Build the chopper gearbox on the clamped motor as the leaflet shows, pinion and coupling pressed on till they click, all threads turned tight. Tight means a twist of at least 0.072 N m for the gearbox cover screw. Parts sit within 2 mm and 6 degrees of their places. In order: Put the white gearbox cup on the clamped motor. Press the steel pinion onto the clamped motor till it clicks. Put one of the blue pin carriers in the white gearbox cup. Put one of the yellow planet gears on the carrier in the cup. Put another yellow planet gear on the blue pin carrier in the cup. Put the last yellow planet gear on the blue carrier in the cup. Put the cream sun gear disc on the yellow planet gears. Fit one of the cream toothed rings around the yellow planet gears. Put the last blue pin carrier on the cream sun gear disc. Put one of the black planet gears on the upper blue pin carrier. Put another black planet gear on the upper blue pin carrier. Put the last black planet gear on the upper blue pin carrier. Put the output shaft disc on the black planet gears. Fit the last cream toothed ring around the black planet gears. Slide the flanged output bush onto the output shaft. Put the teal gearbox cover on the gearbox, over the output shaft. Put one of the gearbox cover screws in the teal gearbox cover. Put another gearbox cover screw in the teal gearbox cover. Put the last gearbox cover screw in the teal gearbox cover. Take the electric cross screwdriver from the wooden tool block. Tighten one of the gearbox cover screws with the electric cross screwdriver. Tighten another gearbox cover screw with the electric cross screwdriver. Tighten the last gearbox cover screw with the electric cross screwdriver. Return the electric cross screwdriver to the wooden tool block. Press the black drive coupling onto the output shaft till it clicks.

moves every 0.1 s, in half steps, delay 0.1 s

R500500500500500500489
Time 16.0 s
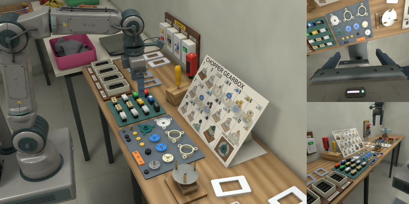C534 R479647486500600500525500403110e393585469

R502512508500498500500
R509530520500494500483
R518554536500492500500
R524574549500492500488
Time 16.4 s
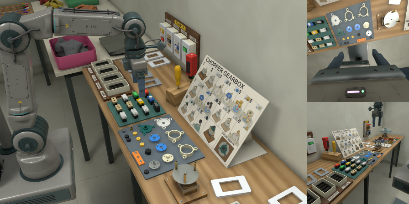C534 R480651489500600500528500404088e394586470

R526584555500490500500
R527588559500490500500
R527588559500490500500
R527588559502490499500
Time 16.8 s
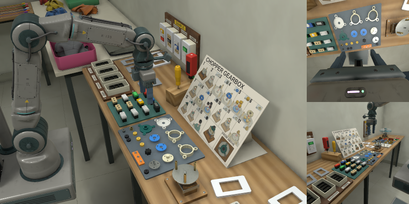C534 R487671502499600499536499407076e407589474

R526588557502490499500
R526588557500490500500
R527588559499490498500
R527586559501490497500
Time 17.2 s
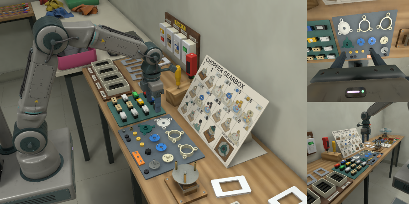C534 R491688513499600499542500409076e417593479

R526586557502490499500
R526588557500490500500
R526582555500492500500
R522572550502490499500
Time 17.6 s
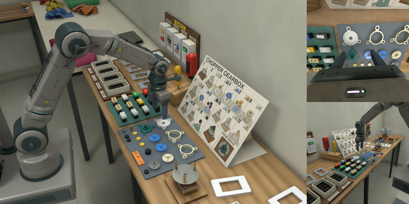C534 R498709527499600499549500413076e434604489

R518558538501490497500
R514546531501492497500
R506528519500496500500
R504512507500498500500
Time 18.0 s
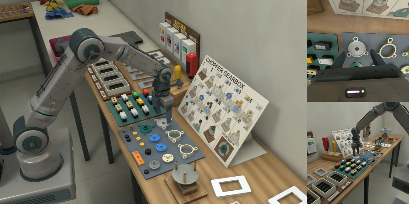C534 R500719534500600500554500416076e440610494

hold
hold
R500502500
R500514500
R499526503
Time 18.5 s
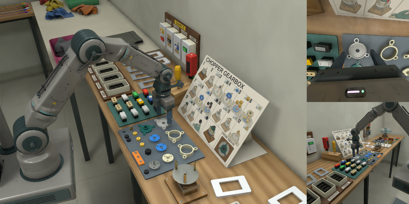C534 R501720534500600500554500416076e441611494

R499528503
R500524500
R500514500
R500506500
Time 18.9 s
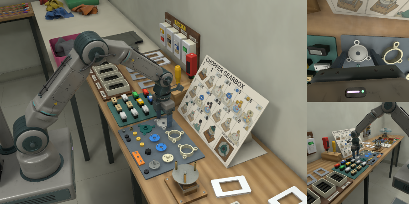C534 R501725534500600500554500416076e443613495

hold
R500500500500500500481
hold
hold
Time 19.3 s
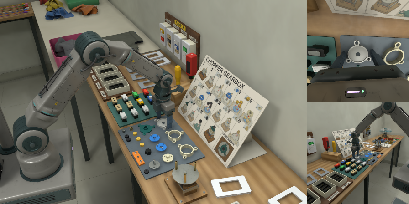C534 R501726534500600500554500416062e443613495

hold
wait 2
R501476496
R502454487
R508442460500502500500
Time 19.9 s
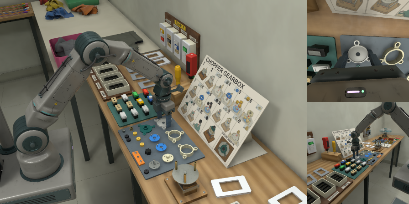C534 R501724534500600500554500416061e443612495

R514444431500504500500
R518452410500506500500
R517460402
R519464400500504500500
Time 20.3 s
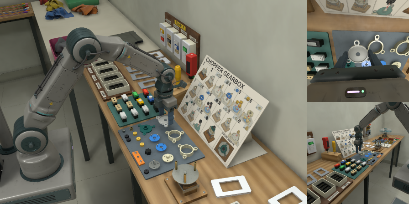C534 R503713521500600500552500414061e438606487

R519464400500504500500
R519464400500506500500
R519464400
R519464400498504501500
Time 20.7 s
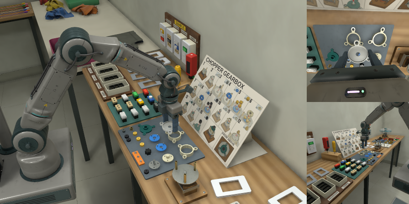C534 R508704497500600500548500413061e434601475

R519464400498504501500
R519466402500506500500
R519466400
R519464400500504500500
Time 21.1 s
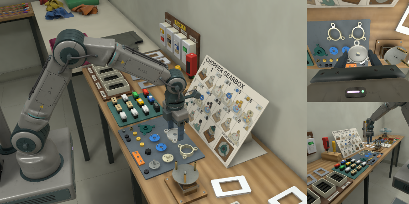C534 R512697479500600500546500411061e433600469

R519464402500506500500
R520466404
R518468404498504501500
R515480415498504501500
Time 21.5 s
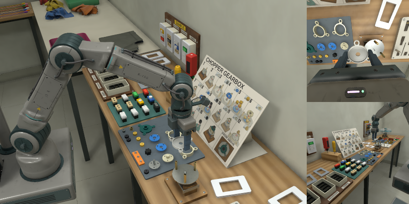C534 R516690458500600501543500410061e434601461

R514494431500506500500
R509512455
R504524478500504500500
R500518494
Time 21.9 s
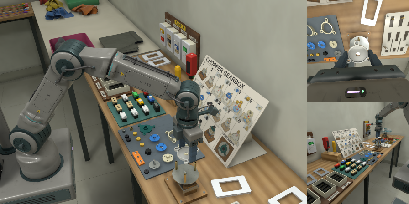C534 R519688443500600500540501408061e436603456

hold
R500500500
hold
R500502500
R498512501
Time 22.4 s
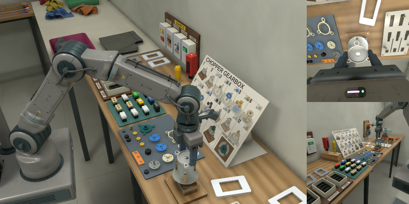C534 R519690442500600500539500408061e437604456

R496524499
R496530499
R496530499
R497524499
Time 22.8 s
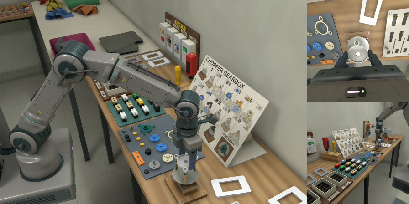C534 R518696442500600500539500408061e438605455

R499518498
R498516501
R498518501498498501500
R500524500
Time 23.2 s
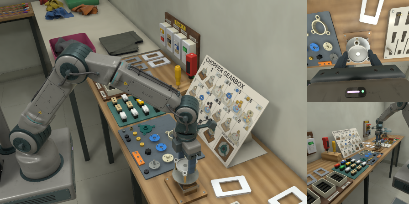C534 R518700442500600500539500408062e439606455

R500530500500500500500
R500532500
R500528500
R500522500
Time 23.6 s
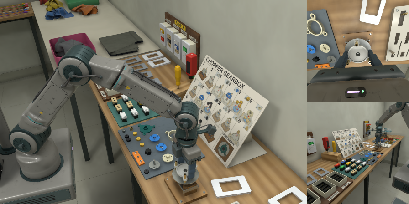C534 R518707442500600500539500408061e441607455

R500516500
hold
R500502500
R500502500
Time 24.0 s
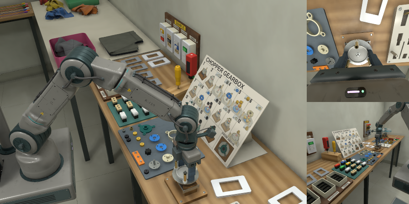C534 R518709442500600500539500408061e442608454

hold
R500502500500500500510
hold
hold
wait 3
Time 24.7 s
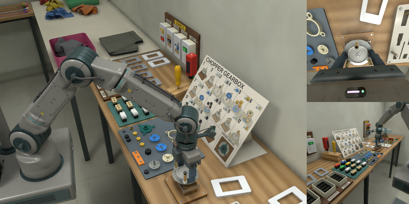C534 R518709442500600500539500408071e442608454

R500476500
R498450501
R494424508
R485414519
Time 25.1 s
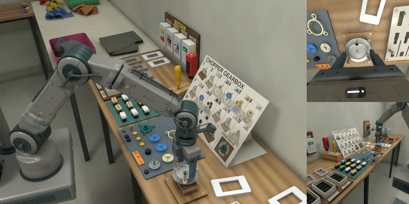C534 R518702442500600500539500408071e440606455

R468436544
R448470567500500500496
R439502580
R437522581500498500486
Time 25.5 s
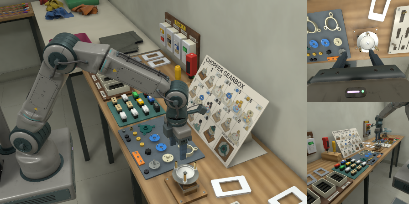C534 R510691453500600500539500408068e431599459

R437532581
R437532581501498502485
R437530581
R437532581500500500487
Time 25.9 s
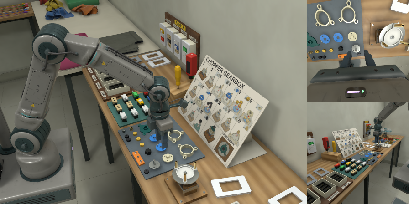C534 R496698470500600500541500409038e422594466

R437532581
R437532581
R437532581
R437532581501498502500
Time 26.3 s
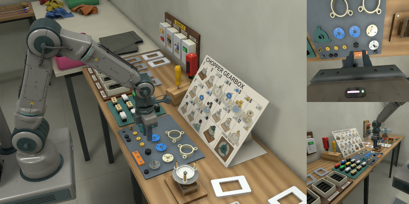C534 R483705487500600499540499409025e416591471

R437530581
R439532580
R439532580
R439530580
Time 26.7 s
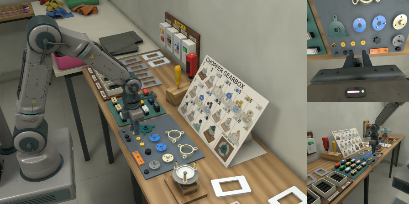C534 R469711504500600499541499409025e413591476

R445528572
R450526562502498499500
R463524547
R474520531
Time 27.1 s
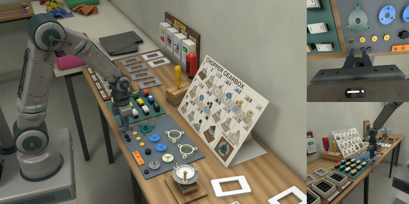C534 R458717518500600500542500409025e413591482

R488512516
hold
R500500500
hold
R500502500
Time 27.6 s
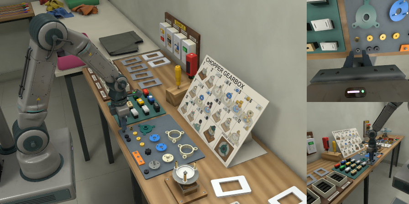C534 R455720521500600500542500409025e414592485

R502514499
R502526499
R502526499
R499520498
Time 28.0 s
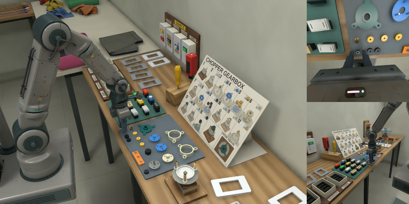C534 R456723521500600500542500409025e416593486

R500512500
R500506500
hold
hold
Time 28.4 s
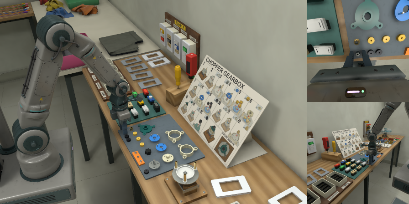C534 R456726521500600500542500409025e418595488

R500500500500500500475
hold
hold
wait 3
R503478495
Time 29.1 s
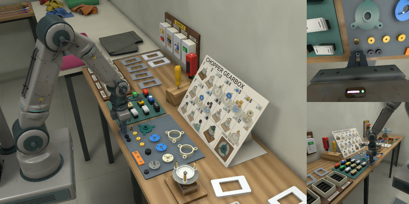C534 R456726521500600500542500409010e418595488

R510458486
R530452461
R549460436
R559464422
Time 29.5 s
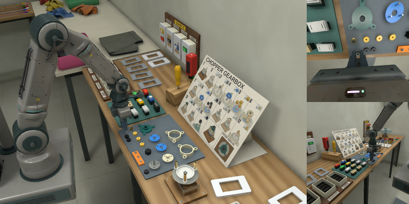C534 R458719518501600500542500409010e414592483

R560466418
R563468419
R563470419498502501500
R562470417
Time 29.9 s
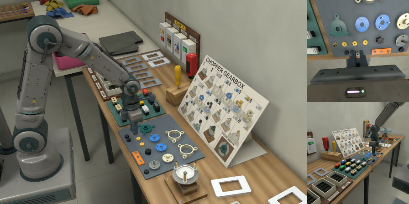C534 R472711501500600500542500409010e414591476

R562470417
R562470417
R563470419
R561470420499502498500
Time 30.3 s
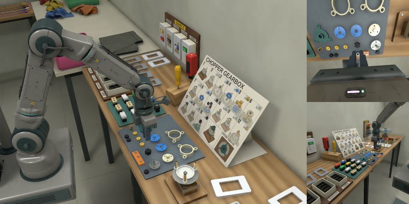C534 R485705483500600500541500409010e417592470

R561470420
R562468417
R563470419
R562470417
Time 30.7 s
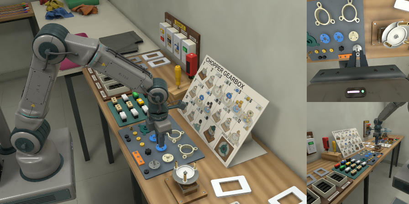C534 R500697464500600500540500409010e425595464

R560472418
R561482420500502500500
R557498428
R540526447
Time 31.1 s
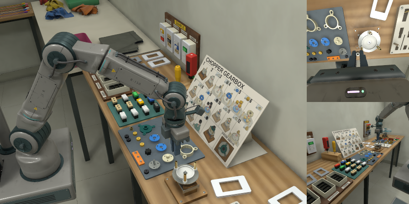C534 R512692449500600500540500408010e431600459

R522548470
R509552489
R503540497
R500520500
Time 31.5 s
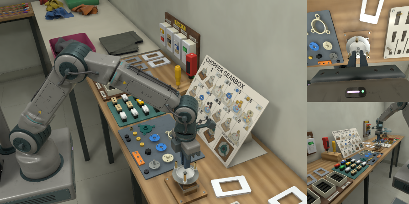C534 R518700442500600500540500408010e439605455

hold
hold
hold
R498506501
R498510501501500497500
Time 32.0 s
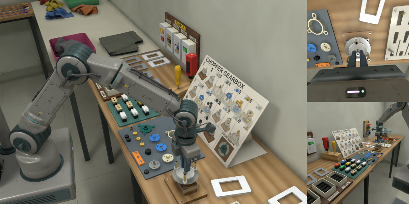C534 R518703442500600500540500408010e440606455

R498514501
R500512500
R500514500
R500514500e503504491
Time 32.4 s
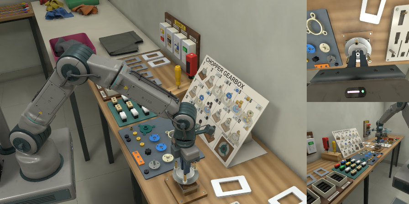C534 R518705442501600500540500408010e440606455

hold
R500502500
hold
hold
R500508500
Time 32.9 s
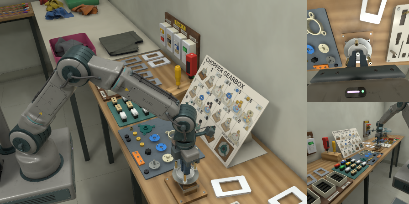C534 R518707442501600500540500408010e440607453

R500512500
R500518500
R500524500
R500526500
R500528500
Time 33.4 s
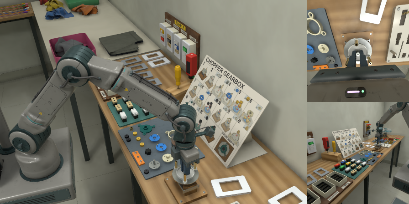C534 R518707442502600500540500408010e441607453

R500530500
hold
hold
hold
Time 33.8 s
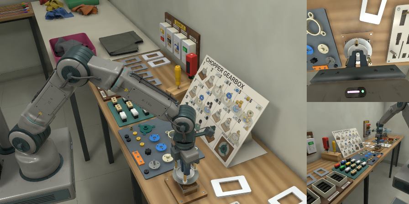C534 R518708442502600500540499408010e441607453

R498516501
R498508501
R498500501
R500496500
hold
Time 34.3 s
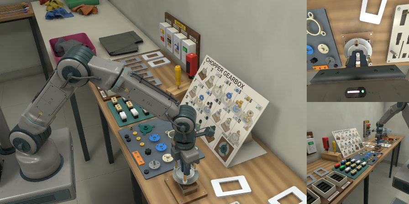C534 R518708442502600500540500408010e440607453

hold
R500494500500500500511
hold
R498498501
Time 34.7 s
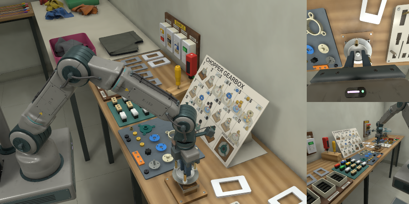C534 R518707442501600500540500408021e440607453

hold
hold
hold
R500476500
R501448502
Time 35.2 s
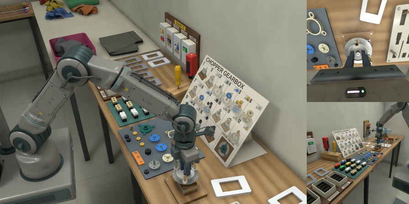C534 R517707442501600500540500408021e440607453

R495422512
R488418529
R474448558
R464490585501498502503
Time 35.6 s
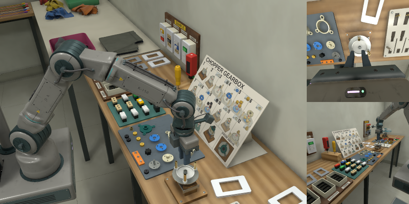C534 R516691446502600500539500408021e432600457

R461524596
R461538596501500502507
R459544595
R461544594500498500507
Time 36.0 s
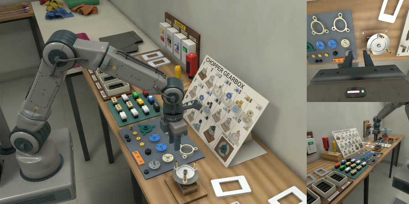C534 R507696466501600500540500408031e428597465

R460544592
R460542592500500500504
R461542594
R462542592501498502500
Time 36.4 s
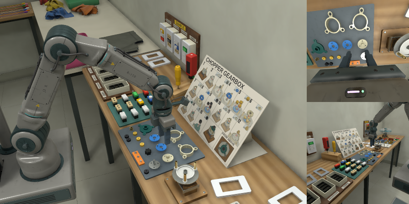C534 R499705483501600500541500409042e427597470

R464540585
R469534573
R476530556500500500500
R485526538
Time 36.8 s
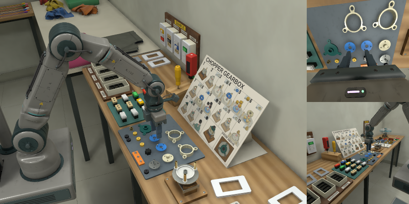C534 R492713501500600500541500409042e428598477

R491516519
hold
hold
hold
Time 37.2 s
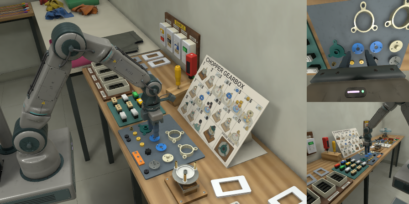C534 R489717506500600500541500409042e430599480

R502514499
R502528499500498500500
R500530500
R500522500
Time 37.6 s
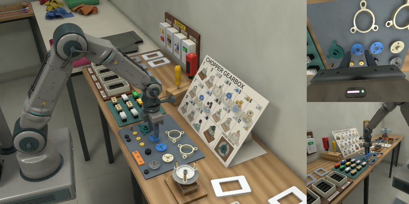C534 R490720506500600500542500409042e431600480

R500512500
R500506500
hold
hold
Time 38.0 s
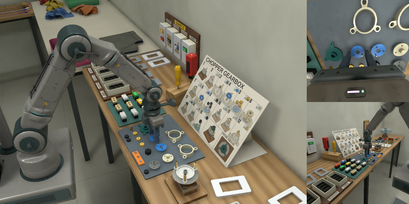C534 R489723506500600500542500409042e433601481

R500500500500500500482
hold
hold
hold
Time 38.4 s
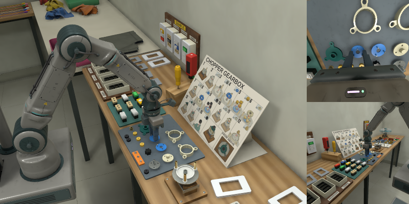C534 R489723506500600500542500409029e433601481

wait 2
R502480493
R507460483
R518450457
R529452432500502500500
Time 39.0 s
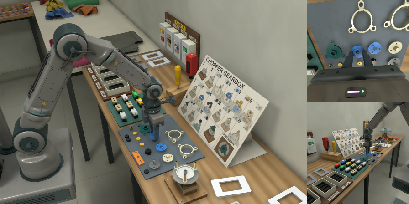C534 R490717504500600500542500409029e431600480

R535454418
R536454413
R536454413
R536454413
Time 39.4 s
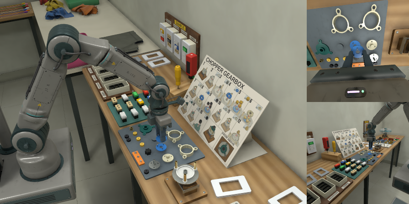C534 R498707487500600500541500409029e428597472

R536454415
R536454415
R536456413500502500500
R536456413
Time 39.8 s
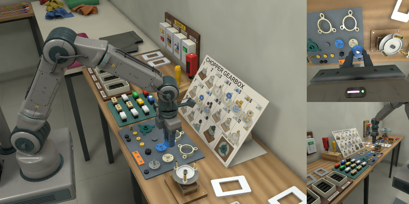C534 R506697468500600500541500409029e428597466

R536456413
R536462415
R533486418
R529518426498502501500
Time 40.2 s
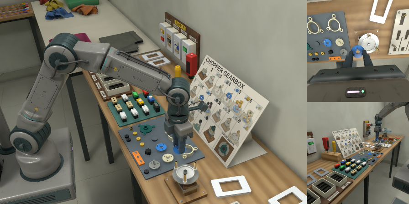C534 R514689450500600501541501409029e431599459

R520544452
R510558478
R503552495
R500538500
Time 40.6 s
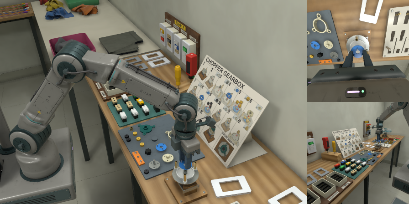C534 R517698441499600500540500408029e438604455

R501520502
hold
R500500500
hold
R500500500
R498504501
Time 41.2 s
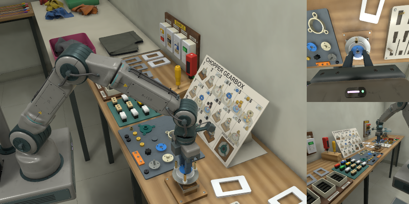C534 R517702441500600500540500408029e439606454

R498510501499502498500
R498514501
R500516500
R500518500
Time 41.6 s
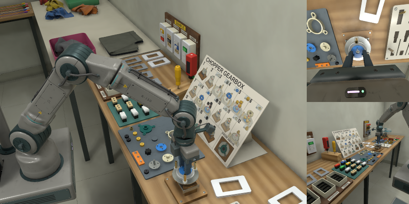C534 R517704441501600500539499408029e439606454

R500516500
R500510500
hold
R500502500
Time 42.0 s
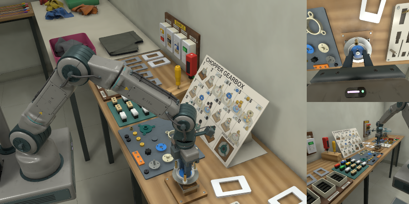C534 R517707441501600500539499408029e440607454

hold
R500502500500500500510
hold
hold
hold
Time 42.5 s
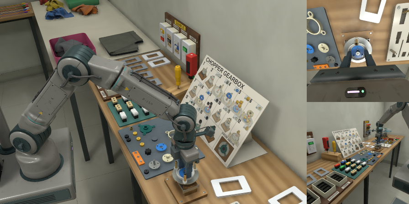C534 R517707441500600500539500408039e441607454

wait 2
R500478500
R498454501
R492430509500506500500
R484422522500512500500
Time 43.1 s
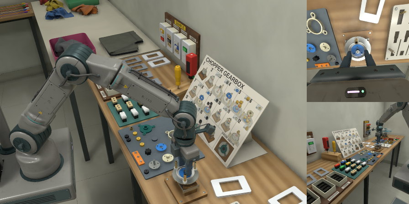C534 R517702441501600500539499408039e439605455

R469444548500518500500
R452478568500520500491
R446508580501522502500
R444524581501522502500
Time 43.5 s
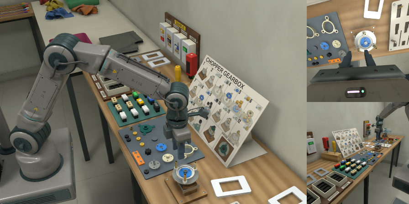C534 R511691450501600499528499404037e430598460

R446532580501520502500
R445534578502520499500
R445532578502522499500
R444532581500522500500
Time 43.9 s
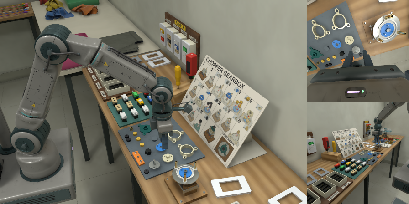C534 R499697467501600500513500401030e423594467

R446532580501520502500
R445534578501520502500
R446536576500522500500
R450540573500522500500
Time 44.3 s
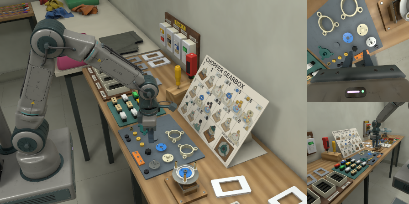C534 R487704484500600500497500400030e418592472

R460548559500520500500
R471554541503520501500
R484550524503520501500
R493542511500516500500
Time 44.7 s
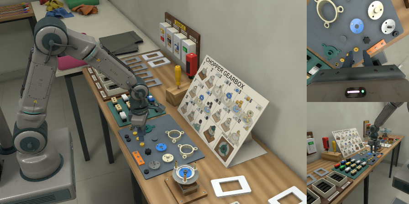C534 R478715497500600500481500402030e419593478

R499524503500510500500
hold
hold
hold
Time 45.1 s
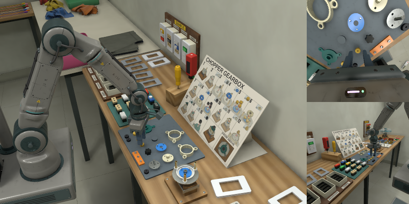C534 R477720498500600500473500404030e422595480

R501512502
R501524502500498500500
R500526500
R500520500
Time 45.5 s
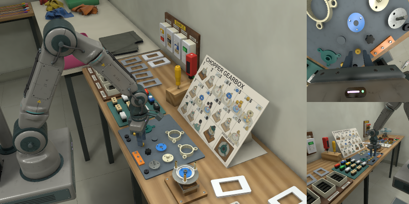C534 R477723498500600500474500404030e424596481

hold
R500504500
hold
R500502500500500500482
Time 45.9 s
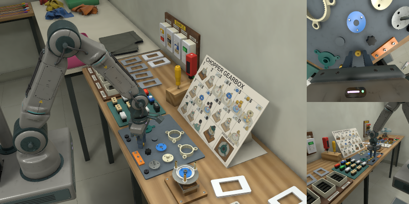C534 R477725498500600500474500403030e426597481

hold
R500500500
hold
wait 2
R503478495500502500500
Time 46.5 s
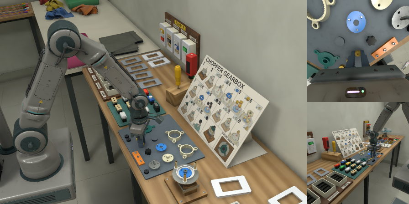C534 R477726498500600500474500403016e426597481

R508456487500504500500
R524446463500508500500
R540448441500512500500
R550450427500512500500
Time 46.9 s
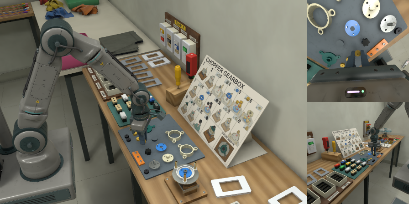C534 R480717493500600500470500405016e422595479

R551452423500512500500
R553452422500512500500
R553452422500512500500
R553454422500512500500
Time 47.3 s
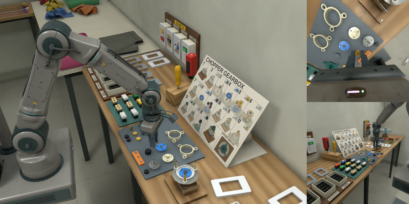C534 R493705475500600501460500408016e422594471

R552454420498514501500
R553454422498512501500
R553454422499512498500
R553460422499512498500
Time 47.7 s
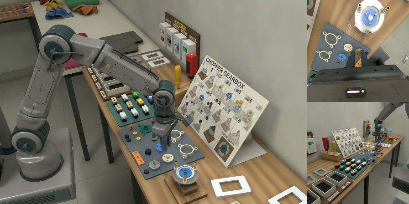C534 R503696460500600500453500412016e426596468

R552470425500514500500
R543498438500514500500e537524471
R530526455500512500500
R517536474500510500500
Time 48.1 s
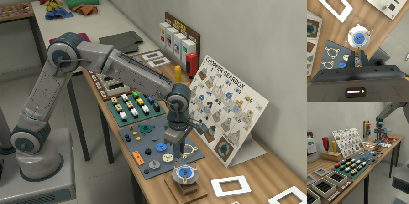C534 R514694445499600500444500417016e435601461

R508534491500508500500
R500520500
R498508501
hold
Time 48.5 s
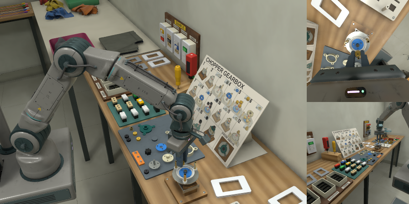C534 R515699444499600500441500419016e437603461

hold
R500510500497500499500
R500520500
R500522500
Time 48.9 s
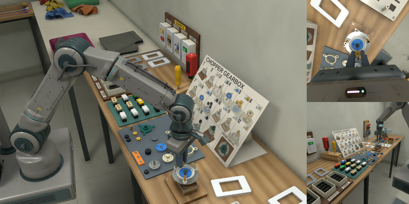C534 R515701444500600499441499419016e438603461

R500518500
R500514500
R500510500
R500508500
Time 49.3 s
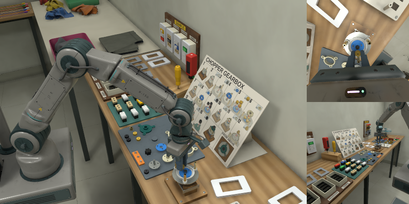C534 R515704444500600499441499419016e439604461

R500506500
hold
hold
hold
R498508501
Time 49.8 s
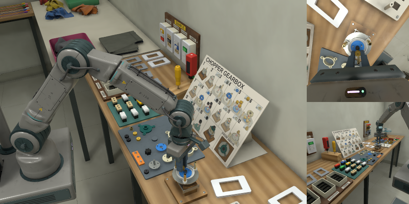C534 R515705444500600499441499419016e439605461

R498516501
R500514500
R500504500499500498510
hold
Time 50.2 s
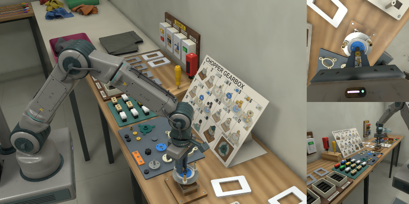C534 R515707444500600499441500419026e440605461

hold
hold
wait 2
R500478500
R499454503
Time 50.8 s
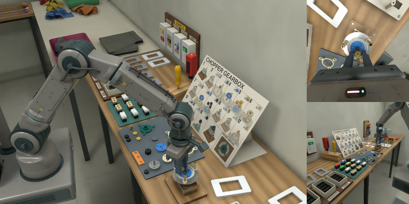C534 R514707444501600499441500419026e439605461

R492434513500498500500
R482432529501494502500
R466460553501490502500
R454498573500488500503
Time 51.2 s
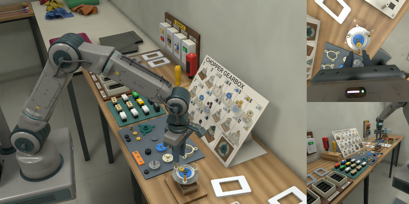C534 R512694448501600499443500418026e433600463

R448524581500488500500
R448534581500488500500
R448538580501488502500
R448538580501488502500
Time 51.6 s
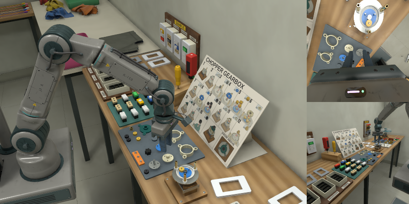C534 R499700467500600499452499412029e424595469

R448536581502488499500
R448536581502488499500
R449536579500490500500
R449538579501490502500
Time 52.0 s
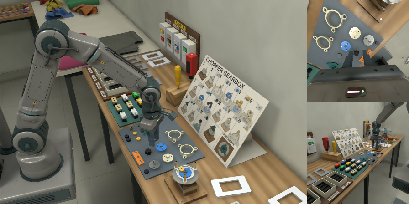C534 R489707482501600500458500409029e421594473

R449538579501488502500
R451536576500488500500
R455532569500488500500
R460528559501488502500
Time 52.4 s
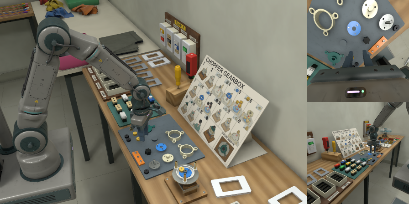C534 R477715500501600499467500405029e419594480

R470526545503490501500
R481522531502492499500
R490514516500494500500
hold
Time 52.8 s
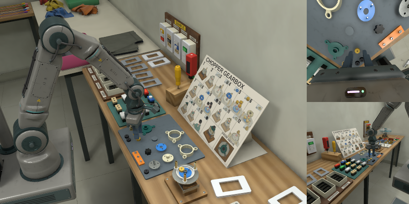C534 R473720507500600500473500404029e420594483

R500500500
hold
R500502500
R500512500
R500522500
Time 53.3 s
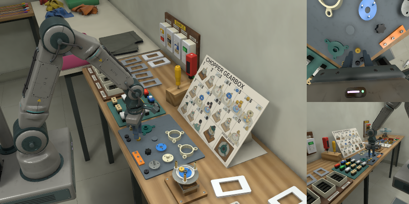C534 R473721507500600500474500404029e421595483

R500524500
R500520500
R500512500
hold
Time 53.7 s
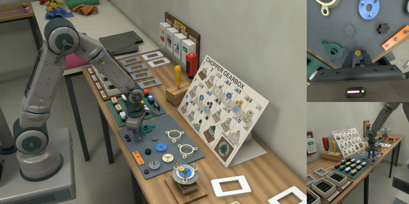C534 R472725507500600500474500404029e424597485

hold
R500500500500500500483
hold
hold
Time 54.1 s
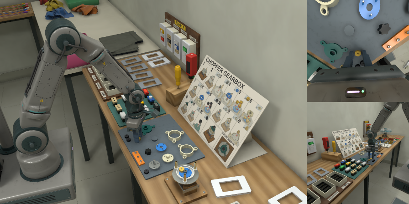C534 R472726507500600500474500404016e424597485

hold
R500500500500500500495
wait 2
R505478494500496500500
R512456484500492500500
R527446460500488500500
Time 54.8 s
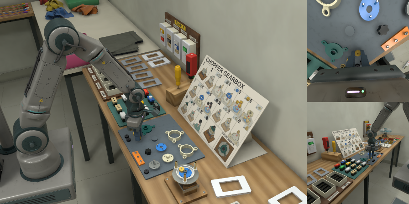C534 R473722507500600500476500403016e423596484

R545452437500482500500
R557456423500480500500
R560458418500478500500
R560458418500478500500
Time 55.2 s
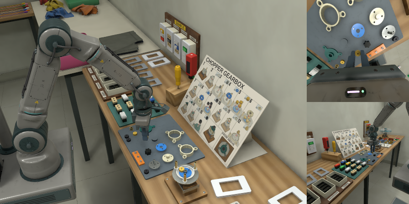C534 R485711491500600500491500400016e421594475

R560458418500478500500
R560458418498478501500
R560460418498478501500
R561460420500480500500
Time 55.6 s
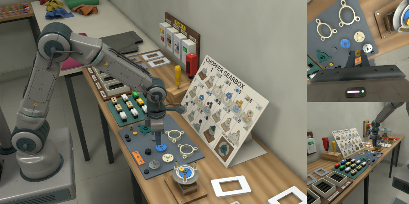C534 R496703476499600500505500400016e424595470

R561458420499480498500
R558458419499478498500
R560462418500478500500
R560472418500478500500
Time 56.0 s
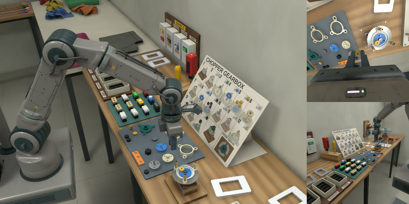C534 R511693457500600500523500403016e431599461

R557486423499478498500
R542516441497480499500
R526544462498480501500
R514552483
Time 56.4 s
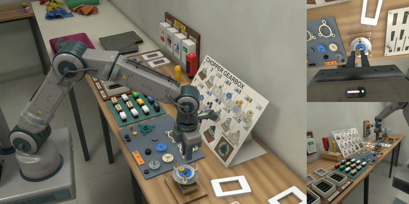C534 R520696444499600500538500407016e439606455

R505542494499496498500
R500522500
hold
hold
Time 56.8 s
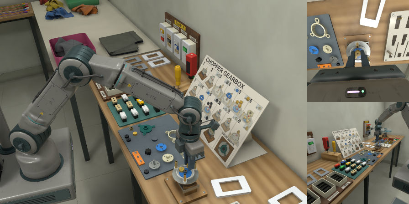C534 R521701443500600499539499408016e441607454

R500506500
R498512501
R498512501
R500510500
R500508500
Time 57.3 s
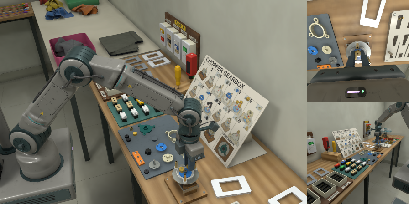C534 R521703443500600499539499408016e442608454

R502506499
hold
hold
hold
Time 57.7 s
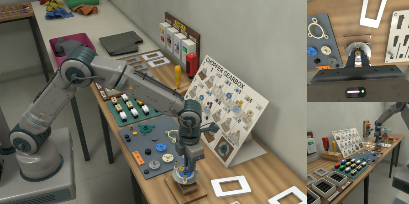C534 R521704443500600499539499408016e442608454

R498510501
R498516501
R500514500
R500504500500498500510
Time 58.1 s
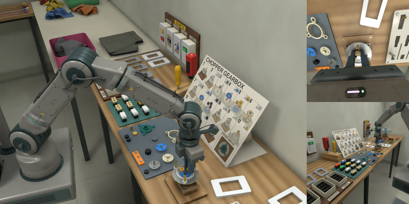C534 R521707443500600499539499408016e443609454

hold
hold
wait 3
R500476500
R498452501
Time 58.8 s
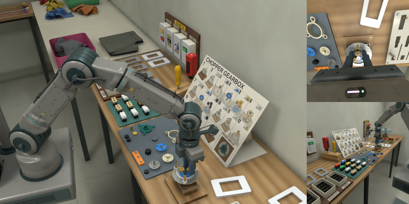C534 R521707443500600499540499408026e443609454

R491428511500494500500
R481424527500488500500
R464448553500482500500
R450486573500480500503
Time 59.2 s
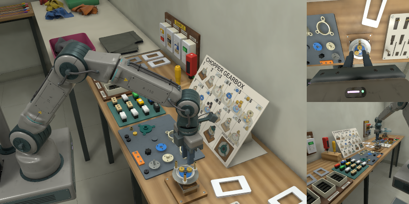C534 R519694446500600499544499410026e437604456

R444516581500480500500
R442530583501480502500
R442536583501480502500
R442536583500480500500
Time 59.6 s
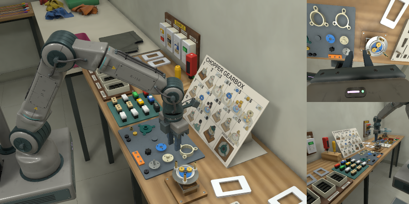C534 R506696464500600499558499419029e427596463

R442534583502480499500
R442536581501480502500
R444536581501480502500
R444536581500480500500
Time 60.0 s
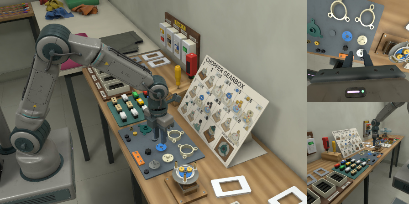C534 R493704482500600499570500428029e422594468

R442534581500480500500
R442534581500480500500
R444536581502478499500
R446536580503480501500
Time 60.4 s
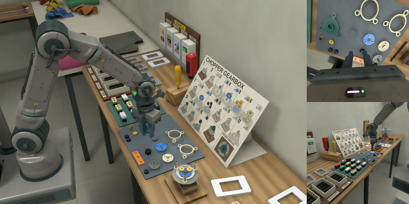C534 R482710497500600499579499438029e421593472

R450532573501480502500
R457528564500480500500
R466524546500482500500
R477522533500484500500
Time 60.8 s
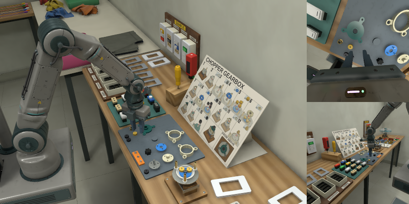C534 R472717512500600500587500451029e422594478

R488514516
R495504506
hold
hold
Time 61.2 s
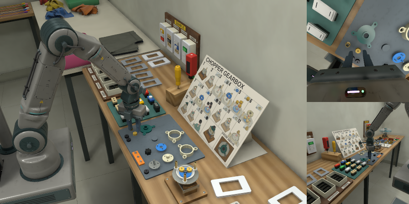C534 R468720516500600500590499457029e423595481

R501512497e513506494
R501524497
R501526497
R500520500
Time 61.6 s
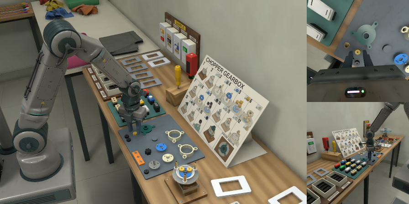C534 R469724516500600500590500457029e426597480

hold
R499504498
R500502500
R500500500500500500483
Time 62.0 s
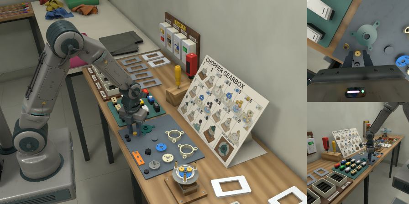C534 R468725516500600500590500457029e427597481

R500500500
hold
hold
hold
R500500500500500500495
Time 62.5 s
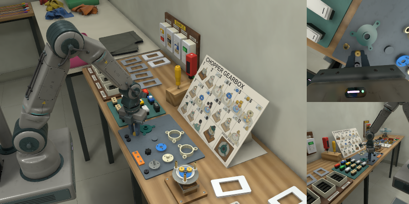C534 R468726516500600500590500457016e427598481

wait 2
R503476495500498500500
R508454487
R522446464500494500500
R539452437501492502500
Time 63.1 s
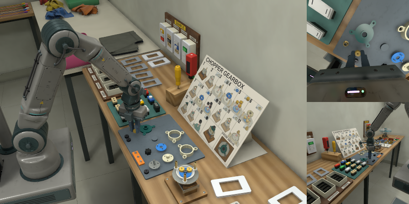C534 R470719514501600500591499458016e424596479

R548458420501492502500
R553462414500492500500
R552464412499490498500
R552466412499490498500
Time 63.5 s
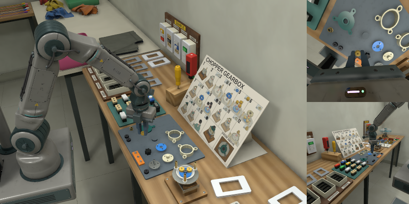C534 R482709495500600500594500465016e420593469

R553466414500492500500
R553466414498492501500
R554466414498492501500
R554464412499492498500
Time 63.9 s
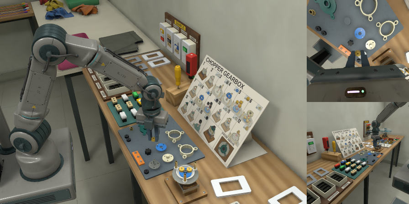C534 R493702477500600500596500471016e422594462

R552464412499492498500
R553466414500492500500
R553466414500492500500
R553468414500490500500
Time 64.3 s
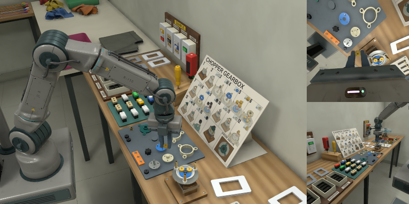C534 R503695461500600500597500476016e424596457

R553470414499490498500
R551482417497492499500
R542508432498492501500
R529532453500492500500
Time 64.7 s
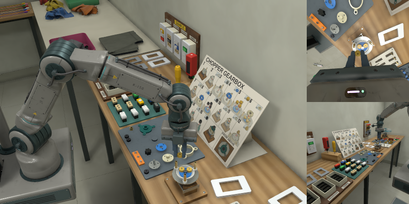C534 R514690443500600499599500483016e431601450

R515540474499492498500
R505534490499494498500
R500520500
hold
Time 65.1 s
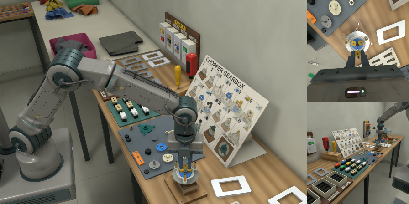C534 R517698438500600500599500488016e436605445

hold
R500500500
R500502500
R499512498
R499520498501500502500
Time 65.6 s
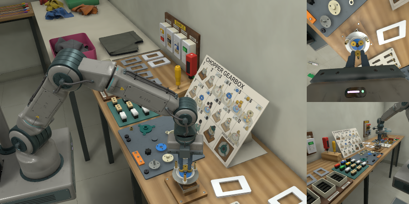C534 R517699438500600500599499488016e436606445

R499522498
R500518500
R500514500
R500510500
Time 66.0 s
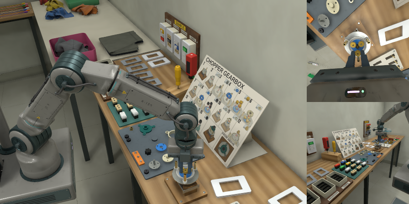C534 R517703438500600500599500488016e438607445

R500508500
hold
R499502498
hold
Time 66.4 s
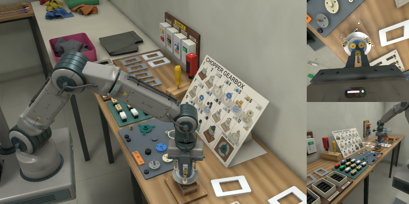C534 R517704438500600500599500488016e438607444

hold
hold
R501510502
R499518503
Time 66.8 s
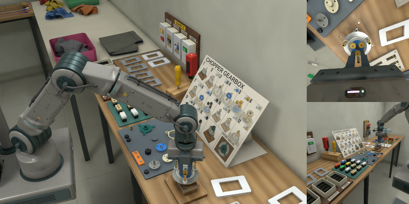C534 R517704437500600500599500488016e438607444

R499514503
R500504500501500502510
hold
hold
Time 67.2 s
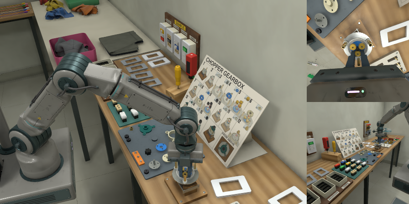C534 R517707438499600500599501488026e439608444

hold
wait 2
R500474500
R497450505
R490438528
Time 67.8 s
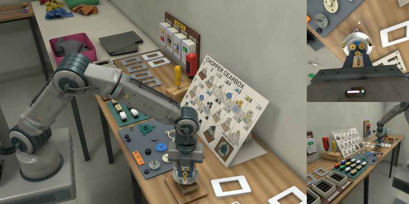C534 R517703438499600500599501488026e438607445

R480442557499498498500
R472464584
R464486599500498500500
R464502604501498502500
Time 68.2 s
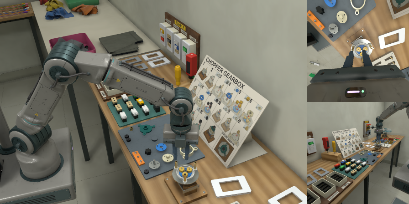C534 R513694448500600500599500489026e432601450

R463510602500498500500
R466534591500498500500
R473560574502498499500
R485578545502498499500
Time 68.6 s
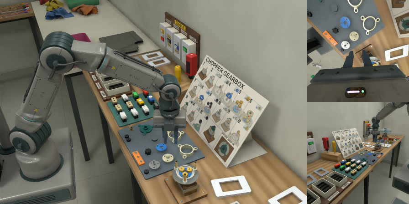C534 R505697470500600500600500490026e428598458

R492580521500496500500
R498568507
R500550500
R499526498
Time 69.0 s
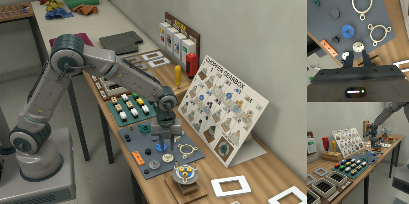C534 R503714476500600500600500492026e436602460

R500510500
hold
hold
R500514500
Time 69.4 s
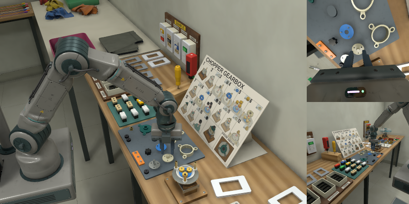C534 R503717476500600500600500492026e436603460

R502528499
R502532499
R500524500
R500512500
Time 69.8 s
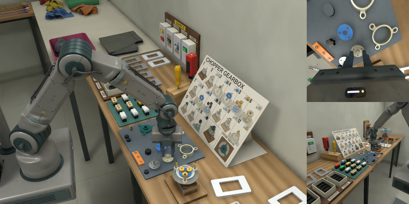C534 R503721476500600500600500492026e439605460

R500504500
hold
R499500498500500500482
hold
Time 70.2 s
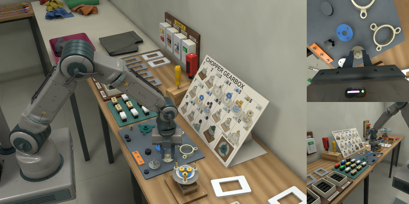C534 R503723476500600500600500492026e440605460

hold
hold
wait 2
R500476500
R500448500
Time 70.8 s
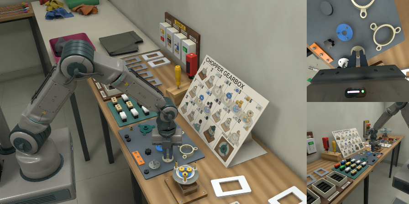C534 R503723476500600500600500492010e440605460

R500420500
R501404497500502500500
R509400481
R516408459500502500500
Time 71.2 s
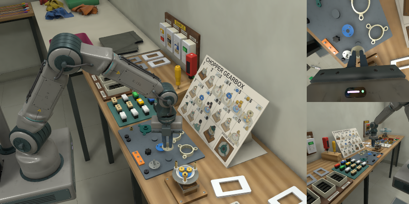C534 R504705475500600500600500492010e432600460

R529438432
R537464411501502502500
R540486401501502502500
R538496402500502500500
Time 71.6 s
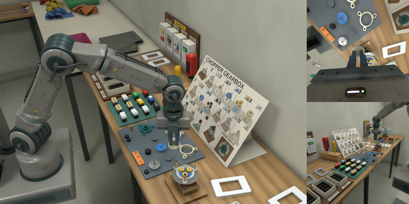C534 R510693460499600500600501490010e429598456

R534504416498502501500
R528512430498504501500
R517522455
R509526476
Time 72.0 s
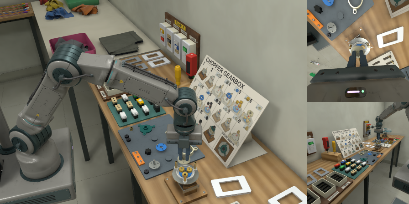C534 R517695442499600500599501488010e436604448

R504518492
hold
hold
hold
R498512501
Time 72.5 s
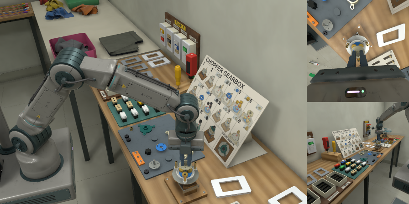C534 R518697441499600500599501488010e437605447

R498522501
R498524501
R500520500
R499516498
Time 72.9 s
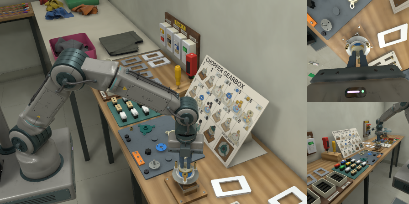C534 R517701441499600500599501488010e438606447

R499514498499500503500
R500510500
R501504502500500500500
hold
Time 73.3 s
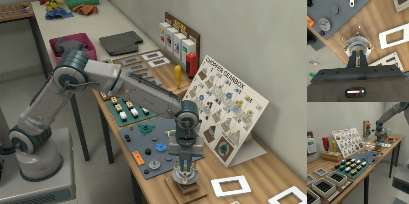C534 R518704441498600499599502488010e439607447

hold
R500500500500500500511
hold
hold
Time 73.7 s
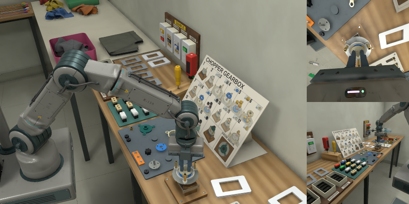C534 R518704441499600499599501488021e439607447

hold
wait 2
R501476502
R501454508
R504446539500504500500
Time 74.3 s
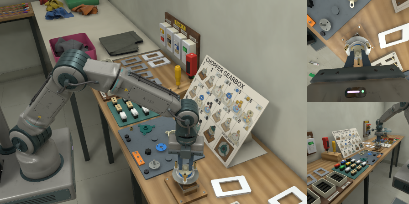C534 R518699442499600499599501488021e438606447

R508458571500506500500
R511484593500508500500
R511506601500508500511
R513520607502508499500
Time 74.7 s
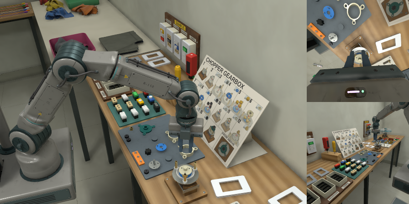C534 R519695460499600499598501483033e438605455

R513526607502508499515
R510542598500510500500
R509558583499510498516
R507572556501508497500
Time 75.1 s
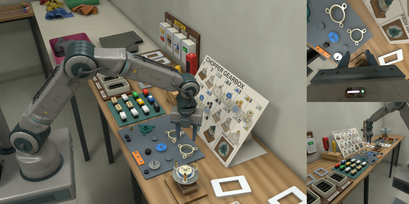C534 R521702479499600499597501477062e442607462

R503574530502508499505
R502566512500508500500
R501550504500506500500
R498526501
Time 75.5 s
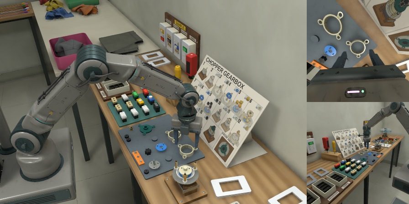C534 R522717485499600500596500471069e449613466

R499508498
hold
hold
R502514499
R502528499
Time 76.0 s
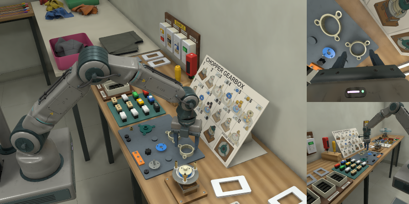C534 R522718485500600500596500471069e449614466

R500530500
R500522500
R500512500
R500506500
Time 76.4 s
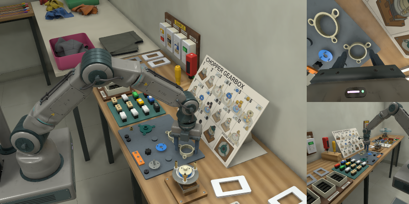C534 R522724485500600500596500471069e452616466

hold
R500500500499500498482
hold
hold
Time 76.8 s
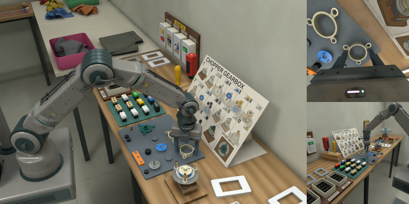C534 R522725485500600500596500471055e452616466

hold
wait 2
R500476500
R500452500
R500424500500496500500
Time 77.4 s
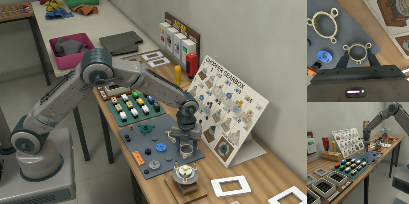C534 R522723485500600500596500471055e451615466

R499408498500494500500
R498400488501492502500
R497404476501492502500
R494422449500492500500
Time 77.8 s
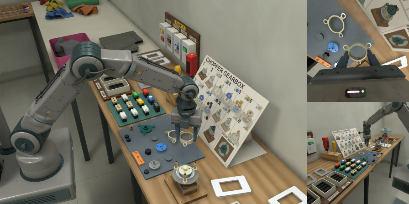C534 R522705484500600500597500475055e444609465

R492446423500494500500
R489472405500494500500
R489490399500492500500
R487498399500492500500
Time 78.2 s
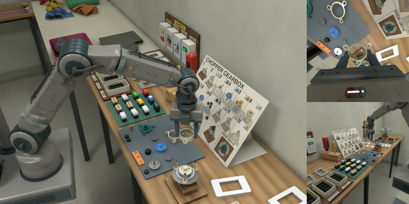C534 R521692469500600500598500479055e438604459

R488498401500494500500
R489500413498494501500
R492500429498492501500
R494504449
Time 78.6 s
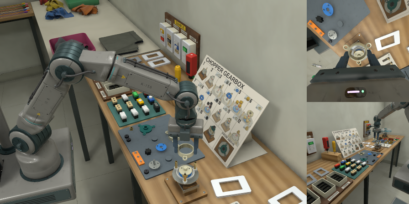C534 R518692449500600500599500485055e435603451

R497508465499496498500
R498506482499496498500
R498502494500498500500
hold
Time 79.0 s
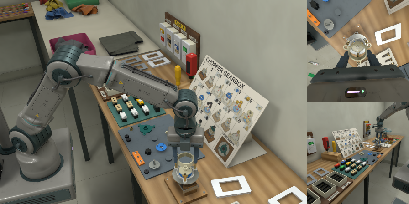C534 R518693440501600499599499489055e435604448

hold
R500514500
R500526500
R500528500
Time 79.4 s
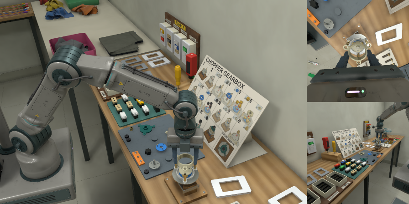C534 R517695440500600500599500489055e435604448

R500522500e507508489
R500520500
R499522498
R500528500
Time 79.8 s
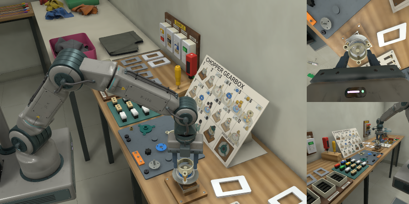C534 R517701440500600500599500489055e437606446

R500532500
R500528500
R500520500
R500512500
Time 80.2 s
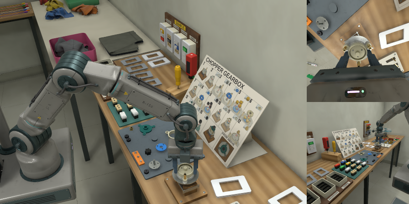C534 R517706440500600500599500489055e439607445

R500504500
hold
hold
R500502500501500502510
hold
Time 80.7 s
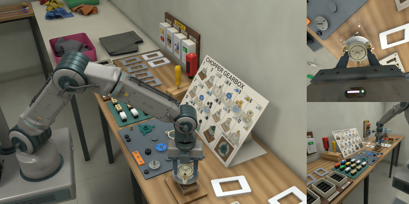C534 R517707440500600500599500489057e439608445

R500500500
hold
hold
hold
R500476500
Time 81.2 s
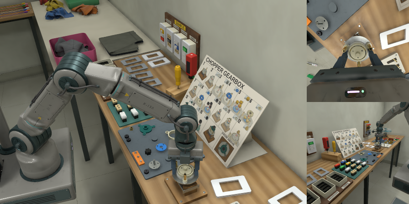C534 R517707440499600500599501489065e439608445

R499448504500502500500
R490428522500508500500
R481430546500516500500
R471460574500522500500
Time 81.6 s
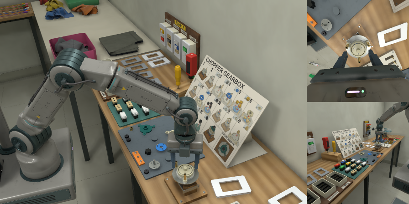C534 R516696443500600500599500485065e434603449

R464494593500524500497
R461514602500524500500
R459518603500524500492
R459520601500524500500
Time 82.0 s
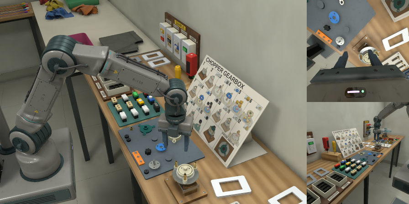C534 R509694460500600500595500470062e429599456

R460522601501522502493
R463534596503522501500
R466546586502524499495
R474560565500524500500
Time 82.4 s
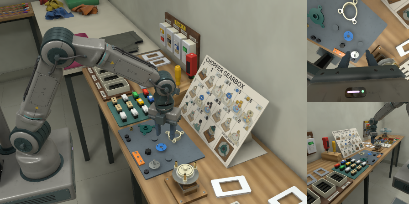C534 R501699481500600500589500454047e427596465

R484570541500524500500
R493566519500522500500
R498550507500518500500
R499526503502510499500
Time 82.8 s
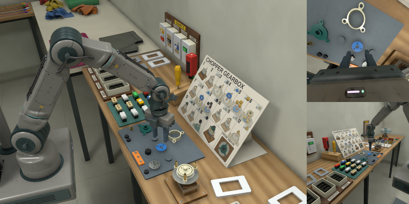C534 R497714491500600499578500438042e433600470

R500508500502504499500
hold
R500500500
R500502500
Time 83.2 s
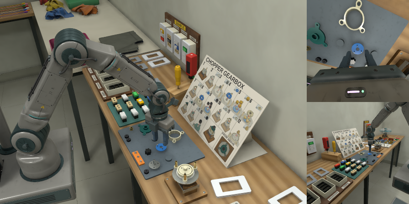C534 R497716492500600500576500435042e433600470

R499514498
R497526499
R500530500
R500522500
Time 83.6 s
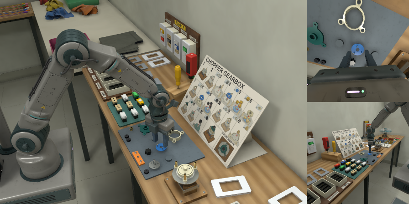C534 R496719491500600500576500435042e435601470

R500512500
R500506500
hold
R500500500
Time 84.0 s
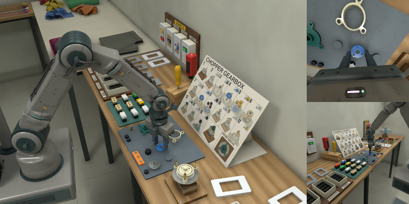C534 R496723491500600500576500435042e437603471

R500498500500500500483
hold
R500500500
hold
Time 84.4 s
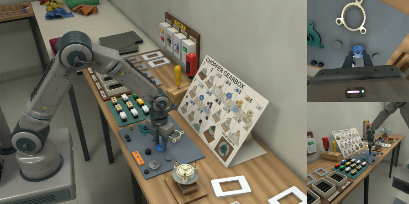C534 R496723491500600500576500435029e437603471

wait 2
R500474500500502500500
R501446497500506500500
R506420486500510500500
R512410471500514500500
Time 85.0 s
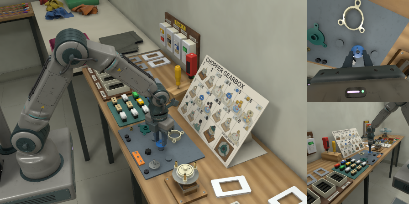C534 R497715491500600500574500433029e434601470

R522416445500518500500
R530432423500520500500
R538452408501518502500
R539464404500518500500
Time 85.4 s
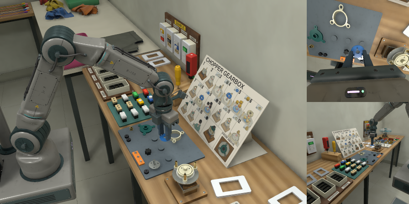C534 R502699478500600500565500424029e426596467

R540470401498518501500
R540468401498518501500
R540472401500518500500
R539480404500518500500
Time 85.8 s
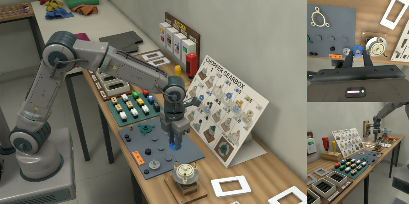C534 R511692457500600500554500416029e429598460

R531504419500518500500
R523528440499518498500
R514540466497514499500
R507536487498510501500
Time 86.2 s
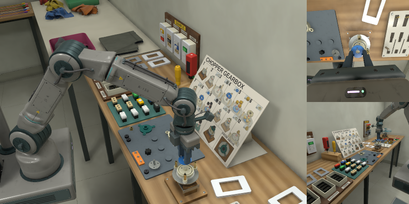C534 R517694442500600500543500410029e435603454

R502522499500506500500
hold
hold
R500500500
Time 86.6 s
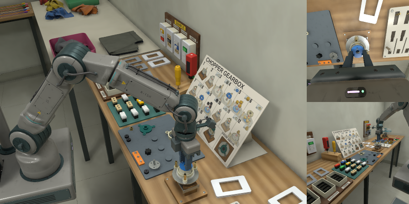C534 R517698441500600500539500408029e438605454

hold
R498506501
R496510501499502498500
R496514501
R498516501
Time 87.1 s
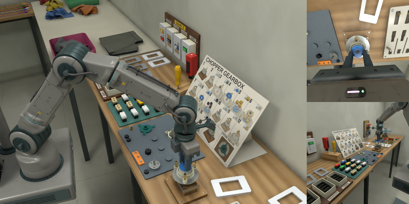C534 R517699441500600500539500408029e438605454

R500518500
R502516499
R500508500
hold
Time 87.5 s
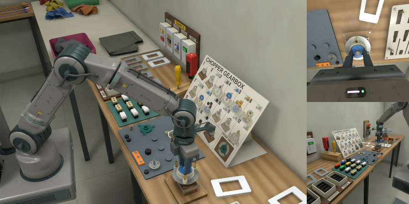C534 R517703441501600500539499408029e439605454

hold
R500502500500500500510
hold
hold
hold
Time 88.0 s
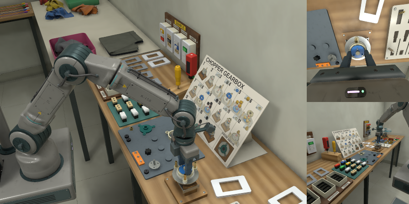C534 R517703441501600500539500408039e439605454

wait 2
R496476501500498500500
R487454506500494500500
R459452523500488500500
R430468539500484500500
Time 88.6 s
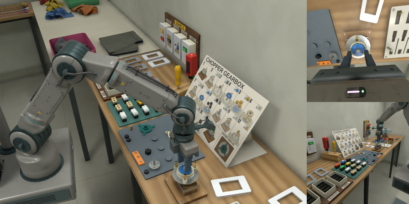C534 R516698442501600500540499409039e436603454

R413482549500480500500
R405494551501480502491
R405510551501480502500
R411524551501480502500
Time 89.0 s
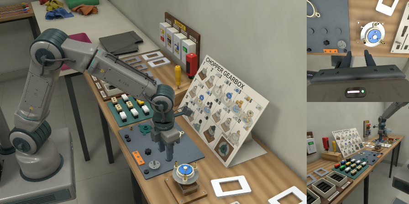C534 R499694451501600500552499415037e421594459

R429550539501480502500
R450578528500480500500
R473588515500480500500
R489582506501482502500
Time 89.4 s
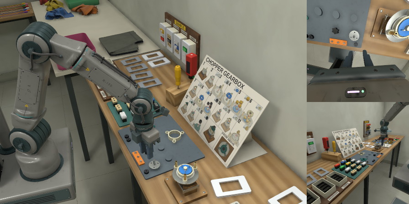C534 R483704459501600500564500424030e414591461

R500568500501482502500
R502550499500484500500
R500526500
hold
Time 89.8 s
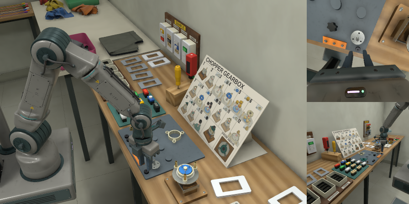C534 R482720460500600500575500433030e424595459

R500500500500500500500
hold
R500502500
R502512499
R502522499
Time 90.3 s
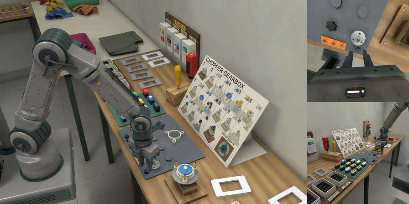C534 R482721460500600500575500434030e424595459

R502524499
R500520500
R500512500
hold
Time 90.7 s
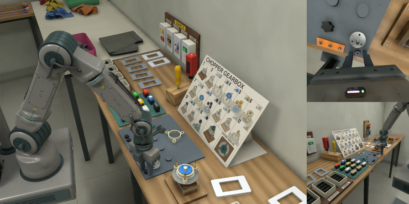C534 R482725460500600500575500433030e428597459

R500502500
R500500500500500500482
hold
hold
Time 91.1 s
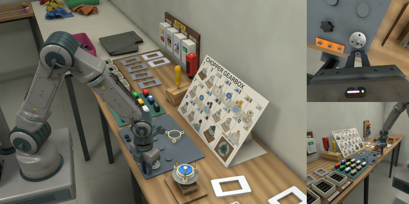C534 R482726460500600500575500433015e428598459

hold
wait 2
R498480501500498500500
R500456500500494500500
R500430500500486500500
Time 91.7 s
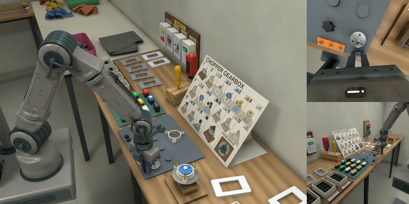C534 R482723460500600500575500434015e427597459

R502414499500480500500
R511406494500476500500
R520410485500476500500
R543426472500476500500
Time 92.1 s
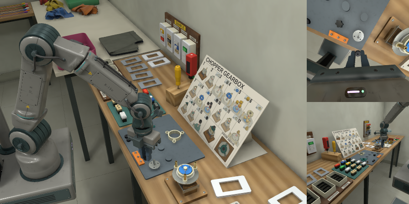C534 R484705459500600500584500446015e416592460

R563446459500476500500
R577468451501476502500
R580482447500478500500
R580490447499478498500
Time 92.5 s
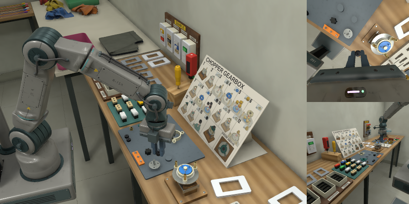C534 R500694449499600500593501464015e422595455

R577492451499476498500
R568494457500476500500
R556498464498478501500
R538506475497480499500
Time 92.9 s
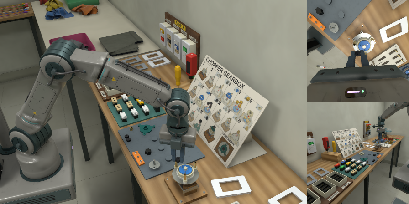C534 R514692440499600500598501480015e433602449

R523514486499484498500
R510510493499490498500
hold
R500500500500500500500
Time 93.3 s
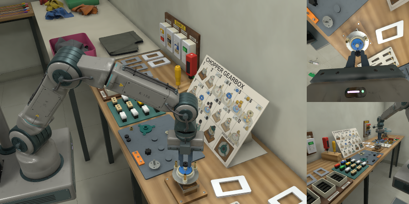C534 R517694438500600499599500488015e436604447

hold
R500502500
R497510499e501504489
R497520499502498499500e505506488
R499522498e506506492
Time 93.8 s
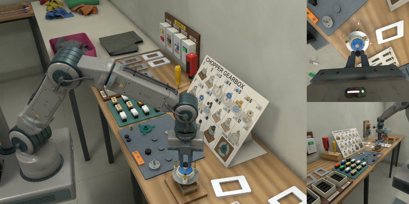C534 R517695438500600499599500488015e436605447

R500518500
R500514500
R500510500
R500508500
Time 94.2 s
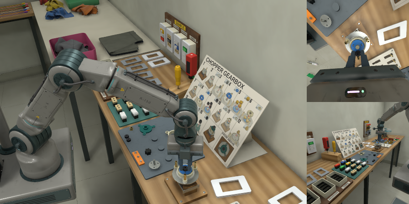C534 R517699438500600500599500489015e437606445

R500506500
hold
hold
hold
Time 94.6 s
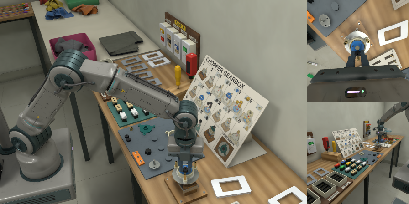C534 R517701438500600500599500489015e437606445

R498508501
R498516501
R500514500501500502500
R500506500501500502511
R500500500
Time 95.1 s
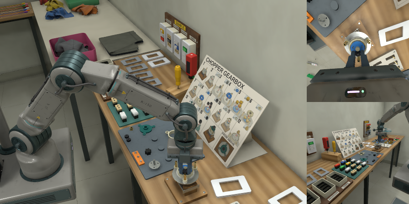C534 R517703438499600501599501489015e438607445

hold
hold
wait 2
R500478500
R497454503500498500500
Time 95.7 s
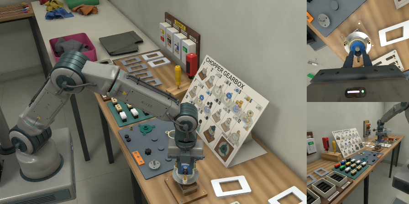C534 R517703438499600501599501489026e438607445

R486436517
R474436536500498500500
R457464558500496500500
R445500572500496500503
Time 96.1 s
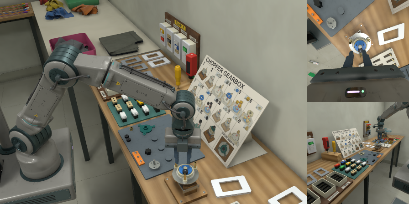C534 R513690443500600501600500490026e430600450

R440524576
R439532574500498500500
R440536576500496500500
R442536575500496500500
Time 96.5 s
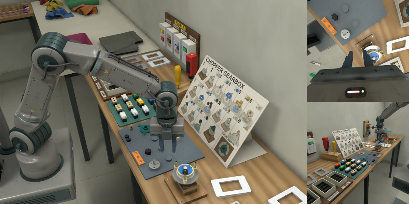C534 R502694456500600500600500492029e424596455

R442536575500496500500
R442536575
R442536575500498500500
R442536575500496500500
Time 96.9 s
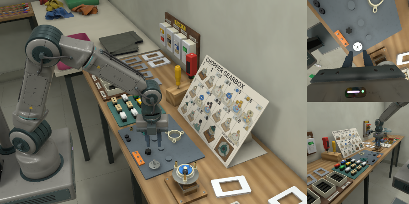C534 R488703474500600500600500495029e417592462

R440536576
R440536576501496502500
R441534573
R443534572500498500500
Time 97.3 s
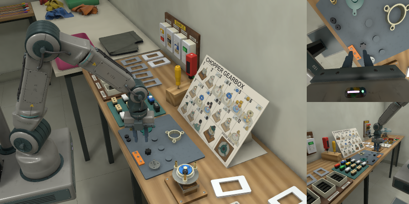C534 R476710488500600500600500498029e416591466

R449532564500496500500
R457528556
R467524542
R476522531500498500500
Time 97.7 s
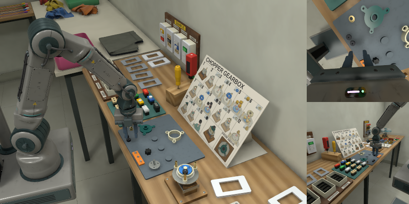C534 R464718503500600500600500500029e417592473

R488514514
hold
hold
R500500500
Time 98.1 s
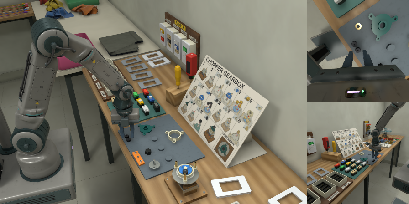C534 R462720506500600500600500501029e418592474

R500502500
R500512500
R501524497
R502526499
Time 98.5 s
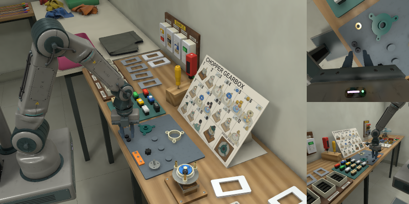C534 R462721506500600500600500501029e419593474

R500520500
R500512500
hold
hold
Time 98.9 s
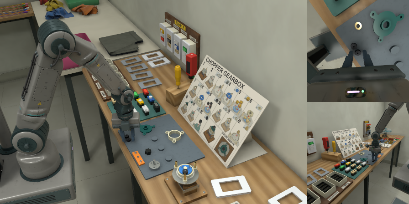C534 R462726506500600500600500501029e423595475

R500500500500500500482
hold
R500500500
hold
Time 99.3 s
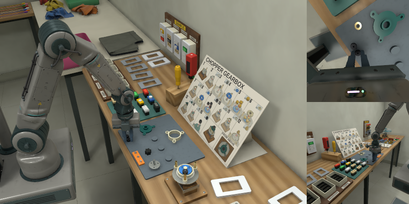C534 R462726506500600500600500501016e423595475

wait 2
R501478497500504500500
R507456489500508500500
R526448471502518499500
R547452449500526500500
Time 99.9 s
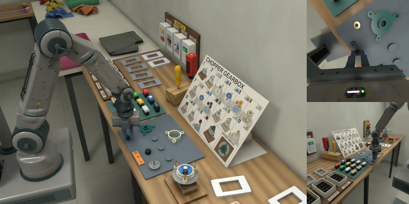C534 R463721505500600500600500498016e419593474

R559456435500530500500
R562460430500532500500
R564464430500532500500
R566466429498532501500
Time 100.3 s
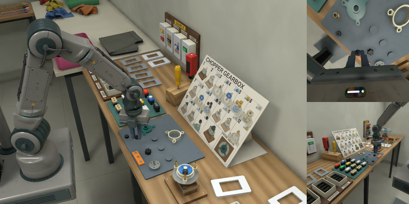C534 R474712493500600500597500477016e416591469

R566466429498532501500
R566466429500532500500
R563466428500532500500
R563464428500532500500
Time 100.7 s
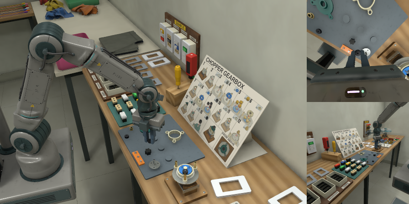C534 R490703476499600500588500452016e421593463

R564464430500532500500
R566466429499530498500
R565466427497530499500
R566466429498532501500
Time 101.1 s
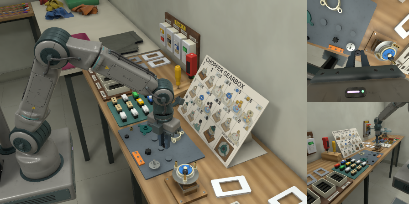C534 R502696463500600500576500435016e425596460

R564470430500532500500
R561480433500532500500
R548504447500532500500
R536530461500530500500
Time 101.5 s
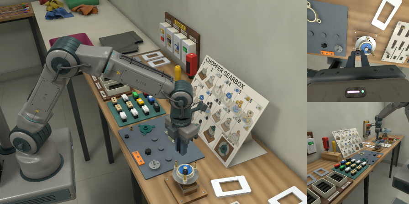C534 R517690446499600500556500417016e436603455

R521538479499526498500
R508532491497522499500
R500518500500514500500
R500508500500504500500
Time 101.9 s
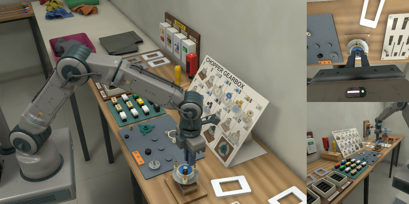C534 R521697442499600500541500409016e440606454

R499500498
hold
hold
hold
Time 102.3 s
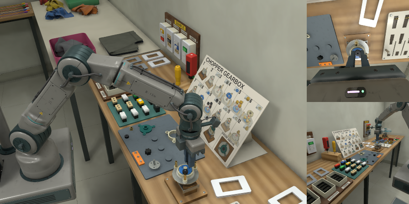C534 R521698442499600500540500408016e440607454

R499506503
R497512503499500498500
R496512501
R498508501
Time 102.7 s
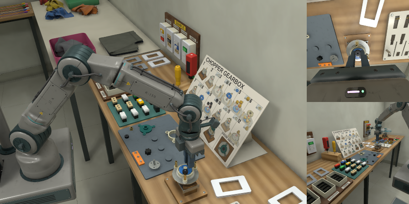C534 R521699443500600499540499408016e440607455

R500506500
R500506500
hold
hold
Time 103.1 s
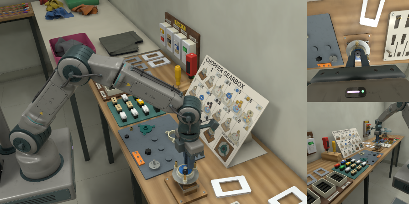C534 R520701443500600499540499408015e441607454

R500500500
hold
R501502502
R501510502
R500516500
R500512500
R500504500500498500511
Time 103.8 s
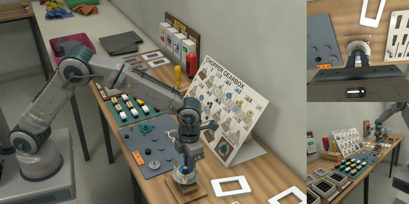C534 R521703443500600499540499408015e441607454

hold
hold
hold
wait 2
R498478501500502500500
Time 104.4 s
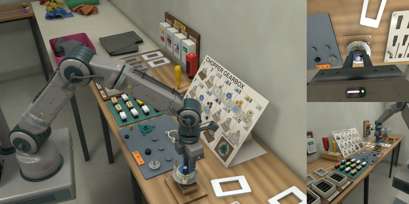C534 R521703443500600499541499409026e441607454

R495454506
R482438522500504500500
R465442541502508499500
R449470558500510500500
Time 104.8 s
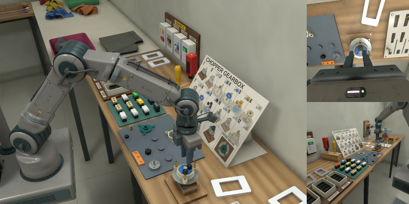C534 R518693446500600499538499408026e438604456

R438504570500510500503
R436528577500508500500
R436532575501508502500
R436534575501510502500
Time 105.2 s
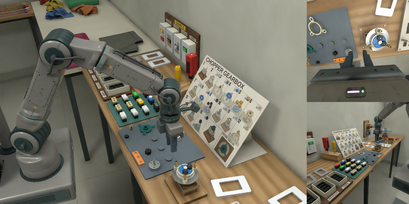C534 R505695461501600499532499405029e427597462

R436536575500510500500
R436534575500508500500
R436534575501508502500
R436534575503508501500
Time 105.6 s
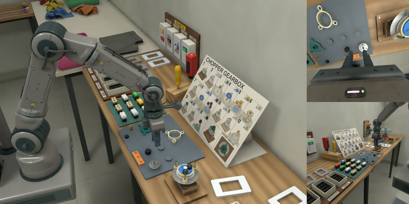C534 R491702476500600499525499403029e420593468

R436534575502508499500
R435534573500510500500
R437534572500510500500
R437534574501508502500
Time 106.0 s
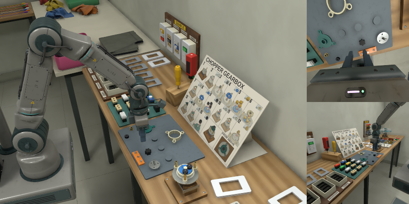C534 R477710492500600500518500402029e415591473

R437532572501508502500
R443530566500508500500
R450526556502508499500
R463524543503508501500
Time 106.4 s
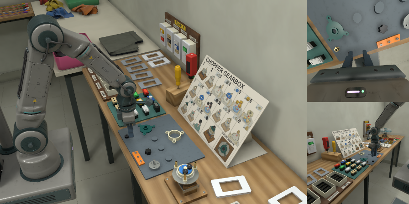C534 R464716507500600499513499401029e413591479

R476522529501508502500
R488514514
hold
hold
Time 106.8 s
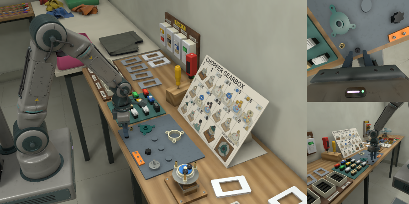C534 R459720512500600500508500400029e414592483

hold
R501512502
R501524502
R501526502
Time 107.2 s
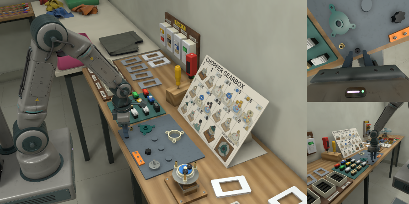C534 R459722512500600500508500400029e415592483

R500520500e517508501
R500512500e512504498
hold
hold
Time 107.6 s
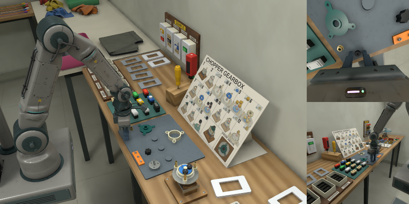C534 R460726512500600500508500400029e419594484

R500500500500500500482
hold
R500500500
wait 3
R506478492500502500500
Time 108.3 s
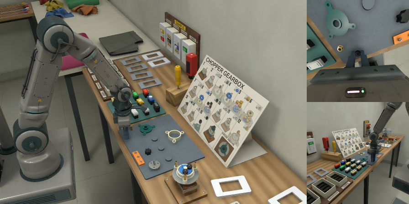C534 R460726512500600500508500400015e419594484

R515458481500506500500
R533452458500514500500
R552460433500520500500
R563462421500522500500
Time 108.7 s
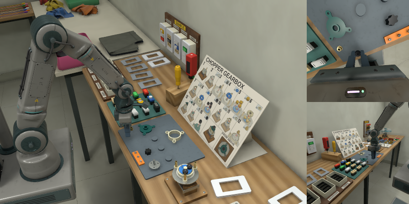C534 R465718506500600500501500400015e415592478

R564462417500520500500
R563462419500520500500
R565462419498522501500
R565462419497522499500
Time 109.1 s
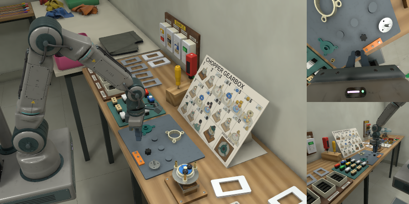C534 R477711491500600501488501401015e416591474

R565462419499522498500
R563462419500522500500
R563462419500522500500
R565462419500522500500
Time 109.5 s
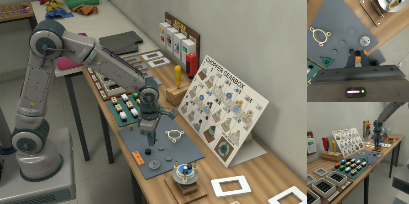C534 R491702474500600500472500404015e419593469

R565462419500520500500
R563464419498520501500
R559466422498522501500
R554476431499522498500
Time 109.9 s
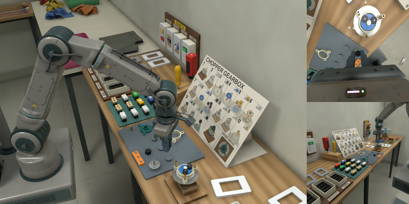C534 R506693455499600500455500411015e429598464

R546490441499522498500
R530510463500518500500
R515524483500514500500
R505520494500510500500
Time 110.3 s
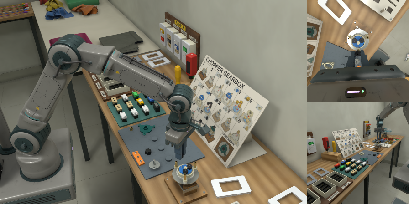C534 R515693444499600500443500418015e435602461

hold
hold
hold
R498510501499500498500
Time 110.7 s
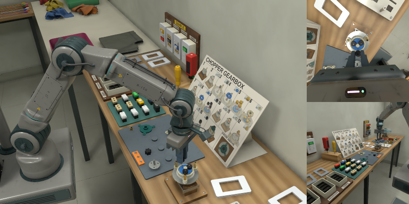C534 R515694444499600500440500420015e436602461

R498522501
R498524501
R500520500
R500512500
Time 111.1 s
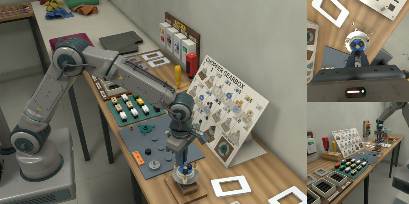C534 R515698444500600500440500420015e436603461

R500508500
R500506500
R500506500
hold
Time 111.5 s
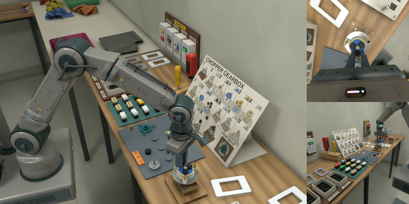C534 R515700444500600500440500420015e437603461

hold
hold
R500508500
R500516500
R498514501
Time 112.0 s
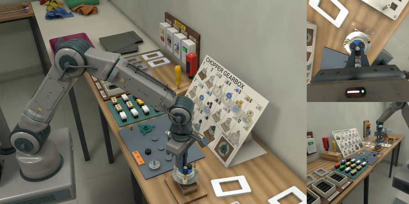C534 R515702444500600500440500420015e438604461

R498506501500500500511
hold
hold
hold
hold
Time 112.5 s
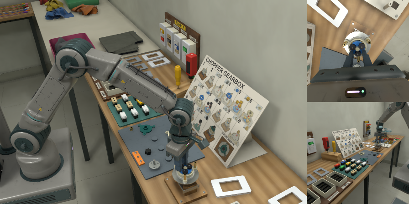C534 R514703444500600500440500420026e438604461

hold
R498478501
R492456507
R470454531
R447468552500498500500
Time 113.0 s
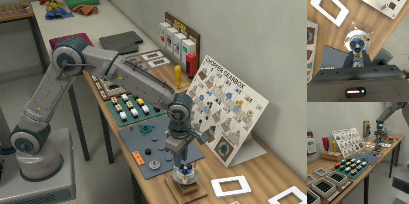C534 R513697445500600500440500420026e436602461

R433486567
R428502571500498500496
R429524568
R438542562
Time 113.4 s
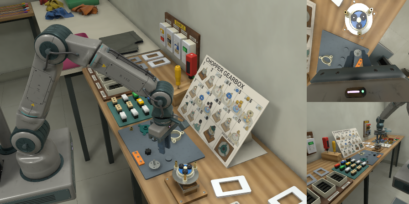C534 R497697461501600500441500419022e421594468

R457560543501498502500
R474568525
R488560510
R497546503
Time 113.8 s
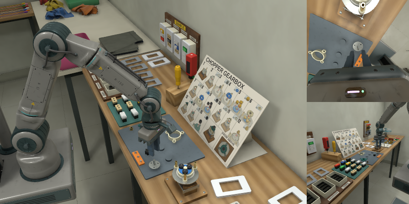C534 R490709467500600500442500419022e422594469

R500526500
hold
hold
hold
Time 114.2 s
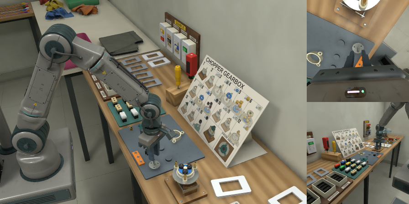C534 R490713467500600500442500419022e425596470

R500512500
R499526503500498500500
R499534503
R500534500
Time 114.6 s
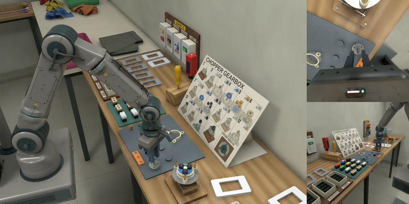C534 R490718468500600500443500418022e428597470

R499526498
R500518500
R500510500
hold
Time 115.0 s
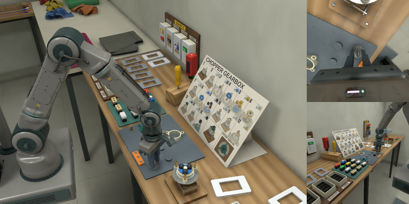C534 R490722467500600500442500418022e431599470

R500502500
R500500500500500500484
hold
hold
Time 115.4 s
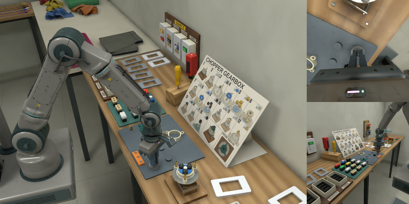C534 R490722467500600500442500418007e431599470

hold
R500500500500500500497
hold
hold
R500476500
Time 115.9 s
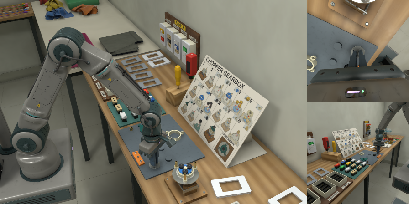C534 R490722467500600500442500418006e431599470

R500450500
R500422500
R501406497500502500500
R515400487
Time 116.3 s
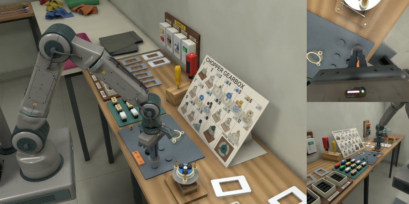C534 R490710467500600500442500418006e425595470

R529408472
R550436453
R564462438
R573484431500502500500
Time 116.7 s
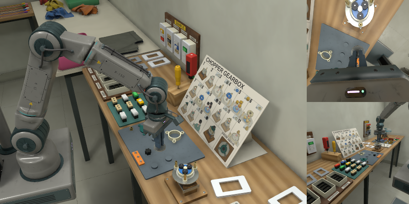C534 R498693460500600500442500419006e420593468

R574494430
R566498437
R555500447e546530473
R539504463e535524477
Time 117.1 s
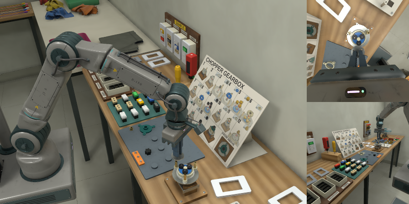C534 R513692446500600500441500419006e432599463

R526508475500502500500
R513506489
hold
hold
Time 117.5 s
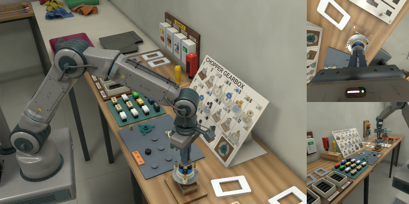C534 R518693442499600500440500420006e438604460

hold
hold
R499510498498500501500
R499522498
R500526500
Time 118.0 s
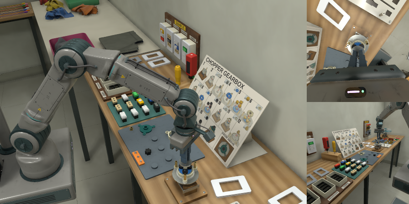C534 R518694442499600500440499420006e438604460

R498522501
R500518500
R502514499
R502508499
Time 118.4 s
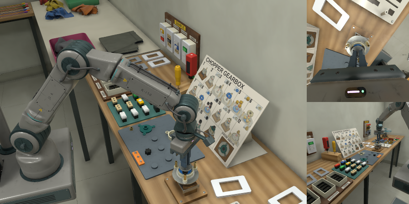C534 R518699442499600500440499420006e439605460

hold
hold
R500502500500500500511
hold
hold
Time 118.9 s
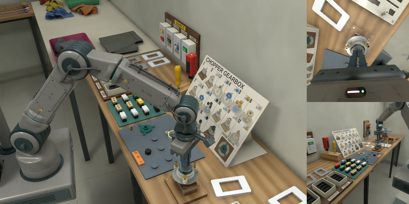C534 R518699442499600500440499420018e440605460

hold
hold
hold
R500478500
R499454503
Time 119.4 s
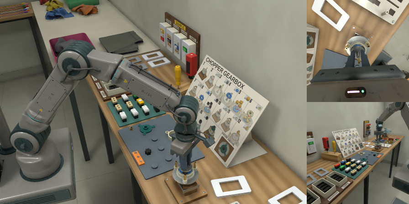C534 R518699442499600500440499420017e440605460

R497434518
R495430537
R496456566
R492492588500498500508
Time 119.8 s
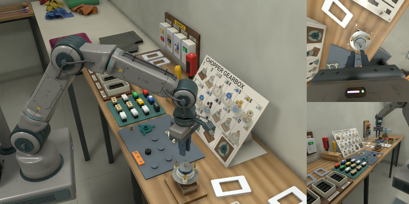C534 R517686447500600499440499420017e435602462

R491518599
R491528597500500500516
R490532595500500500500
R490534595500498500515
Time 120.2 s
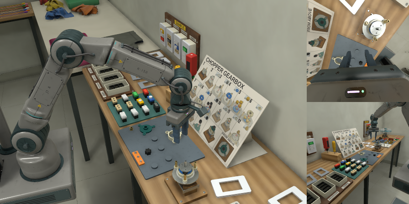C534 R515691470500600499441499419042e433600471

R491534597
R493534597502500499512
R490534595
R490536593
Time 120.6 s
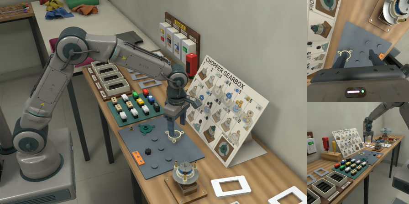C534 R513697488500600500441500419069e434601477

R492544588500498500500
R494554580
R496560560
R496562539
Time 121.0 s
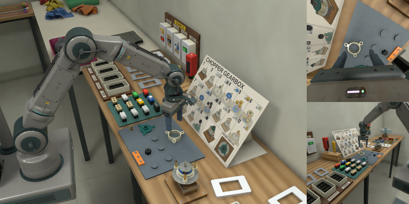C534 R511707506500600499442499418069e437605485

R497556518
R498544507
R499524503
hold
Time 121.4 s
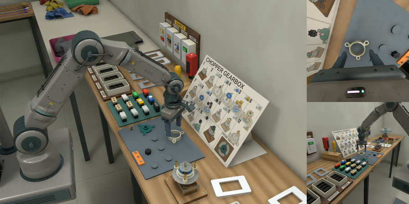C534 R510718510500600500442499419069e441609489

hold
hold
R502514499
R501528502
R501532502
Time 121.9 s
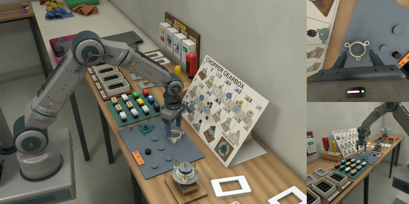C534 R510719510500600500442500419069e442610489

R501522502
R500512500
R500506500
hold
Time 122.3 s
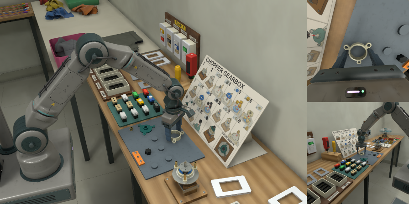C534 R511724510500600500442500419069e444612490

R500500500500500500482
hold
hold
hold
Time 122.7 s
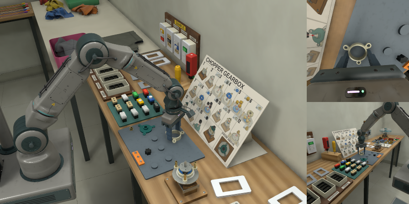C534 R511725511500600500442500418055e444612490

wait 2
R500476500
R500448500
R499420496
R501406489
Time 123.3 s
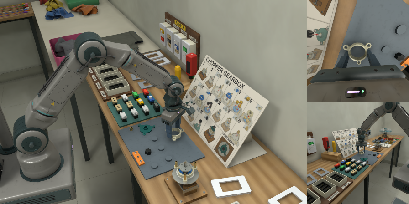C534 R511719511500600500442500418055e442610489

R503404470
R505412448
R506432425
R508452407500502500500
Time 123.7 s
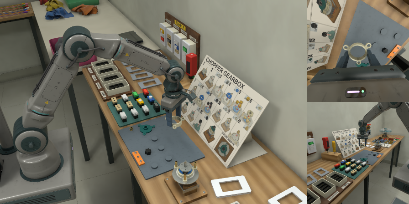C534 R511700505500600500442500418055e435603484

R510466398
R509470396
R507474395
R509472395
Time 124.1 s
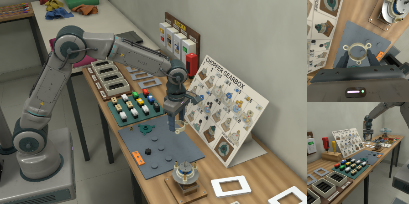C534 R513691484500600500441500419055e432600476

R509472395500502500500
R507474397
R508478399
R509486401498500501500
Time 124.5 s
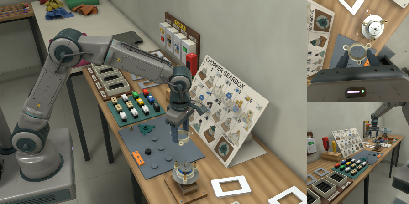C534 R515685462500600500441500419055e432599468

R508508418
R505530442498502501500
R502540468
R500536487
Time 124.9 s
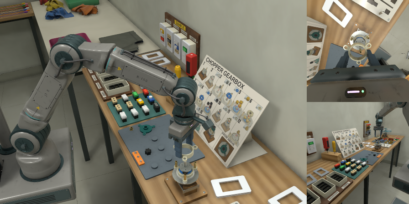C534 R517687444499600500440499420055e435602462

R499522496
hold
hold
hold
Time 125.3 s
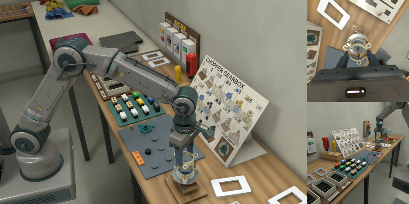C534 R517692442499600499440499420055e437603461

R500512500
R500524500502500499500
R500526500
R500522500
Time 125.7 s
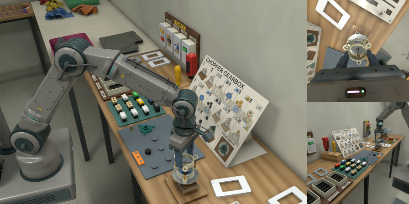C534 R517695442499600500440500420055e437603461

R501518502
R500518500
R500520500
R500522500
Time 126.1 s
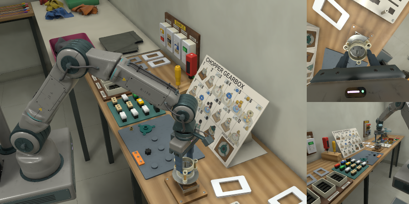C534 R517699442500600500440500420055e439604461

R500520500
R500514500
hold
R500502500
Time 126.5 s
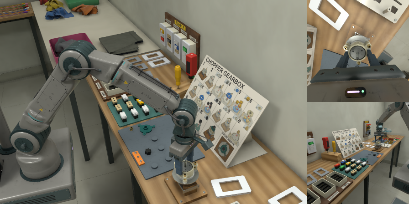C534 R517703442500600500440500420055e440606461

hold
hold
R500502500500500500510
hold
hold
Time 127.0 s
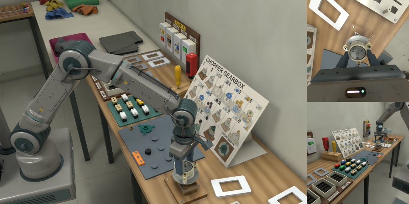C534 R517703442500600500440500420060e440606461

hold
hold
hold
R500476500
R499452503
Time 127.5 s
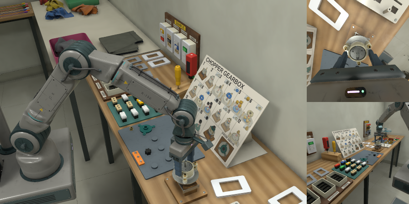C534 R517703442500600500440500420065e440606461

R495426510500498500500
R486420521500494500500
R471446547500492500500
R456482573500492500497
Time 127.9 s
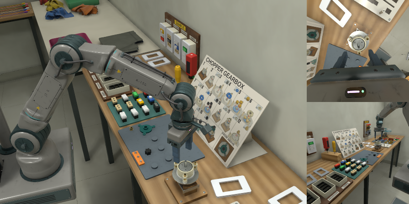C534 R515688445500600500442500418065e435601462

R447514586500492500500
R447530586500490500489
R449536583500490500500
R449536583501492502488
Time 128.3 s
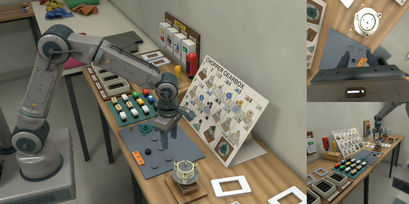C534 R504691463500600500448500415051e425595468

R447536584501492502500
R447536584500490500489
R449536583500490500500
R449536583502492499500
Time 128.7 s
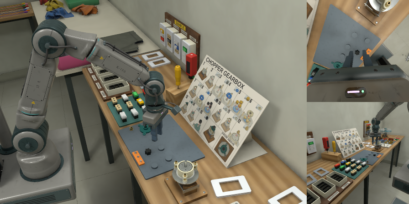C534 R492699481500600499454500411028e419593473

R449536583502492499500
R447536584501490502500
R447536584501490502500
R449536583500492500500
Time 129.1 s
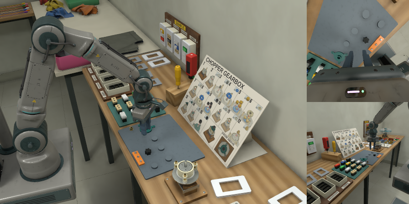C534 R481707499500600500460500408028e416592478

R449534583500492500500e501504523
R450534581500490500500
R456532573500490500500
R459528563500492500500
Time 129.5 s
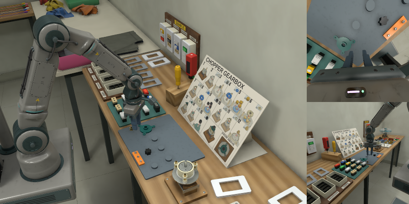C534 R470714516500600500466500406028e416593483

R469526548503492501500
R479522532503492501500
R491514518
hold
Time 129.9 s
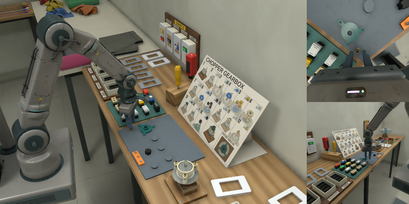C534 R464719525500600500471500404028e418595489

hold
hold
hold
R499512498
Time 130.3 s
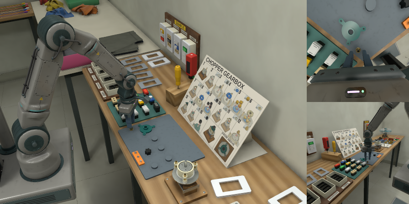C534 R464720525500600500471500404028e418595489

R499526498
R500528500
R498520501
R497512499
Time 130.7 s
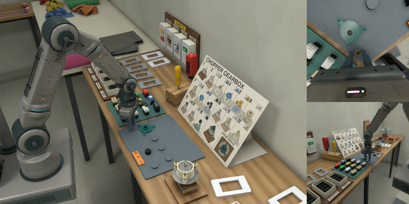C534 R464724525500600500471500404028e421597491

hold
hold
R500500500500500500482
hold
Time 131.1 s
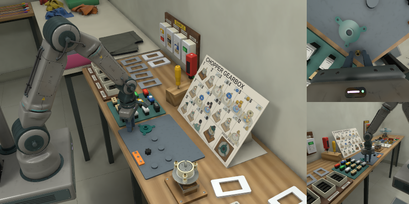C534 R464725525500600500471500404022e422597491

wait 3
R500500500500500500496
hold
hold
R505480494
R512460484
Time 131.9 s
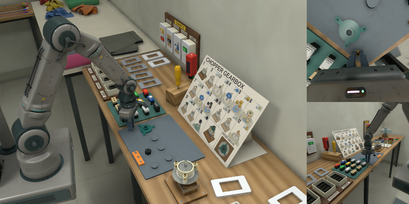C534 R464725525500600500472500404013e422597491

R525454459500498500500
R540460435500496500500
R551462423500496500500
R552460419500496500500
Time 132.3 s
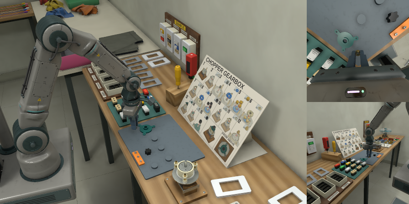C534 R470716515500600501473500404013e418594485

R550462419498496501500
R550462419498496501500
R552462419499494498500
R552462419
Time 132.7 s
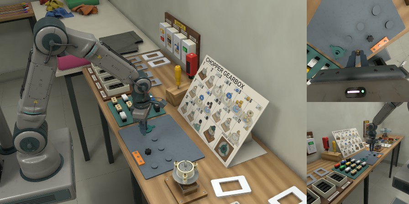C534 R481708498499600500476500403013e418593477

R552462419500496500500
R552464419498496501500
R552464419498496501500
R550462419500496500500
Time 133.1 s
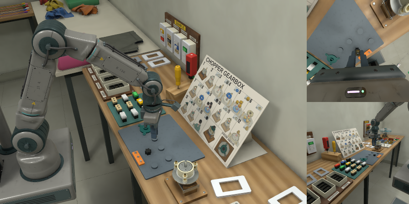C534 R493700481500600500480500402013e419593472

R550462419500496500500
R552462419500496500500
R552462419500496500500
R550464419500496500500
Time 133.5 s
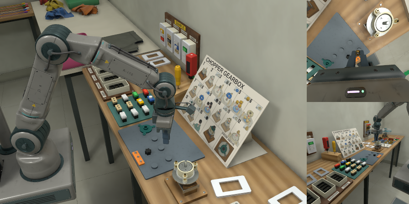C534 R505690461499600500483500401013e425596465

R551466421499496498500
R549474424499494498500
R541496437
R531520451498496501500
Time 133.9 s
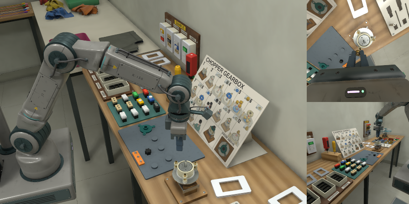C534 R514685447500600500486500401013e431599461

R516532472498496501500
R507530489
R501518497
R500506500
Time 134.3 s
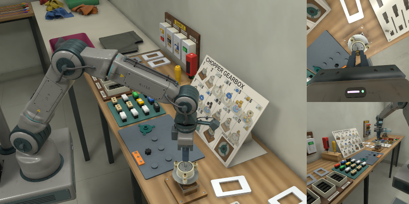C534 R518691442499600500488500401013e436603457

hold
hold
R498504501
R498510501503498501500
R498514501
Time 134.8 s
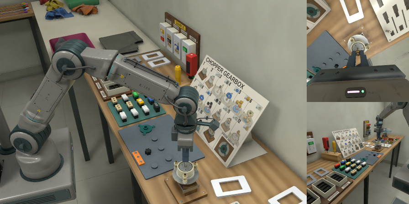C534 R518692442499600500488500401013e437603457

R499518498
R500524500
R500528500
R500526500
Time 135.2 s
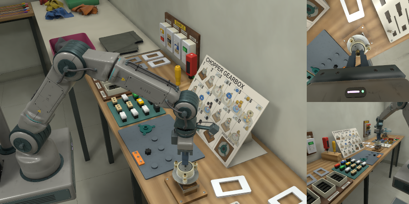C534 R517695442499600501489501401013e438604457

R500520500
hold
R500502500
hold
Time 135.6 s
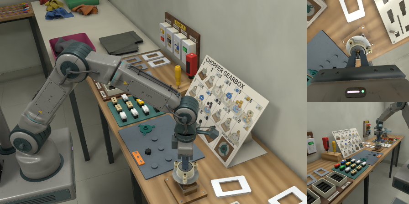C534 R517699442499600501489501401013e439605457

hold
R500502500500500500510
hold
R500500500
hold
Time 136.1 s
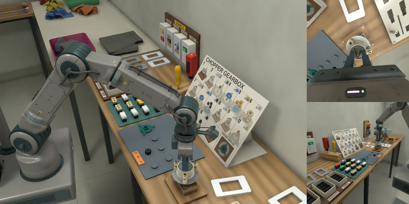C534 R517700442499600501489501401023e439605457

hold
hold
R500476500
R499450503
R492426515500496500500
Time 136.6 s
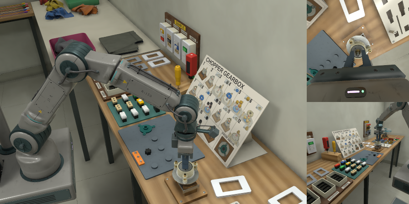C534 R518696442499600501489501401023e439605457

R484424535500490500500
R474456563500486500500
R462496585500486500512
R458526593500488500500
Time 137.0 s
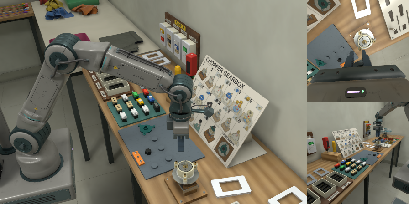C534 R512686454499600501497501400035e430598462

R460536592500488500500
R460540592500486500500
R460540592500486500500
R457540591500488500500
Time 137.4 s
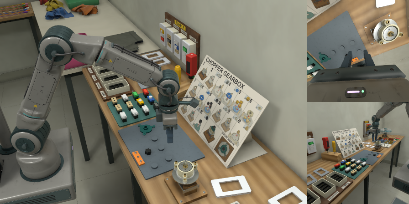C534 R504693471500600500506500400035e426596466

R460540592500488500500
R460540592500486500500
R459540590500486500500
R459542590500486500500
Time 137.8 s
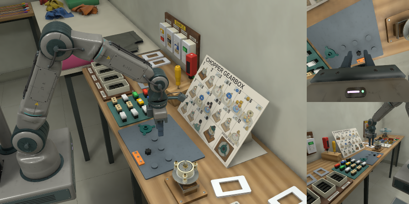C534 R495701491500600500516500401035e424595472

R459542590500488500500
R460540592500488500500
R461538590502486499500
R465536580502486499500
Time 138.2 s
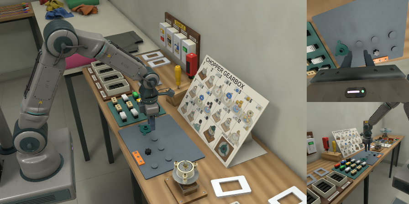C534 R486710510500600499525499403035e424596480

R470532570500488500500
R476532551500488500500
R485530532500490500500
R493518513
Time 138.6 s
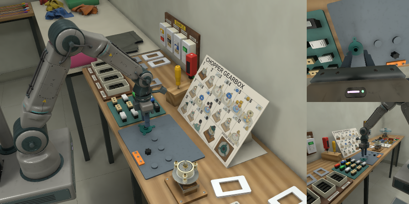C534 R480718524500600500535499406035e427599487

hold
hold
hold
hold
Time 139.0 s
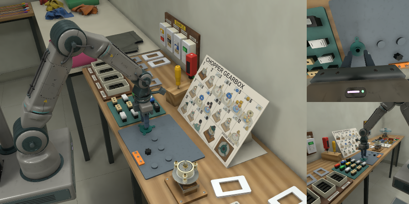C534 R480719524500600500535500406035e428599488

R500514500
R502526499
R502528499
R500522500
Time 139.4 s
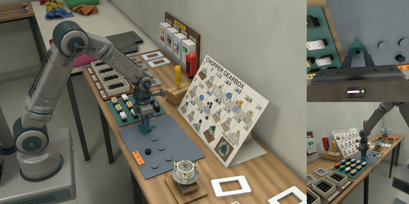C534 R480722524500600500535500406035e429601488

R500512500
R500504500
hold
R500500500500498500482
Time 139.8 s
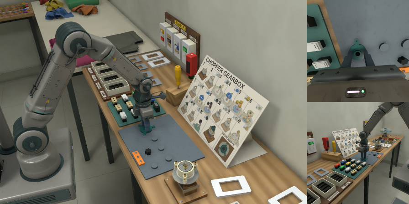C534 R480725524500600500535500406035e431602489

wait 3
R500500500500500500495
hold
hold
R504478492
R509456481
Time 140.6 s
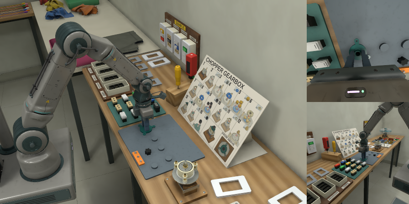C534 R480725524500600500536499407021e431602489

R520446452
R533450427
R539450412
R540450408500498500500
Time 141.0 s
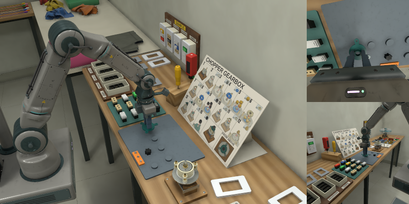C534 R486713513500600500536500407021e426597480

R540450408
R541450410
R541450410
R541450410500498500500
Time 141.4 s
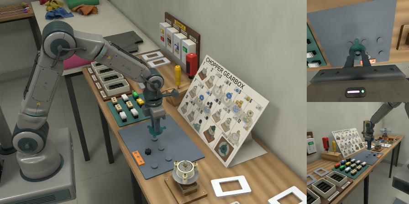C534 R493704496500600500537500407021e424595474

R541452410
R541452410e506502465
R541450410498498501500
R540450408
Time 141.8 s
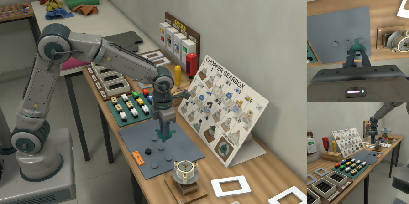C534 R502693477500600500538500407021e424595467

R539450410
R539454410
R540464408499498498500
R541480411
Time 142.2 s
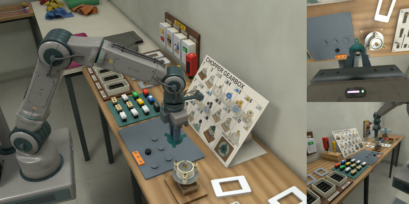C534 R511683457500600500538500408021e427597460

R531516432
R518546459
R509552482
R503542495498498501500
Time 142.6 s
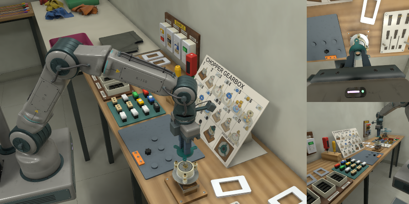C534 R518686442500600500539500408021e435602454

R499524498
hold
hold
hold
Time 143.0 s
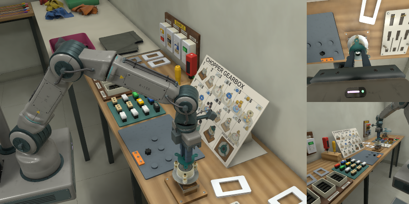C534 R518691442500600499540499408021e436603454

R498504501502502499500
R496510501
R498514501
R500518500
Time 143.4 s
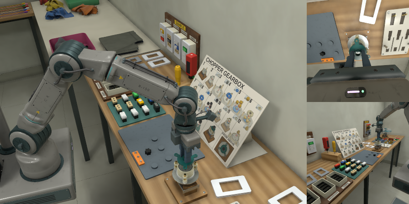C534 R517692442500600500539500408021e436603454

R500520500
R500520500
R500516500
R500514500
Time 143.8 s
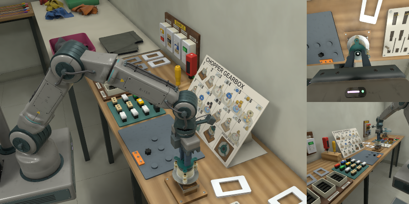C534 R517695442500600500539500408021e437604454

R499512498
R499512498
hold
hold
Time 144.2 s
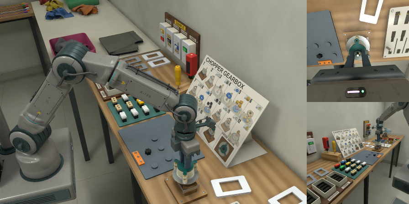C534 R517698442500600500539500408021e438605453

R500502500500500500510
hold
hold
hold
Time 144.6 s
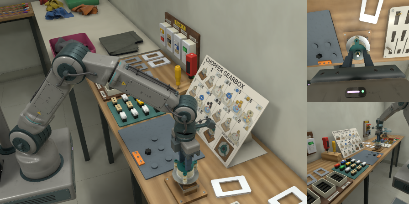C534 R517699442500600500539500408031e438605453

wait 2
R498478501
R495456504500502500500
R480442517500512500500
R462444531500524500500
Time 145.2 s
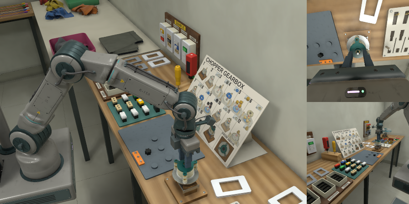C534 R517694442500600500539500408031e436603454

R441468546500530500500
R428498556500530500490
R423516560500530500500
R423520560500530500500
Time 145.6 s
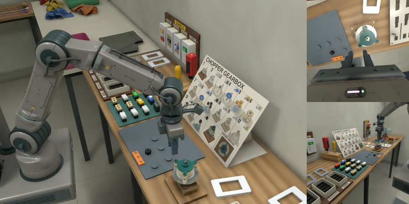C534 R505688451501600500520499402029e424596460

R423520560501530502500
R423522560501530502500
R426530557501530502500
R433542553502530499500
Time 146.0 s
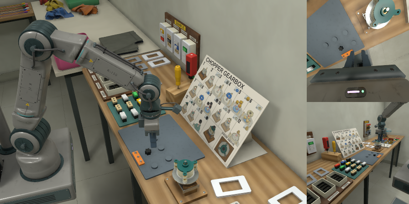C534 R487693465500600499495499400021e410589466

R450564541502530499500
R465578528501530502500
R481580514501530502500
R493572504500530500500
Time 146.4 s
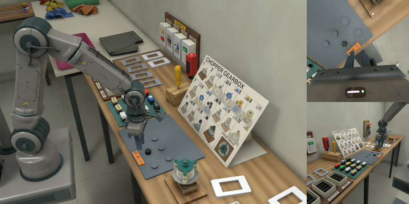C534 R477707473500600500473500404021e413590468

R498558501500528500500
R500544500500522500500
R500524500500512500500
hold
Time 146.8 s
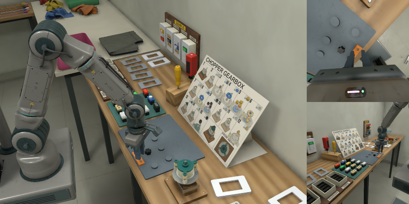C534 R476718473500600500457500410021e419593469

hold
hold
R502512499
R502524499
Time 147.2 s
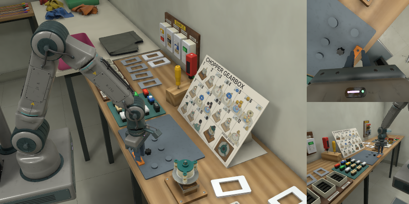C534 R476720473500600500455500411021e421593470

R502526499
R500520500
R500512500
hold
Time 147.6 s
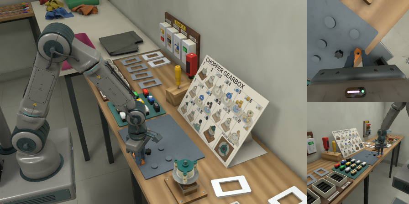C534 R477724473500600500455500410021e424595470

hold
R500500500500502500486
hold
hold
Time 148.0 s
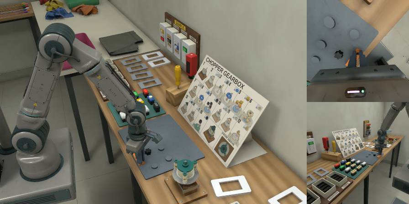C534 R477724473500600500455500411008e424595470

hold
R500500500500500500497
hold
hold
R500478500500498500500
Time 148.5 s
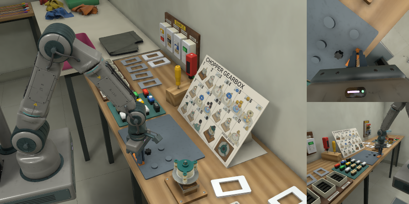C534 R477724473500600500455500411008e424595470

R500454500500496500500
R500428500502492499500
R502414499500490500500
R510404493500490500500
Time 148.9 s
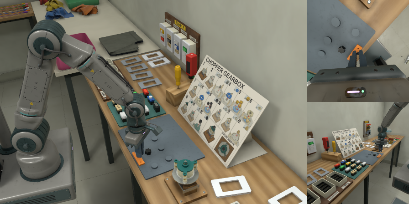C534 R477713473500600500458500409008e417592469

R523406486500488500500
R545422475500488500500
R564440463500488500500
R578458456501490502500
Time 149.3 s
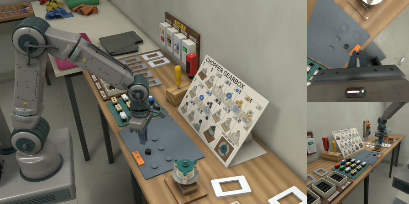C534 R483695469500600500466500406008e408589468

R584470453501490502500
R587478451498488501500
R587478449497488499500
R585478450499488498500e563532474
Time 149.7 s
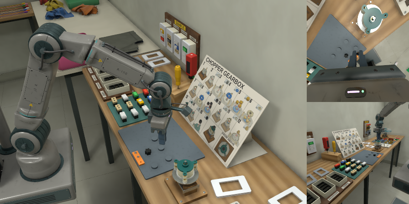C534 R504687458499600499475499403008e423595464

R586480452500488500500
R584490453500490500500
R578502456499490498500
R557524467499488498500
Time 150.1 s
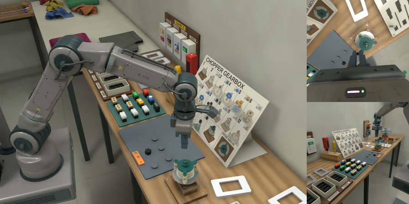C534 R520685449499600500482499402008e434601460

R534542481499490498500
R517544493499494498500
R505536496
R499520498
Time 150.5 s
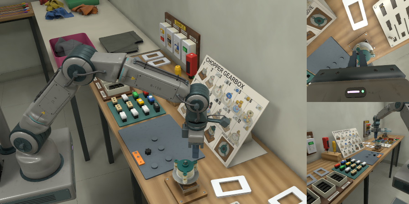C534 R526693445500600499488499401008e443608457

hold
R501498502500500500500
hold
R500500500
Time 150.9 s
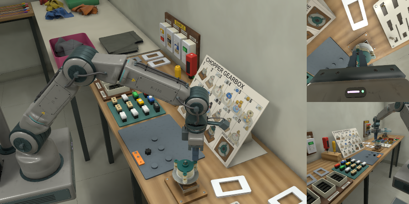C534 R526694445500600499488499401008e443609457

hold
R500506500504500501500
R500514500506500500500
R500516500
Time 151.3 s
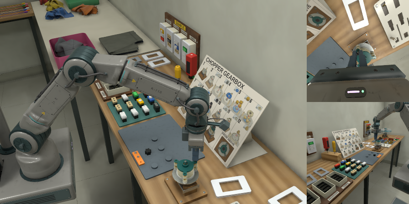C534 R526695446500600501488501401008e444609456

R500512500502500499500
R501510502
R500510500
R500506500
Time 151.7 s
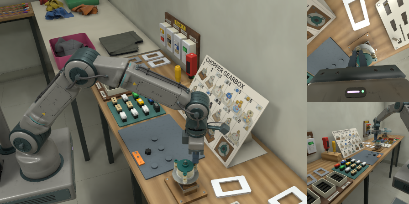C534 R526698445500600503488503401008e444610455

hold
hold
R500502500500500500510
hold
hold
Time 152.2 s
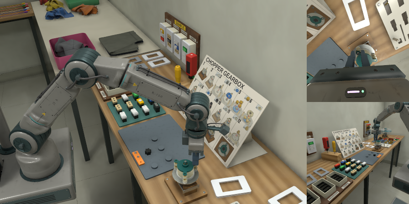C534 R526698445500600503488503401018e445610455

hold
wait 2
R498474501
R493450504500502500500
R469440520500506500500
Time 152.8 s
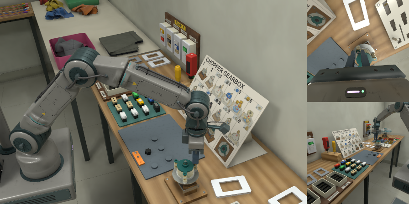C534 R526695446500600503488503401018e444609456

R444448536500510500500
R423474549498512501500
R413502557498512501503
R410516560499512503500
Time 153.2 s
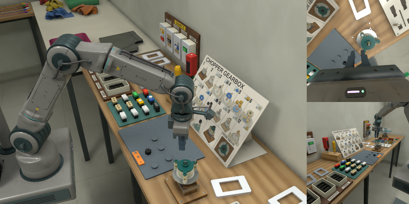C534 R513687454500600502481502402019e433600460

R408518561501512502500
R407518559500512500500
R407520559500512500500
R410524560498510501500
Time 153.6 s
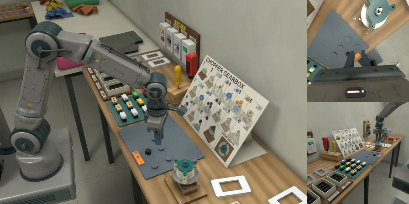C534 R494691466501600501472502404021e418592465

R415534556499512503500
R427554548501512502500
R444576536500512500500
R469586520500512500500
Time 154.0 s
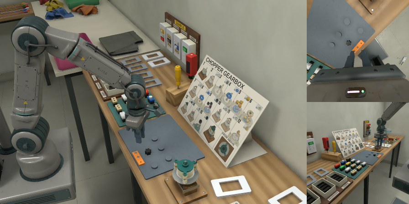C534 R477701477500600501464501407021e407588469

R488582508500512500500
R496568501500510500500
R497550499498508501500
R500528500500506500500
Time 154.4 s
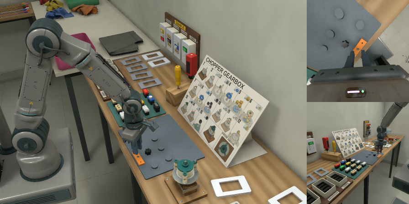C534 R474718479500600500456500410021e417592471

hold
R500500500500500500500
hold
hold
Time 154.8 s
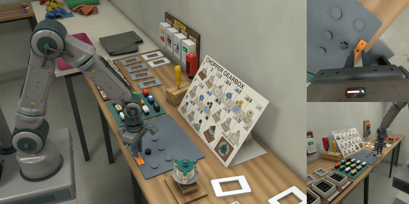C534 R474719479500600500455500411021e419592471

R502512499
R502524499
R500526500
R500518500
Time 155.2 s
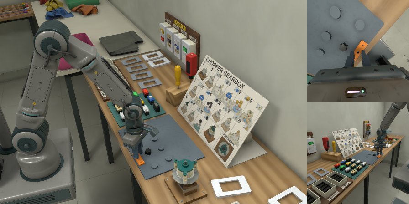C534 R474723479500600500455500411021e421593471

R500510500
hold
R500502500
R498500501500500500486
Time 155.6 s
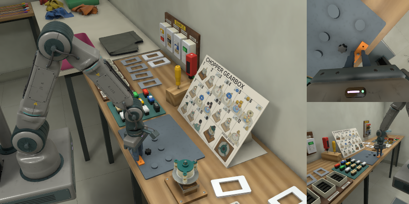C534 R474724479500600500455500411021e423594472

hold
R500500500
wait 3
R503480497500498500500
R512458490500496500500
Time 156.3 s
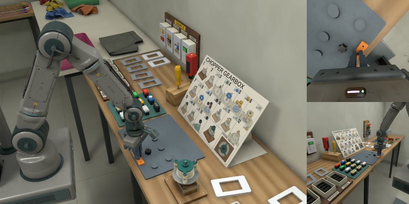C534 R474725479500600500455500411008e423594472

R528444474500492500500
R546440458500488500500
R557438448500484500500
R561438447500484500500
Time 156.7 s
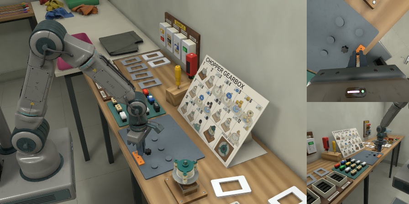C534 R480714474500600500460500408008e418592469

R561440447500486500500
R561440447500486500500
R560438445500484500500
R560438445498484501500
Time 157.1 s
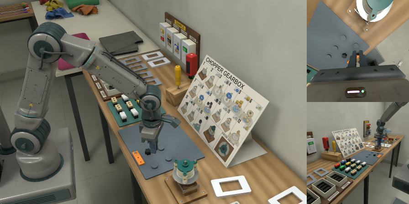C534 R493701463500600500471500404008e420593465

R559442448498486501500
R556452451500486500500
R546484458499486498500
R534518468499486498500
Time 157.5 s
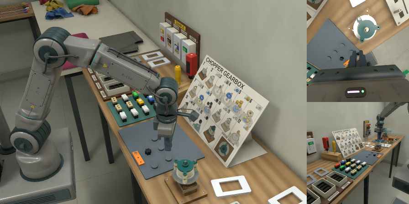C534 R505688452500600500482500402008e425596461

R519534486
R507532496
R500518500
hold
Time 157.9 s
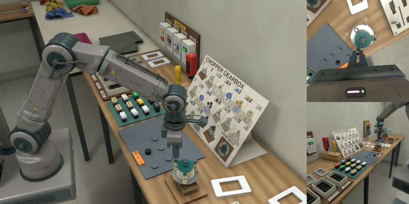C534 R510694448500600500488500401008e431599459

R499502498
R500500500500498500500
R500500500
hold
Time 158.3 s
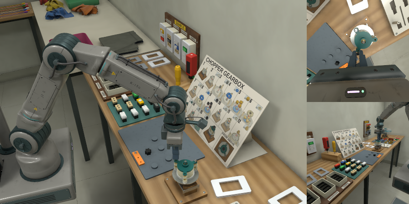C534 R510694448500600500489500401008e431599459

hold
R500506500503502495500
R499512498503502491500
R499514498504500492500
R500512500
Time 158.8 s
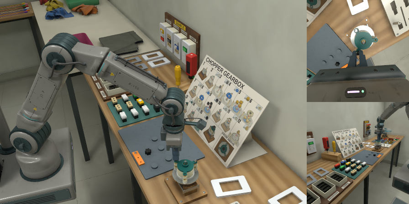C534 R510696447503600501488501401008e430598458

R503512501
R500510500
R500506500
hold
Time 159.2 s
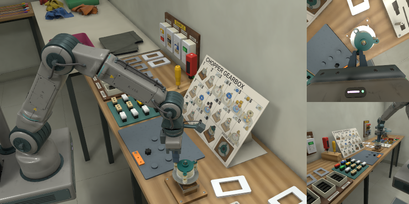C534 R510698447505600502488503401008e430599458

hold
hold
R498500501500500500510
hold
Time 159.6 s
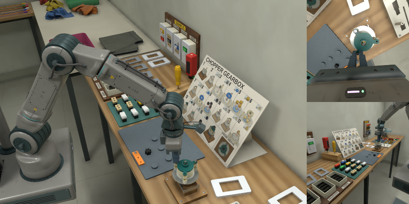C534 R510698447505600502488503401008e430599458

hold
hold
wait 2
R500478500
R497456503
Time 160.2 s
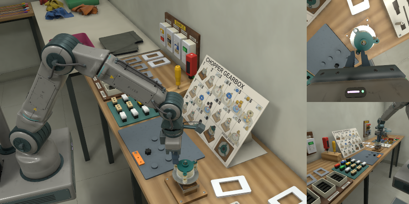C534 R510698447505600502488503401018e430599458

R479446521500494500500
R462456539498488501500
R447494552499486503500
R441534559499486503503
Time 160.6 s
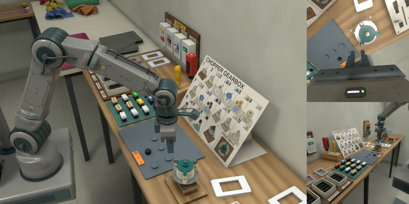C534 R503689454504600502495502400018e421594461

R440556561499486503500
R438558562499486503500
R440556561499486503500
R439558559499486503500
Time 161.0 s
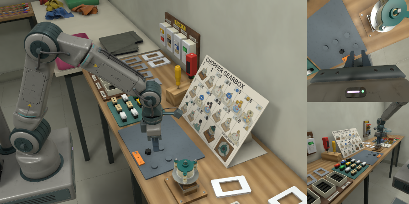C534 R491700466503600501504501400021e417592464

R439558559501486502500
R441556559501486502500
R447550552499486503500
R454544546499488503500e509504508
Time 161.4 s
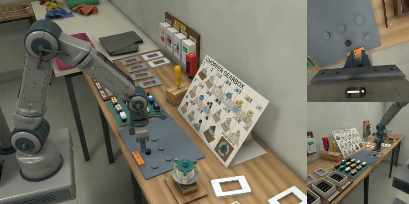C534 R478712478501600501515500401021e416591468

R463534537501488502500
R472526526501490502500
R486514515
R495506506500498500500
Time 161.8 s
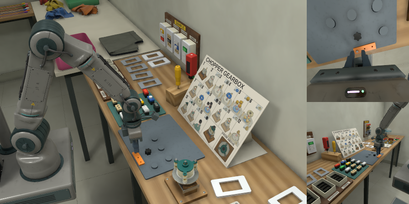C534 R471719485500600500523500403021e418592469

R500500500
hold
R500500500
R499510498
R497522499
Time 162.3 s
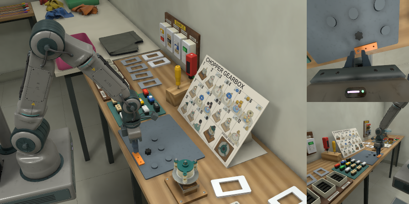C534 R471719485500600500523500403021e418592470

R499524498
R499516498
R499510498
hold
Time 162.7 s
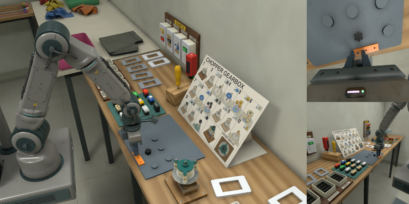C534 R471724485500600500523500403021e421594470

hold
R500500500500500500486
hold
hold
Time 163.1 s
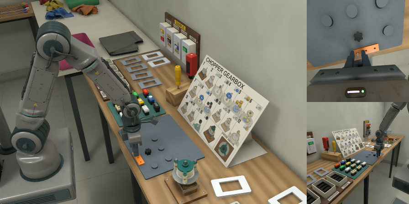C534 R471724485500600500523500403008e422594470

hold
hold
R500500500500500500497
hold
hold
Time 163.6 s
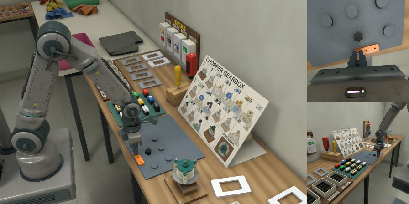C534 R471724485500600500523500403008e422594470

R500476500
R501450497500498500500
R509424489500496500500
R522412476500494500500
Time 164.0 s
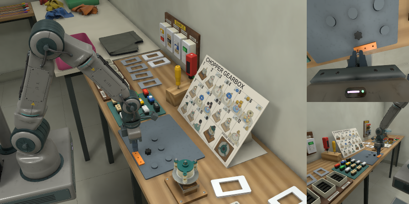C534 R472715484500600500524500403008e415591469

R537416459500494500500
R549430443500494500500
R558446431
R563456426500496500500
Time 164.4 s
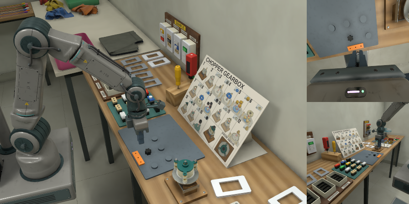C534 R480700475500600500528500404008e409589467

R566462423500494500500
R566462423500494500500
R566462423498494501500
R564460423498494501500
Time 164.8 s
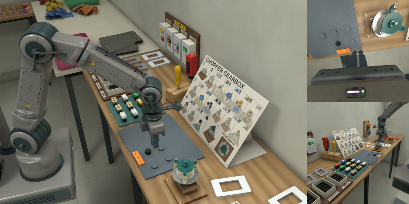C534 R494692459500600501531501405008e415591462

R566460423500494500500
R566464423499494498500
R564478423499494498500
R561496428500494500500
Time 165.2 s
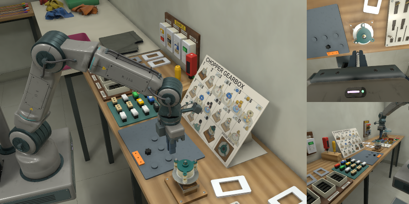C534 R508684442500600500536500407008e424596456

R546526446500496500500
R528550468499496498500
R511552488
R503540497
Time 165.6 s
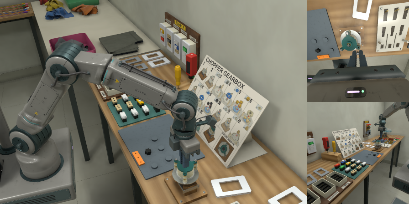C534 R516691432500600500539500408008e435604450

R500522500
R498508501
hold
hold
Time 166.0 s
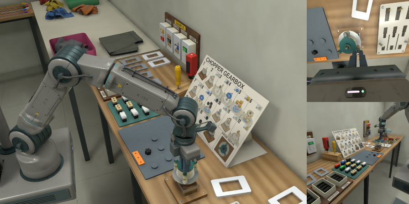C534 R516694432500600500539500408008e436604449

R500506500
R499514498499498503500
R499516498
R500512500
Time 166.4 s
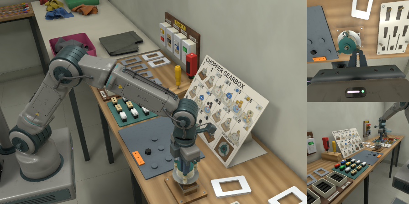C534 R516697432499600500540500408008e437605449

R500510500
R500508500
R500506500
hold
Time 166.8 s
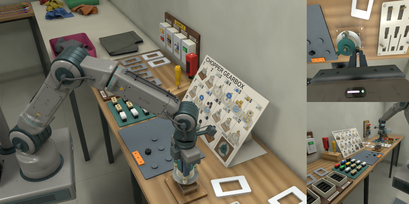C534 R516698432499600500540500408008e437605449

hold
R500502500500500500510
hold
hold
hold
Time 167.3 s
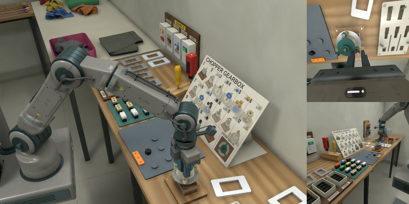C534 R516698432499600500540500408018e438605449

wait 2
R500496500
R498486501e497488497
R500474500e499472496
R500462500e499460498
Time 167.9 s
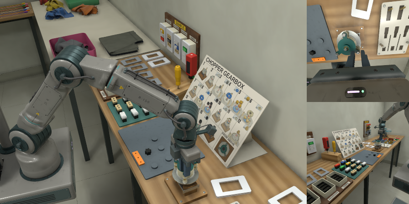C534 R516696432499600500540500408018e437605449

R500454500e498456501
R500446500e496454501
R500446500e496454501
R500454500e498456501
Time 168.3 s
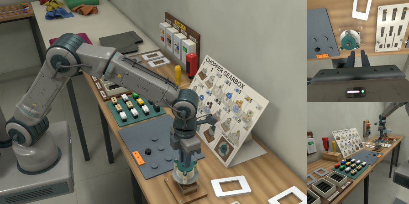C534 R516684432499600500540500408018e437593449

R500458500e500458500
R500458500e500458500
R500462500e502458499
R500460500e500458500
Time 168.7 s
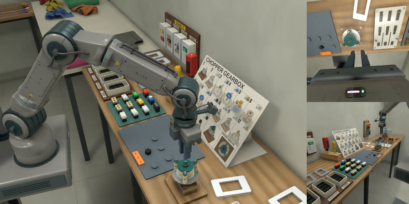C534 R516677432499600500540500408018e437586449

R500460500e500458500
R500456500e500458500
R500458500e500458500
R500458500e500458500
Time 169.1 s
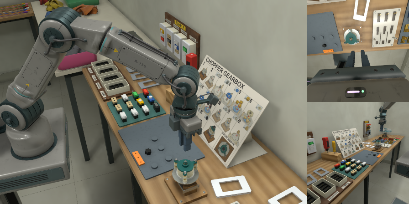C534 R516668432499600500540500408018e437577449

R500464500e502460499
R500474500e504462499
R500488500
R500496500
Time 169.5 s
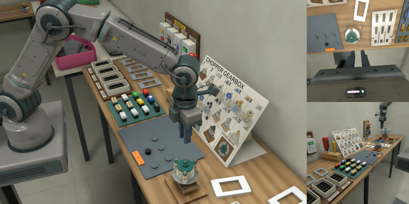C534 R516661432500600500540500408018e437568449

hold
hold
hold
hold
B504500506
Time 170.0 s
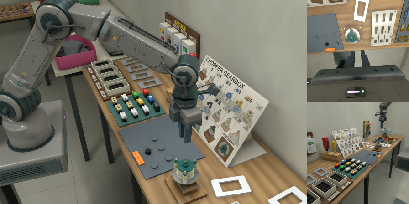C534 R516661432499600500540500408018e437568449

B512500520
R503500503 B523501539
R504502507 B532502556
B538502565
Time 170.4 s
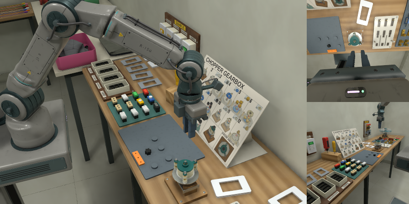C534 R524661445500600500547500412018e447568458

B540502565
B538502561
B532502553
B523501538
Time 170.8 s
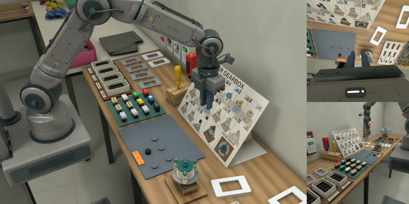C534 R541661481499600499563500422018e461568478

B512500518
R498498494
R498498492
hold
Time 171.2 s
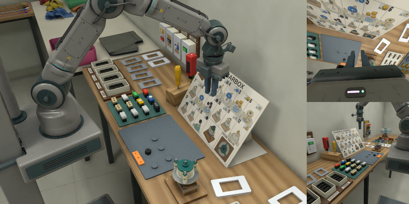C534 R544661491499600499567500425018e464568482

R501500502
hold
hold
R499500504500500500514
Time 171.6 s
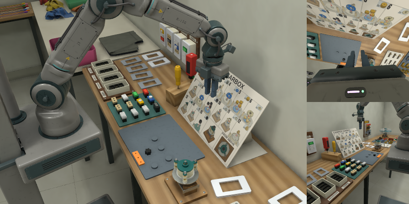C534 R544661491500600499566500425018e464568482

R496500522
R495500545500502500516
R491500572
R489502592500502500513
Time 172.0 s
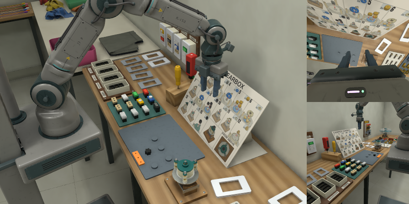C534 R543661495500600499566500425045e463568484

R488502600500502500500
R488502602500502500504
R488502602500502500500
R488502602
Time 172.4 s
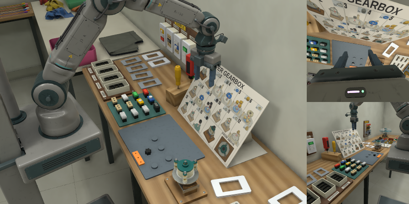C534 R540661519500600499565500424062e463569495

R490502602502502499500
R490502602502504499500
R490502602
R488502602500502500500
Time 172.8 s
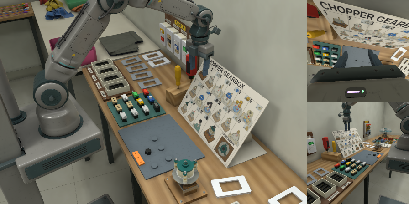C534 R538662538500600500563500423062e464571502

R488502602500502500500
R488502602500502500500
R491504604500502500500
R493506603502502499500
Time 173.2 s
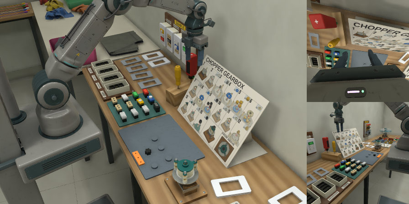C534 R535662560500600499562500422062e466577513

R497508602502502499500
R504510597
R511516589500502500500
R515520575
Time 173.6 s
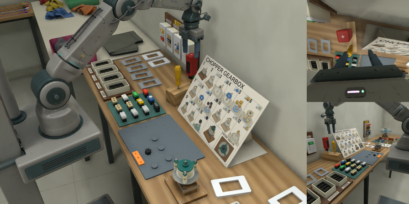C534 R535664584500600500561500421062e470591529

R516518558502502499500
R515512541502502499500
R509506522
hold
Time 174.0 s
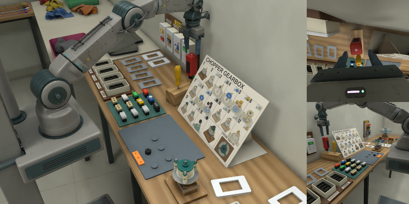C534 R538667595500600500559500420062e473604536

hold
R499500498
R500504500
R497516499497500499500
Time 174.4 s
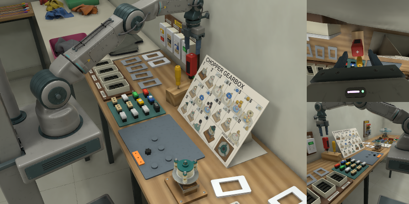C534 R538668595500600500559500420062e473603536

R492530496
R493544498
R497550499
R499550498
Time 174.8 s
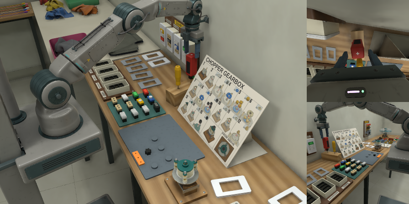C534 R537673595500600499559499420062e473603536

R499542498
R500532500
R500522500
R500512500
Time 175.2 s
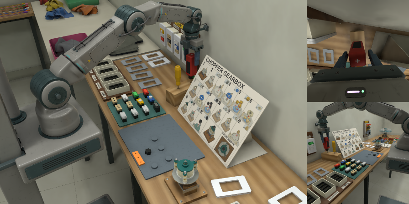C534 R537683595500600499559499420062e473606537

R500504500
hold
R500500500500500500460
R500500500500500500460
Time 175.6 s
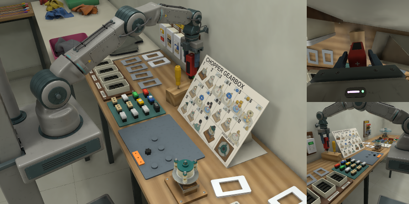C534 R537684595500600499560499420062e474606537

R500500500500500500460
R500500500500500500490
R500500500500500500490
R500500500500500500490
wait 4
R499476498
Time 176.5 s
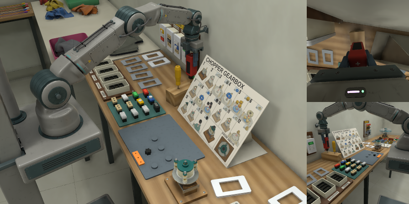C534 R537684595500600499560499420042e474606537

R499448498
R500414500
R499396498
R496392489
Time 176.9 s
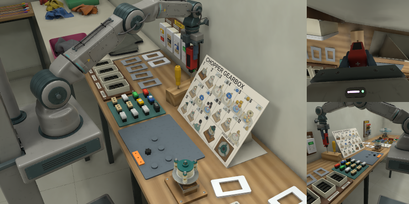C534 R537672595500600499559499420042e473603536

R490396474
R479414446
R471434421
R466452406
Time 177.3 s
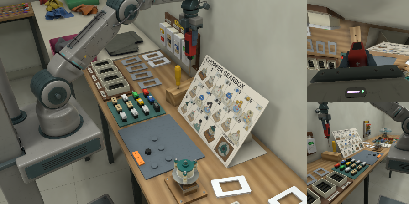C534 R534653587501600499560499420042e468591531

R466466400
R471478396
R476484392
R485490392
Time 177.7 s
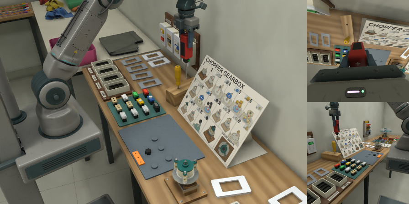C534 R527647565501600499560499420042e459572516

R491494392
R495496390
R497496390
R497496390
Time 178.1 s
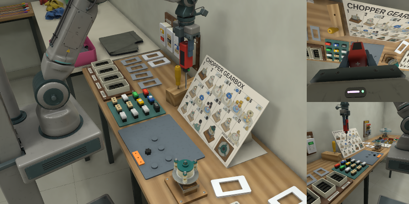C534 R526646542500600499560499420042e452563504

R499498389
R499498389
R499498389
R499500389
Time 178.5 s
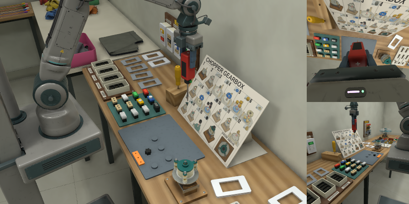C534 R526646518500600499560499420042e447558494

R501500391
R501500391
R499498389
R499498389
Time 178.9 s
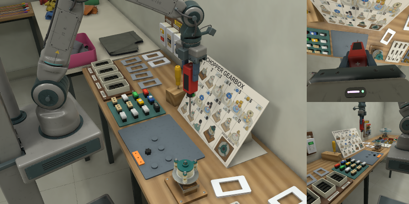C534 R526646495500600499560499420042e445556487

R499500391
R499500391500500500500
R499502391
R499502391
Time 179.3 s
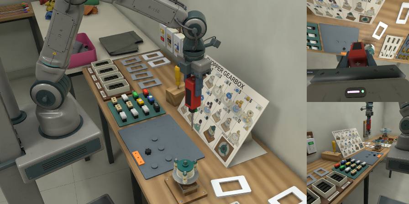C534 R526647471500600500560500420042e444556480

R498504396
R496508407
R497512423
R498518453
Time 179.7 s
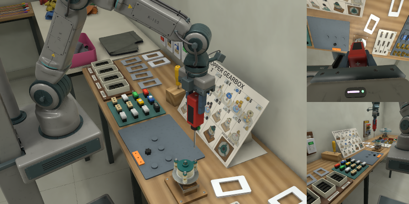C534 R526649450500600500560500420042e447558473

R499522477
R500516494
hold
hold
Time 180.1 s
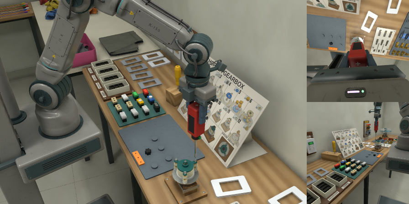C534 R526652445500600499560500420042e449559471

hold
hold
R499504498
R499512498
R501514497
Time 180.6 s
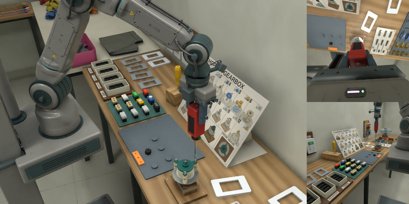C534 R526654445500600499560500420042e450560471

R502512499
R500510500
R498512501
R500514500
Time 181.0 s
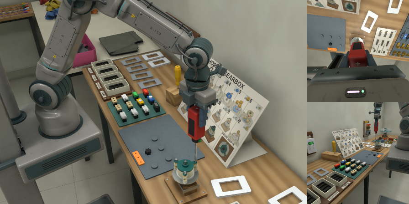C534 R526655445500600500560500420042e451560470

R500514500
hold
R500516500
hold
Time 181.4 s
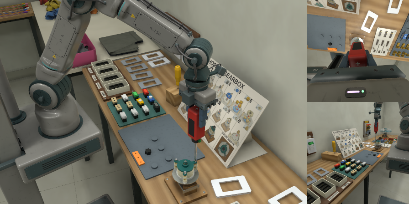C534 R526656445500600500560499420042e451560470

hold
hold
R500516500
hold
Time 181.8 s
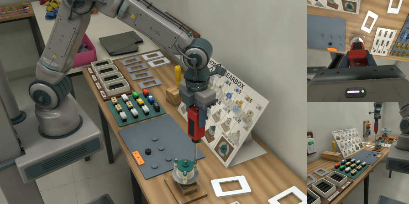C534 R526656445500600499560499420042e451560470

hold
R500516500
hold
R500516500
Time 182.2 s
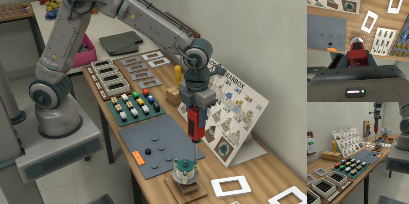C534 R526656445500600499560499420042e451560470

hold
hold
R500516500
hold
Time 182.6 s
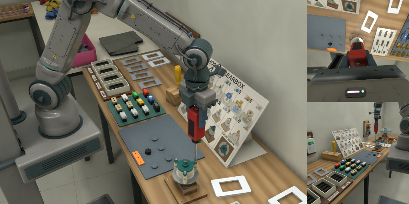C534 R526656445500600499560499420042e451560470

hold
R499516498
hold
R500516500
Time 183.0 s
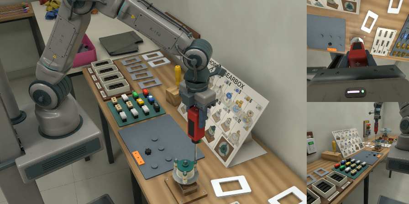C534 R526656445500600500560499420042e451560470

hold
R500516500
hold
hold
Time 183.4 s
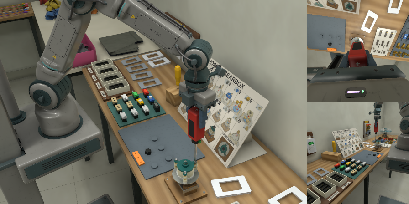C534 R526656445500600500560499420042e451560470

hold
R500516500500502500500
hold
hold
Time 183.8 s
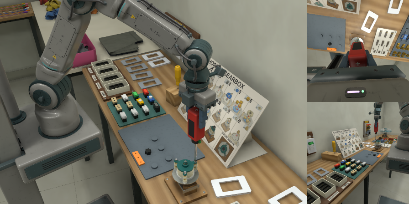C534 R526656445500600499561499420042e451560470

hold
hold
R499506498
R499496498
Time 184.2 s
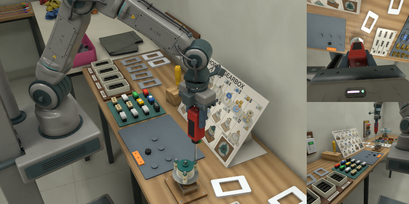C534 R526656445500600499561499421042e451560470

R499486498
R497476497
R489466485
R475458468
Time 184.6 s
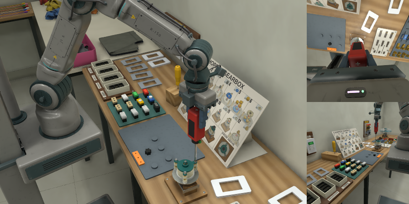C534 R526656445501600501561500421042e450560470

R458456448
R452482446
R467508454
R478510469
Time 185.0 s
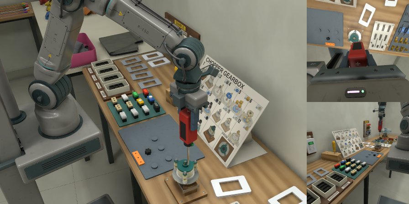C534 R518652433500600500559499420042e445557468

R488506487
R495500497
hold
R500498500
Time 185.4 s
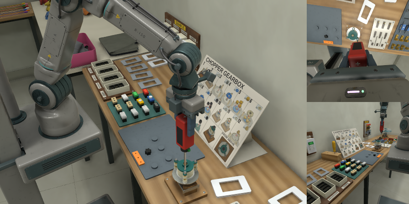C534 R516652432500600500560499420042e444557467

R500500500
R500506500
R500510500
R498510501
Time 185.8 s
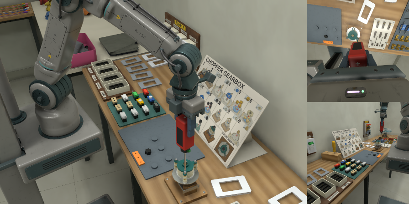C534 R516654432500600500560500420042e445558467

R500510500
R500512500
R500512500
R500514500
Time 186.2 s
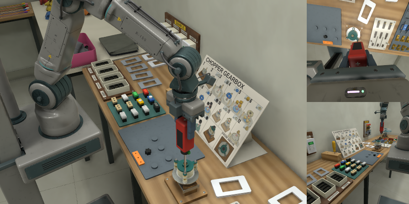C534 R516655432500600500560500420042e445558467

R500516500
hold
hold
R500516500
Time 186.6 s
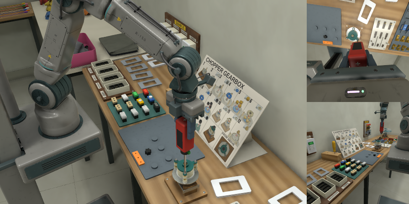C534 R516655432501600500560499420042e446558467

hold
R500518500
hold
hold
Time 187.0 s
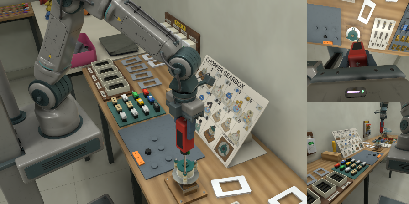C534 R516656432501600500560499420042e446558467

hold
hold
hold
hold
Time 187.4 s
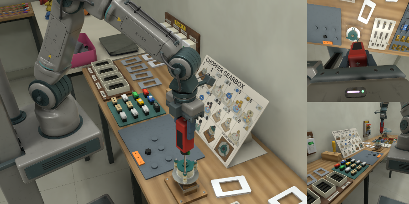C534 R516656432501600500560499420042e446558467

R500516500
hold
R500516500
hold
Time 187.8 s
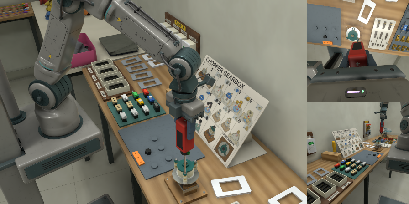C534 R516656432501600500560499420042e446558467

R500516500
hold
R500516500
hold
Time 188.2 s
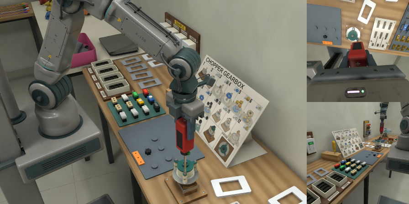C534 R516656432501600500560499420042e446558467

R499516498
hold
R500516500
hold
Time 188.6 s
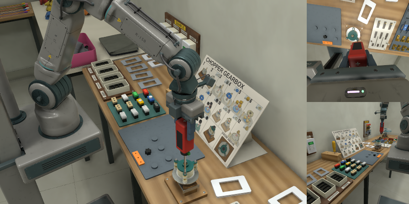C534 R516656432501600500560500420042e446558466

R500516500
hold
hold
hold
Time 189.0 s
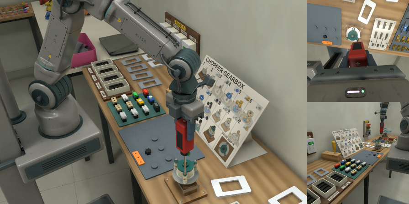C534 R516656432501600500560499420042e446558466

hold
hold
R500506500
R499496498
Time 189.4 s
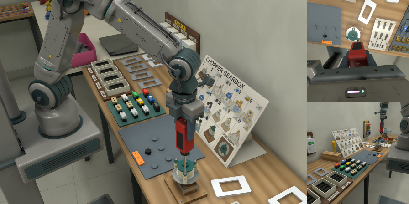C534 R516656432501600500561499421042e446558467

R499484498
R499474503
R491466518
R484458536
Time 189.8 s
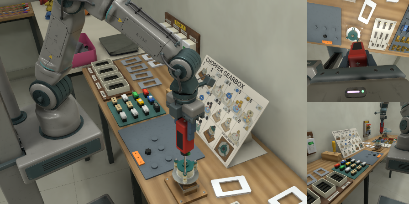C534 R516656432500600499561499420042e445558467

R473456561
R468462577
R478502555
R488512535
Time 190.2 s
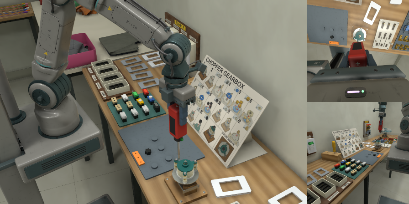C534 R511651444501600499559499420042e438554472

R491506518
hold
hold
hold
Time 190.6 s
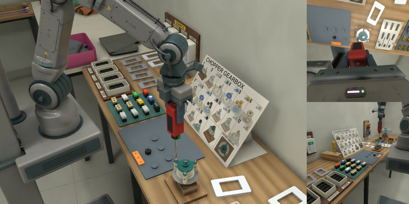C534 R510653447500600500560499420042e436553473

R500504500
R500512500
R500514500
R500512500
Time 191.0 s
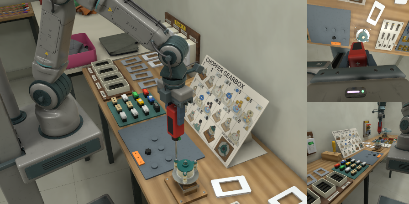C534 R510655447500600500560499420042e437554473

R498510501
R500512500500500500500
R500516500
R500518500
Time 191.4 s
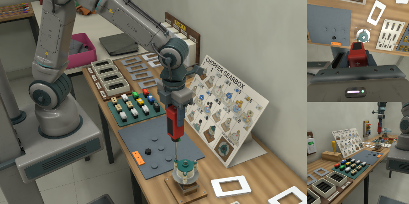C534 R510655447500600500560500420042e438554473

hold
hold
hold
R502518499
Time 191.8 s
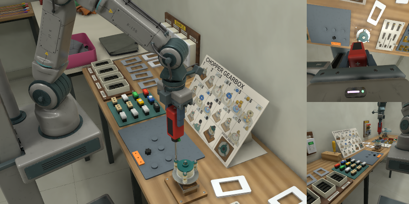C534 R510655447500600500560500420042e438554473

hold
R500518500
R500518500
hold
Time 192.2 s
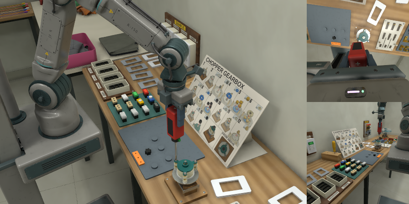C534 R510656447500600500560500420042e438554473

hold
R500518500
hold
R500518500
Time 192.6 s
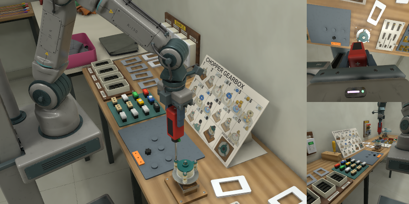C534 R510656447500600500560500420042e438554473

hold
hold
R500518500
hold
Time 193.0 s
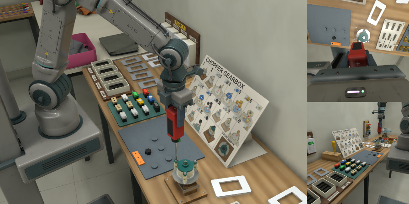C534 R510656447500600500560500420042e438554473

hold
R500518500
hold
hold
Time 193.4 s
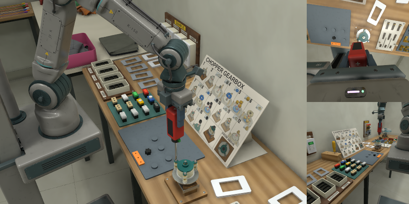C534 R510656447500600500560500420042e438554473

R500518500
hold
hold
R500516500
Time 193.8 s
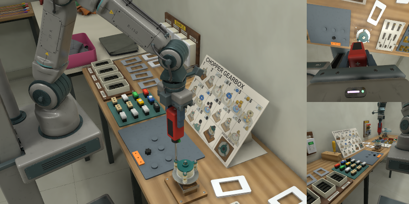C534 R510657447500600500560500420042e439554473

hold
hold
hold
R499518498
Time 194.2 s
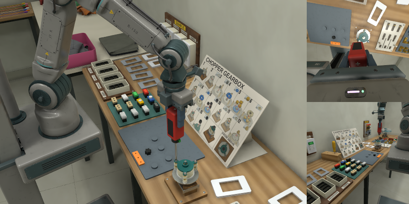C534 R510657447500600500561500421042e439554473

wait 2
R500508500
R500496500
R500486500
R501474502500504500500
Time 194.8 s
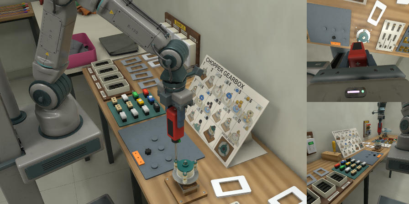C534 R510657447500600500561500421042e438554473

R501460516
R504446539
R510442577
R509464600
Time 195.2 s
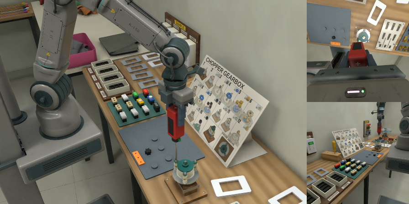C534 R511653450500600498560499420042e436553475

R516496604
R517498606
R511496608
R513496607
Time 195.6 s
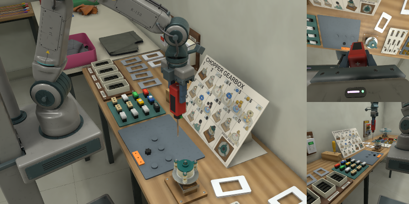C534 R513649472500600500559500419042e434552480

R514498605
R514496605
R512496605e521508519
R514496605
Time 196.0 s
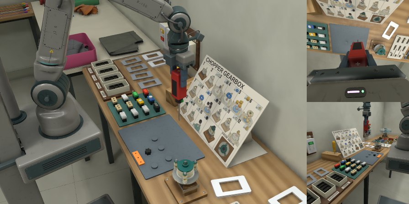C534 R516648497500600500559500419042e437553486

R514496605
R515496606
R515496606
R514498605
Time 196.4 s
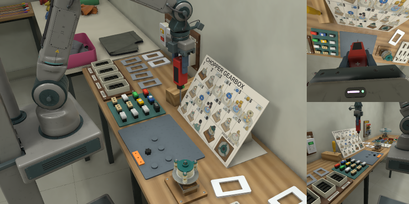C534 R519647520500600500559500419042e443556492

R515498606
R515496606
R517496606
R516498604
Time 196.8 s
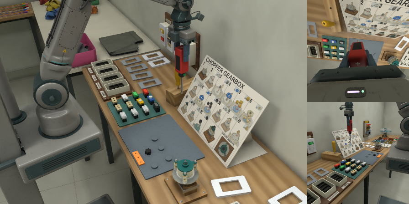C534 R521647540500600500559500419042e449560499

R519500605
R522502604
R528506602
R533512599
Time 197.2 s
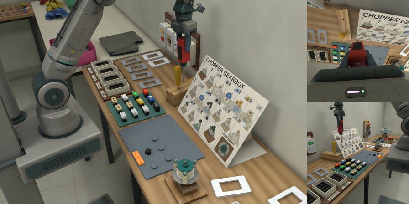C534 R525647562500600500559500419042e457568511

R538522593
R538530589
R533534578
R525532566
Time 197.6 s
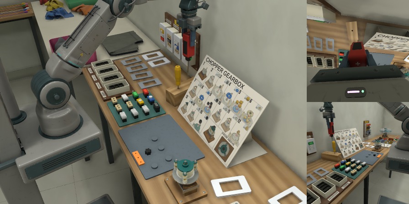C534 R533652583500600499559500419042e467585525

R516526550
R511520534499502498500
R506510519
R504500505500500500500
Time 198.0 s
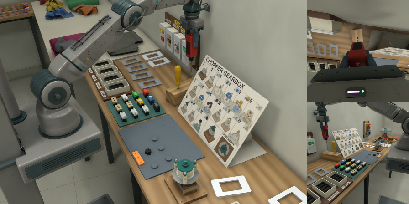C534 R536659595501600499559499419042e472601535

R501496497
hold
R498500501
R497516499
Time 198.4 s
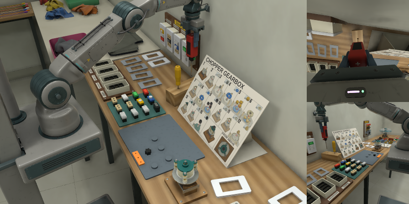C534 R537659595500600499559499419042e472601535

R499532496
R501540496
R499542498
R497546499
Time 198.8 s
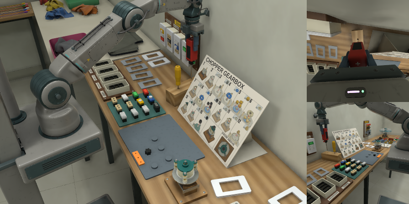C534 R537665595500600499559499419042e472601535

R499550498
R499556498
R499560498
R499550498
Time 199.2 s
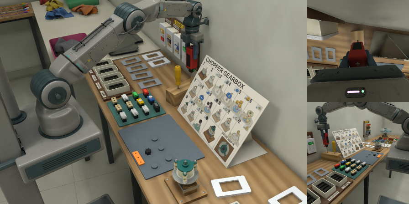C534 R537678595500600499559499419042e474604535

R499536498
R499516498
hold
hold
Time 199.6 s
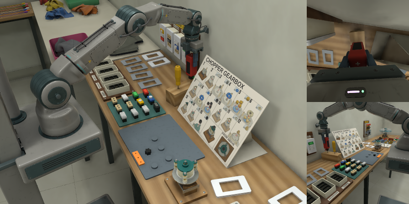C534 R537684594500600500559499419042e474605536

R500502500500500500518
hold
R500502500
hold
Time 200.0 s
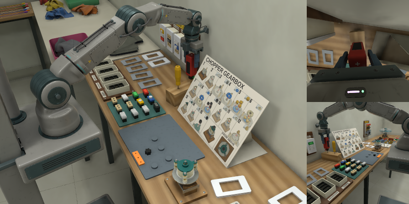C534 R537685594500600500559500419060e474605536

hold
hold
R500476500
R499450498
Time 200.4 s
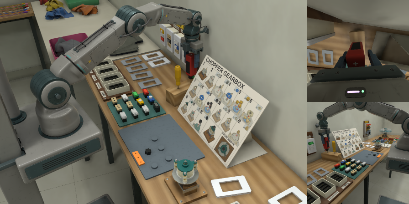C534 R537683594500600499559499419060e474605536

R499422498
R495412491
R484420469500502500500
R471446440498504501500
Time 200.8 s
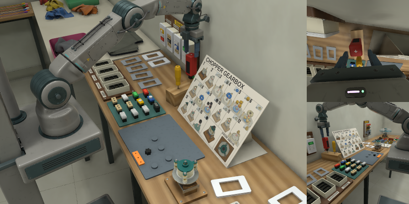C534 R536668593501600500559499419060e472600534

R461486422500504500500
R456522415500504500494
R456540413500504500500e476438443
R456544413501504502489
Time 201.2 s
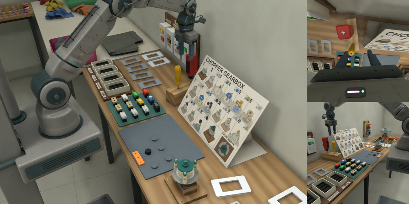C534 R528667577501600500556499417054e465582523

R456544413501504502500
R456544413498504501493
R455544416498506501500
R455544416
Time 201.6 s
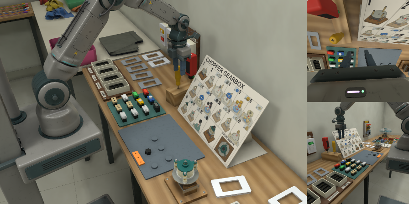C534 R519677558501600500554499416040e461572513

R456544415500504500500
R458544413500504500500
R458544413500504500500
R456544413501504502497
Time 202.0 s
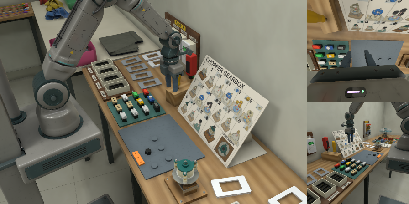C534 R510687540501600500551499414040e457567506

R456544415499504503497
R456544415498504501500
R456544415500504500500
R456544413500506500500
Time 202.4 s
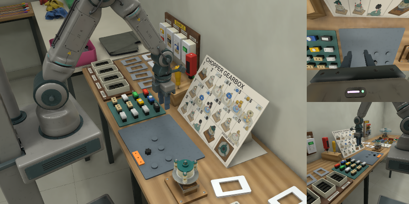C534 R501696521500600500548500413037e457565499

R458544413
R456544415500504500500
R456544415500504500500
R457544417500504500500
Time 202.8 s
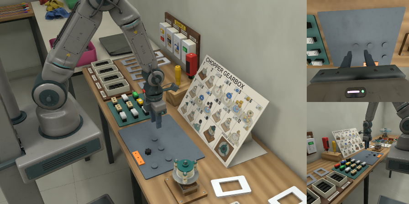C534 R490707500500600500545500411037e460566490

R462540426500504500500
R467538437498504501500
R480536456498504501500
R488536475500504500500
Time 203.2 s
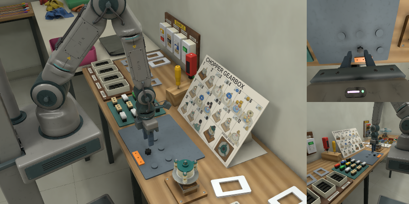C534 R484715488500600500543500410037e465569485

R495522491500502500500
hold
R500500500
hold
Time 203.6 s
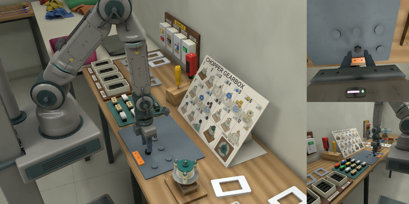C534 R483718486500600500542500409037e469573483

hold
hold
R501514502
R503530501
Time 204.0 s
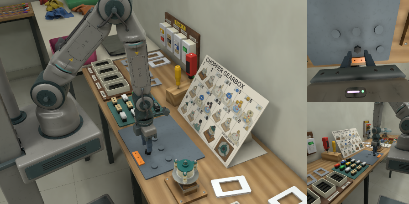C534 R483719486500600500542500409037e469573483

R503532501
R500524500
R498514501
R500506500
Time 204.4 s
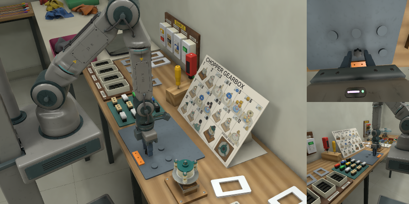C534 R483725486500600500542500409037e474578485

R500502500
R500500500500500500463
hold
R500500500
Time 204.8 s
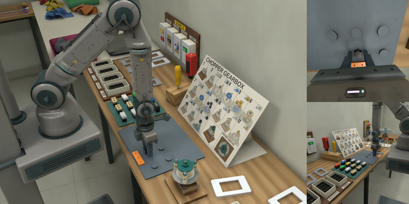C534 R484725486500600500542500409024e475579485

hold
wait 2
R500476500
R500450500
R501424497
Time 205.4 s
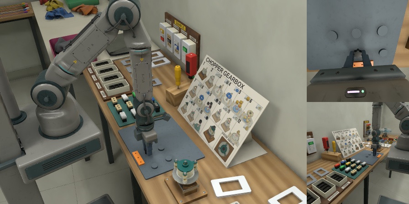C534 R484724486500600500542500409024e474577484

R506408492
R517406476
R530414457501502502500
R546432439
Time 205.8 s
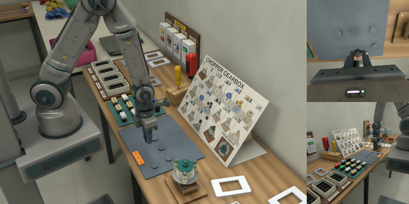C534 R485705484500600500542500409024e457563479

R555450428
R559460422
R561464420
R558466419
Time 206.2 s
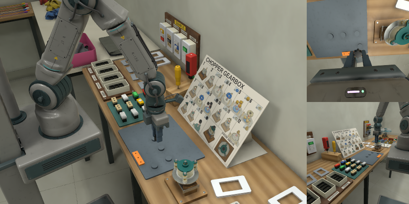C534 R496693469499600500541501409024e450560470

R558468419499502498500
R560470418
R557476423
R547498435
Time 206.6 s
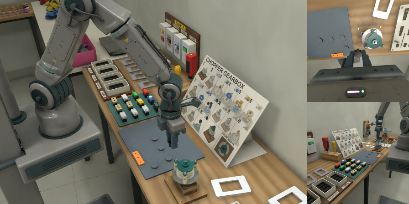C534 R511685450500600500540500408024e452563460

R537520451500502500500
R523532472
R509532489
R501520497
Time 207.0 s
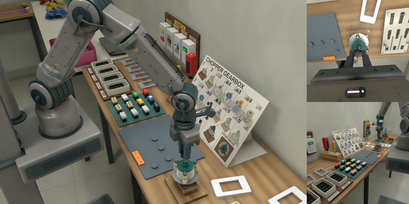C534 R517689441499600501539501408024e458569455

hold
hold
hold
R501504502
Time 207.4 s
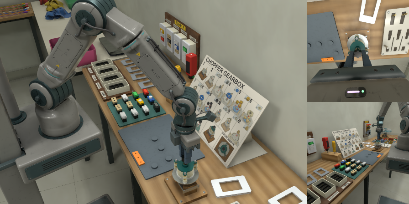C534 R518691441500600500539500408024e458569455

R501508502499500498500
R501510502
R500510500
R500510500
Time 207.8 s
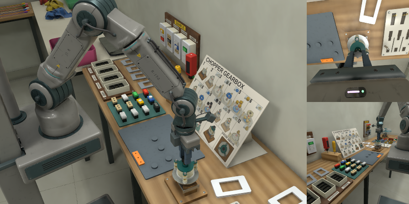C534 R518693441501600500539500408024e459569455

R500510500
R500508500
hold
hold
R500514500
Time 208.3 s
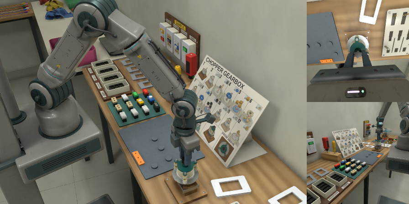C534 R518694441501600500539500408024e460570455

R500520500
R500524500
R500528500
R500532500
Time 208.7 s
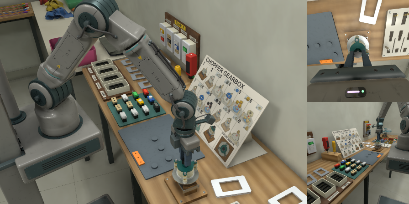C534 R518695441501600500539500408024e460571455

R500528500
hold
hold
R500518500
R500508500
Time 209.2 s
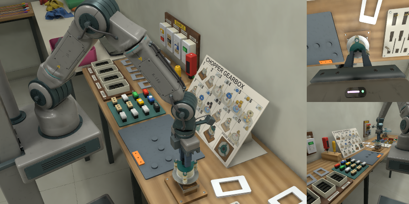C534 R518696441501600500539499408024e461571455

R500498500
R500492500
hold
hold
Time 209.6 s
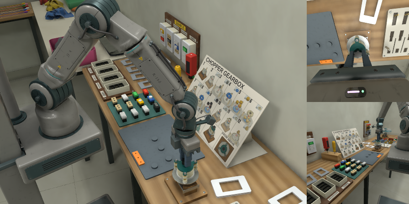C534 R518695441501600500539500408024e460571455

R500500500
R500506500
hold
hold
R498504501500500500510
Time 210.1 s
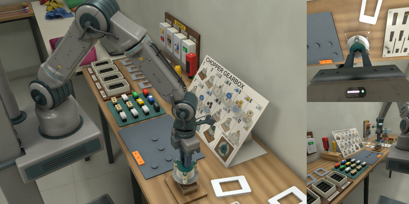C534 R518696441501600500539500408024e461571455

Re499502492
hold
hold
R500498500
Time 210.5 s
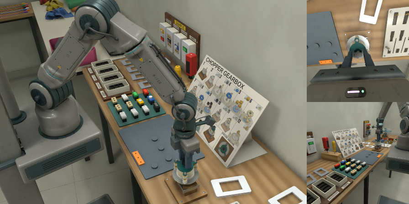C534 R518696441501600500539500408034e461571454

hold
hold
hold
R500478500
R498454501
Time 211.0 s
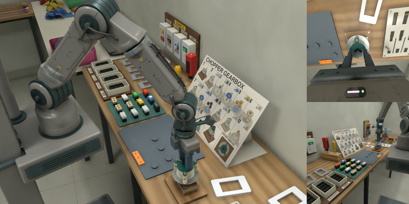C534 R518696441501600500539500408034e460571454

R491432497
R481422493
R471430488
R464446484500500500526
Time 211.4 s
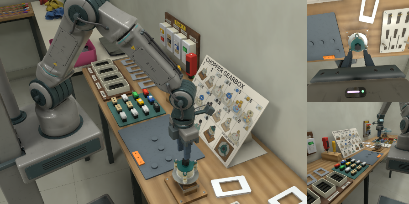C534 R515681440501600500539500408034e450563457

R468462485
R476474489
R486488496
hold
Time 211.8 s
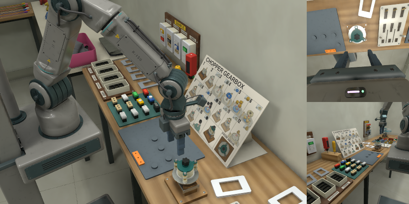C534 R509674438501600500539500408060e444559458

hold
hold
hold
hold
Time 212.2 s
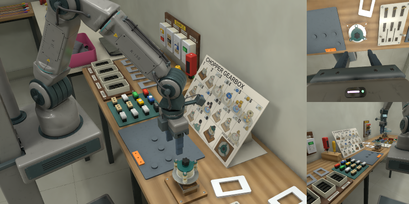C534 R509673437501600500539500408060e443559459

hold
hold
hold
hold
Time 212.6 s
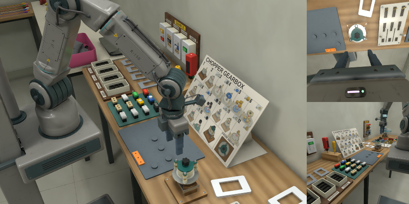C534 R509673437501600500539500408060e443559459

done
